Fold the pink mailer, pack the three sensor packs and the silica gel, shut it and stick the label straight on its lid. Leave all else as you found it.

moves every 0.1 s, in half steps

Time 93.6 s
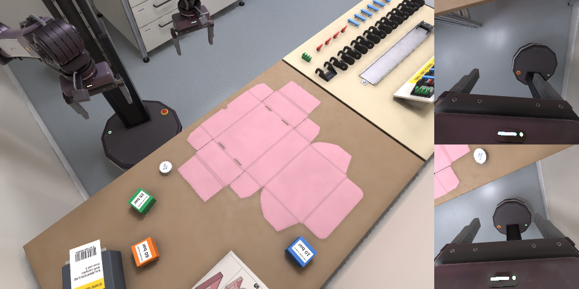C562 R425633349500600500409500459110e350609389 L481648424500600500409500459110e501530477

R497498502500500500460 L497498502
R480506492483500493460
R452516477459500480460
R427522473447500474500
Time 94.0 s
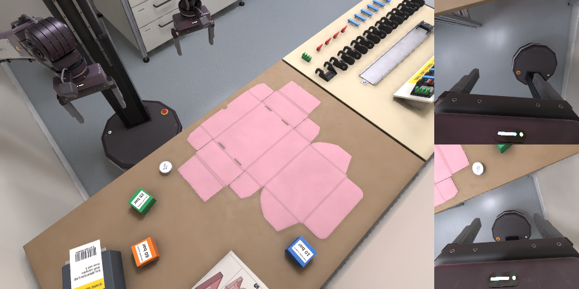C562 R419635346509598480409500459099e339611388 L481648424500600500409500459110e501530477

R414522472448498471460
R407522473455494471460
R402522472462490473460
R401518474473490480460
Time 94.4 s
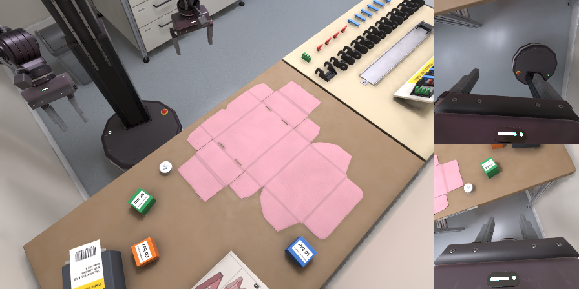C562 R398640339530583452412505454042e300606388 L480648424500600500409500459110e501530477

R403514478484492487460e395462584 L501500502
R411508485494498495466e434472583
R419502489503502505500e477490582
R429498494512508514500e527516579
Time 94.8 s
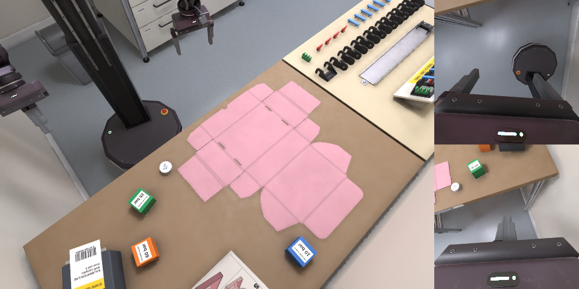C562 R380641336531581451412505452000e284601407 L481648424500600500409500459110e501530477

R440494498519514521500
R460494502517512520500
R482496503
R494498502502502503500
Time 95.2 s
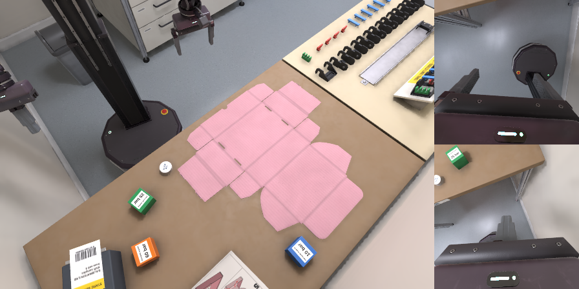C562 R373640336520588457409500458000e294606417 L481648424500600500409500459110e501530477

hold
hold
L497498500
L494502495497502500500
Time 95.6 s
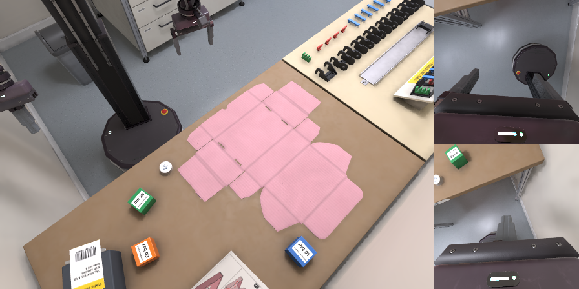C562 R373640336519588457409500459000e295606417 L481648424500600500409500459110e501530477

L487506485493504500500
L478508472490508503500
L469508460484512502500
L463510451480512502500
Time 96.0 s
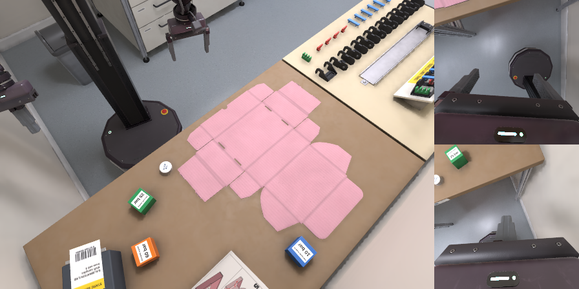C562 R373640336519588457409500459000e295606417 L476650417498600490406495466110e501536479

L457508440475512503500
L456506431473514500500
L452502426470514496500
L452496419468512496500e481576521
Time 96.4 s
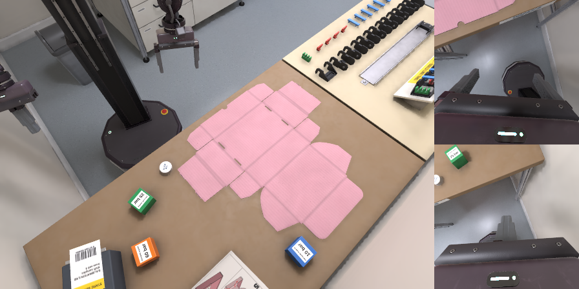C562 R373640336519588457409500459000e295606417 L466652401497595470403490477110e499549482

L454488417468508496500e472582520
R497500500 L461484420470504492500e467584519
L465478422470502489500e458586517
L472472426473498490500e450586516
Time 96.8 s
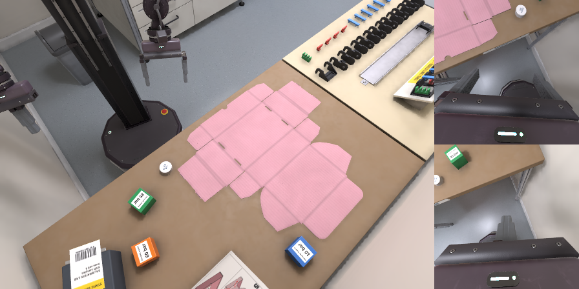C562 R373640336519588457409500459000e295606417 L459648383501586450402491482110e492568486

L481470435477494489500e443584513
L487472448484490487500e436580511
L494472457489488488500e430578508
L497476468493488490500e426570506
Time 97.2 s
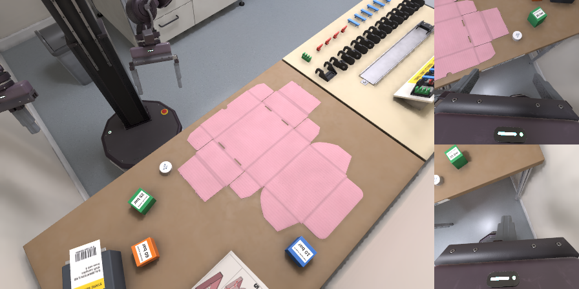C562 R373640336519588457409500459000e295606417 L457642372513580441403497476110e478586489

L501480480497486492500e425562504
L502486489503486493500e424556500
L502490496505486497500e423550495
L501494504507488500500e428540495
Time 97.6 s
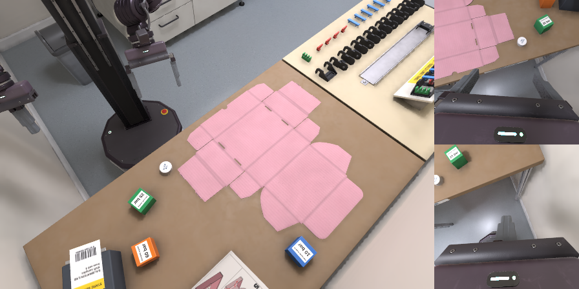C562 R373640336519588457409500459000e295606417 L457640369520581444406501467110e461598489

L497498510511490502500e435532492
L495500511511492505500e440526488
L494500512511492505500e449522490
L495502513511494505500e455516492
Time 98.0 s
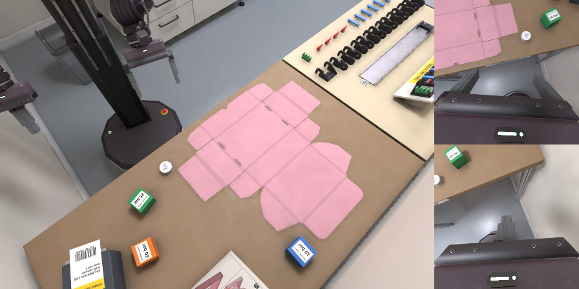C562 R373641336519588457409500459000e295606417 L456640372521586454408501460110e447604487

L492502513508496504500e464512494
L494502509505496504500e475508496
L493502507e485506496
L498498504501500502500e495502496
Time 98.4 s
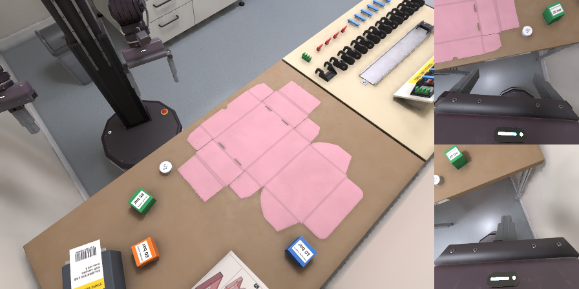C562 R373641336519588457409500459000e295606417 L455641373519588457409500459110e440606486

Le500502497
hold
hold
hold
hold
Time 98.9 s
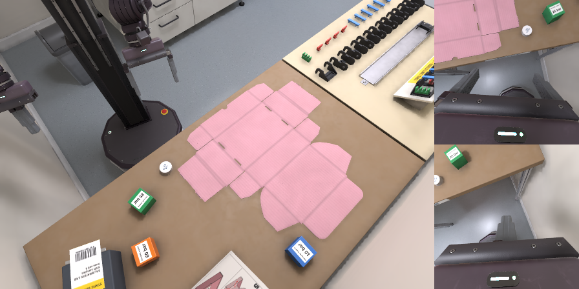C562 R373640336519588457409500459000e295606417 L455640373519588457409500459110e440607486

hold
L498498504
hold
hold
hold
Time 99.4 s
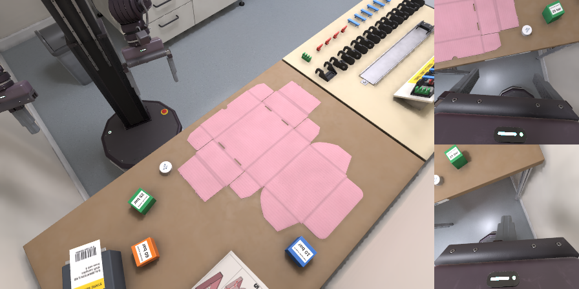C562 R373641336519588457409500459000e295606417 L455640373519588457409500459110e440606486

B501502500
B503508502
B507517504
B511527507
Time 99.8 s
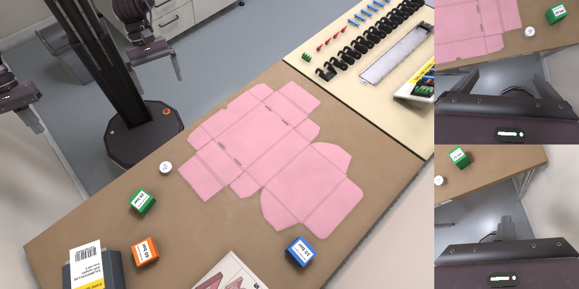C562 R378641336520588457409501458000e299606417 L460640374520588457409500458110e444606486

B514537509
B517545511
B519550512
B521555513
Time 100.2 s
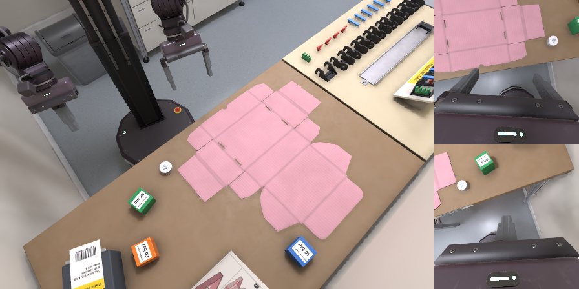C562 R405640338521588458411500455000e320606415 L485640379521588458411500455110e462606490

B522559514
B523561514
B523561514
B523561515
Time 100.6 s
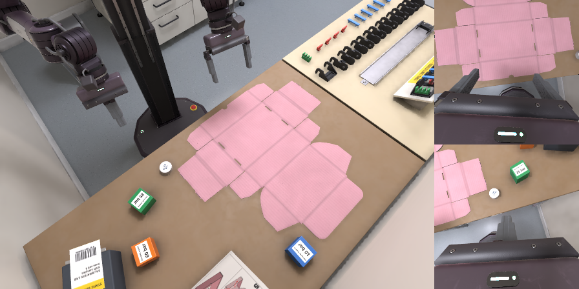C562 R438641341523588459413500451000e350606416 L517640386523588459413500451110e489606496

B522558514
B521553513
B518548511
B515541510
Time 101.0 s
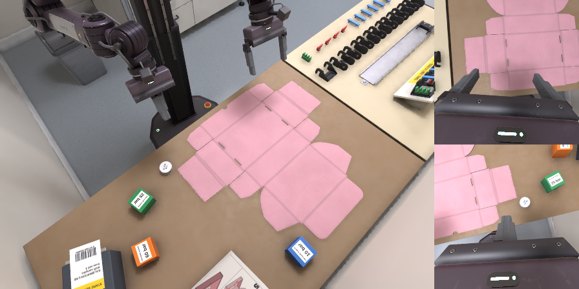C562 R467641346524588460415500448000e376606416 L544641393524588460415499448110e512606503

B513533508
B510524506
B506514503
hold
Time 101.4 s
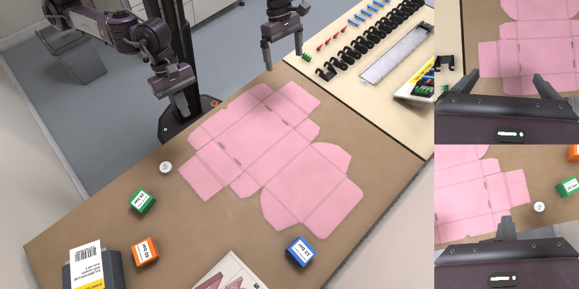C562 R479640348525588460416500446000e389606418 L555640396525588460415499447110e524606506

hold
hold
hold
hold
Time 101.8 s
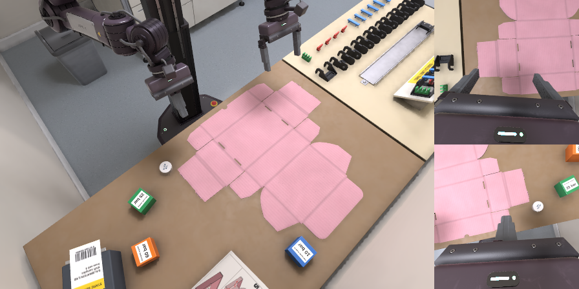C562 R477641347525588460416500446000e389606417 L553640396525588460415500447110e523606506

hold
hold
hold
hold
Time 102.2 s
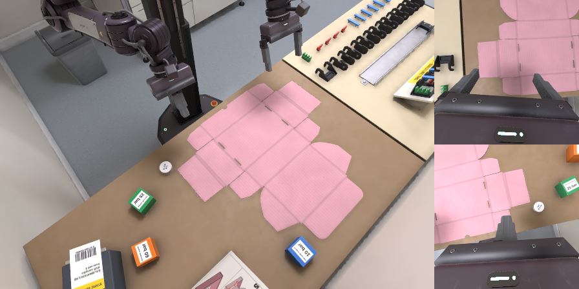C562 R478640348525588460416500446000e389606417 L554640396525588460415500447110e523606506

R504502499498500501500 L500502500506496505460
R511508495497500502500 L506506498513494511460
R513512491496502501500 L518516487512494514460
R512512489496502501500 L533528477511496512500
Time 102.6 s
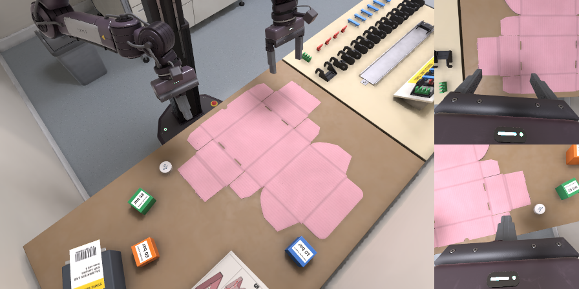C562 R480643346524588458415498447000e387605409 L557643394519593468418497443091e513611495

R512512486497500502500 L552542463506498508460
R518512485496500501500 L569552451503498505460
R522516482496500501500 L580560443502498503460
R522518475496498501500 L584562438502496503460
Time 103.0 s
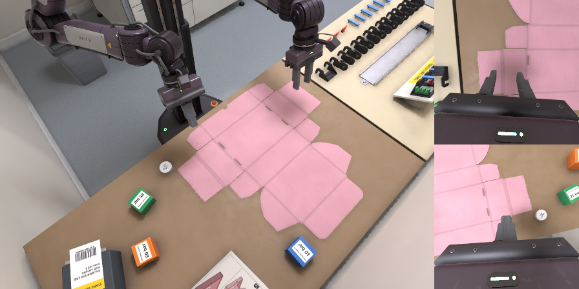C562 R484646341523587455415495447000e387604399 L572656382515595471418495442033e514614476

R522518469494498499500 L576558441507494503460
R525520465494498499500 L566552448511492502500
R524522461496498498500 L555546456514490502500
R526524457497498495500 L541536464514488502500
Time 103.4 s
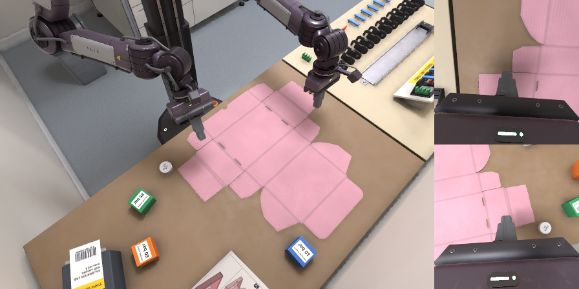C562 R490651333524585453416494446000e391605393 L585667371513597481422498437000e528613460

R528524453496496498500 L524518483510490500500
R529524450496496498500
R529524450498496497500
R526526450500496497500 L498498504
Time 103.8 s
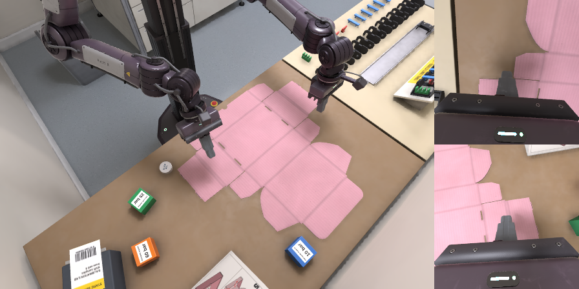C562 R496657321527583452417495444000e399607388 L587669370514598484424500434000e533611456

R526526450502496499500
R526524450502496499500
R525522453503496500500
R523520457506494501500e550498470
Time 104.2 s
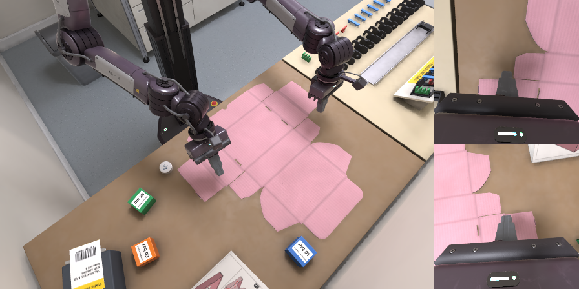C562 R502663310528585455419496441000e410608384 L587669369514598484424500434000e533611456

R519518462507494503500
R515516465508496504500
R512514475512496506500
R509510479513496508500
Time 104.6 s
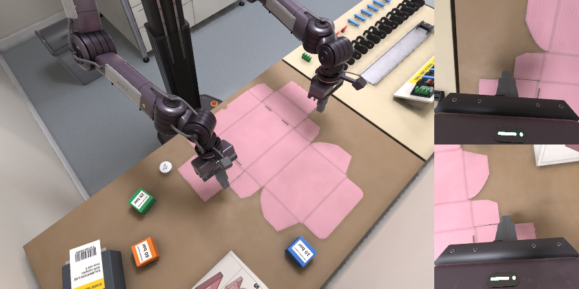C562 R506667303526589463421497438000e420607379 L587669370514598484424500434000e533612456

R508508484513496508500
R505506489516498508500
R502504496517498510500
R500502500518496512500
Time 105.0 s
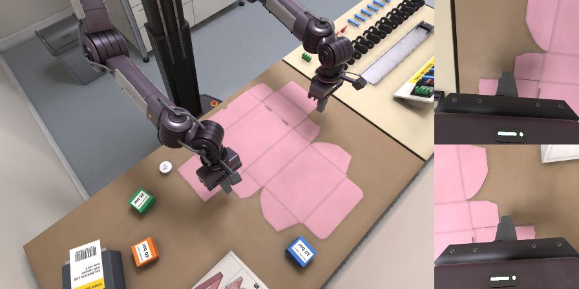C562 R507669300521594474423499436000e430605375 L587669370514598484424500434000e533612456

R498500501519496513500
R498504504516498513500 L498504501
R503532508510498507500 L496534498
R504560509 L493560497
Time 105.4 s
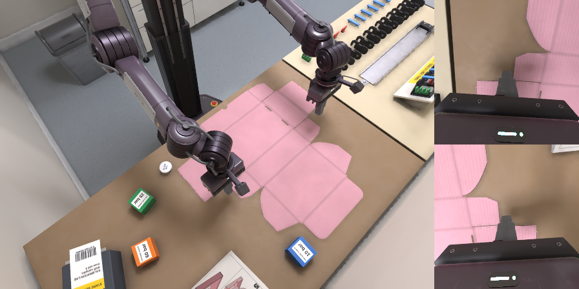C562 R508674301514598485425500434000e439600371 L587674369513598485424500435000e533611456

R503556508 L493554497
R502532503 L493532497
R501512504 L496512501
hold
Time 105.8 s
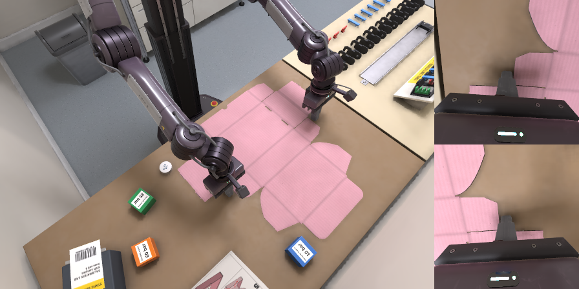C562 R508680301514598484424500434000e440599370 L586680369514598484424500434000e534611455

hold
R508502511 L490500493
R516500516 L484498487
R516498516 L485496489
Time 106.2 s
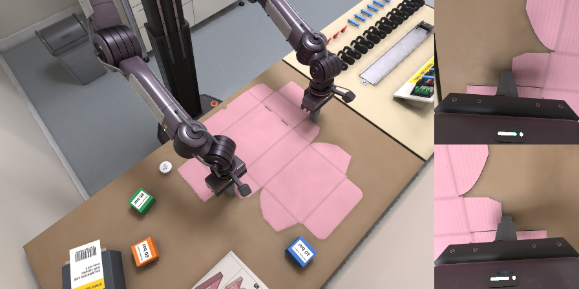C562 R509680302513598484424499435000e441599370 L585680367514598485425500434000e534611454

R510494510 L493494493
R510484510 L491482494
R511470512 L488468494
R517454520 L481454487
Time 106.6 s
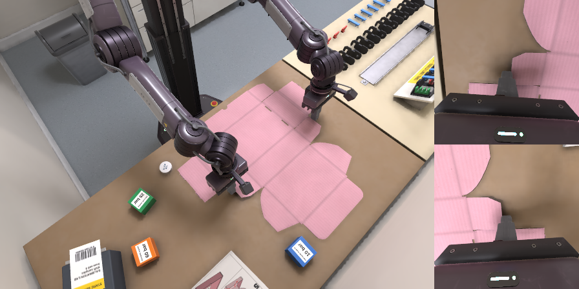C562 R510677302513598483424499435000e440600371 L585677367514598485425501434000e534611455

R525444529 L471444479
R539450538 L458448468
R548466544 L451464461
R555486550 L444486456
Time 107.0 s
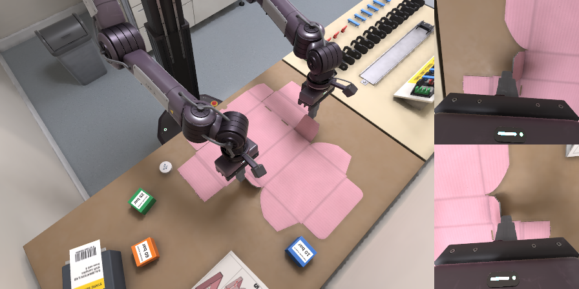C562 R517666309513598483424499435000e442601374 L578666362515598485424501434000e533611453

R553502548 L445502453
R550506543 L449504455
R547514543 L451512461
R540526540 L455526468
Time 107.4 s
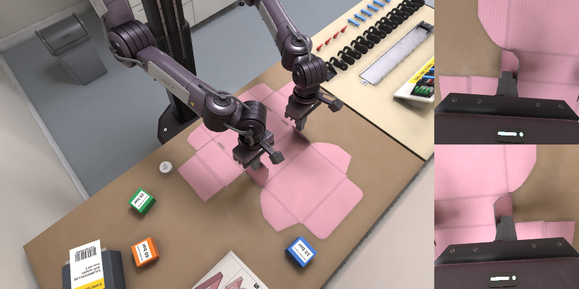C562 R529669319514598484424500434000e447601377 L566669351514598485425500434000e532609447

R534536535 L460538472
R525540524 L473542480
R516538516 L482540488
R507528510500500500500 L491526494
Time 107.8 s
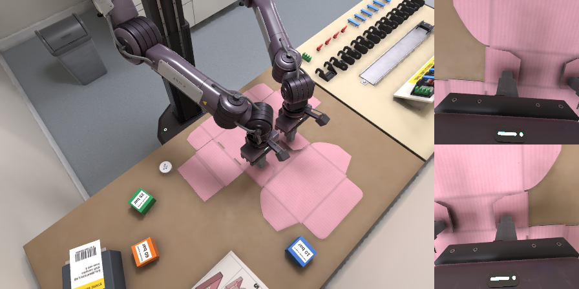C562 R534678323514598484424500435000e452599377 L561678346514598485425500434000e531607442

R501508504
R492476499 L506476508
R480444489 L514444517
R467430474 L530430528
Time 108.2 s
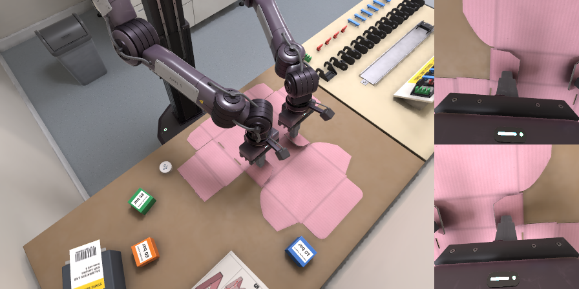C562 R532670321514598484424500434000e450600377 L563670348514598484424500435000e531608444

R455434471 L535434539
R440440474498500497500 L536440555498500497500
R433448481495500496500 L531448561494500495500
R454468491 L517468542
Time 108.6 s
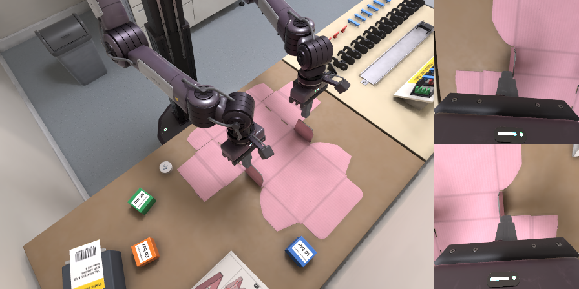C562 R520658316516597482424500435000e442605380 L570658359516597481424500435000e531611454

R483488497 L504490517
R497500500500500500500
hold
hold
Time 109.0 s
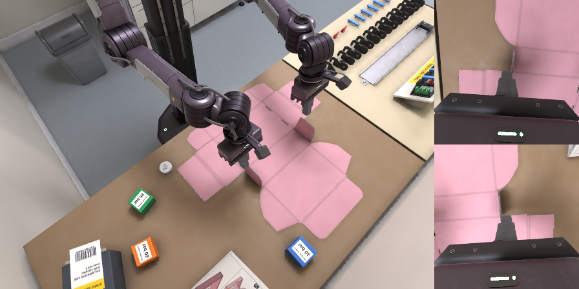C562 R519658315516597482424500435000e441605381 L571658360516597482424500435000e531612455

hold
hold
R499498506 L498496504
R499496506
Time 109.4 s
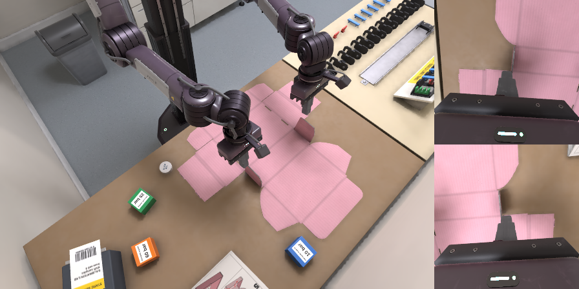C562 R519658316516597482424500435000e441606381 L570658360516597481424500434000e531612456

hold
hold
hold
R456508524501500502500 L482508547503500500500
R413518547505500504500 L467518592505500504500
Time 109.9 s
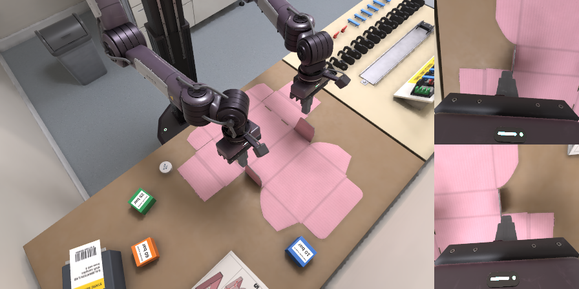C562 R516659318515597482424500434000e439607384 L569659363516597482424500434000e530613459

R394522558506500505500 L462522613506500505500
R396522557506500505500 L461522611506500505500
R400526553506502505500e454516560 L465526606506500505500
R401528550506502505500e457512560 L467526602506500505500
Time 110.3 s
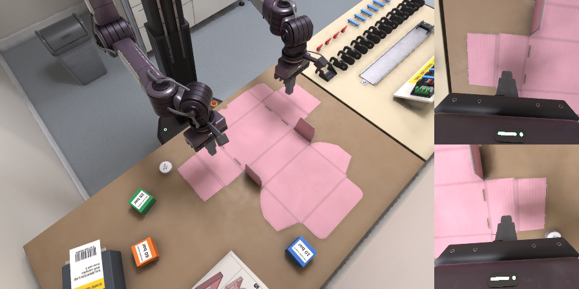C562 R494664330512598486424500435000e427613399 L561664387512598486424500435000e520614478

R403528549506500505500 L467526599506500505500
R409530547506500505500 L467530595506500505500
R438546537503500505500 L474548567
R470562524502500503500 L481562533503500500500
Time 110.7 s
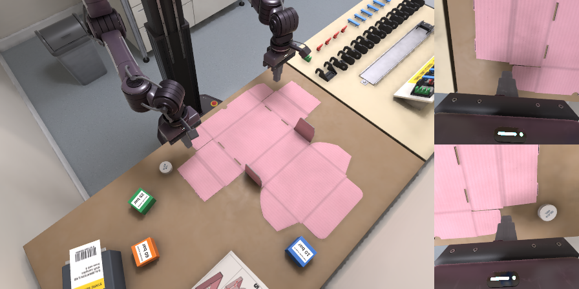C562 R476671339509599490424500435000e417614410 L554672406508599490424499435000e510611493

R491558511 L489556508
R502540506 L493538497
R511516512 L490518493
R515500518 L483502490
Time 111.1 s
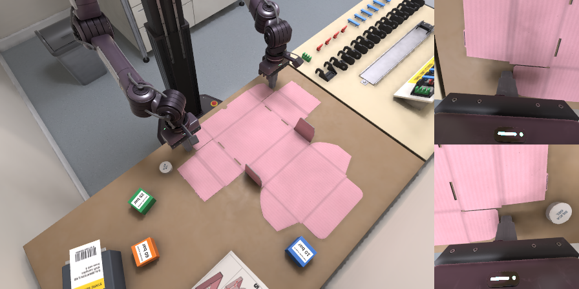C562 R475680341508599491424500435000e411613407 L552680406508599491424501435000e512611494

R513496515 L487496492
R509492509 L488492494
R510482507499498496500 L490482493496502501500
R513470511497498492500 L489470491493502497500
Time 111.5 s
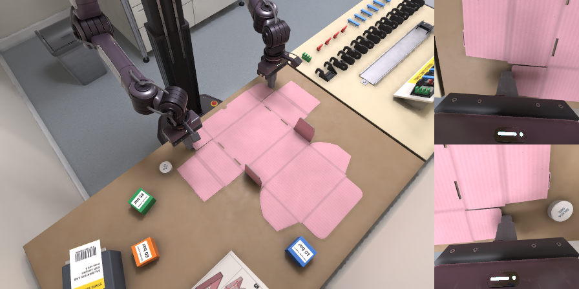C562 R476679342507599490424499435000e410613407 L551679406510599491425501434000e514611495

R518456519493498490500 L480454485489502495500
R527446525492498489500 L471444479488502494500
R540452536493498490500 L458448468489502495500
R547464543494498492500 L451464461490502497500
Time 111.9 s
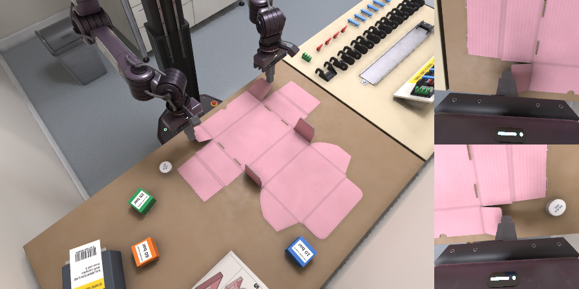C562 R479669344512598484424499435000e409613412 L548669403515598486425502434000e521609499

R553484548497498492500 L443484454493502500500
R553500543 L445500453496500501500
R552506542502500499500 L447506457498500501500
R547516543503500500500 L450514460502500503500
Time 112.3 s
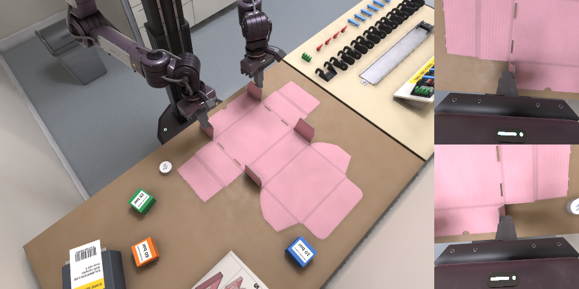C562 R491667355515597482424500435000e407613408 L536667392516597482424501435000e530611492

R543528540505500504500 L454528466505500507500
R536538533509500506500 L460538472507500507500
R526542526509500506500 L472542481507500507500
R516538516509500506500 L482538488507500507500
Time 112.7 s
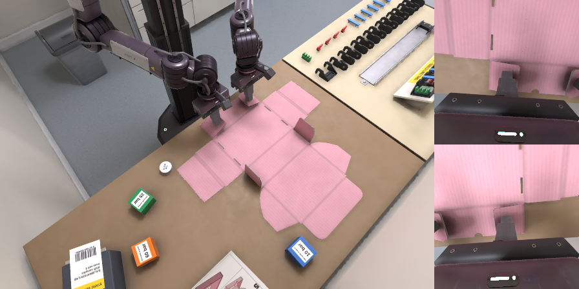C562 R499673361511598487424500435000e413613404 L528673386512598487424501435000e527613482

R507526510 L489528495505500507500
R502508503 L497510500
R489474495495500496500 L507474507494500495500
R481442487490500493500 L517442517489500491500
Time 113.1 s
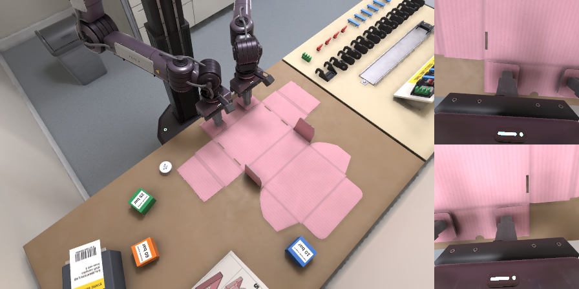C562 R500676362510599488424500435000e413614404 L527676385510599488424500435000e525614482

R469430478489500491500 L530430528489500491500
R464440474491500491500 L534440535493500493500
R475466481 L523464523495500496500
R490488493 L509488509499500498500
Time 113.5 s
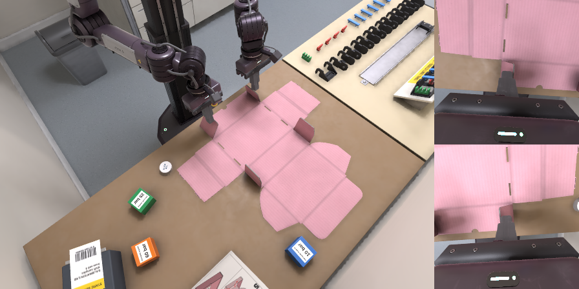C562 R494664357516597482424501435000e408613410 L533664391515597482424500435000e531611490

hold
hold
hold
hold
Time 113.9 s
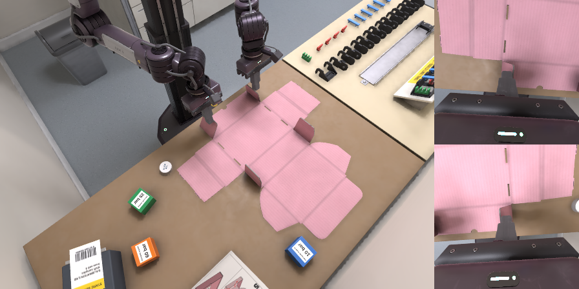C562 R494664357516597483424500435000e409613410 L534664391515597482424500435000e532611490

hold
R498500501 L500500500
R500500500 L500500500
R500500500
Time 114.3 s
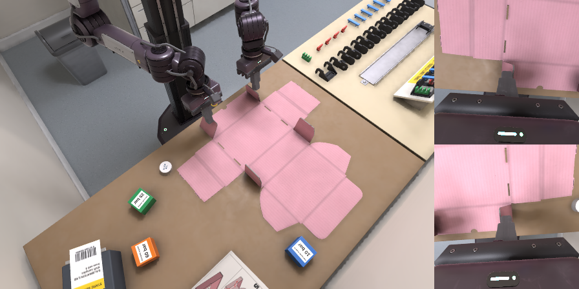C562 R494664357516597482424500435000e409613410 L534664391515597482424500435000e532611490

hold
hold
R499482488499478506540 L501486512502500503500
R501466477498458511540 L505474521505500504500
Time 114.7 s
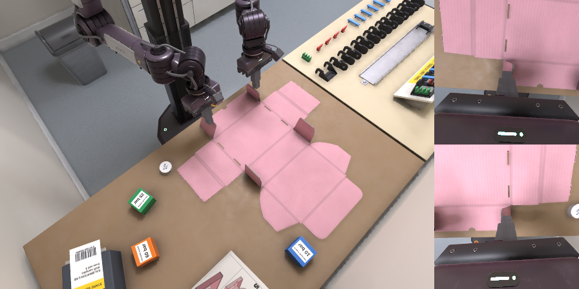C562 R494662355515597483429499430000e411614411 L534663391515597483424500435000e530611491

R505466477498450511540 L503474525506500505500
R512474482497450510540 L500480524506500505500
R522486489497450507540 L493488522505498504500
R532496497499448506540 L488494521504500502500
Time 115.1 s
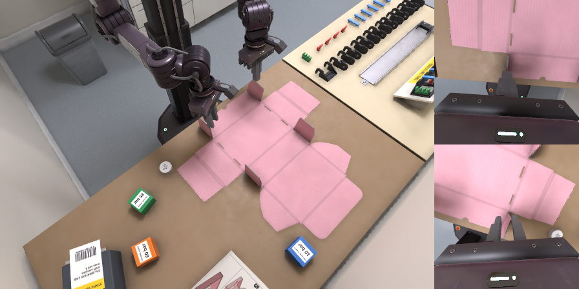C562 R498657351514598488465493407027e425615413 L534658397511599488425500434000e527611493

R539502499500448503540 L483498522504500502500
R540504501500450500540 L482500520504500502500
R541506503501450502540 L482502520504500502500
R542506504501450502540e549490468 L482502520502500503500
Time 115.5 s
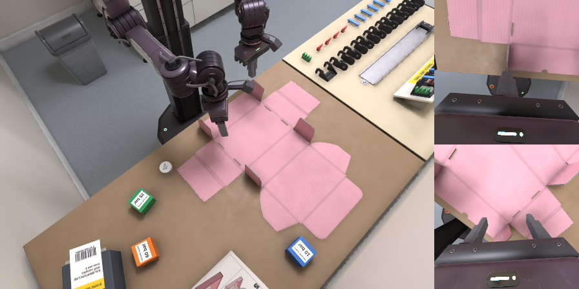C562 R507658351516598494504494400085e435614409 L530659401509599490424500435000e527610496

R540506504500448500500 L482500520503500505500
R540508504500448500500 L482502520
R540512504501450502500e530488466 L483506517504500502500
R542518507503454500500 L486510515504500502500
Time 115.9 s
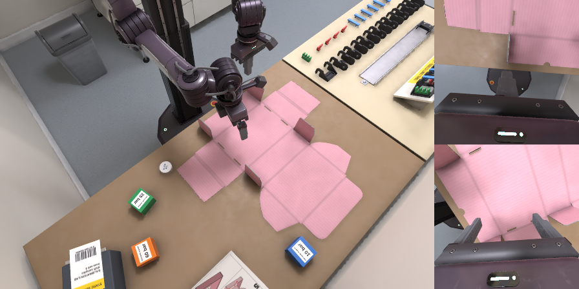C562 R516661352516599502542495409103e443611402 L527660405506600493424500435000e526609499

R554538514504460499500 L490528510
R563558519507468500500 L495548503501500502500
R561570521507474500500 L497556500
R554568521506478498500 L500550497
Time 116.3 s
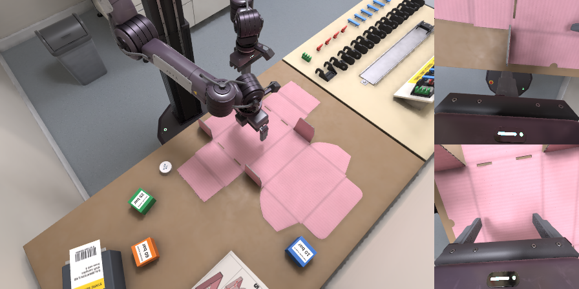C562 R530674356514598511562499422103e447606388 L526670405505600494424500435000e522609499

R533558516503486498500 L504532495
R514542510 L504514495500500500500
R501522504 L500502497
hold
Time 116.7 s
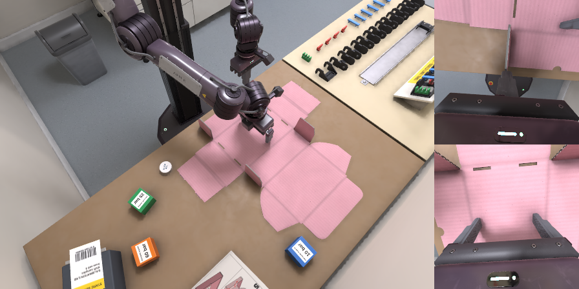C562 R533680357514598512566500425104e451603383 L526673404505600494424500435000e521610497

L503500498
hold
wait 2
L502498499
L502498496
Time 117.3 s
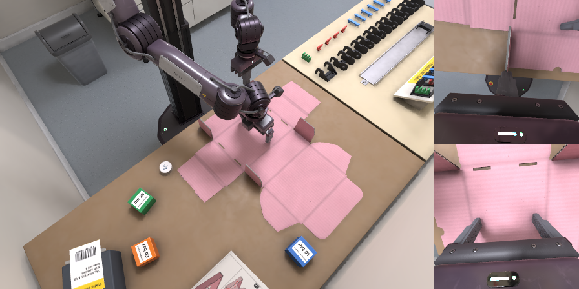C562 R533680357514598512566500425104e451603383 L527673404505600494424500435000e520610497

hold
L500500500
hold
hold
L509480489498500497500
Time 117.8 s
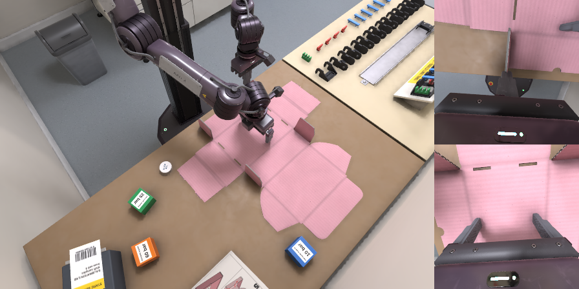C562 R533680357514598512566500425104e451603383 L527673404505600494424500435000e520610496

L518460480495500496500
L525454470495500496500
L529458465494500495500
L534464459493498493500
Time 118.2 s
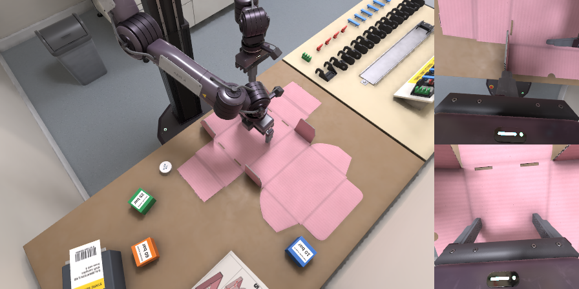C562 R533680357514598512566500425103e452602383 L532663398509599490424500435000e524611493

L538472456494498495500
L538480453494500495500
L538488453492500496500
L538496453492500496500
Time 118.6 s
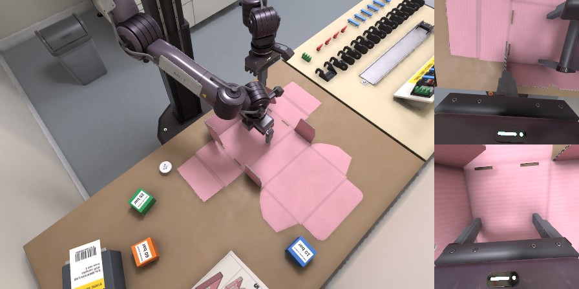C562 R533680357514598512566500425103e451603383 L540659389512598486424500434000e525613487

L538500456494500495500
L534506461494500495500
L529520468497500495500
L522526475498500497500
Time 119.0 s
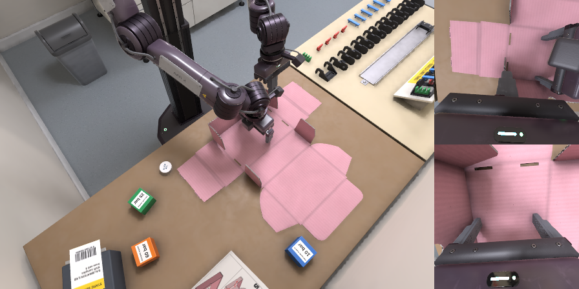C562 R533680357514598512566500425103e452603383 L547659380516597482425500434000e527613480

L516528484499500498500
L507524495
L501518502
hold
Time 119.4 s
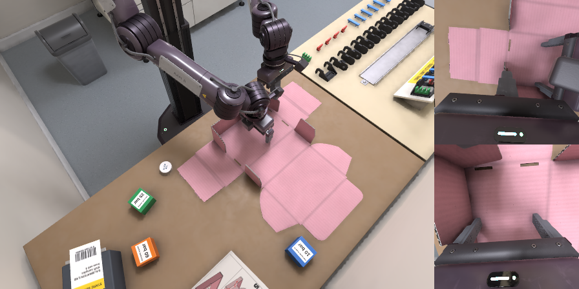C562 R533680357514598512566500425103e451603383 L549661378517597481425500434000e527614477

hold
L512498489
L531484471
L551478444501500502500
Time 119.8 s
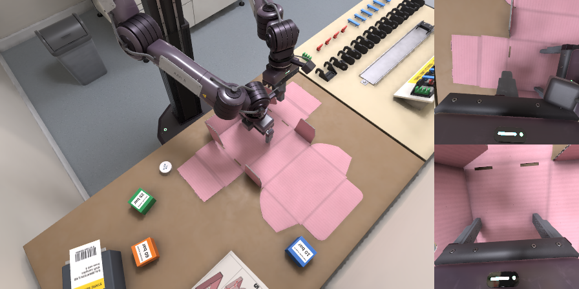C562 R533680357514598512566500425103e451603383 L554659373516597482425500434000e527614473

L562486429502500503500
L567494421
L568498420501500502500
L568500420
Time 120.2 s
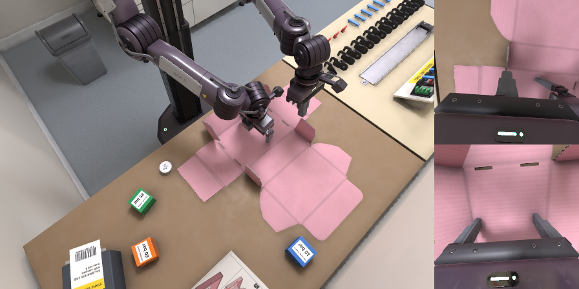C562 R533680357514598512566500425103e451603384 L569658356514598484425500434000e530611453

L567504421500500500500
L561514427502500499500
L550528443503500500500
L525556473501500502500
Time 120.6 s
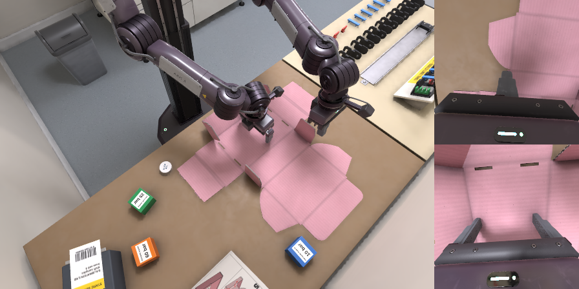C562 R533680357514598512566500425103e451603384 L581663342513598485425500434000e537601434

L500572503501500502500
L486536522499500498500
L480482527494500495500
L471466535493500493500
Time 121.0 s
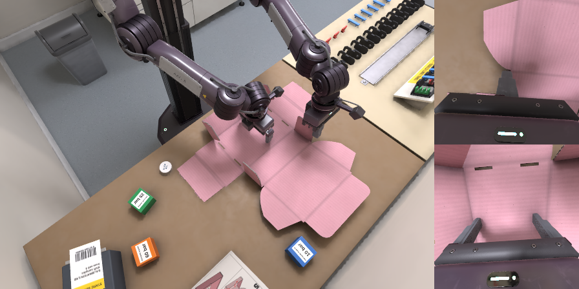C562 R533680357514598512566500425103e451603384 L578666345516597482424500434000e536603437

L468466538494500495500
L464474543495500496500
L462480547497500495500
L460490548497500495500
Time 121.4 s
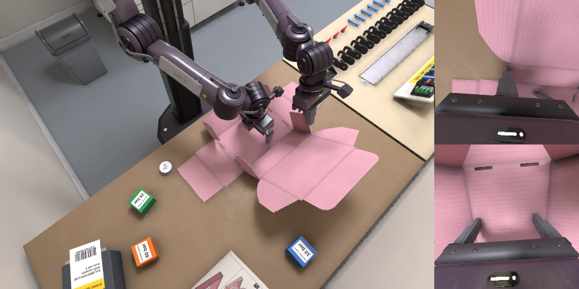C562 R533680357514598512566500425103e451603384 L571659352521595476425500434000e533610450

L461496549497500495500
L460504550495500496500
L460510548495500496500
L464514543497500495500e510506559
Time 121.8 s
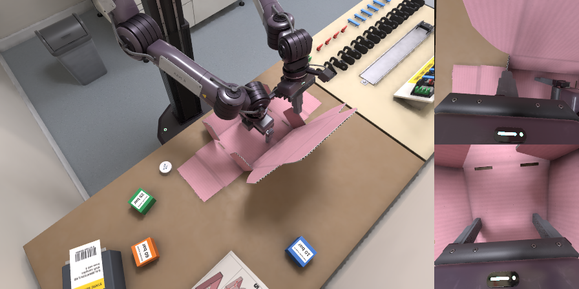C562 R533680357514598512566500425103e451603383 L563659362525593471425500434000e531613464

L468518535497500495500
L473530531495500496500
L477536526495500496500
L487530516
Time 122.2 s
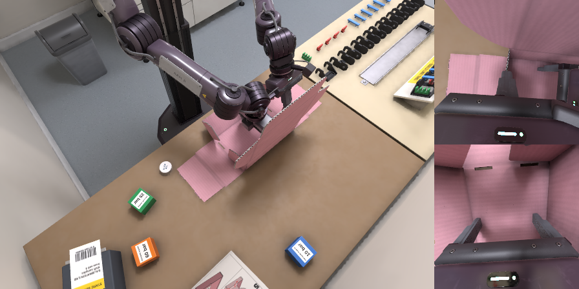C562 R533680357514598512566500425103e451603383 L558663368528590468425500434000e534613474

hold
hold
R485488496480504497479
R472454488463506492500
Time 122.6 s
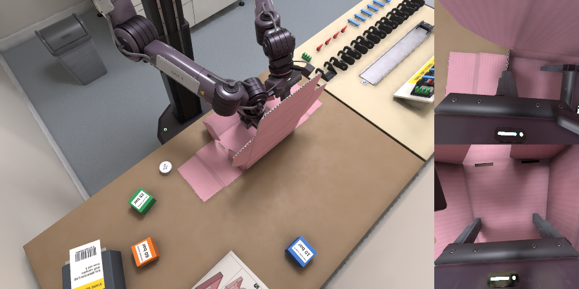C562 R531677356515599503565492424103e448605384 L558664367528590468425500434000e534613475

R465426485454504491500
R458418488454504491500
R437434498474502498500
R417456507501502509500
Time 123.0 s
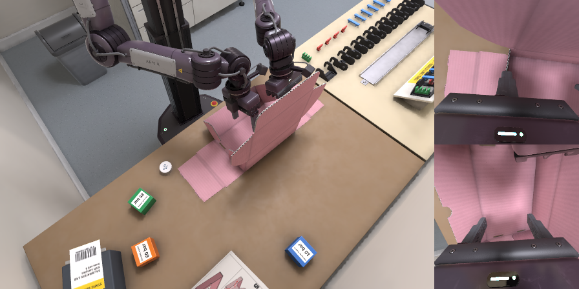C562 R520662354519596479563472428082e429610385 L558664367528590467425500434000e534613475

R403472505515502514500
R398482501519502516500
R403496488515502514500
R416508471507502510500
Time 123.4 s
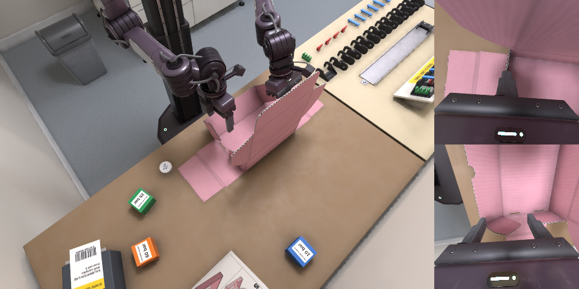C562 R500659352510599490565486425082e433614408 L558664367528590467425500434000e534613475

R453506462
R493496463
R519492467502500503500
R526494472505500504500
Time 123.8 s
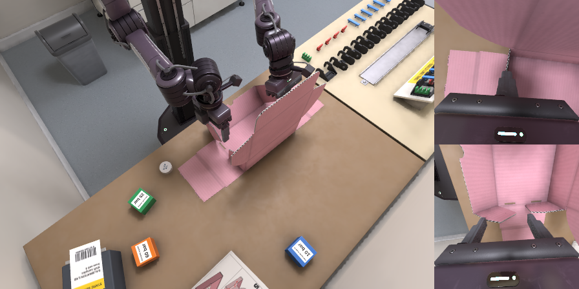C562 R500659344507599492565489425083e437613405 L558664367528590467425500434000e534613475

R526498472506500505500
R525504470506502505500
R522510469506502505500
R519514475506500505500
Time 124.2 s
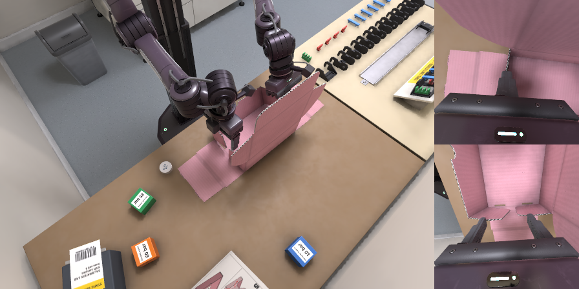C562 R505659338503600497565496424082e445610397 L558664367528590467425500434000e534613475

R513524481505500504500
R510534486502500503480
R501534494
hold
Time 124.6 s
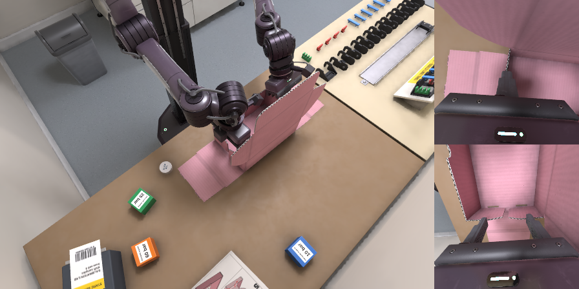C562 R509662334500600500566501425069e448607389 L558664367528590467425500434000e534613475

hold
R492518506499502498500
hold
hold
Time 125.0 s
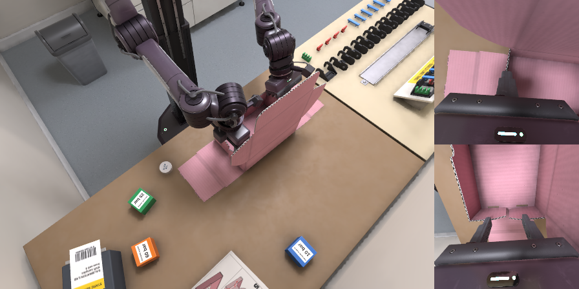C562 R508662334500600501565501424061e447607389 L558664367528590467425500434000e534613475

L521482509510504507500
L547460518516508513500
L558472540515506511500
L559502566511502509500
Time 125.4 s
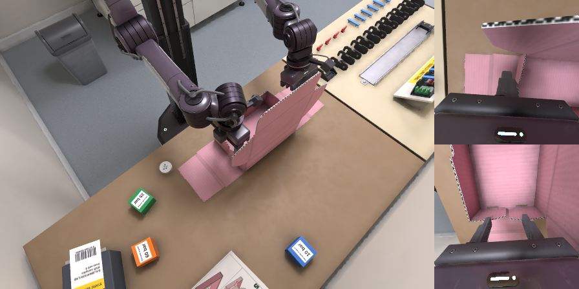C562 R509662334500600500565500424061e447607389 L568659374520595475422500437000e527614472

L561516577509500506500
L563518575508498504500
L564518573508500504500
L560522570509500506500
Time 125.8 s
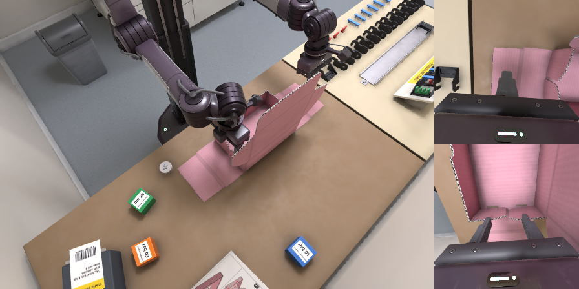C562 R509662334500600500565500424062e447607389 L582664390515597481422500437000e520615473

L549534559511500509500
L537546545516500513500
L521560527520498515500
L510564510520498515500
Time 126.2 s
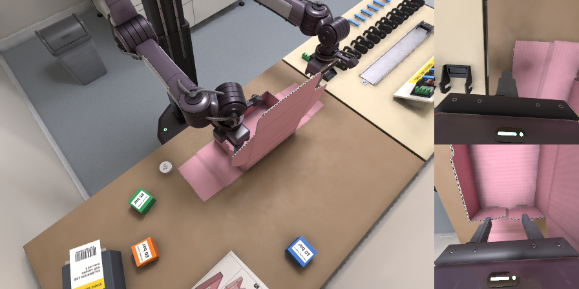C562 R509662334500600500565500424062e447607389 L589673398506599491422500437000e522614468

L500548503513500508500
L497526500
L496510501500500500500
hold
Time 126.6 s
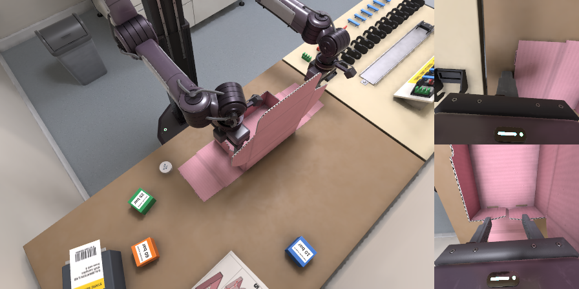C562 R509662334500600500565500424062e447607389 L590681399502600497422500437000e526614465

hold
L488500494
L482498488
L486496490
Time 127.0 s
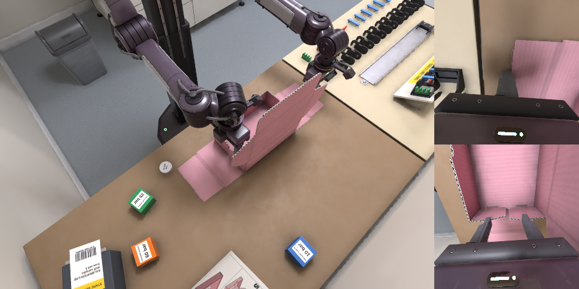C562 R509662334500600500565500424061e447607389 L588681398502600497422500437000e526614465

L492490496
R491518509 L492478496
L490466493
L482456488
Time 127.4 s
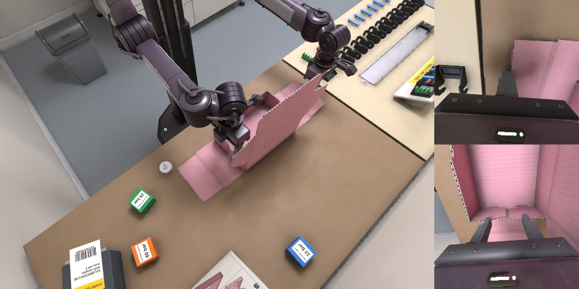C562 R509662334500600500566500424061e447607389 L588675397503600497422500437000e525614466

L476448483
L467450474
L461456469
L453468465
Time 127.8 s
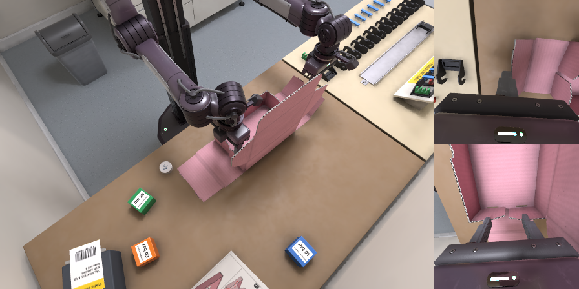C562 R509662334500600500565500424061e447607389 L582665393503600498422501437000e524614465

L448484461
L448506461
L458524468
L477544482
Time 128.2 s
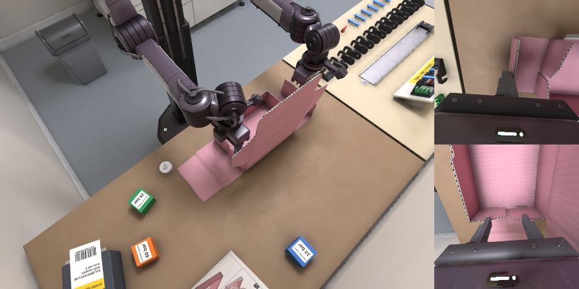C562 R509662334500600500565500424061e447607389 L573668385502600497422500437000e523614464

L495558496
L502564503
L503558505
L501536504
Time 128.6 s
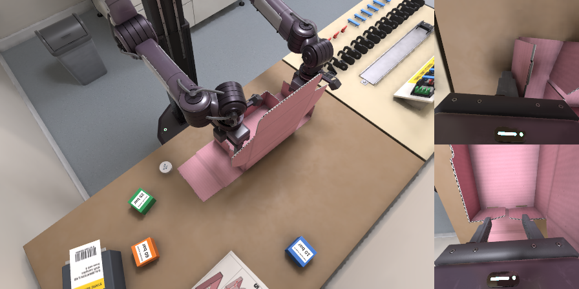C562 R509662334500600500565500424061e447607389 L574680386502600497422500437000e525614464

hold
L494504499
hold
hold
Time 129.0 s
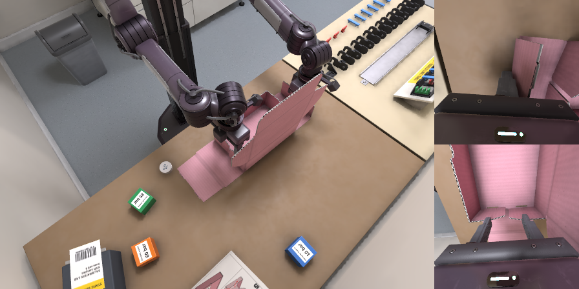C562 R509662334500600500565500424061e447607389 L574681386502600497422500437000e525614464

L492498496
L488496494
L488492494
L488486494
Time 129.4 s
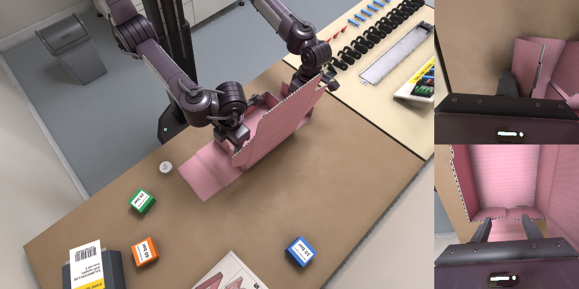C562 R509662334500600500565500424061e447607389 L574680386503600497422500437000e525614464

L487474492
L486464490
L481454487497500500500
L478446483495500496500
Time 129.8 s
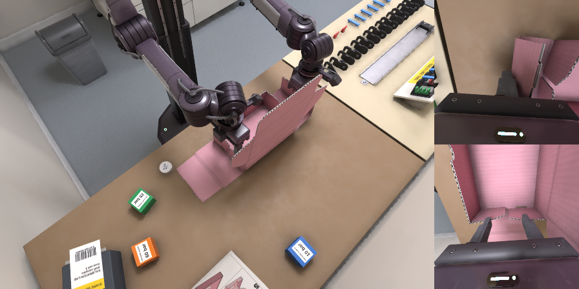C562 R509662335500600500565500424061e447607389 L572672384504600497422501437000e524614464

L477440482492500496500
L478434483490500493540
L482432486486500490540
L484436487486500490540
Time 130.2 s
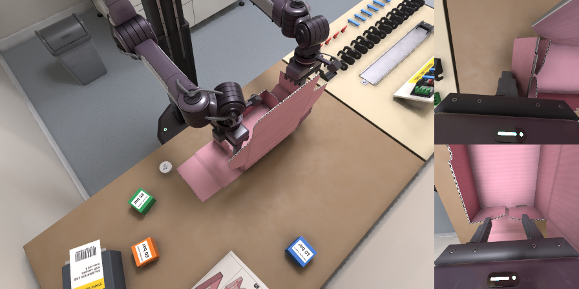C562 R508662334500600500565500424061e447607389 L567658381510599488422500437000e523614468

L472456478486500490540
L458482468486500490540
L455500464487500489540
L458510468489500491537
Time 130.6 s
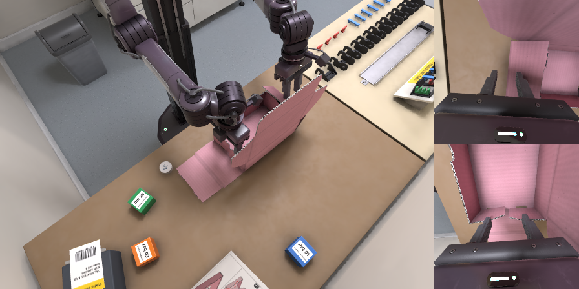C562 R509662335501600500565499424061e447607389 L559655374518596479422501437044e526614472

L475508481
hold
L496500498
hold
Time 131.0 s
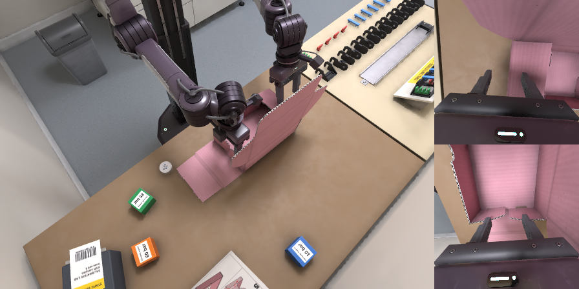C562 R509662335501600500565499424061e447607389 L557656373519596477422500437060e528614473

hold
L492520496498500497500
L486538490494500495500
L482548488495500496500
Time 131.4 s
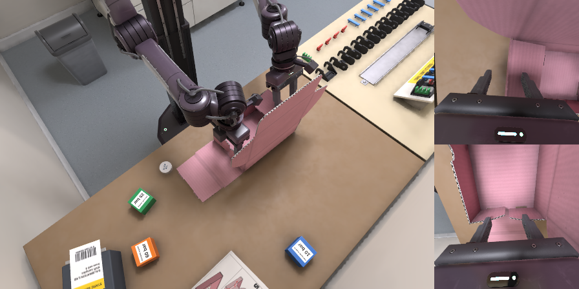C562 R509662335501600500565499424061e447607389 L556661371521594474422500437060e530614474

L481550487498500497500
L478552483499500498500
L481552487499500498460
L492540496496500498460
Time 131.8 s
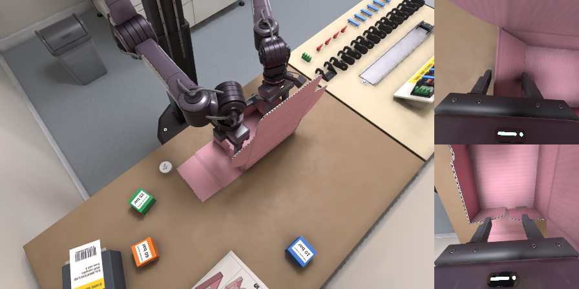C562 R509662335501600500565499424061e447607389 L552672368522594473422500437060e532613473

L506528505494500495460
L510518510494500495500
L510512510494500495500
L510510507495500496460
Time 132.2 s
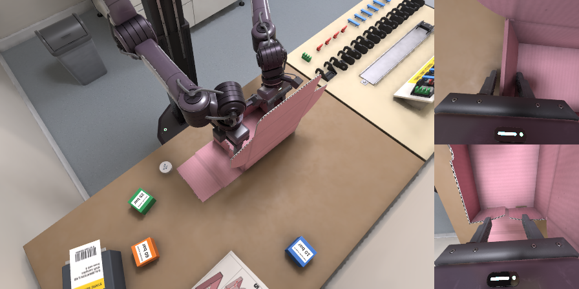C562 R508662334501600500565499424061e447607389 L553676369525591468422499437032e533613476

L514510510497500495461
L515506511
hold
L510502507
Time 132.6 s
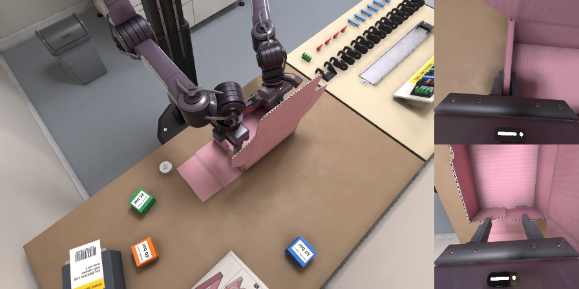C562 R508662334501600500565499424061e447607389 L554677371526591467422500437009e534613478

hold
hold
hold
L504508502502500496500
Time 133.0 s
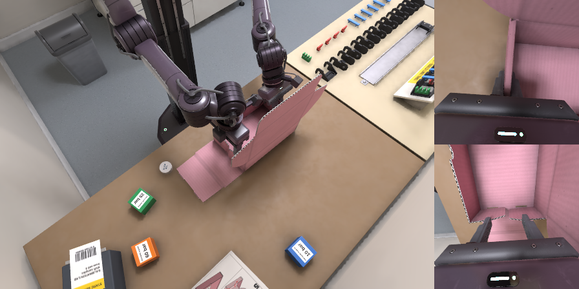C562 R508662334501600500565499424061e447607389 L554677371527591468422500437009e534613478

L504514502503500493500
L504522502506500491500
L505528504507500490500
L505530504
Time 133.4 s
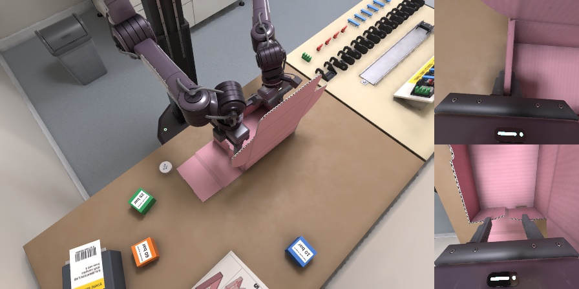C562 R508662334501600499565499424061e446607388 L555677371528591468422502438009e535612477

L505530504507498490500
hold
hold
L505534504507498493509
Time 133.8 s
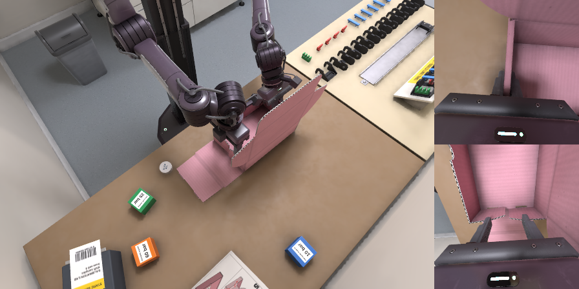C562 R508662334501600499565499424061e447607388 L555677371528590468422502438009e535612476

L505540504
hold
hold
L505534504504500492509
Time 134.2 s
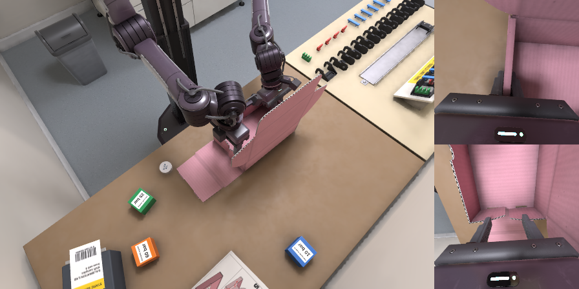C562 R508662334501600500565499424061e447607388 L555678371529591470422505437012e536612475

L504530502503500493509
hold
hold
R485492496489518491500 L499520498496500501490
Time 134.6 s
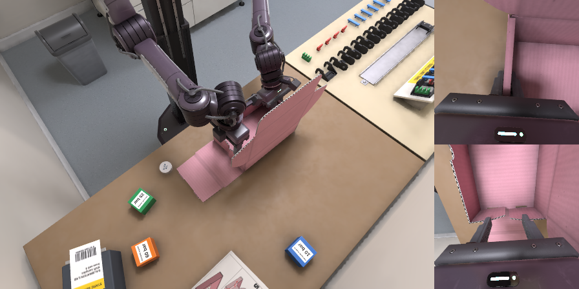C562 R508662334501600499564498423062e447607388 L555678371529591471422505438012e536612475

R475468486479536481460 L499512498492498506500
R467470477483546480460 L500508497492500503500
R462488473495552486460 L502510499494500499500
R460504467503554490460
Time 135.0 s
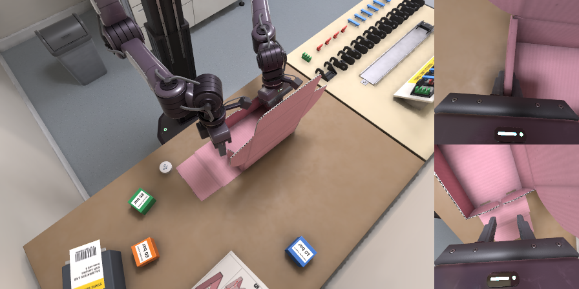C562 R501658329511599488532485406034e436611394 L554678371526591468422500437009e534613477

R459510466506556491460 L502512499496500498495
R457514467506556491500 L503512500498500497495
R457512467503554490500 L503512500498500497495
R457510467503554490500
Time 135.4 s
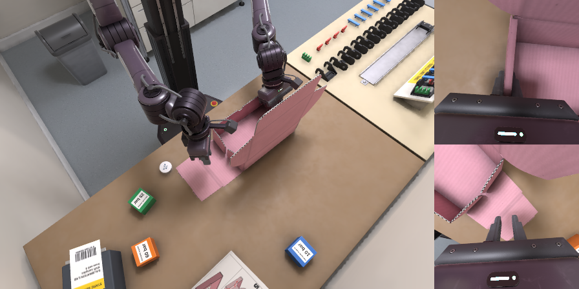C562 R492660321513598487489488401021e432612395 L554678371526591468422500437009e534613477

R457512467504556492500
R459512466504554492500
R459512466504554492500
R460514467506554491500
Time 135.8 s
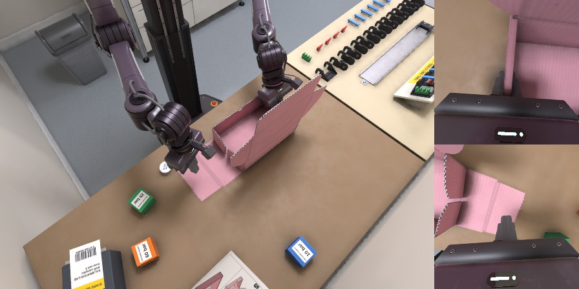C562 R482663313513598485449494414000e430613396 L554678371526591468422500437009e533613477

R462516471506554491500
R466522473507550495500
R470534475510542500500
R479556481517524510500
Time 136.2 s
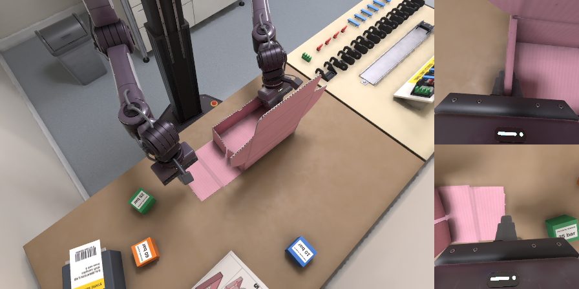C562 R475670307510599488423501436000e429612394 L554678371526591468422500437009e533613477

R487574489522508517500
R495558496515500514500
R498532501
R501512504
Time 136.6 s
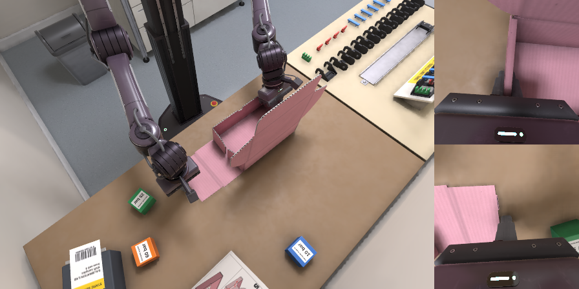C562 R474681306502600497422500437000e431609385 L554678371526591468422500437009e534613477

hold
hold
hold
R509500509
R515498514
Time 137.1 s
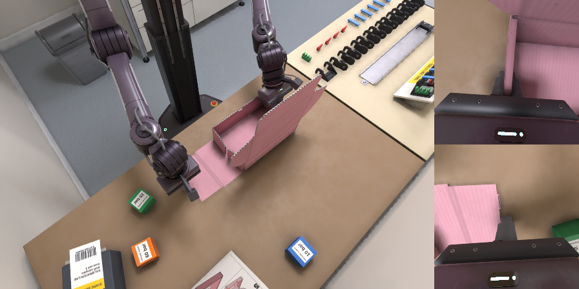C562 R475681307502600497422500437000e431609385 L554678371526591468422500437009e533613477

R515496511
R509492506
R509480509
R510468510
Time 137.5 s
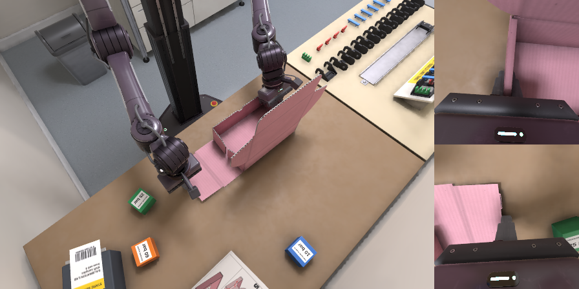C562 R475677307502600497422499437000e431610386 L554678371526591468422501437009e534613477

R518456514
R524450520
R534452527
R541460534
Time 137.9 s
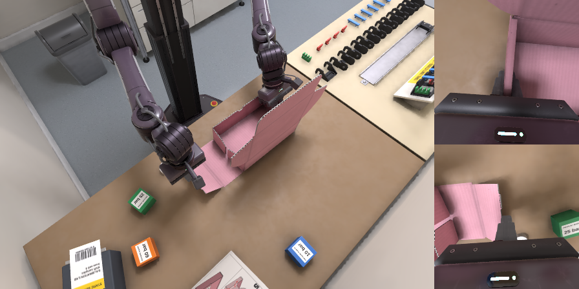C562 R480667311502600496422499437000e433610389 L554678371526591468422500437009e534613477

R547470538
R550486540
R548508540
R541524534
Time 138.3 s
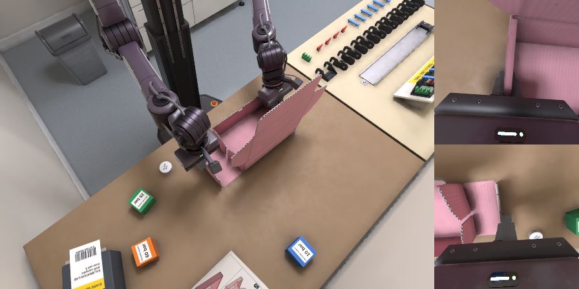C562 R489665319502600497422500437000e436611392 L554678371526591468422500437009e534613477

R524546520
R505560504
R495564496
R493558497
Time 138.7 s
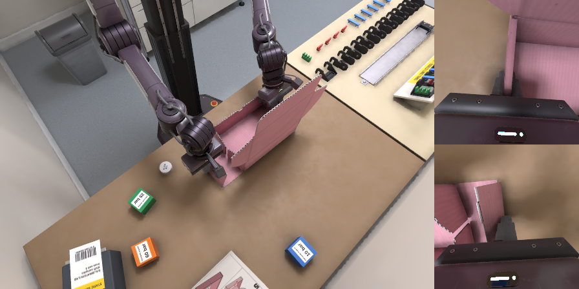C562 R490677319502600497422500437000e434611391 L554678371526591468422500437009e533613477

R496538501
hold
hold
hold
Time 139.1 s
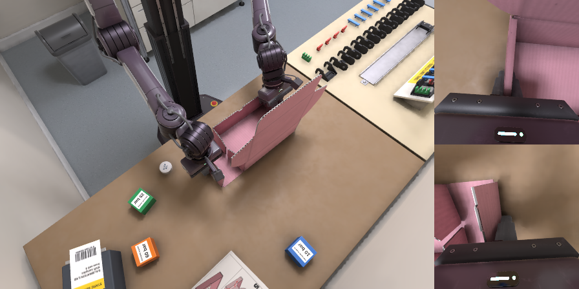C562 R489680319502600497422500437000e434611390 L554678371526591468422500437009e534613477

R507502507
R511500509
R513494511
R513488511
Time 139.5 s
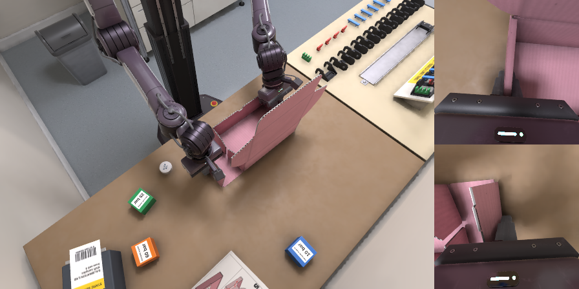C562 R490680319502600497422499437000e434611390 L554678371526591468422501437009e534613477

R513476511
R515464514
R520454518499500496500 L500512500
R524448520497500495500
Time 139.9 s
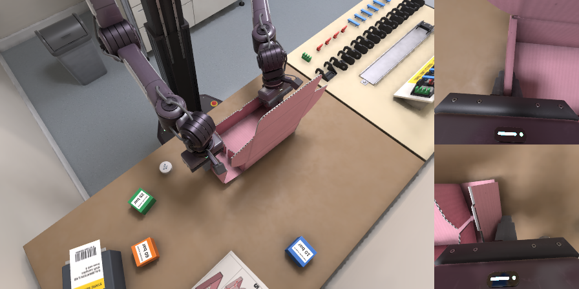C562 R491671320503600495422499438000e434611392 L555678371526591468422501437009e534613477

R525442522495498493500
R524438520491498491540
R519434516489500488540
R516436513486500488540
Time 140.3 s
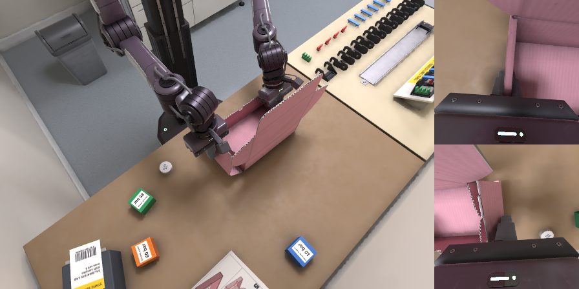C562 R496658324509599488422500437003e434613398 L555678371526591468422500437009e533613477

R528458522486500488540
R540482533487500489540
R544500535489500491536
R540510533489500491500
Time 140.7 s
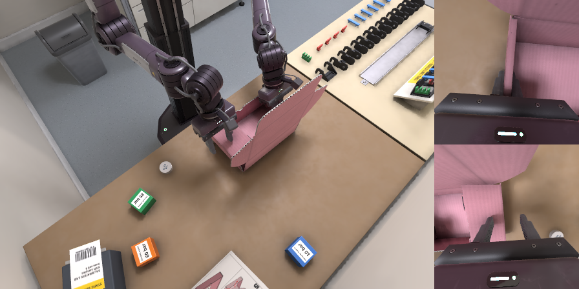C562 R504655331517596478422500437060e429614401 L555678371526591468422500437009e534613477

R524510520
hold
hold
hold
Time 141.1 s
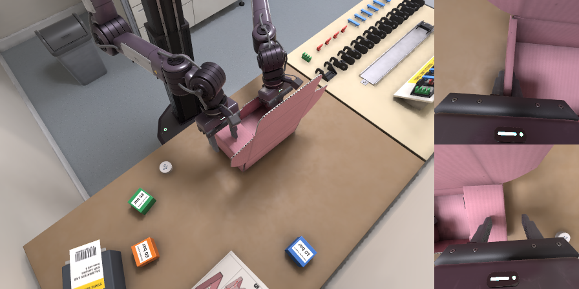C562 R506656332518596477422500437060e426614400 L555678371526591468422500437009e534613477

hold
hold
R502502499
hold
hold
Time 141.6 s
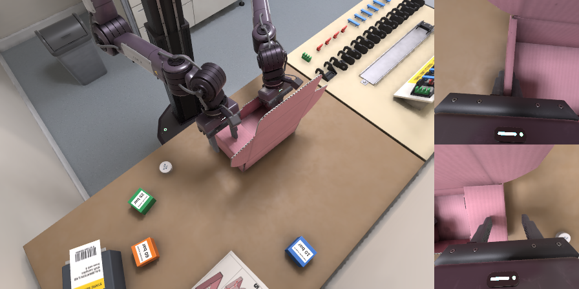C562 R506656332518596477422500437060e427614400 L555678371526591468422500437009e534613477

hold
R505520504498500497500
R511538509494500495500
R515548514495500496500
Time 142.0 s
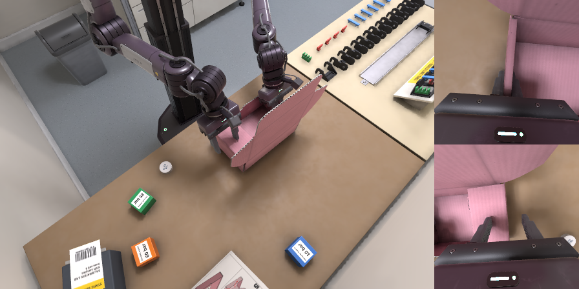C562 R508660333520595475422500437060e424614400 L555678371526591468422500437009e534613477

R518550514496500498500
R519552516
R516550516497500500460
R505540507496500498460
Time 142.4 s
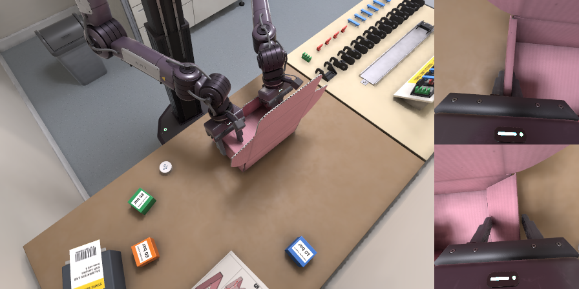C562 R512671336522594473422500437060e422613397 L555678371526591468422500437009e534613477

R491528494494500495460
R486520490494500495500e477496492
R486512488494500495460
R486508488495500496465
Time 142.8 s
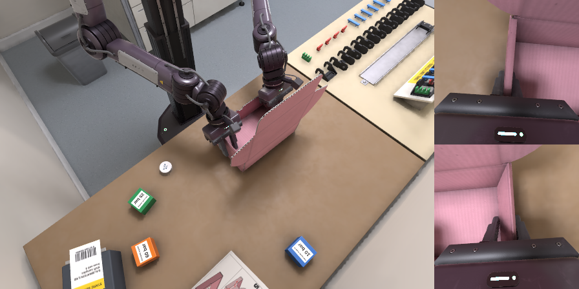C562 R510676335525592469422500437024e418612395 L555678370526591468422500437009e533613477

R490508493495500496500
hold
R492504496
hold
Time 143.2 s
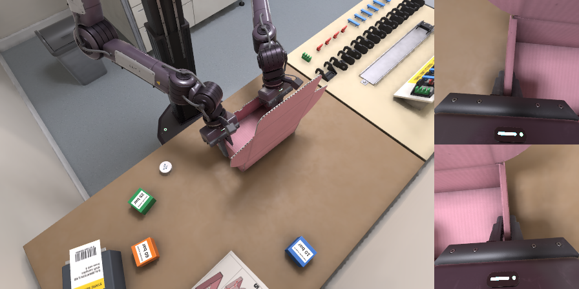C562 R509676334526591467422500438013e416612395 L554678370526591468422500437009e533613477

hold
hold
hold
R500510500497498502500
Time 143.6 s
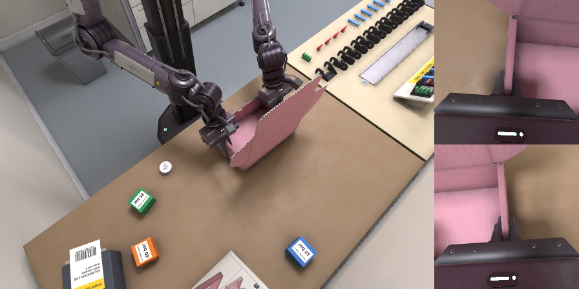C562 R508677334526591467422500437009e416612395 L554678370526591468422500437009e533613477

R499516498496498505500
R497522500493500507500
R496528498493500510500
R496530498
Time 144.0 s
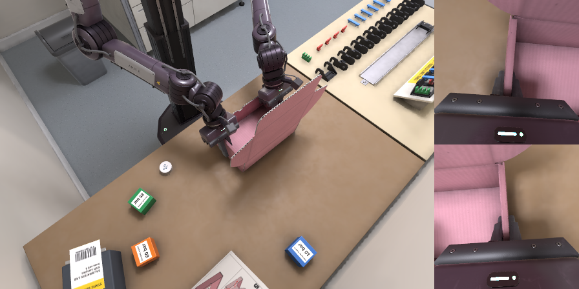C562 R508677334525590466423498437009e416612394 L554678370526591468422500437009e533613476

hold
hold
R496536498494502509509
R496540498
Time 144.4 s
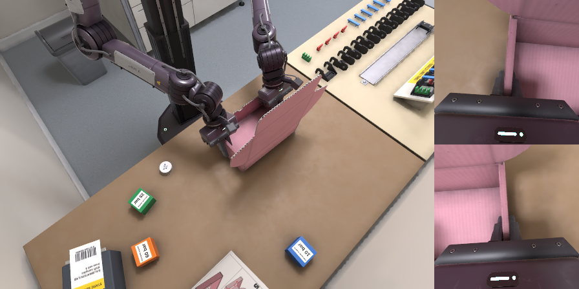C562 R508677334526590465423498437009e416612394 L554678370526591468422500437009e533613476

R496540498
R496538498494502509509
R497532500495500503509
hold
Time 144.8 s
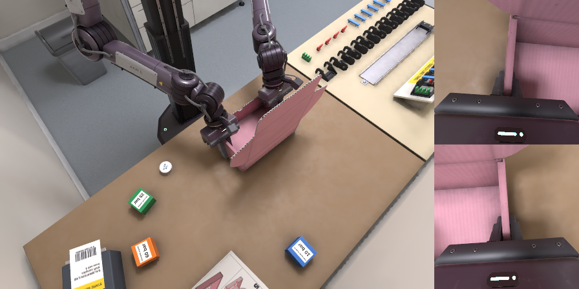C562 R508678333523591465422495437012e417612392 L554678370526591468422500437009e533613476

hold
hold
R501520502502500496500 L501510502
R505512504506500491500 L502510503
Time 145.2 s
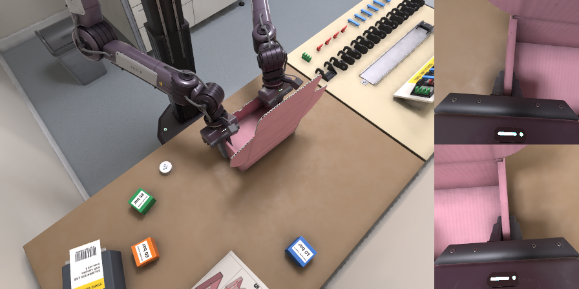C562 R508678334523591466422496437012e417612393 L554678370526591468422500437009e533613476

R515508511501500492500 L514510512
R527508520 L526508523
R535510529 L538508529e510494527
R534510530 L538508529e510494525
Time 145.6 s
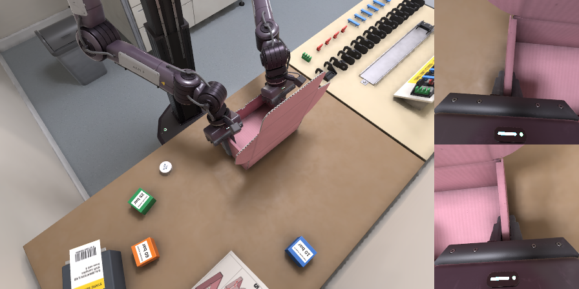C562 R512678336526591468422500437011e419612394 L558678373526591468422500437009e533613480

R522510521 L527508520e509496516
R510510510 L513508511
R502510506
hold
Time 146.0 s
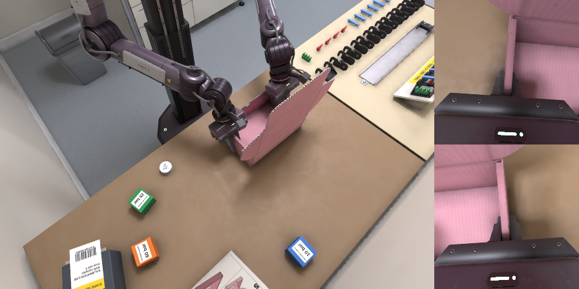C562 R515678339526591468422500437011e420612394 L561678376526591468422500437009e534612481

hold
R501516504499500498529 L505514504498500497531
R501520504 L505518504
hold
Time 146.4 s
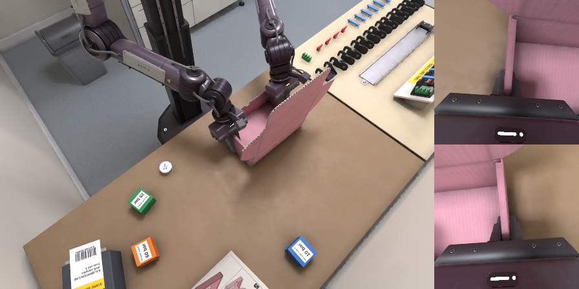C562 R515678339526591468422500437011e421612394 L561678376526591468422500437013e534612481

R501516504 L505514504
R501494504 L505492504
R499464506 L503464505
R497432510 L497432507
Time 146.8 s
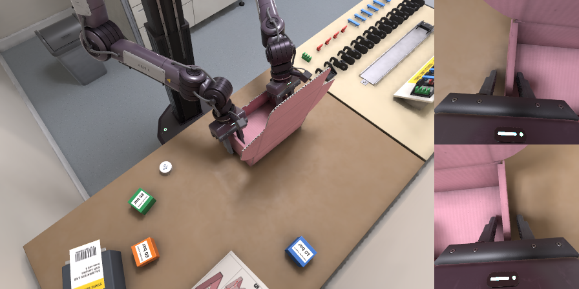C562 R515675339526591469422500437040e420613395 L562675376527591468423501437040e534612482

R489416515496500498500 L487416516497502500530
R478414518 L483412524
R470418514499504498500 L484416533499498498500
R451438493500522500500 L494434553499494498500
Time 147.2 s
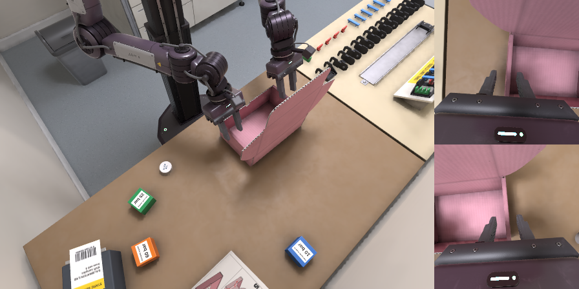C562 R511657342527590467422500438040e414613398 L559657381527590467422500437040e533611489

R429462472501540502500 L503454577499492498500
R417474463504548502500 L506464589499492498500
R420478466503548500500 L507468586499492498500
R449486480500530500500 L504480554
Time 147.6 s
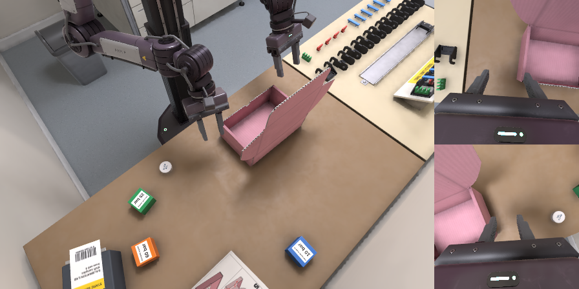C562 R495650335514591462406501467040e407611397 L560647398530590467426500433070e529606506

R481496494 L501494519
hold
hold
hold
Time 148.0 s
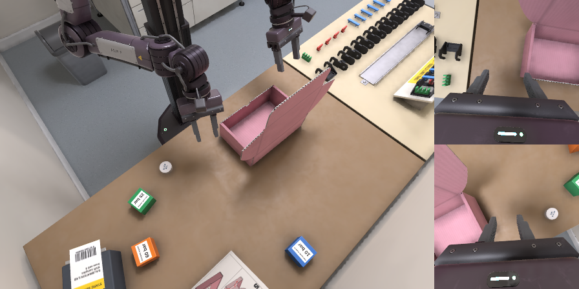C562 R493649334512591461404500471040e406611396 L560647400530590468426500432070e529605507

hold
L496498505
R496498505 L495500506
hold
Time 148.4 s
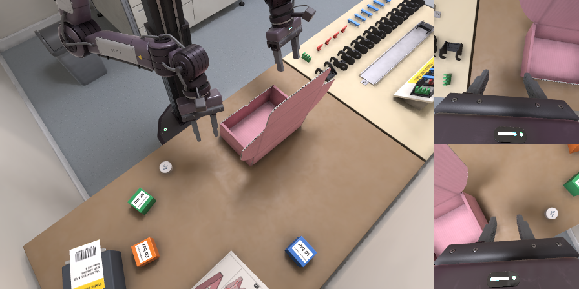C562 R493649334512591461404500471040e406611396 L560647401530590468427500432070e529604508

L498500501
hold
hold
hold
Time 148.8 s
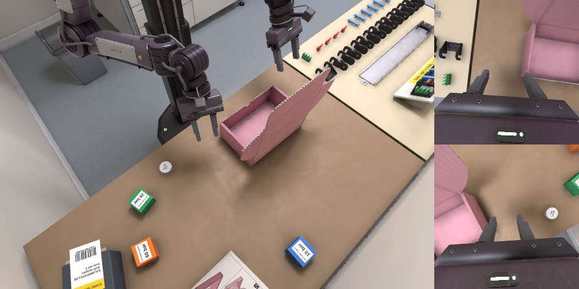C562 R493649334512591461404500471040e406611396 L560647401530590468427500432070e529604508

R495500503500502500500 B501499502
R492500506 B502498504
R490500507500502500500 B503497506
R487500506500504500500 B503496507
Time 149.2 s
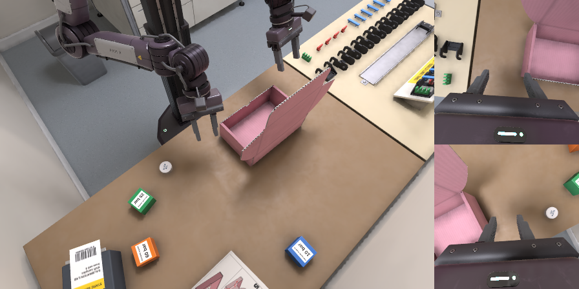C562 R493649335512591461404500471040e405611394 L560647401530590468427500431070e528604508

R486498508500504500500 B504495509
R484498512500504500500 B505494511
R480500514500506500500 B506493513
R479500515500506500500 B507492515
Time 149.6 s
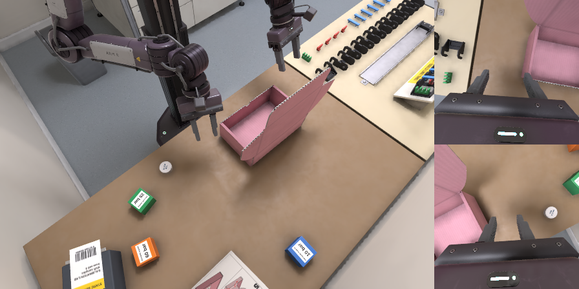C562 R492649335512591461404500471040e403610389 L561647401531590469430500429070e525604507

R479498515500506500500 B508491517
R477500516500508500500 B508490518
R474500518500508500500 B509490519
R471500521500508500500 B510490520
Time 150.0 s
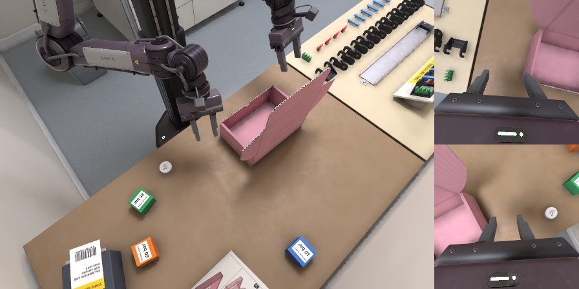C562 R493649334512591461404500471040e399607380 L562647401533590471434500425070e521604505

R472498522500508500500 B510489521
R472498520500510500500 B510488522
R471500521500510500500 B510488522
R469500522500508500500 B510488523
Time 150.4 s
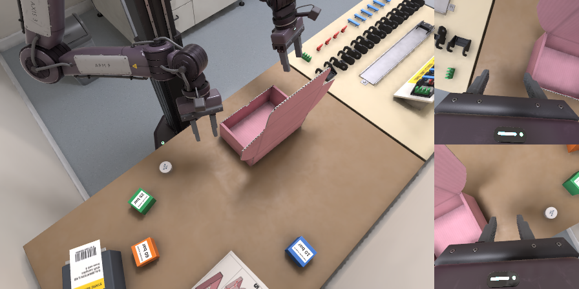C562 R492649334512591461404500471040e397604366 L564647402535590473439500421070e516604502

R468500525500508500500 B511488523
R468500525500510500500 B511487524
R472500522500510500500 B511487523
R472498522500510500500 B511488523
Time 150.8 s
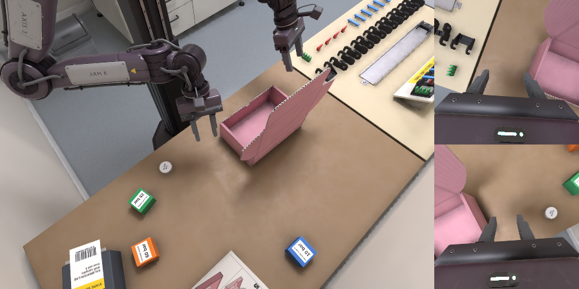C562 R492649334512591461404500471040e396599349 L566647402537590476445500416070e510605499

R469498522500508500500 B511488523
R472498522500508500500 B510488523
R472500522500510500500 B510489522
R473500521500508500500 B510489520
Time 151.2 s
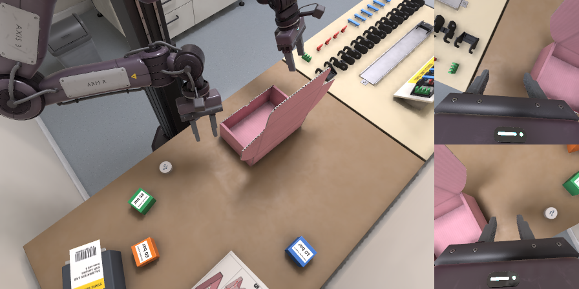C562 R492649334512591461404500471040e400594332 L567647403539590479451500413070e505604495

R475500520501508502500 B509489519
R477498519501508502500 B508490518
R477498519500506500500 B508491517
R477500516500506500500 B507492516
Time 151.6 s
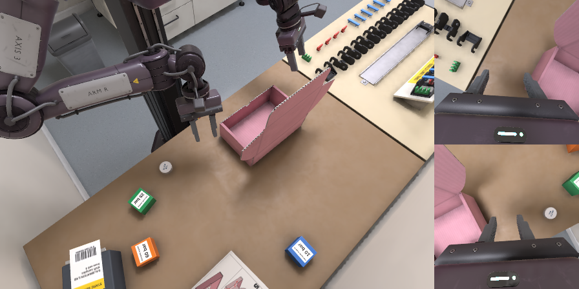C562 R492649334512591461404500471040e405590319 L568647403540590481455500410070e502604492

R482500515500506500500 B506493514
R483498514500504500500 B506494512
R486498512500504500500 B505494511
R490500510500504500500 B504495509
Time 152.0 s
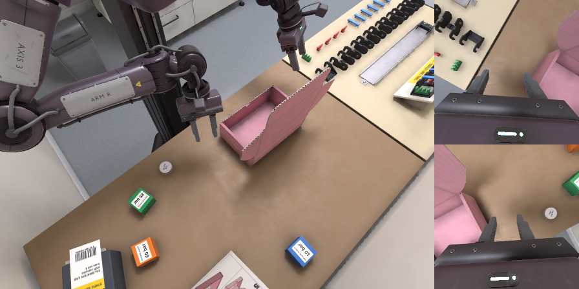C562 R493649334512591461404500471040e409587311 L569647404540590482459500409070e499604490

R491500509 B503496507
R490498507 B502498505
R493498505500502500500 B501499503
hold
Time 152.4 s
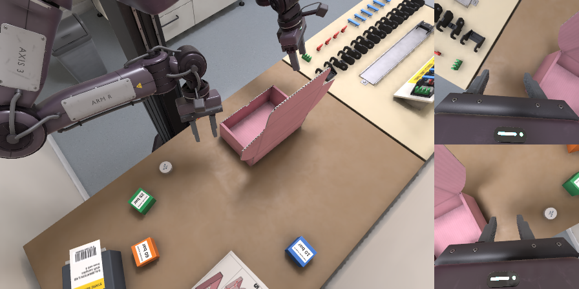C562 R492649334512591461404500471040e411586307 L569647404541590483460500408070e498604489

hold
hold
hold
R495500486503488500500
R492502471504476502500e447496533
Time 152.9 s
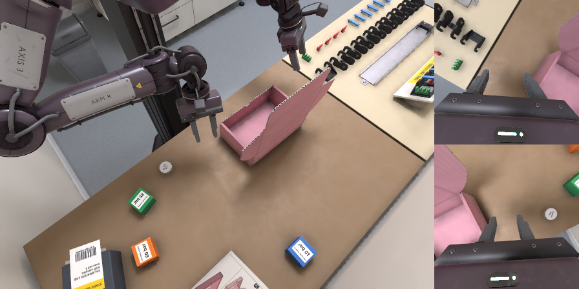C562 R492649333513592462405500468040e409586309 L570647404540590483460500408070e498605489

R489500466506472501500e435510561
R493498466504472499500e431530603
R496500463501474502500
R499500461501476502500
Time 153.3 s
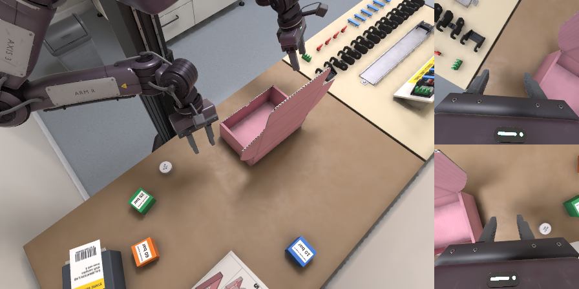C562 R491649325519593469414501449040e394592331 L569647404541590483460500408070e498604489

R498500460501478502500
R496502459500478503500
R508504445500484503500
R525504428
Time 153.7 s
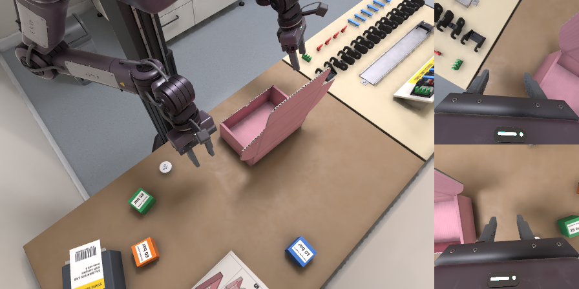C562 R491650317522594473422500437040e400602369 L569647404540590483460500408070e498605489

R546500416
R558498412
R562498415
R562498415
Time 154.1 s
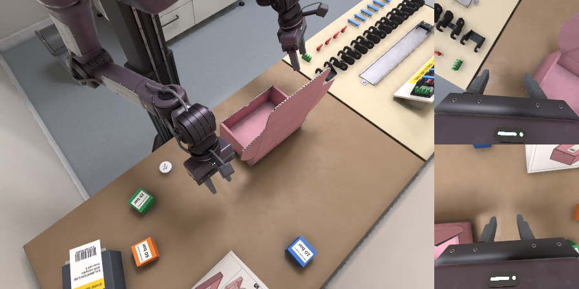C562 R504650296521594474423500436040e422612366 L570647404540590483460500408070e498605489

R560498416
R562496417
R562496415
R562498415
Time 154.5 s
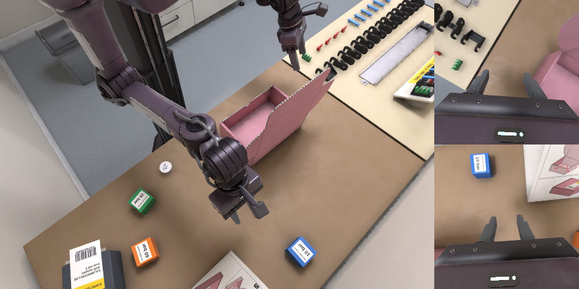C562 R518650278521594474423500436040e442614353 L570647404541590483460500408070e498604489

R562498415
R562496415
R561498420499500498500
R560500428499500498536
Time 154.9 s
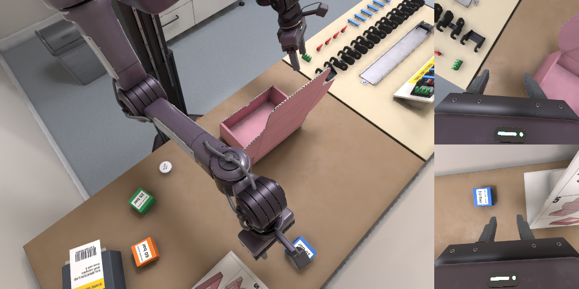C562 R533650259522594474423500436040e459609339 L570647404540590483460500408070e498604490

R559506463
R558516506499502498500
R556524548499504498500
R552528573
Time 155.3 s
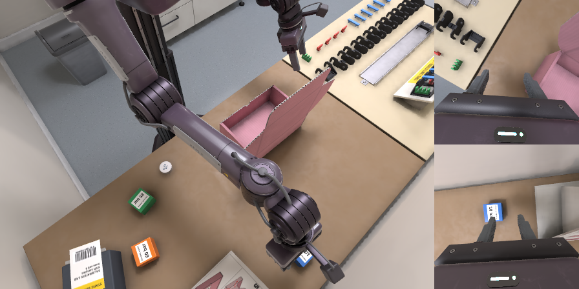C562 R546654258522594474422500437051e467605334 L570647404541590483460500408070e498604490

R536522561
R514508527
R501500504500500500500
hold
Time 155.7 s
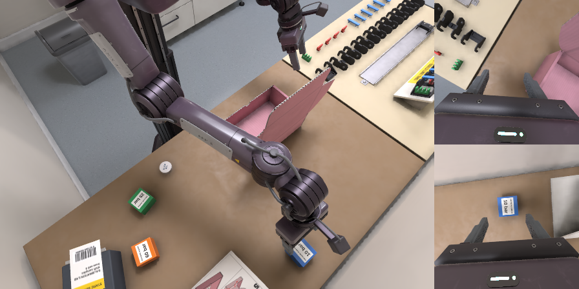C562 R551657266521594473422500438076e468606336 L570647404540590483460500408070e498604490

hold
R497498500
hold
hold
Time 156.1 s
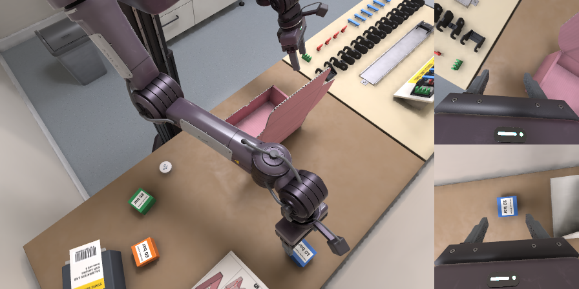C562 R551657266521594473422500438076e468606336 L570647404540590483460500408070e498604490

hold
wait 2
R500498500
hold
hold
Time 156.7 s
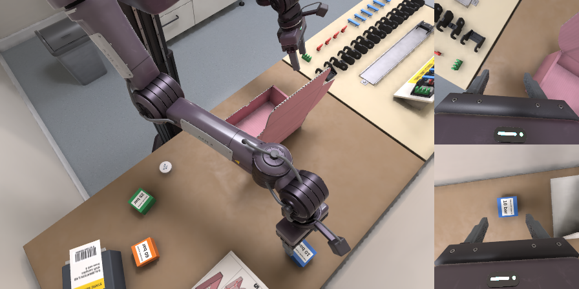C562 R551657266521594473422500438076e468605336 L570647404540590483460500408070e498604490

R501518494
R506540488500498500500
R508548487
R508548487500496500500
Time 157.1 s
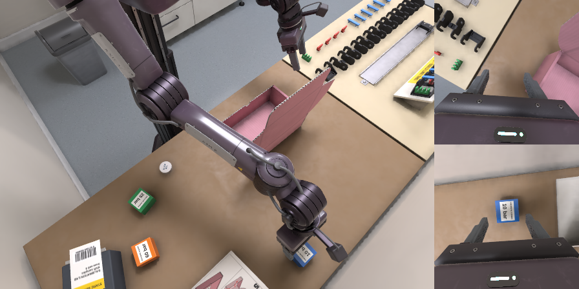C562 R553665263521594474422500437076e471604335 L570647404540590483460500408070e498604490

R510554486
R511558485499500498460
R509542489499500498460
R504520495500500500460
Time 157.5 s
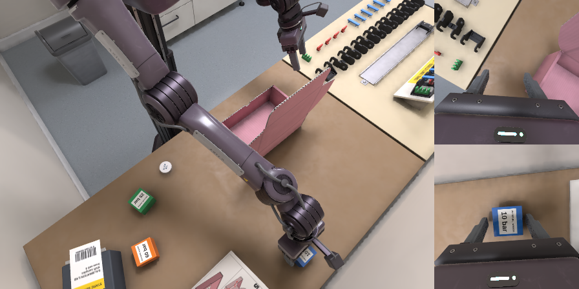C562 R556676260522594474423500436076e476599331 L570647404540590483460500408070e498604490

R499506498
R497500500500500500460
R497498502500500500460
R497498502500500500490
R497498502500500500490
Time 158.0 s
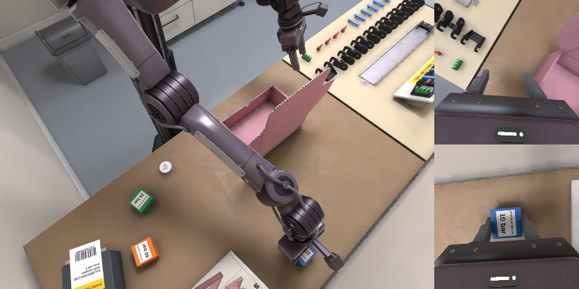C562 R555677260522594474423500436054e477598330 L570647404540590483460500408070e498604490

R497498502500500500490
hold
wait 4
R494454499
R489410495
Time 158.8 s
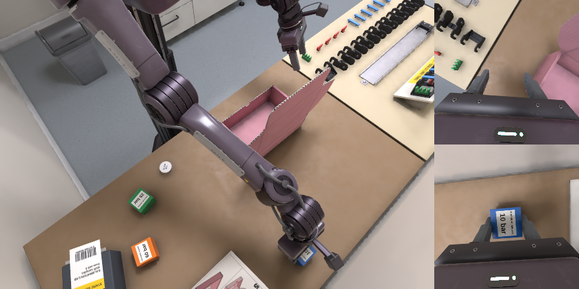C562 R555674260521594474423500436054e475600331 L570647404540590483460500408070e498604490

R480392485499500498500
R464404477
R446424465
R432446462
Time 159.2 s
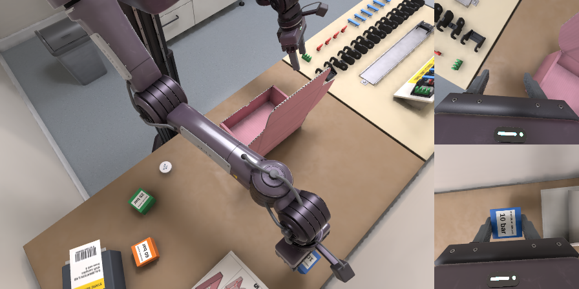C562 R550655256522594474423500436054e469603331 L570647404540590483460500408070e498604490

R428470488
R428486526
R432494563
R435494581
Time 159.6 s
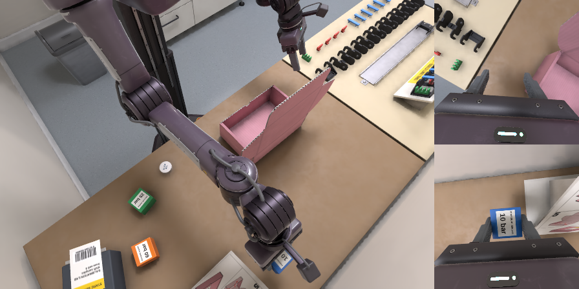C562 R532650258522594474423500436054e458610339 L570647404540590483460500408070e498604490

R438498588
R438500588
R436500587
R435498588
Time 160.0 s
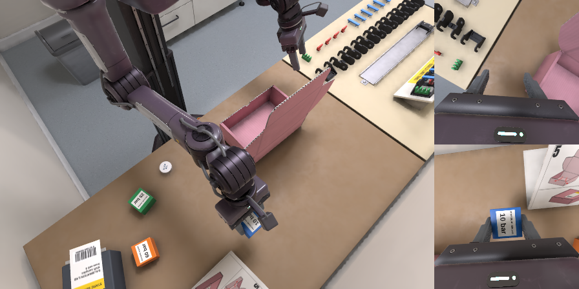C562 R518650277522594473423500436054e442614354 L570647404540590483460500408070e498604490

R436498589
R436500589
R436500587
R436498587
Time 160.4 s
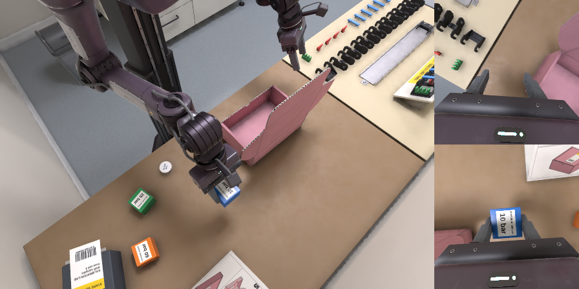C562 R504650296522594473423500436054e423612367 L570647404540590483460500408070e498604489

R439500587
R446500583
R465500579
R494502575
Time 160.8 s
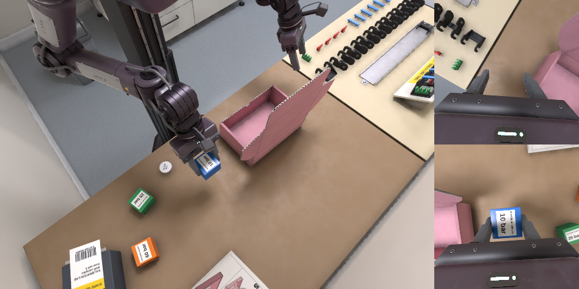C562 R493650314522594473423500436054e401602369 L569647404541590483460500408070e498604489

R534506572
R566508569
R574506563
R570502561
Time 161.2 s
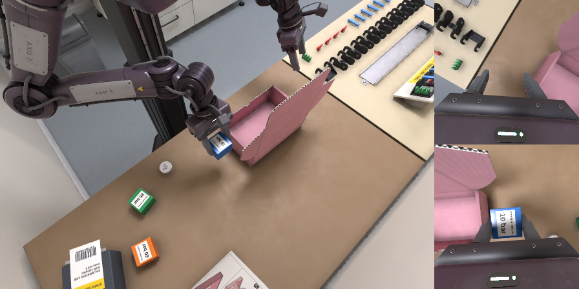C562 R502652327522594473423500436054e404600334 L569647404541590483461500408070e498605489

R566498569
R566496576
R570494578
R574494580
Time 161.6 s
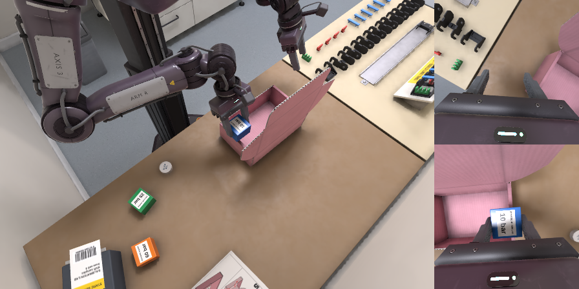C562 R518652344522594473423500436054e425604323 L569647404541590483460500408070e498604489

R575496582
R575496582
R564508573
R548528557
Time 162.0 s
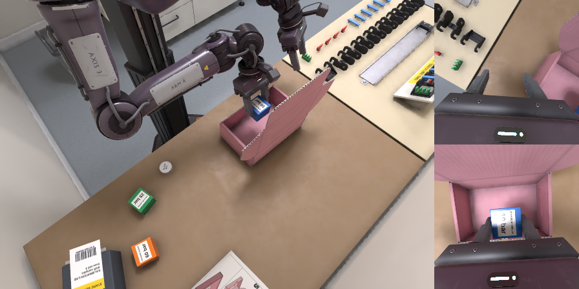C562 R533653361521594473423500436054e447608328 L570647404540590483460500408070e498604489

R527556535
R509584513
R498588501
R496572498
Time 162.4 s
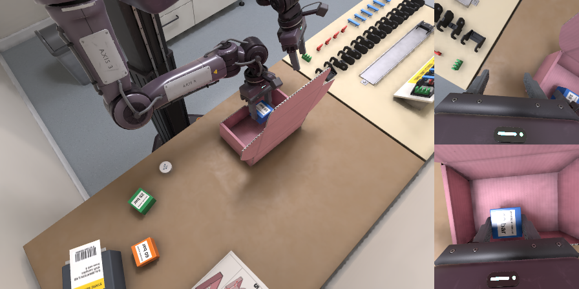C562 R537669366522594473423500436054e449610335 L570647404540590483460500408070e498604490

R498546497
R497520500500500500514
R497506500
hold
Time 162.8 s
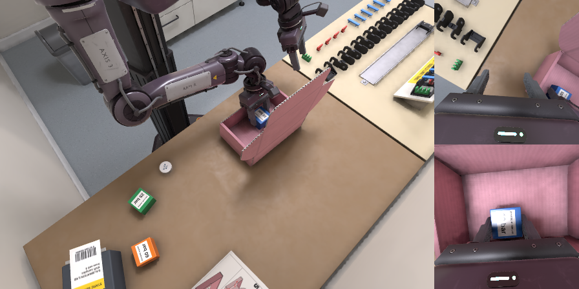C562 R537676366522594474423500436054e448611338 L570647404540590483460500408070e498604489

hold
hold
hold
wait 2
R497454500
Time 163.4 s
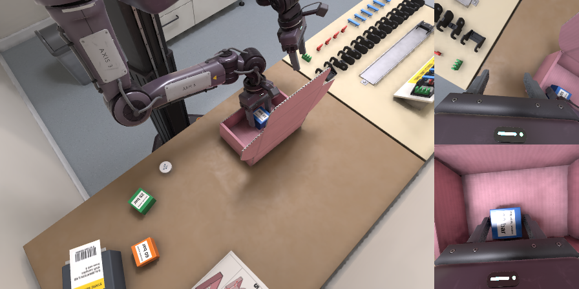C562 R537676366522594474423500436068e448611338 L570647404540590483460500408070e498604489

R496412498
R494400495
R482412488
R459442470
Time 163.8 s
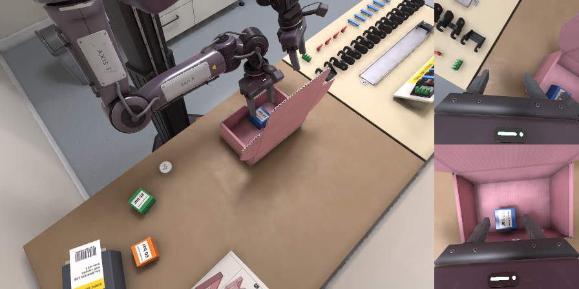C562 R536657365522594474423500436068e449609331 L570647404540590483460500408070e498604489

R435474450
R422492438
R417496434
R417498434
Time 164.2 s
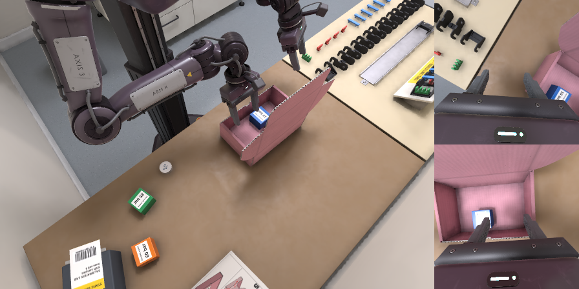C562 R520654352522594474423500436068e432604322 L570647404540590483460500408070e498604489

R418500436
R418502436
R419502437500502500508
R418502440500512500500
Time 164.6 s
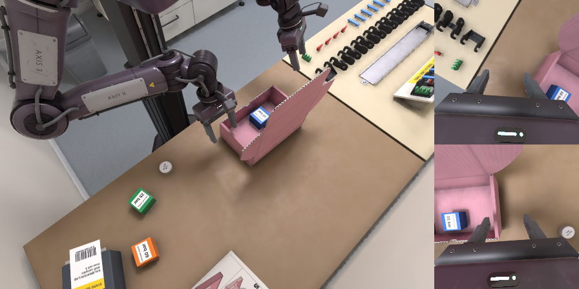C562 R503654338522594474423501436068e407598325 L570647404540590483460500408070e498604489

R421502443497524500500
R429502448497538500500
R433502450498548501500
R431504451500552500500
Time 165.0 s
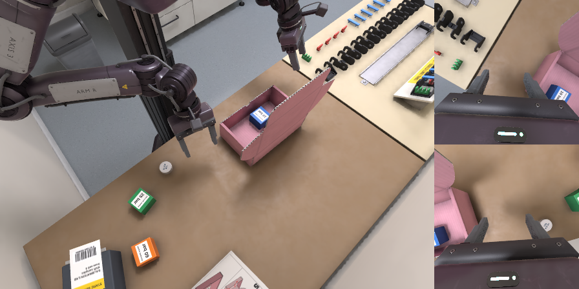C562 R487654326514594469409500458076e394591330 L569647404541590483460500408070e498605489

R430504454500554500500
R428506458498554501500
R430504456498552501500
R429504455500554500500
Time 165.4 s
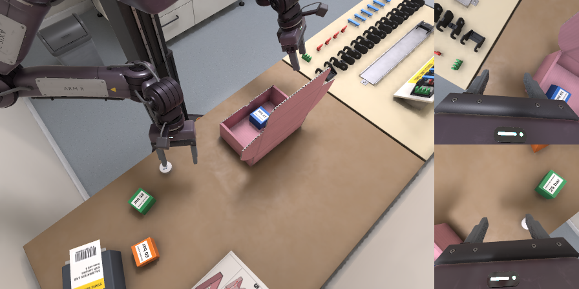C562 R472655315501594466400500497076e387589339 L569647404541590483460500408070e498604489

R430506456500554500500
R430506459500554500500e493508563
R430504459498552501500e499510562
R428504458498552501500
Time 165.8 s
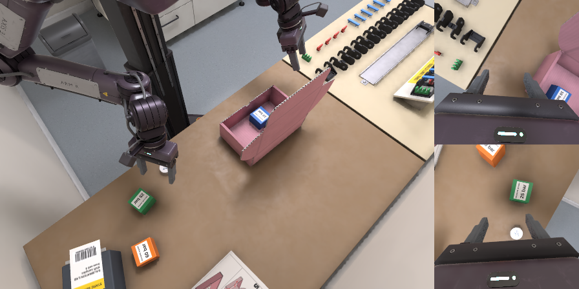C562 R457656306488594468407501536076e386591355 L570647404540590483460500408070e498605489

R433506461500550500500
R459504477500530500500
R487500495
hold
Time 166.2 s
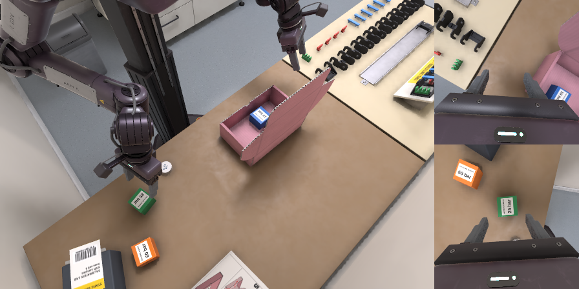C562 R448657300481594472418500557076e389594362 L570647404540590483460500408070e498605489

hold
hold
R494520495
R492540489
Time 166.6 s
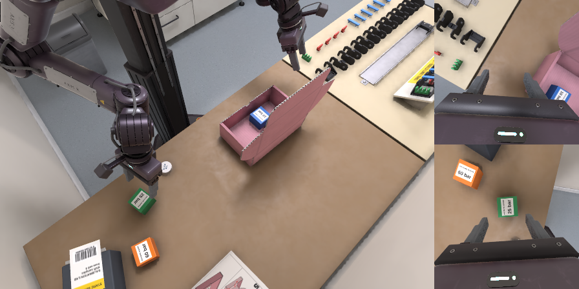C562 R447659299481594472418500557076e390595364 L569647404541590483460500408070e498605489

R492548489500502500500
R491548487
R487556485
R486560483500500500460
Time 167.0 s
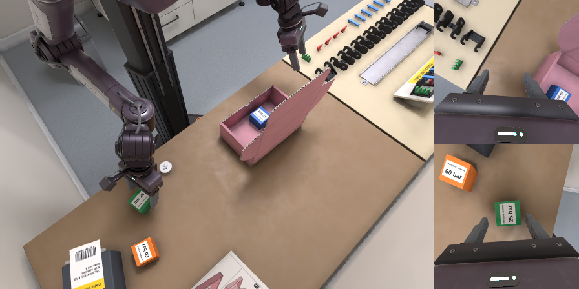C562 R445670296480594472418500558076e403602377 L570647404540590483460500408070e498605489

R490544490500500500460
R494524495499498498460
hold
R497502502500500500500
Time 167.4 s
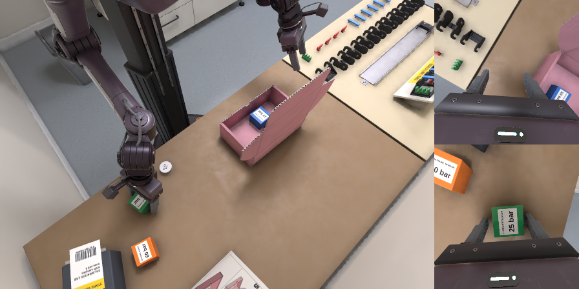C562 R444677294481594472418500557068e410604382 L570647404540590483460500408070e498605489

R498498501500500500460
R498498501500500500460
R498498501500500500490
R498498501500500500490
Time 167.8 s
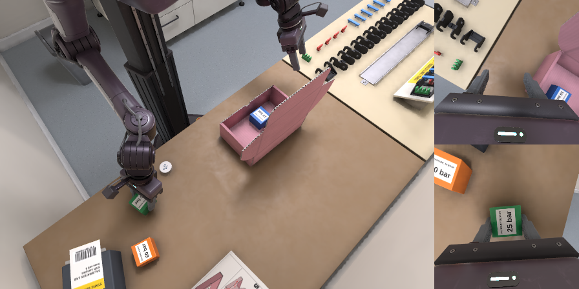C562 R444677294481594472418500557054e410604382 L570647404540590483460500408070e498605489

R498498501500500500490
hold
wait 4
R504454502498498501500
R516414508498492501500
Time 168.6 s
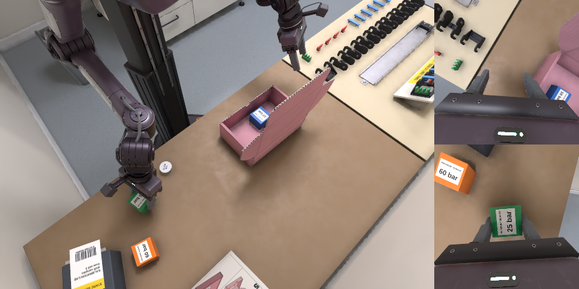C562 R445670295481594471417500556054e407603380 L570647404540590483460500408070e498605489

R543416523500474500500
R568434538502454499500
R584444546502446499500
R589452550500444500500
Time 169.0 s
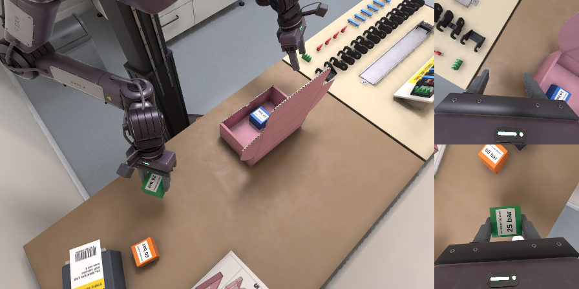C562 R460656303491594467403500526054e391596363 L569647404541590483460500408070e498605489

R589464550500442500500
R589474550502442499500
R589484550502442499500
R589492550500442500500
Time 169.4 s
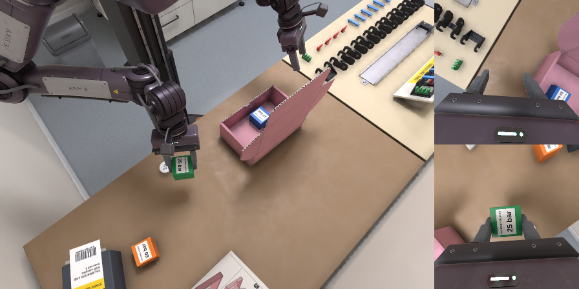C562 R479652313506594466402500483054e390593343 L570647404541590483460500408070e498605489

R590496551500444500500
R589496550500444500500
R589496550500444497500
R589496552500448497500
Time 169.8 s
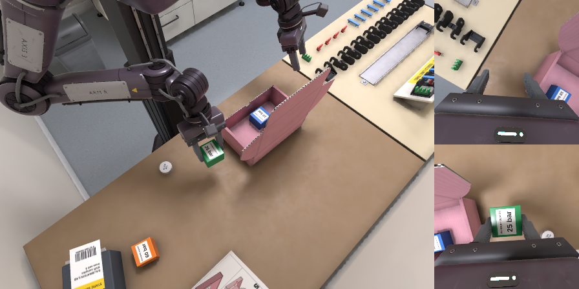C562 R498652324519594471417500444054e398598338 L570647404541590483460500408070e498604489

R595496555500466497500
R603496555
R604498554500498500500
R600500552
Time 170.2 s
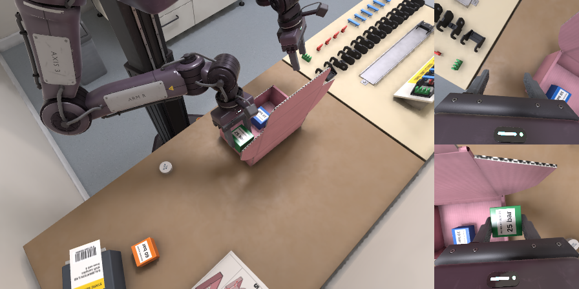C562 R520652335521594473423499437054e419605329 L570647404540590483460500408070e498604489

R585514548
R565534540
R535566525
R510590507
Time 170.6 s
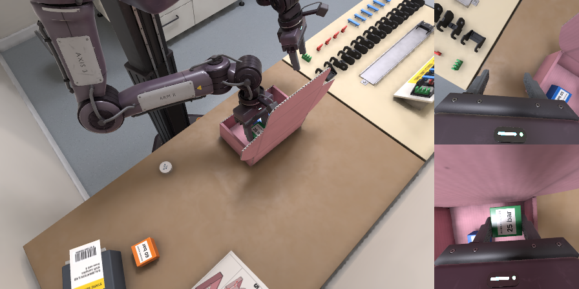C562 R532664342521594473423499437054e434610332 L570647404540590483460500408070e498604490

R498586501
R497564500
R497536500
R497514500500500500514
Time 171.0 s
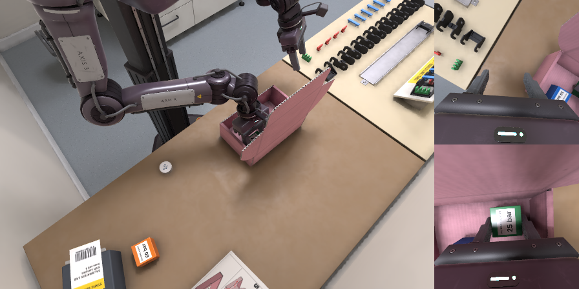C562 R531676341522594473423500436054e433611339 L570647404540590483460500408070e498604489

hold
R498498501
hold
hold
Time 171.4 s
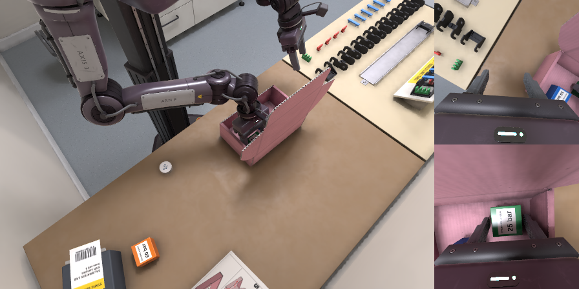C562 R531676342521594473423500437068e433612339 L570647404540590483460500408070e498604489

hold
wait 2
R497452500
R496408501
R489400495
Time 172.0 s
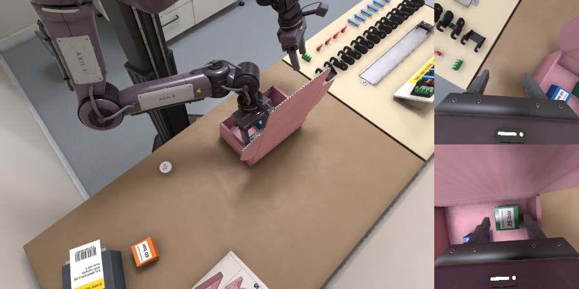C562 R531663342522594473423500436068e433610335 L570647404540590483460500408070e498604489

R477414489
R447446474500500500500
R420476459
R405494449
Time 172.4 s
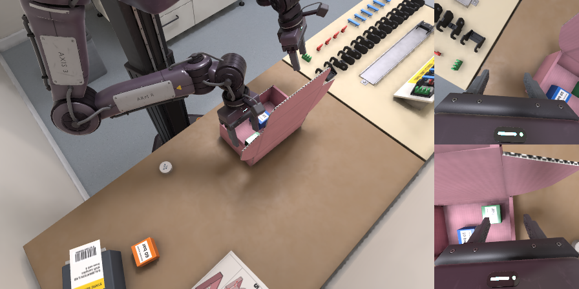C562 R519653335522594474423500436068e423607330 L570647404540590483460500408070e498604489

R405500445500502500508
R412502442500510500500
R422502438498520501500
R433502437498534501500
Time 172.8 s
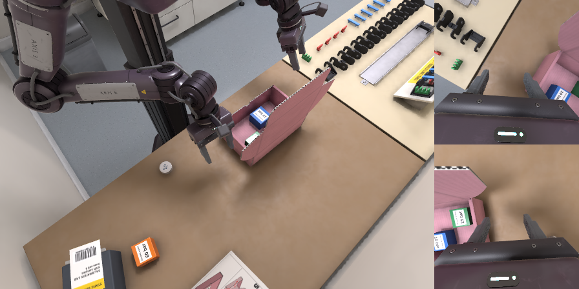C562 R500654321519594472417500445068e403603343 L569647404541590483460500408070e498604489

R444502439500548500500
R448504437500556500500
R447504435498556501500
R445502433498554501500
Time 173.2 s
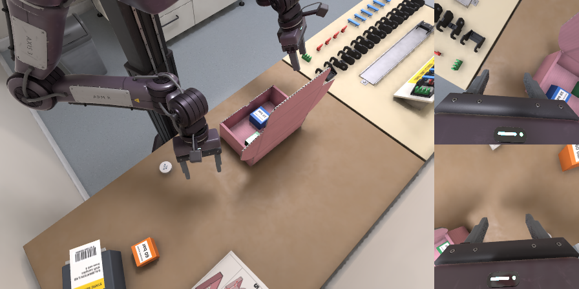C562 R489655307506594466402500482076e400601344 L570647404540590483460500408070e498605489

R448502434500554500500
R449502435500556500500
R449502435498556501500
R448502434498554501500
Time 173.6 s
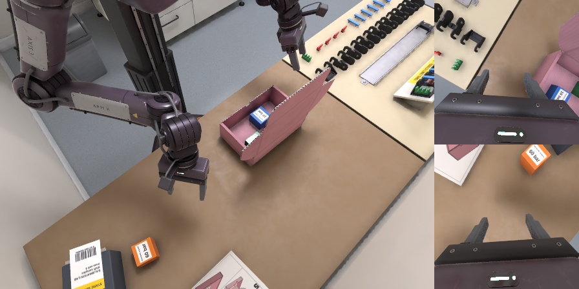C562 R478655292492594467403500525076e403603343 L570647404541590483460500408070e498604489

R448502434500554500500
R449504438500554500500
R451502437500554500500
R449500435500554500500
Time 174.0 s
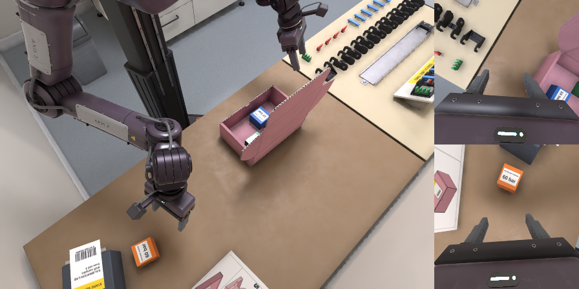C562 R467656277479594473421500562076e408605341 L569647404541590483460500408070e498604489

R449502438498554501500
R450502440498554501500
R455502444500550500500
R471500466500530500500
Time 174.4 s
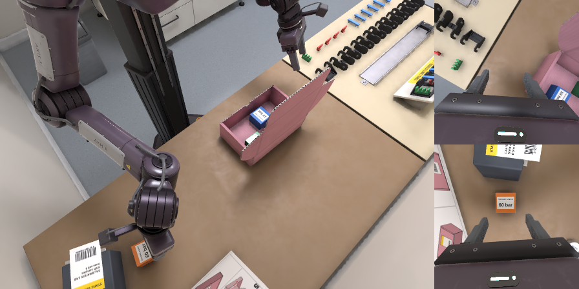C562 R457657264471594483450500587076e414606334 L569647404541590483460500408070e498604489

hold
hold
R501498504500500500500
hold
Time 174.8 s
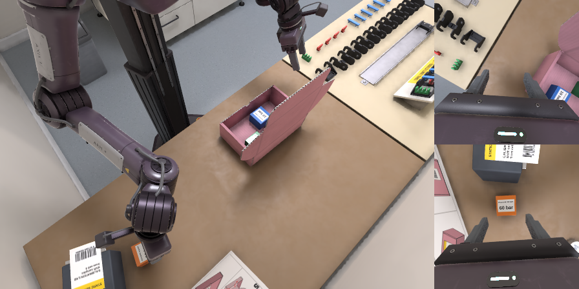C562 R457657264470594484452500588076e415605333 L569647404541590483460500408070e498604489

hold
hold
hold
R492518496498502501500
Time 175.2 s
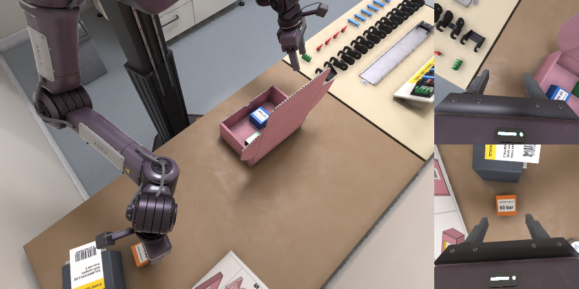C562 R457657264470594484452500588076e415605333 L569647404541590483460500408070e498604489

R486538490498504501500
R485546489500506500500
R485548489500506500500
R481556491
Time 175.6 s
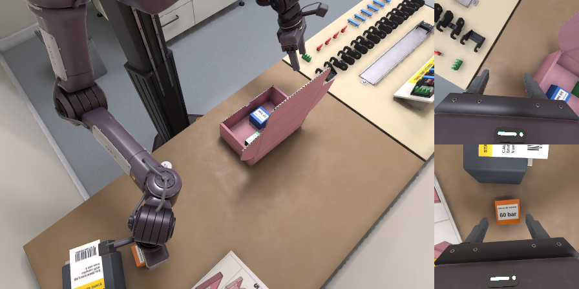C562 R454668261469594485456500590076e422609337 L569647404541590483460500408070e498604489

R480560492499500498460
R485544496499500498460
R492522499498500501460
R496506501
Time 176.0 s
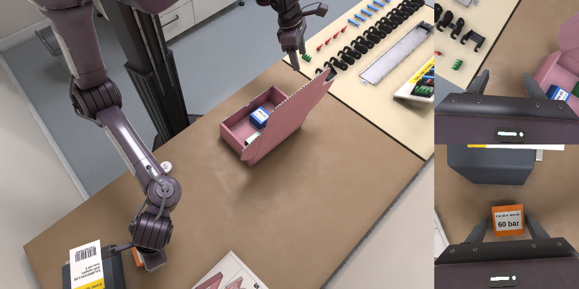C562 R451677259469594485456500590076e429612342 L570647404541590483460500408070e498604489

hold
R498498501499500498460
R500498500499500498490
R500498500500500500490
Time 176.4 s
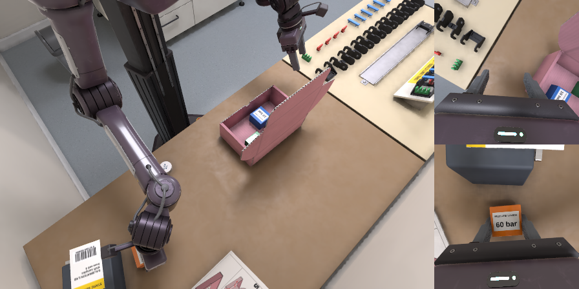C562 R451677260469594484455500590054e429612343 L569647404541590483460500408070e498604489

R500498500500500500490
hold
R500498503
hold
hold
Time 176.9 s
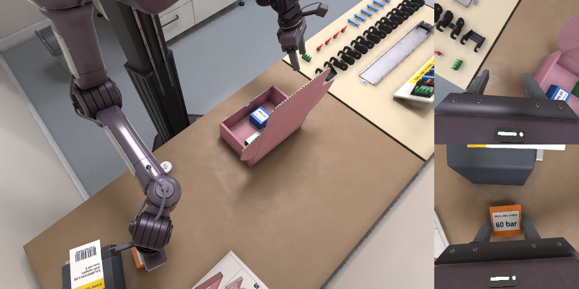C562 R451677259469594484455500590054e429612343 L569647404541590483460500408070e498604489

hold
R502456506
R508418514500496500500
R523422533500476500500
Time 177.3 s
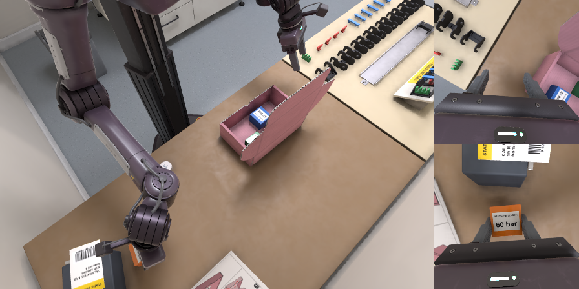C562 R452668260470594484454501589054e422610340 L570647404540590483460500408070e498604489

R538446554500456500500
R547456567500446500500
R552460571500446500500
R555464571501446502500
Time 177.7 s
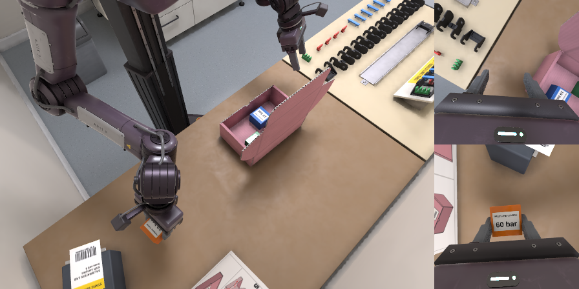C562 R463657276479594473422501563054e409606343 L569647404541590483460500408070e498604489

R555468571501446502500
R554474570500446500500
R553480568502446499500
R553486568502446499500
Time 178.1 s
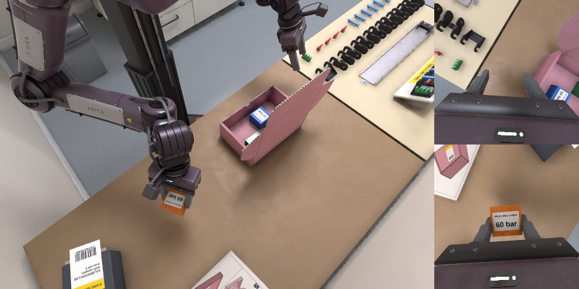C562 R475652291491594467403500526054e402602343 L569647404541590483460500408070e498604489

R553490568499448498500
R551496569500448500500
R553498568500446500500
R554498570500446500500
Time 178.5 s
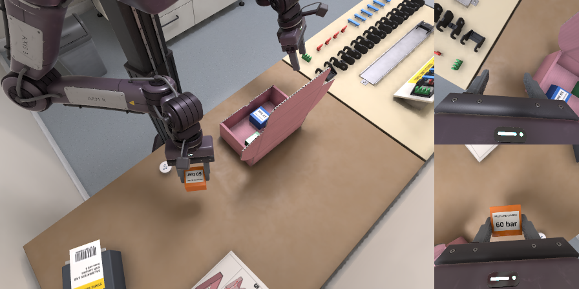C562 R487652306505594466401500485054e399600342 L570647404541590483460500408070e498604489

R552498571500446500500
R551498569502446499500
R553496568500448497500
R554496572499454498500
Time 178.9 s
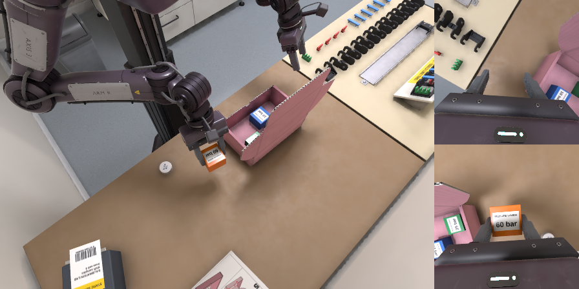C562 R498652321518594471415500448054e400600341 L570647404541590483460500408070e498604489

R556498576500462500500
R561498582502478499500
R564498587502492499500
R563498585
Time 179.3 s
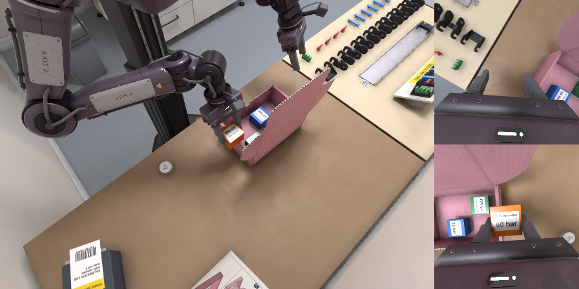C562 R512652339522594473423500436054e413601326 L570647404541590483460500408070e498604489

R560502585
R549518573
R535538556
R518568532
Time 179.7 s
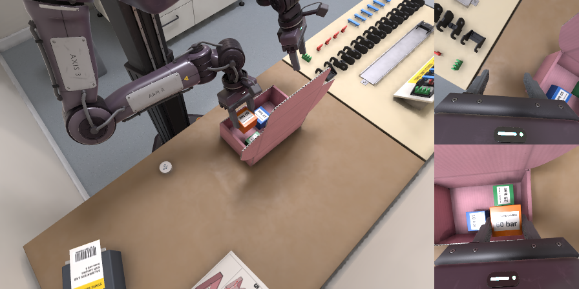C562 R521657352522594473423500436054e432605323 L570647404540590483460500408070e498604489

R504590509
R497586500
R496564498
R498534497
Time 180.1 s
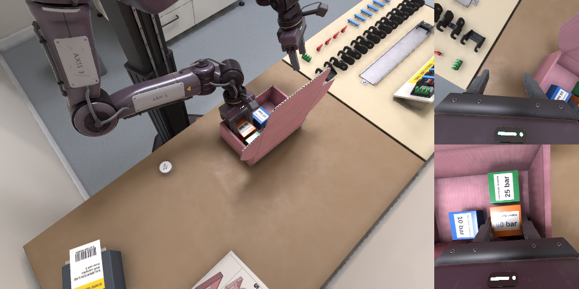C562 R522675353522594474423500436054e431608330 L570647404540590483460500408070e498604489

R499514498500500500514
hold
hold
hold
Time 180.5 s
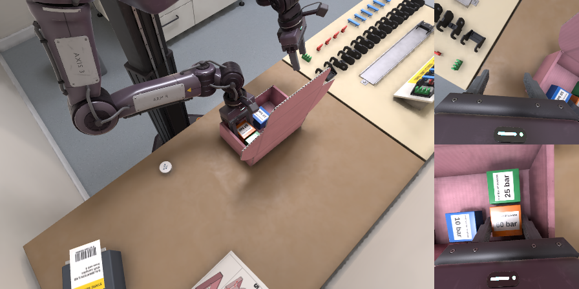C562 R522676353522594474423500436063e430609331 L570647404540590483460500408070e498604489

hold
hold
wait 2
R497454500
R496410501
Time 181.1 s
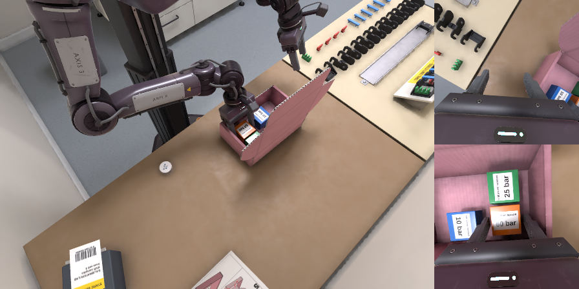C562 R522672353522594474423500436068e431608329 L570647404540590483460500408070e498604489

R491400494
R481414487
R457444467
R434474449
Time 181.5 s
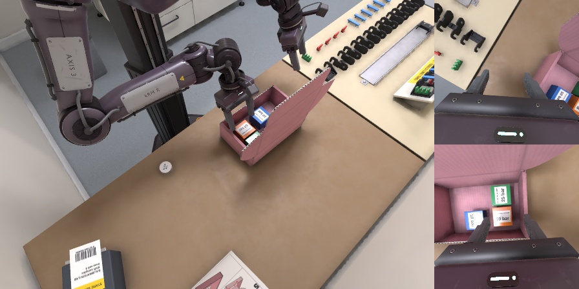C562 R519655351522594474423501436068e427603321 L570647404540590483460500408070e498604489

R417492441
R410498441498502501492
R407502448497508500500
R404504458499514498500
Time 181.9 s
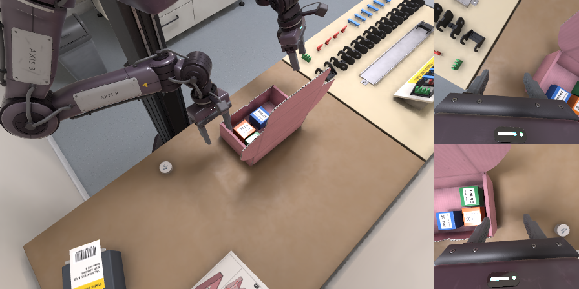C562 R499654337521594473422500438064e404595323 L569647404541590483460500408070e498604489

R402506469500526500500
R398506481498536501500
R398508487498540501500
R393510490500542500500e478428452
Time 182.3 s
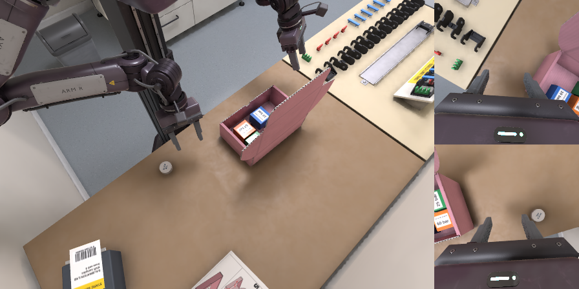C562 R477655332515594469409500458060e392581319 L569647404540590483460500408070e498605489

R389510495500542500500e477432465
R396508495498538501500e474442484
R434504500498524501500
hold
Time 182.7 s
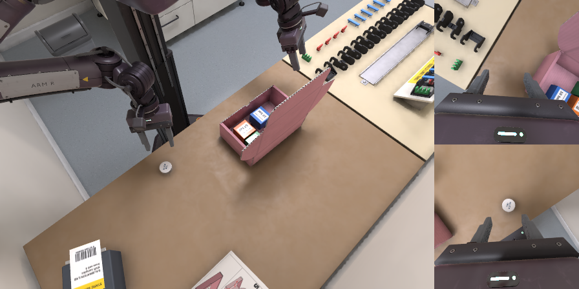C562 R457657331506594466401501483060e387569314 L569647404541590483460500408070e498605489

R499500498
hold
hold
R503524493e481494518
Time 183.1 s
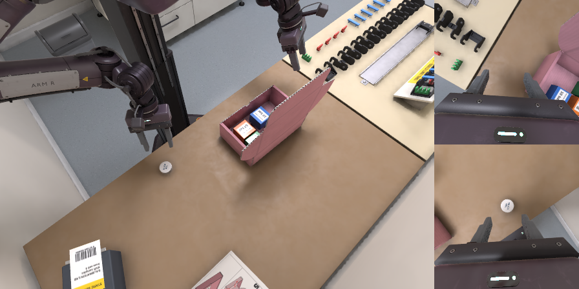C562 R457657330506594466401500483060e387569314 L570647404540590483460500408070e498605489

R502550486e469500539
R497558482e471512550
R501558480e480522548
R502562479e491530546
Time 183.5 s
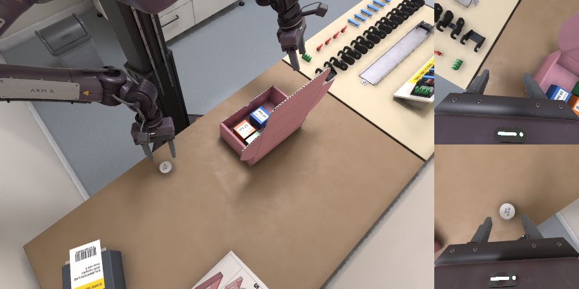C562 R457669326506594466401500483060e382572324 L569647404541590483460500408070e498605489

R503562480502500499460e498532538
R502544486502500499460
R500522493500500500460
hold
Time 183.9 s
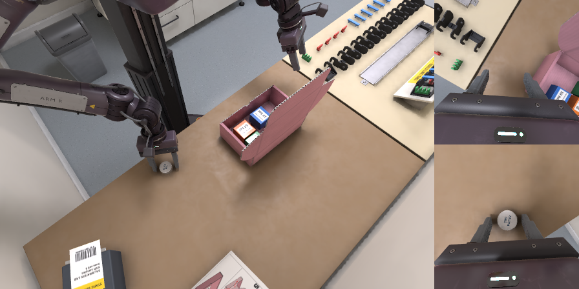C562 R458679322506594466401500484056e382577329 L570647404541590483460500408070e498605489

R501500502500500500460
R501500502500500500460
R500500503500500500490
R498500501500500500490
R498500501500500500490
hold
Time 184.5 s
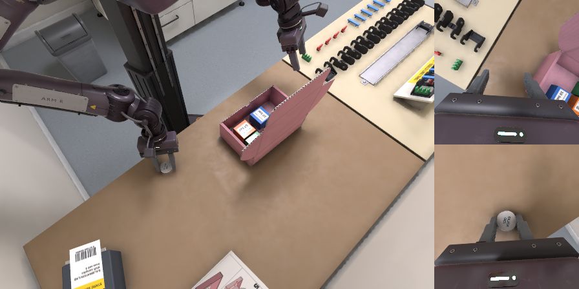C562 R458679322505594466401500484038e382577330 L569647404541590483460500408070e498605489

hold
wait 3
R504456502
R514416502500498500500
R538412505500486500500
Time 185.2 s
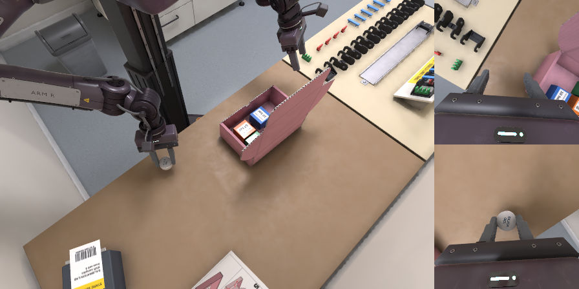C562 R461668323506594467402500481038e380573328 L569647404541590483460500408070e498605489

R562426505500476500500
R581438507500472500500
R591450507500470500500
R596466508499468498500
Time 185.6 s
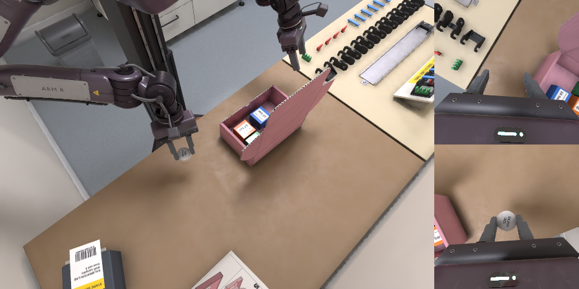C562 R479656324513594469408500460038e383580332 L569647404541590483460500408070e498605489

R600482510499466498500
R605492517500464500500
R609498526500466500500
R602498533500476500500
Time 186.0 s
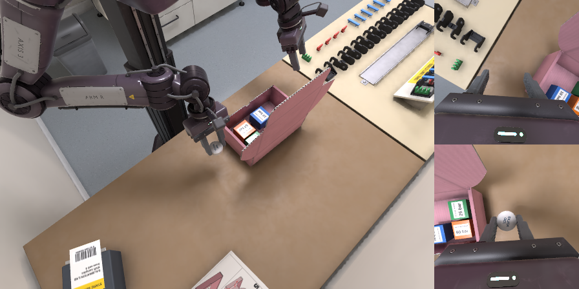C562 R502654328521594472421499439038e398598336 L570647404541590483460500408070e498605489

R593498537502488499500
R586498545
R583498552
R584498553
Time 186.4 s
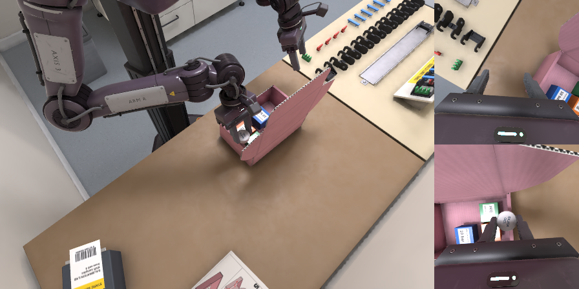C562 R522654338522594473423500436038e419607332 L570647404541590483460500408070e498605489

R586498556
R586498556
R585502555
R568520545
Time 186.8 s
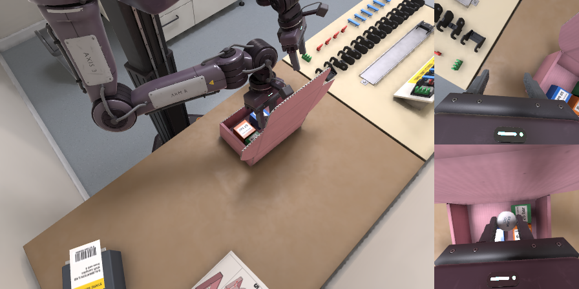C562 R541655350521594473423500436038e441610334 L570647404540590483460500408070e498604489

R548542533
R524570517
R505588504
R496584498
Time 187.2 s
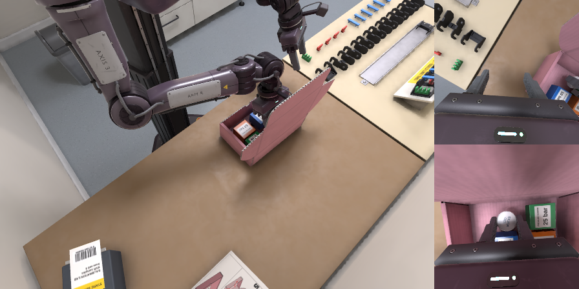C562 R546671353521594473423499437038e450610335 L570647404540590483460500408070e498604490

R493564497
R496536501
R497514500500500500518
R497504500
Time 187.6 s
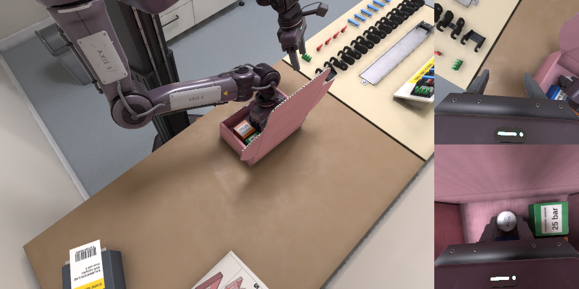C562 R546678353521594473423500436038e451610336 L570647404540590483460500408070e498604489

hold
hold
hold
hold
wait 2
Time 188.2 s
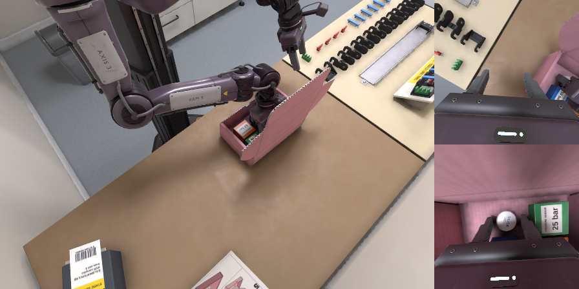C562 R546678353521594473423500436056e451610336 L570647404540590483460500408070e498604489

R497450500
R497404500
R497386500
R496394501
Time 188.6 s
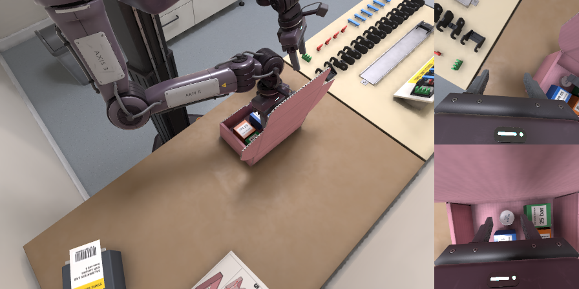C562 R545662353522594474423500436056e449610335 L570647404540590483460500408070e498604489

R498432501
hold
hold
hold
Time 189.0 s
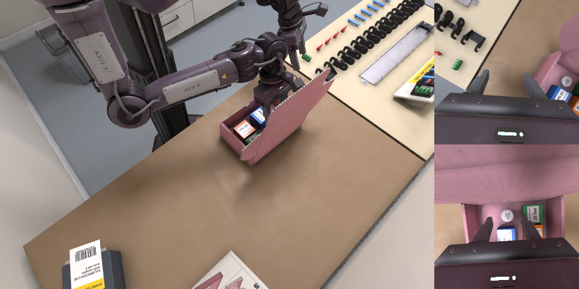C562 R546654353522594474423500436056e449611336 L570647404540590483460500408070e498605489

R497498500 B499500499
B492500495
B479501486
B465503476
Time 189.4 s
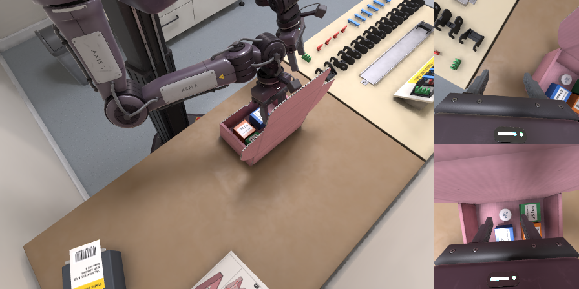C562 R542654353520594473422500438056e444611338 L567648404540590482459500409070e496604491

B453504467
B445505462
B442505460
B444505460
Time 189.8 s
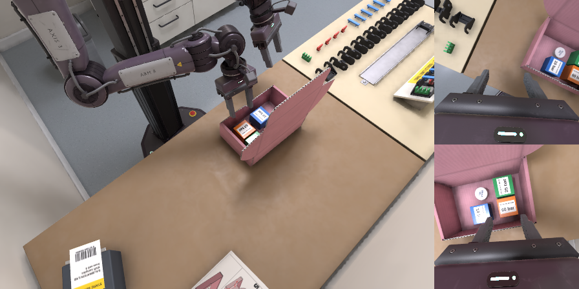C562 R515653360518594471415500447056e418611355 L546646408538590477449500414070e487604502

B449505464
B458504470
B471503479
B485501489
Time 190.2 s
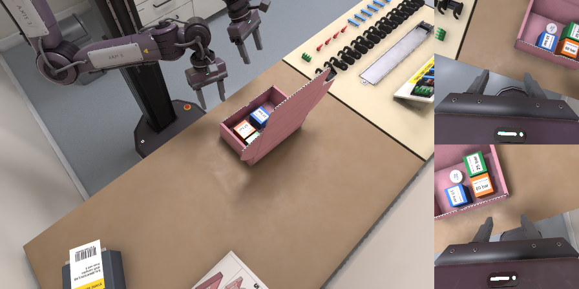C562 R496653367515594469411500455056e399611371 L531647412536590474441500419070e480605509

hold
hold
hold
hold
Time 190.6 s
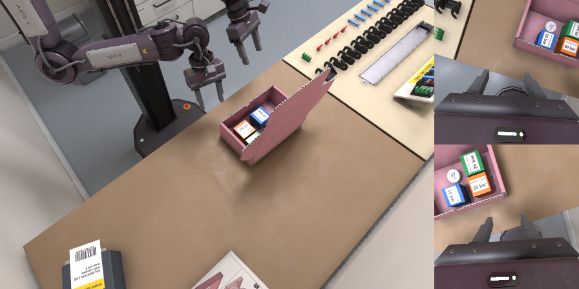C562 R496654366515594470410500455056e398611372 L531647410535590474441500419070e480605510

hold
hold
hold
hold
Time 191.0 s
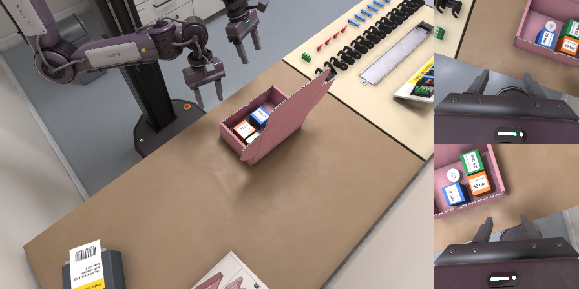C562 R495653367515594469410500455056e398611372 L530647412536590474441500419070e480604510

R501498492500498500514 L505500494499502498500
R512492465494486502500 L534498469499514491500
R524488437487474502500 L566496444500526483500
R531484422484468502500 L581494431501532480500
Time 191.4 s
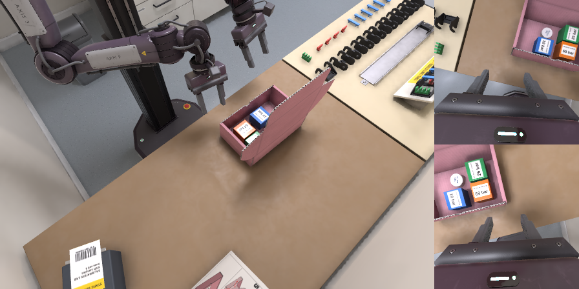C562 R498652360517593466415496447056e399610370 L538647405538587470433504426070e481608504

R531484419485466503500 L583494427501534480500
R531482419487466502500 L581494428499534481500
R531482422487466502500 L581494431498534480500
R530482425484466502500 L578494430498534480500
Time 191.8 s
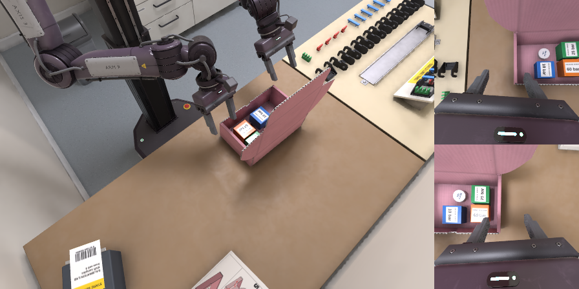C562 R506649342525589462432488428070e402608365 L557646389542581460418515445070e489612489

R530482425484468502500 L579494432498532480500
R532484424487470502500 L576494431498530480500
R534486427488474501500 L572494432500528483500
R537490435493484500500 L561494437500516490500
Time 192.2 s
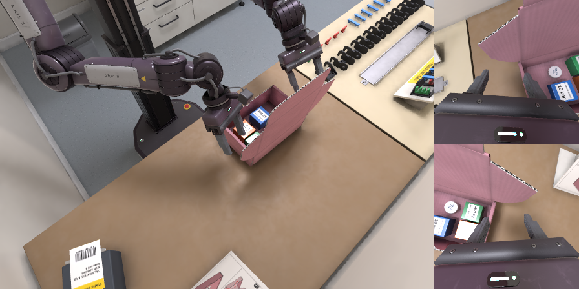C562 R514646325532585459450479416070e407604359 L574646374542575450410527465070e502610477

R537496445 L546496448
R524496471 L522498469499502498500
R504496492
hold
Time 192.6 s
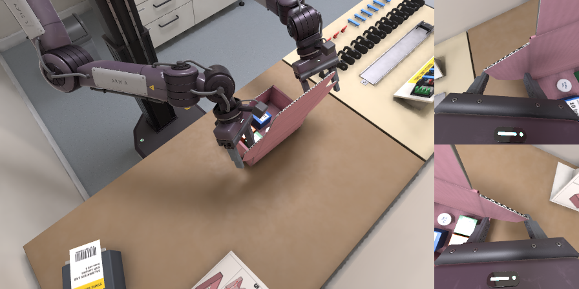C562 R520646317533585460453478415070e413601357 L581646366542575448410528468070e508608469

L498496504
L498498501
hold
R500500500 L500498497
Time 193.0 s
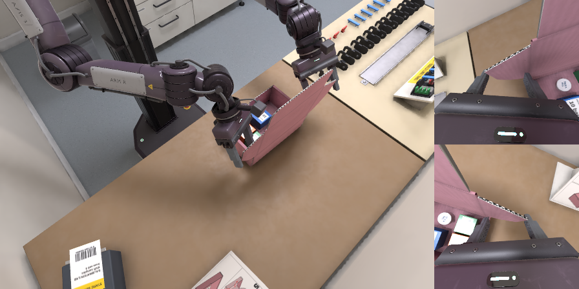C562 R519646317533585459452478415070e413601357 L581645366542574448410528467070e508608469

R500500500 L500498497
R497500500
hold
hold
hold
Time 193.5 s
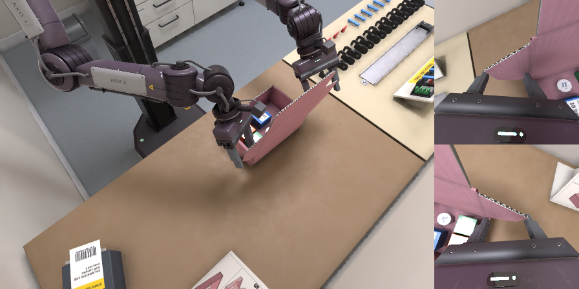C562 R520646317533585459453478415070e413601357 L581645366542574448410528467070e508607469

R509498509 L487498492
R517498517500502497500 L477496485498496501500
R512494521506518491500 L474494491491482511500
R502492523514534482500 L473490500482470523500
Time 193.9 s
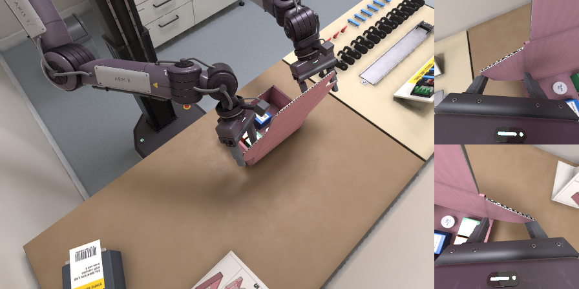C562 R521646318533585459450479416071e414601358 L580645365543575449411527464072e506608468

R499490530517540478500 L468488503477466526500
R499490533517540478500 L465488505478466525500
R498492543511528485500 L457492508486476518500
R499494550506514491500 L451496510491488509460
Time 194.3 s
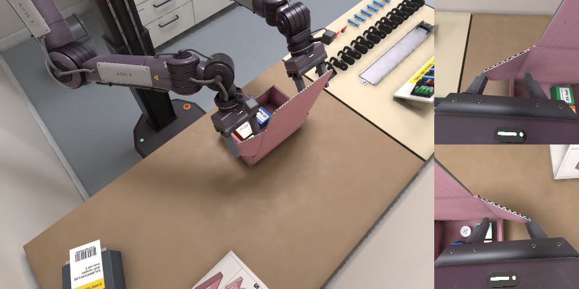C562 R520644325533585459424498435071e413604362 L573643367543574449422502438071e496612468

R504498554 L453500513498496504460
R509502550 L460504513500500503460
R515502546502500499500 L470502509
R521500539 L476502505500502500460
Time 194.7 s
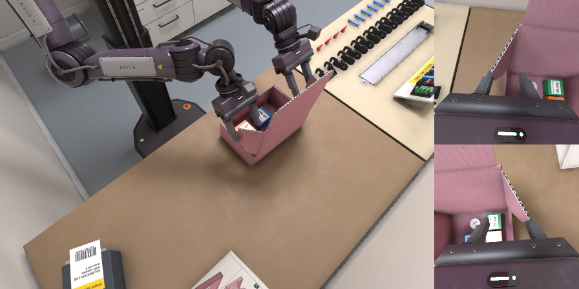C562 R521644334533585459423500437070e413605363 L566643369543574448423500436051e492613472

R524500534 L483502500500502500460
R525500529 L486502498500502500471
R514500517 L490502497
L494502499
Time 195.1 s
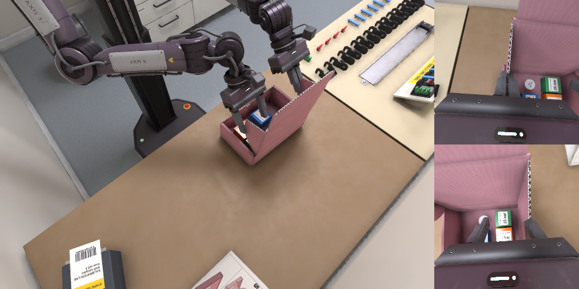C562 R527644341533585459422500437070e418603364 L563643369543574448423500437002e491613474

R498498501
hold
R497498502 L496504501497500500500
R490506510498500497500 L490510507489500491500
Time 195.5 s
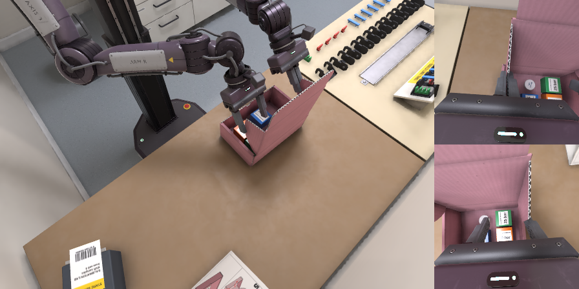C562 R527644342534585459422500437070e418604364 L563643370544572447423500436002e491613475

R484514519494500495500 L485518513477500482500
R481518521492498496500 L482524515471502476500
R481520521494500495500 L484526516471502476500
R482522520494500495500e485492479 L486526515471502476500
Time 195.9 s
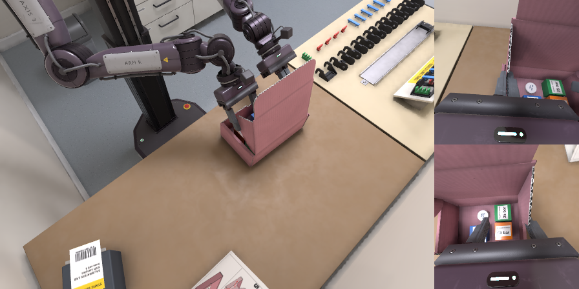C562 R523649346537581455422500437070e413603361 L560648373555549433423500437002e486612488

R484526519494500495500 L486528512472500478500
R486526518494500495500 L488528511472500478500
R481522521 L488528511475500478500
R457492533 L491518509488500486500
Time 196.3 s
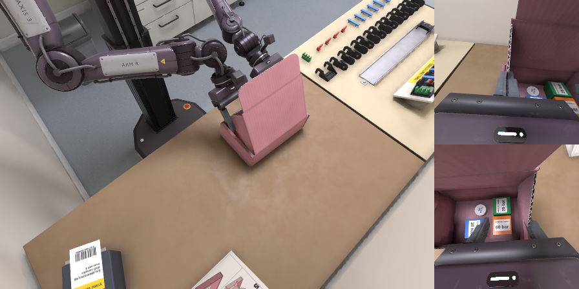C562 R519654350539579452422500437070e410602357 L558653375561523425423499437002e481612491

R436462541501498502500
R426450513499488508500
R428452475494476516500
R432456445491468521500
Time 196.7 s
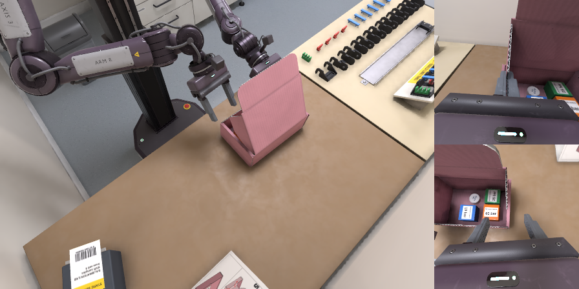C562 R504644351539580455431492428070e397602354 L558653375561523425422500437002e481612491

R435458433488466525500
R452456436487464526500
R474456445484462526500
R493460459481460525500
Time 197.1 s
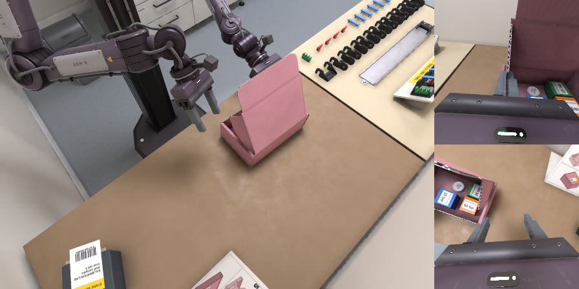C562 R496634337536583457458473413070e388607363 L558653375562523425423500437002e481612491

R508462473479458522500
R518464480477458523500
R526462482477458523500
R529462482479460522500
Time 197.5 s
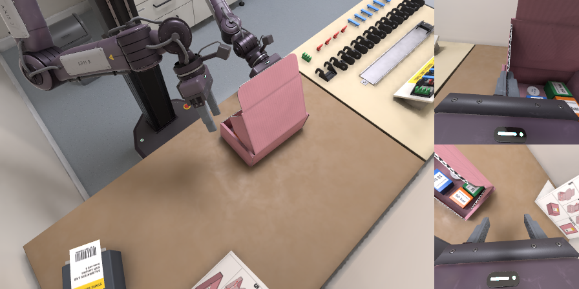C562 R500626333536582454494453412070e395607363 L558653375561523425423500437002e481612491

R530460484478458521500
R530460484478458521500
R530462484479458522500
R531462485477458523500
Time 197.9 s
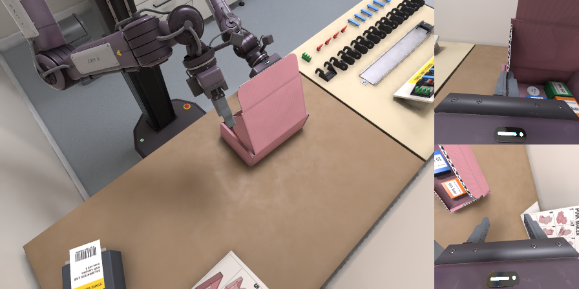C562 R508618329537580453530442425070e405606362 L558653375561523425423500437002e480612491

R531460485476458522500
R531462488478458521500
R531468492481460521500
R541474510484470516500
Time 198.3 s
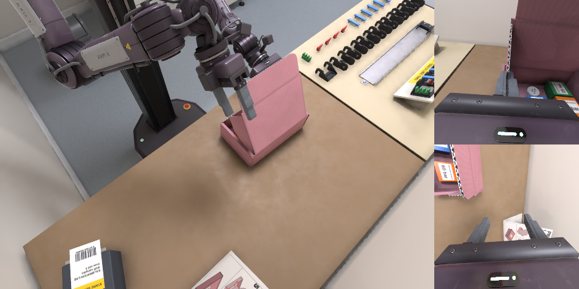C562 R515611327539578452559438448070e415602360 L558653375561523425423500437002e480612491

R554482531490482510500
R560494551496492505500
R563506568
R553520582503500500500
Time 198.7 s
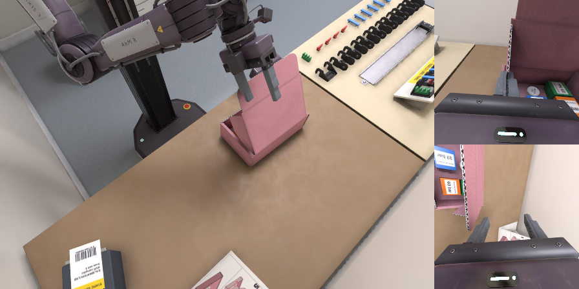C562 R529611339539578452565439454070e426597359 L558653375561523425423500437002e480612491

R536530585507500503500
R505536565511504505500
R480540544514508502500
R472544527517510503500
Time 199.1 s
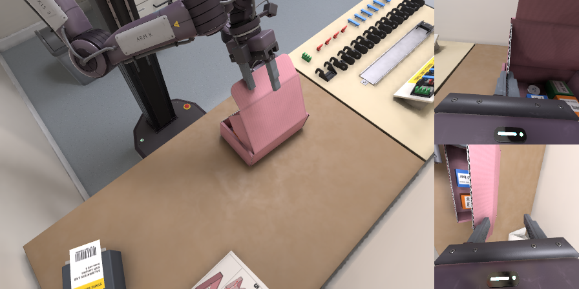C562 R530619352535583457564445446068e429598364 L558654376561523424422499437002e480612491

R474552518520512503500
R483558510521514505500
R490558503522514507485
R494556499521512509500
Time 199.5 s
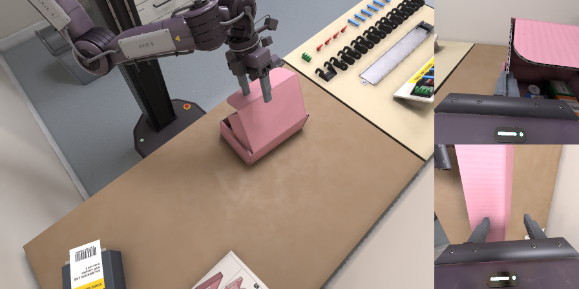C562 R528630353527590466561457433068e428601370 L557654376561524424422500437002e480612491

R494556499521508512500
R494554499520506511500
R494548499516504508500 L502494499500498500518
R495528496508502504500 L500496500499498498500
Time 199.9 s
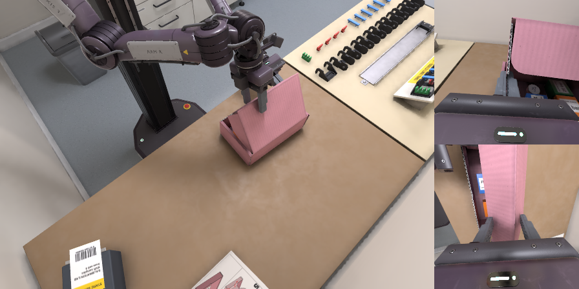C562 R527639353518596478561471426054e432601374 L558654376561525425422499437002e481612491

hold
R495504496
R496504498500500500497
R494504499500500500509
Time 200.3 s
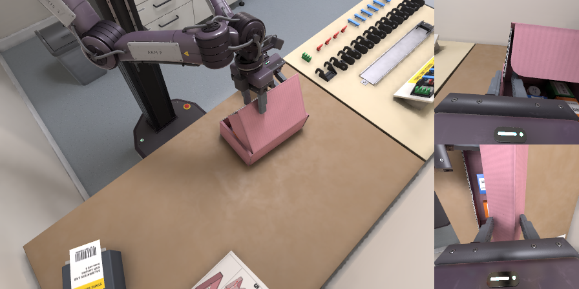C562 R527640353518596478561471426052e432601374 L558653376561524425423500437020e481612491

hold
R495502496
hold
hold
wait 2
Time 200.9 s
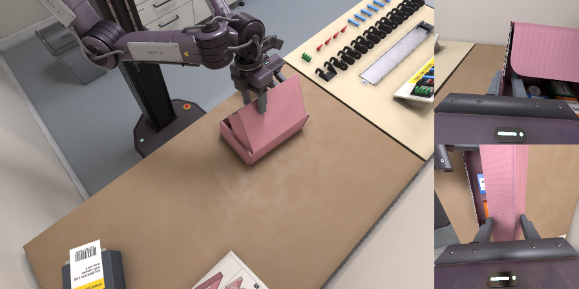C562 R527640353518596478561471426053e432601374 L558654376562524425423500437020e480612491

L497498500
hold
L496496498
hold
L496498501
hold
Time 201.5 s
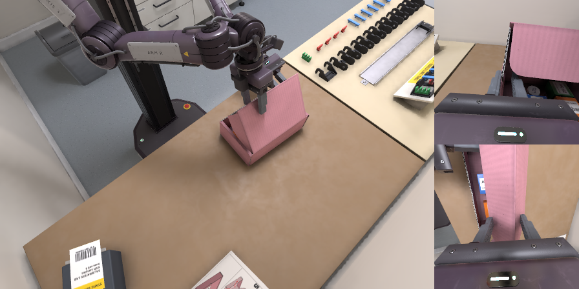C562 R527640353518596478561472426053e432601374 L557653376561524425423500437020e480612491

hold
L478484535504506502500
L462470568509510506500
L478470579519502516500
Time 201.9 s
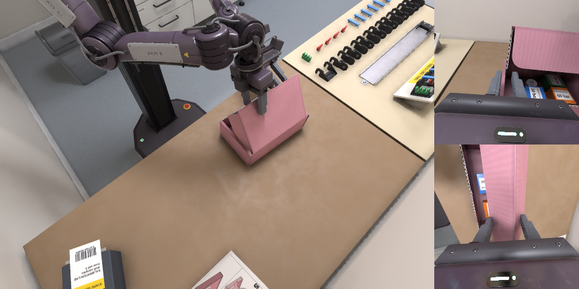C562 R527640353518596478561472426054e432601374 L554651383558528424420500439020e479609501

L503476574530490525500
R496498498 L519480568535484529500
R496500498499500498500 L524482561538484532510
R491508501491504494500 L524484544539490534500
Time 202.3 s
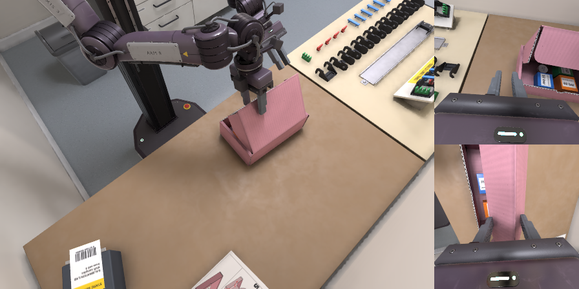C562 R527640353519595477560470426054e431601374 L557646399553561442427499432020e480605509

R486516508485506489500 L522484528539494534500e532524445
R483522510482506486500 L523484518540496533500e503548380
R483522510484506487500 L521484512538498532500e482554326
R486514505490504493500 L508490504523500523500e488532362
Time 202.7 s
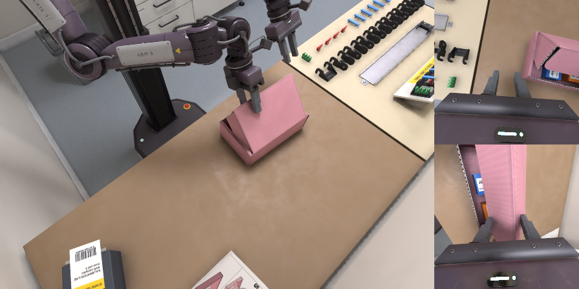C562 R525644355527590465553456428054e423602366 L562643403537585462429500430030e482613488

R491506501496502498500 Le498508438
hold
hold
L497498500500500500500
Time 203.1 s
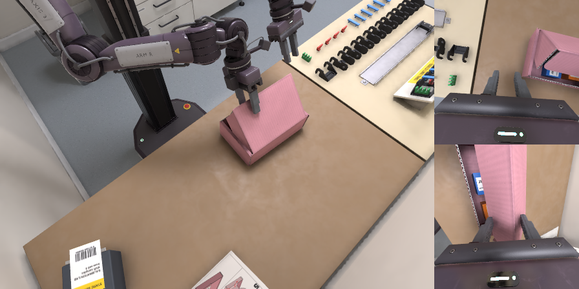C562 R524645355527589464553455428054e422602365 L562643403535586464428500430030e481614480

hold
R496504501496500498494
R495518506486500490500
R494534512476502483500
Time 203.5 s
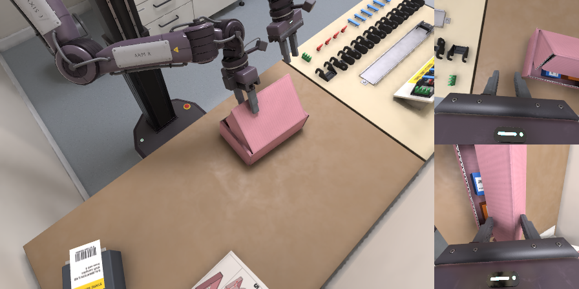C562 R524647356531585457550447431054e421601361 L562643403535586464428500430030e481614480

R493542515475500481500 L498498501
R493538510485500489500
R495526506509500506500
R496518505529500521500
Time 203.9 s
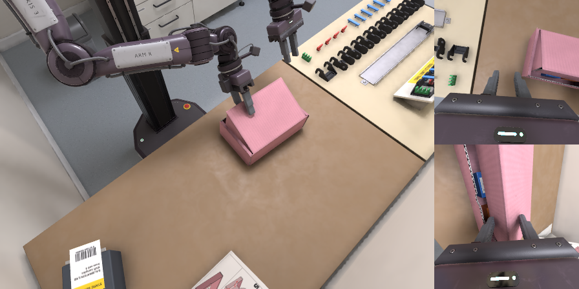C562 R523654359533583454548444433050e421596354 L562643403535586464428500430030e481614480

R495514503538500527500e515542580
R492514506541500527518e533526582
R489518508540500528500e545514578
R484524516535500525500e544504562
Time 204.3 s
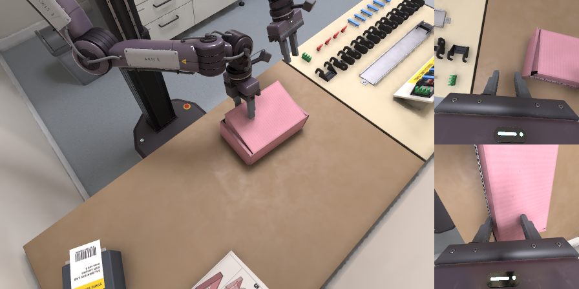C562 R522657360514597480557475421062e426603372 L562643403535587464428500430030e481614480

R482528520523500515500
R484526516512500506500
R486526512
R489522508
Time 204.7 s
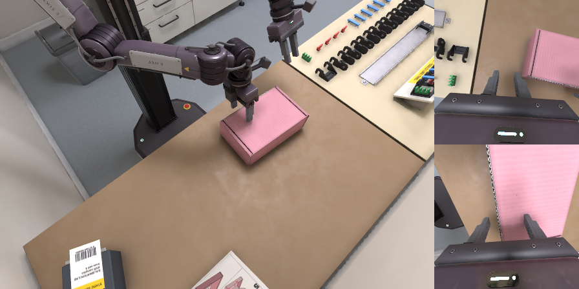C562 R520662363510599487558484420068e428604376 L562643403535587464428500430030e481614480

hold
R496504501501500502500
hold
hold
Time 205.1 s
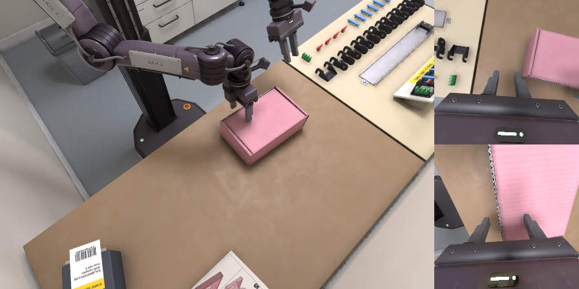C562 R519663363509599487558484420068e428604376 L562643403535586464428500430030e481614480

R473470490487490489500
R445440475476482480462
R426446457476490480500
R418472443481500484500 L493496500
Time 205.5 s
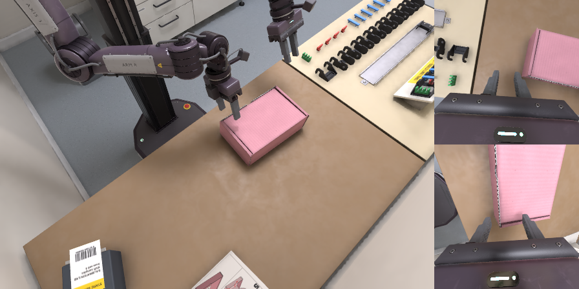C562 R507654357523594474560465428055e412608371 L562643403535586464428500430030e481614480

R417492431484504487500
R418502426484506487500
R419504423484506487500
R417502424485504489500
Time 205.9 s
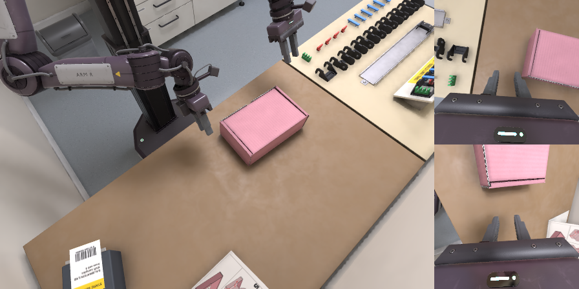C562 R492654342529588463554452431030e389602355 L562643403535587464428500430030e481614480

R415500425486504488500
R415500428485506486500
R415502428484506487500
R416504427484506487500
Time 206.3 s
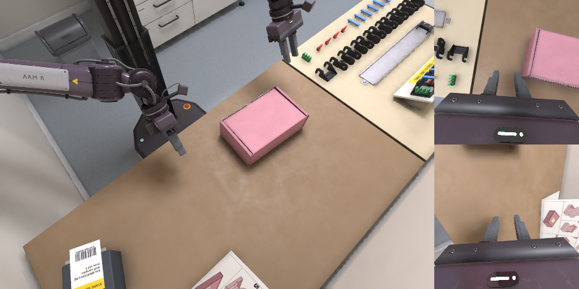C562 R471655323536579450545439435030e369585341 L561643403535586464428500430030e481614480

R418502426484506487500
R416500427485504486500
R416500427485504486500
R415500428484506487500
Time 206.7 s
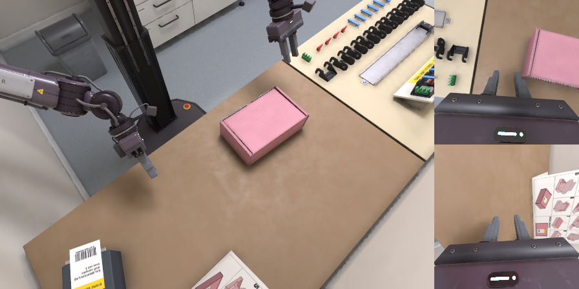C562 R453656307542569441536428441030e355570339 L561643403535586464428500430030e481614480

R415500428484506487500
R415502428484506487500
R418500428482506486500
R418500428484506487500
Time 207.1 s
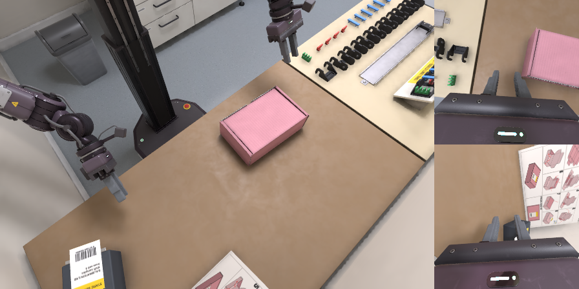C562 R435656290546556431526418449030e348563341 L561643403535586464428500430030e481614480

R416500430484506487500
R416500430484506487500
R416500430484506487500
R422498435485506489500
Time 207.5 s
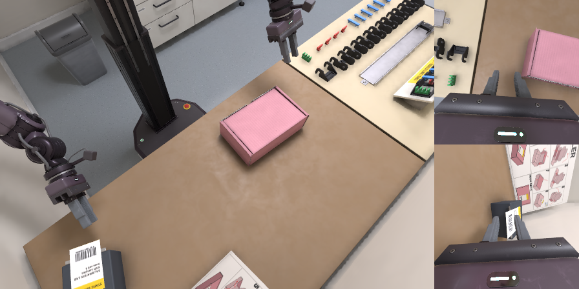C562 R416656274547543423515410459030e346562342 L561643403535586464428500430030e481614480

R452498463490504493500
R485498489
R500498503500500500500
hold
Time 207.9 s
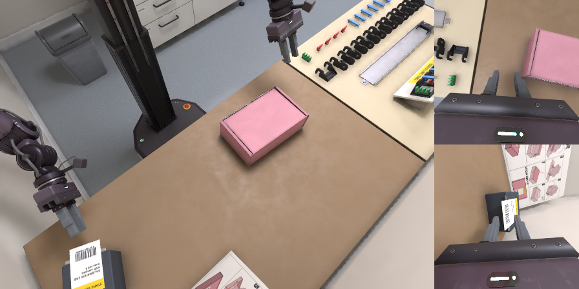C562 R412656270548540422513409461030e346563343 L561643403535587464428500430030e481614480

R501500502497500500500
R503510490481500494500
R503520480466500490500e546592514
R507524478459500487500
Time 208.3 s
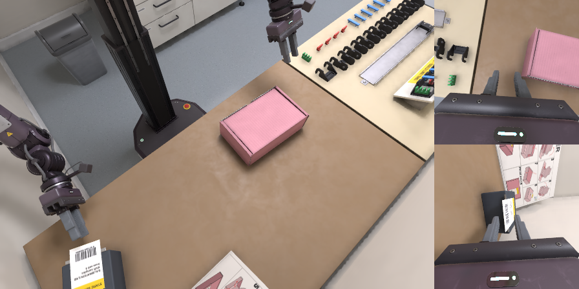C562 R413659267550524417508403477030e351573344 L561643403535586464428500430030e481614480

R510518476461498486500
R511514477468500489500e578606545
R510506476474500491470
R505504482486502498500
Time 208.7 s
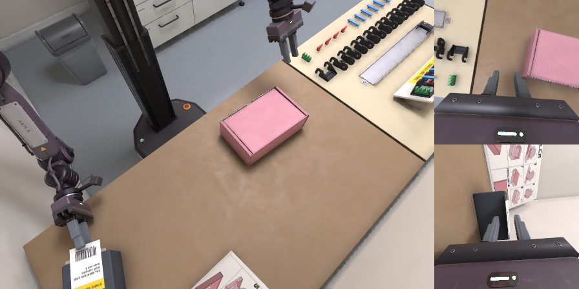C562 R415663261552501414500400499030e368595353 L562643403535587464428500430030e481614480

R502500489
R499498496
hold
hold
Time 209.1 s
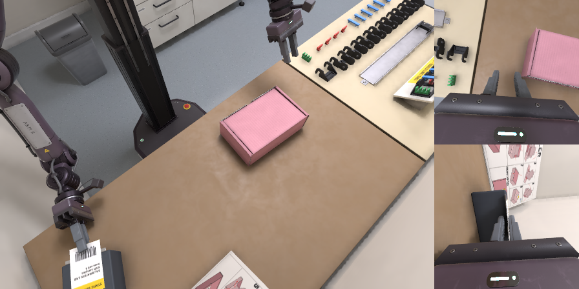C562 R416662260551500414500400500003e371597354 L561643403535586464428500430030e481614480

hold
hold
hold
hold
hold
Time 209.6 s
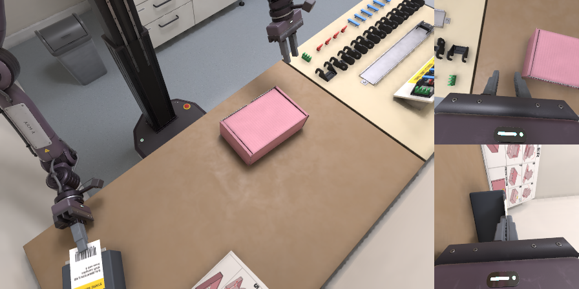C562 R416662260551499414500400501000e371597354 L561643403535586464428500430030e481614480

R502490499512498504500
R502480499522500507500
R502468499523500508500
R503446508511498505500
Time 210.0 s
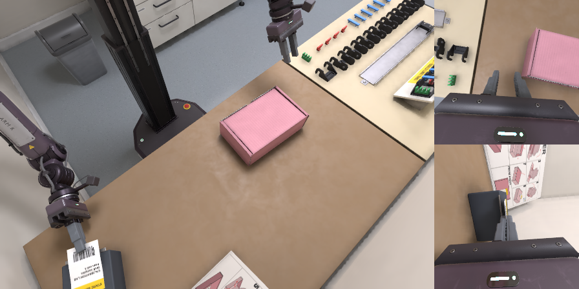C562 R416658260550512414504401489000e359585347 L561643403535586464428500430030e481614480

R509424523494498499500
R532440546490496497500e482468488
R559470563496494498500
R578490572499494498500
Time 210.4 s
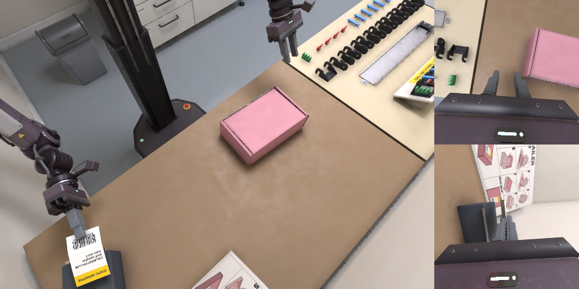C562 R422647268553509415503400491000e354577345 L561643403535586464428500430030e481614480

R585498575499494498500
R585500575497494500500
R586500576497492500500
R584498578499492498500
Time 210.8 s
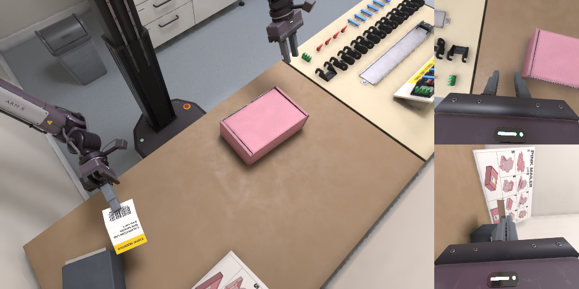C562 R441647284557508418503400493000e357583347 L562643403535587464428500430030e481614480

R583498576500494500500e535532507
R583500576500494500500e540536508
R586500576499492498500e542540514
R583500576499492498500e544542518
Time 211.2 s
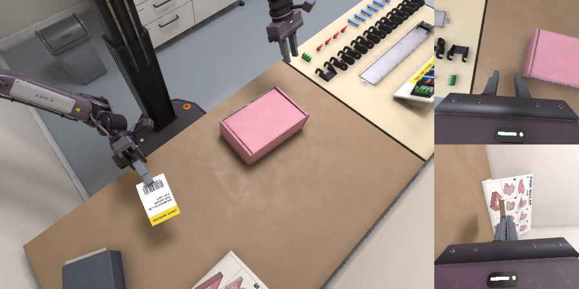C562 R460648301561508421503400493000e365591349 L561643403535587464428500430030e481614480

R582498574499494498500e548540520 L498498497501500502500
R583500576500494500500 L491504463506504505500
R583500576498494501500 L483510421511508509500
R584502573498494501500 L478512400514510510500
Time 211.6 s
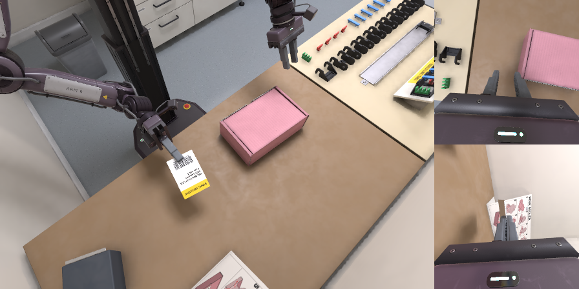C562 R478648317564507424503400494000e376600355 L560644394531589467426500432030e486614474

R584500573499492498500 L476514397514510510500
R582500574499492498500e564528531 L477512399514510512500
R580500575500494500500e569524532 L476510400514508512500
R580498575500494500500 L476510400513508511500
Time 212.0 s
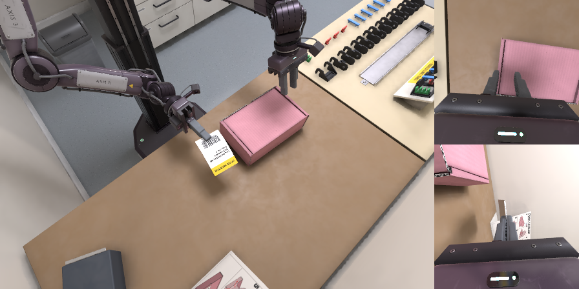C562 R496648333568506427503400494000e390607362 L555648371520595475422501438030e496610456

R583498576499494498500 L477510406513510511500
R583500576499492498500 L484504440
R580500575500492500500 L493500480501502502500
R579500577500494500500 L497498502
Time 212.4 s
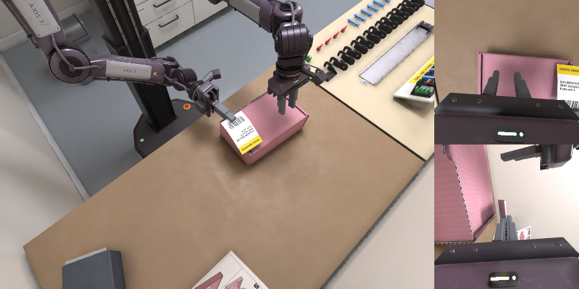C562 R515649350572506430503400495000e405611374 L553650357514597481419500441030e502604445

R576502573500494500500e575498555
R557522553509494506500e555496537
R532544529518498512500
R511542512519498513500
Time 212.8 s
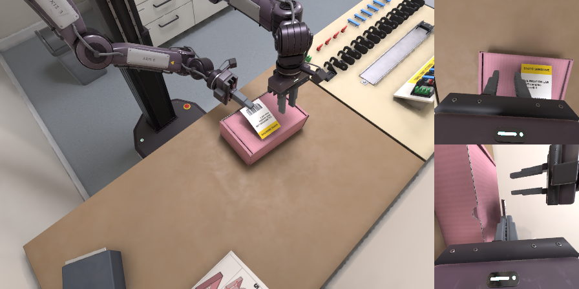C562 R528654362573513433507401489000e416610384 L553649358514597480419500441030e502604445

R500524503514498510500
R496510501506500505500
hold
R498498501
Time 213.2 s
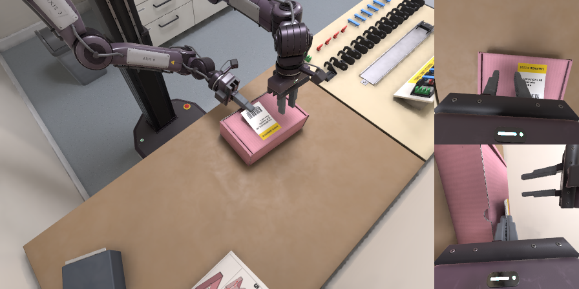C562 R528657362573520434512402483000e416610384 L553649357514597480419500441030e502604445

hold
hold
hold
hold
R496496501
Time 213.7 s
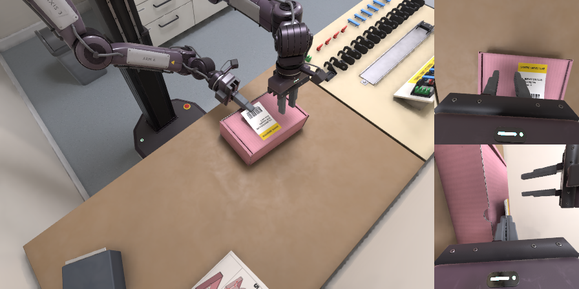C562 R528657362573520434512402483000e416610383 L553649358514597480419500441030e502604445

hold
hold
hold
L476510480502500503500
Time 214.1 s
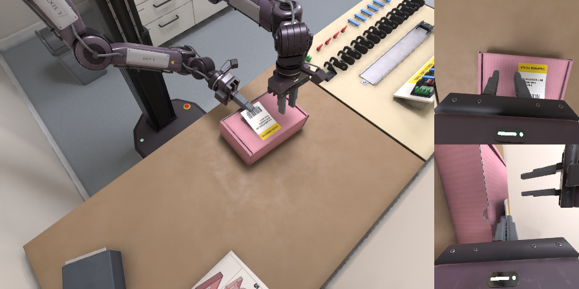C562 R528657362573520434512402483000e415610383 L552650357514597481419500441030e502604445

L454520459505500507500
L444524449506500508500
L448524454505500507500
L461530469502502503500
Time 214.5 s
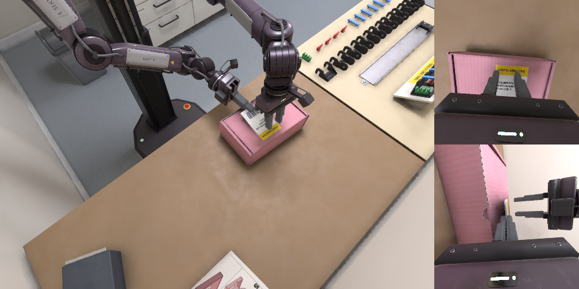C562 R528657362573520434512402483000e415610383 L542656347509598484419498442030e501601438

L477534485501500502500
L491526494500500503500
R500498503500500500513 L497516500
hold
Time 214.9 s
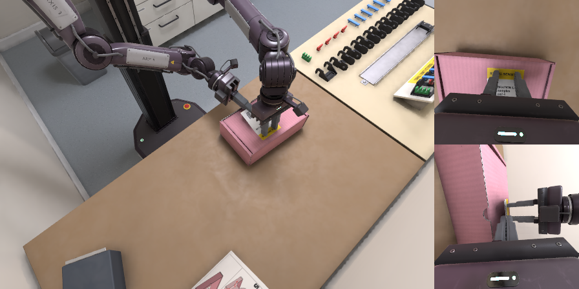C562 R528657362573520434512402483000e415610383 L540660345507598484419497442030e502600436

R498498501 L498508504
hold
R495498503
R482494515
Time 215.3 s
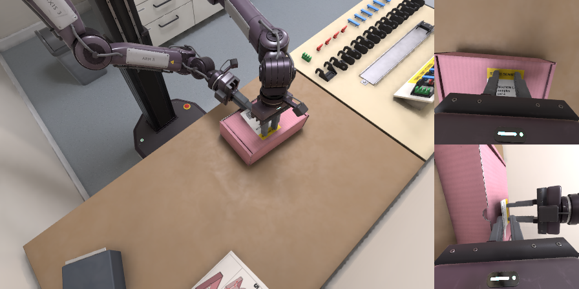C562 R528657362573520434512402483013e415610383 L540660345507599485419497442030e502600436

R462488529501500502500 L497506502500500500500
R435480533508498504500
R418474519513500508500 L497504502
R410472505515500511500e419498452 L494494509
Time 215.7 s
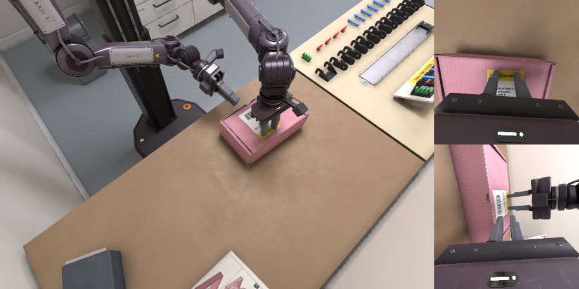C562 R513652367572528436517404476013e403612379 L540660345508598485419497442030e502600436

R407470500519500513540e418490450 L487484516
R406466495519500513540e418484453 L478484531
R408462491520500515540e422478455 L468494542
R418458477524500517540e427470449 L475506537
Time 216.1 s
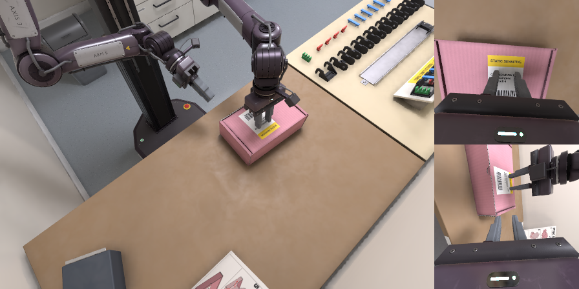C562 R493645366568546443528412462028e385609369 L535659352508598484419497442030e497605442

R432456467525500519540e437464446 L487512519
R462470473516502513540e463474465 L497516507
R487488489505502504530 L500512503
L497494510
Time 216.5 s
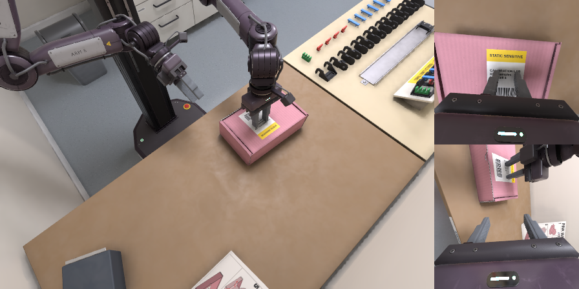C562 R486640361564556447534418453076e376604361 L534661353508599485419497442030e497606444

L491486519
L480486531
L472494540
L476506532
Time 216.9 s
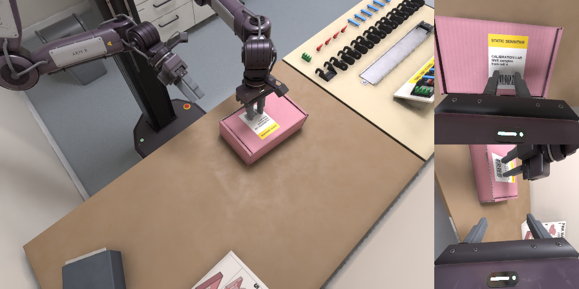C562 R486640361564556447533418453080e376604361 L529659360508598484419497442030e492609449

L487512519
L496514508
L500512503
L500508500
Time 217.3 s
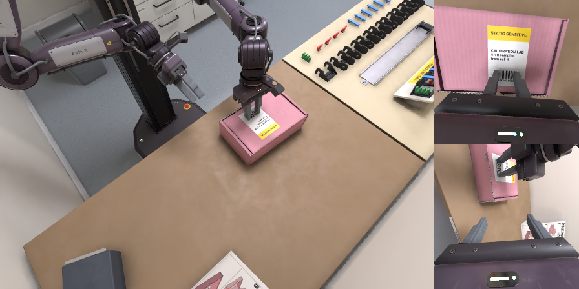C562 R486640361564556447533418453080e376604361 L528661361508598485419497442030e491610451

hold
hold
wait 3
R504498502
hold
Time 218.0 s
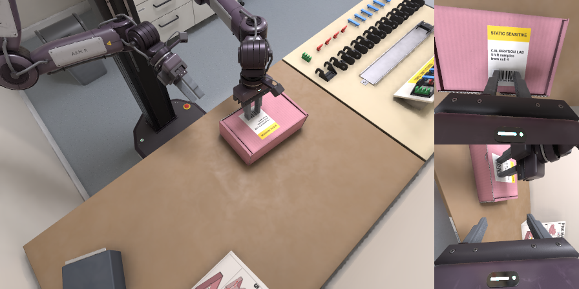C562 R487640361564556447533418453080e377604362 L528661361508599485419498442030e491610451

R501500502
hold
hold
L511474519496500498540
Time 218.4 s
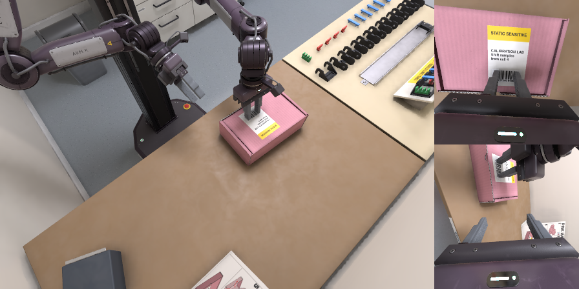C562 R487640361564556447533418453080e377604362 L528661362508599485419498442030e491610451

L526444540491500494540
L542438563486500490540
L551452582484500487540
L555458591485500486538
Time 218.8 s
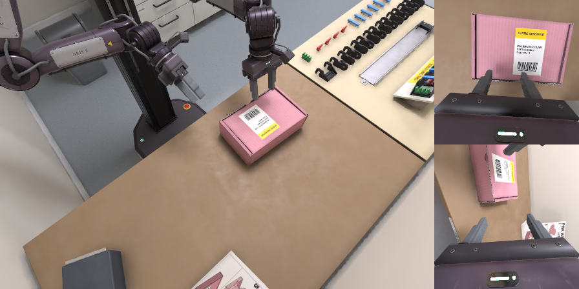C562 R487640361564556447533418453080e377604362 L538649376516595475419498442064e485613461

L556460590485500486500
L558460586485498486500
L554462580485498486500e464502511
L532476549491500491500e480500499
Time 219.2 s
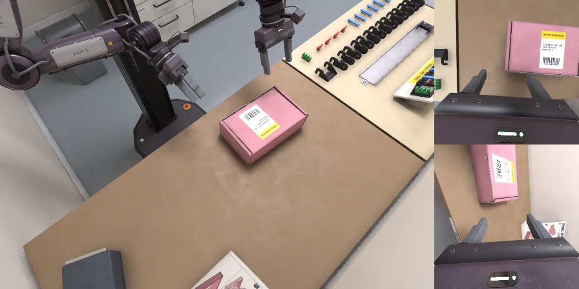C562 R487640361564556447534418453080e377604362 L550641394525590465419500441080e475615468

hold
L500498503
hold
hold
hold
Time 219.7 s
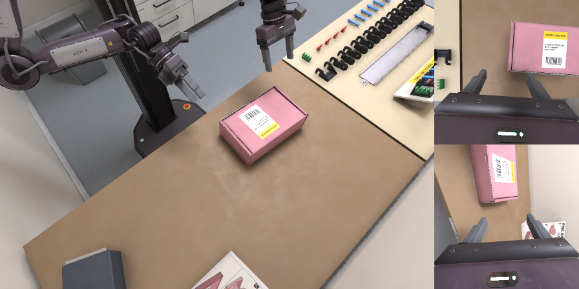C562 R487640361564556447533418453080e377604362 L550641394526590465419500442080e474614467

hold
hold
L500500503
hold
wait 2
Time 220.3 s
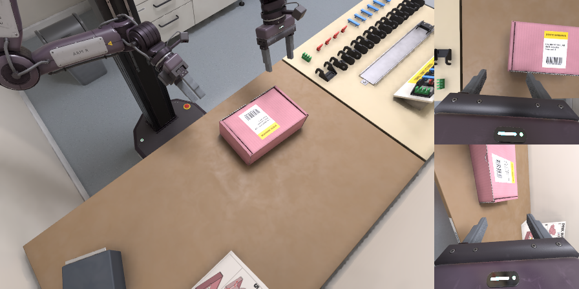C562 R487640361564556447533418453080e377604362 L550641395526590465419500442080e474614467

hold
hold
hold
hold
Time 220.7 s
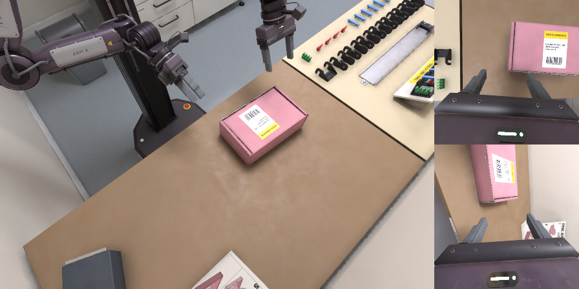C562 R487640361564556447533418453080e377604362 L550641395526590465419500442080e474614467

hold
hold
hold
hold
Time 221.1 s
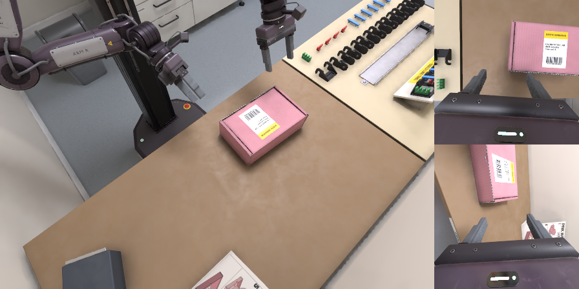C562 R487640361564556447533418453080e377604362 L550641395526590465419500442080e474614467

done
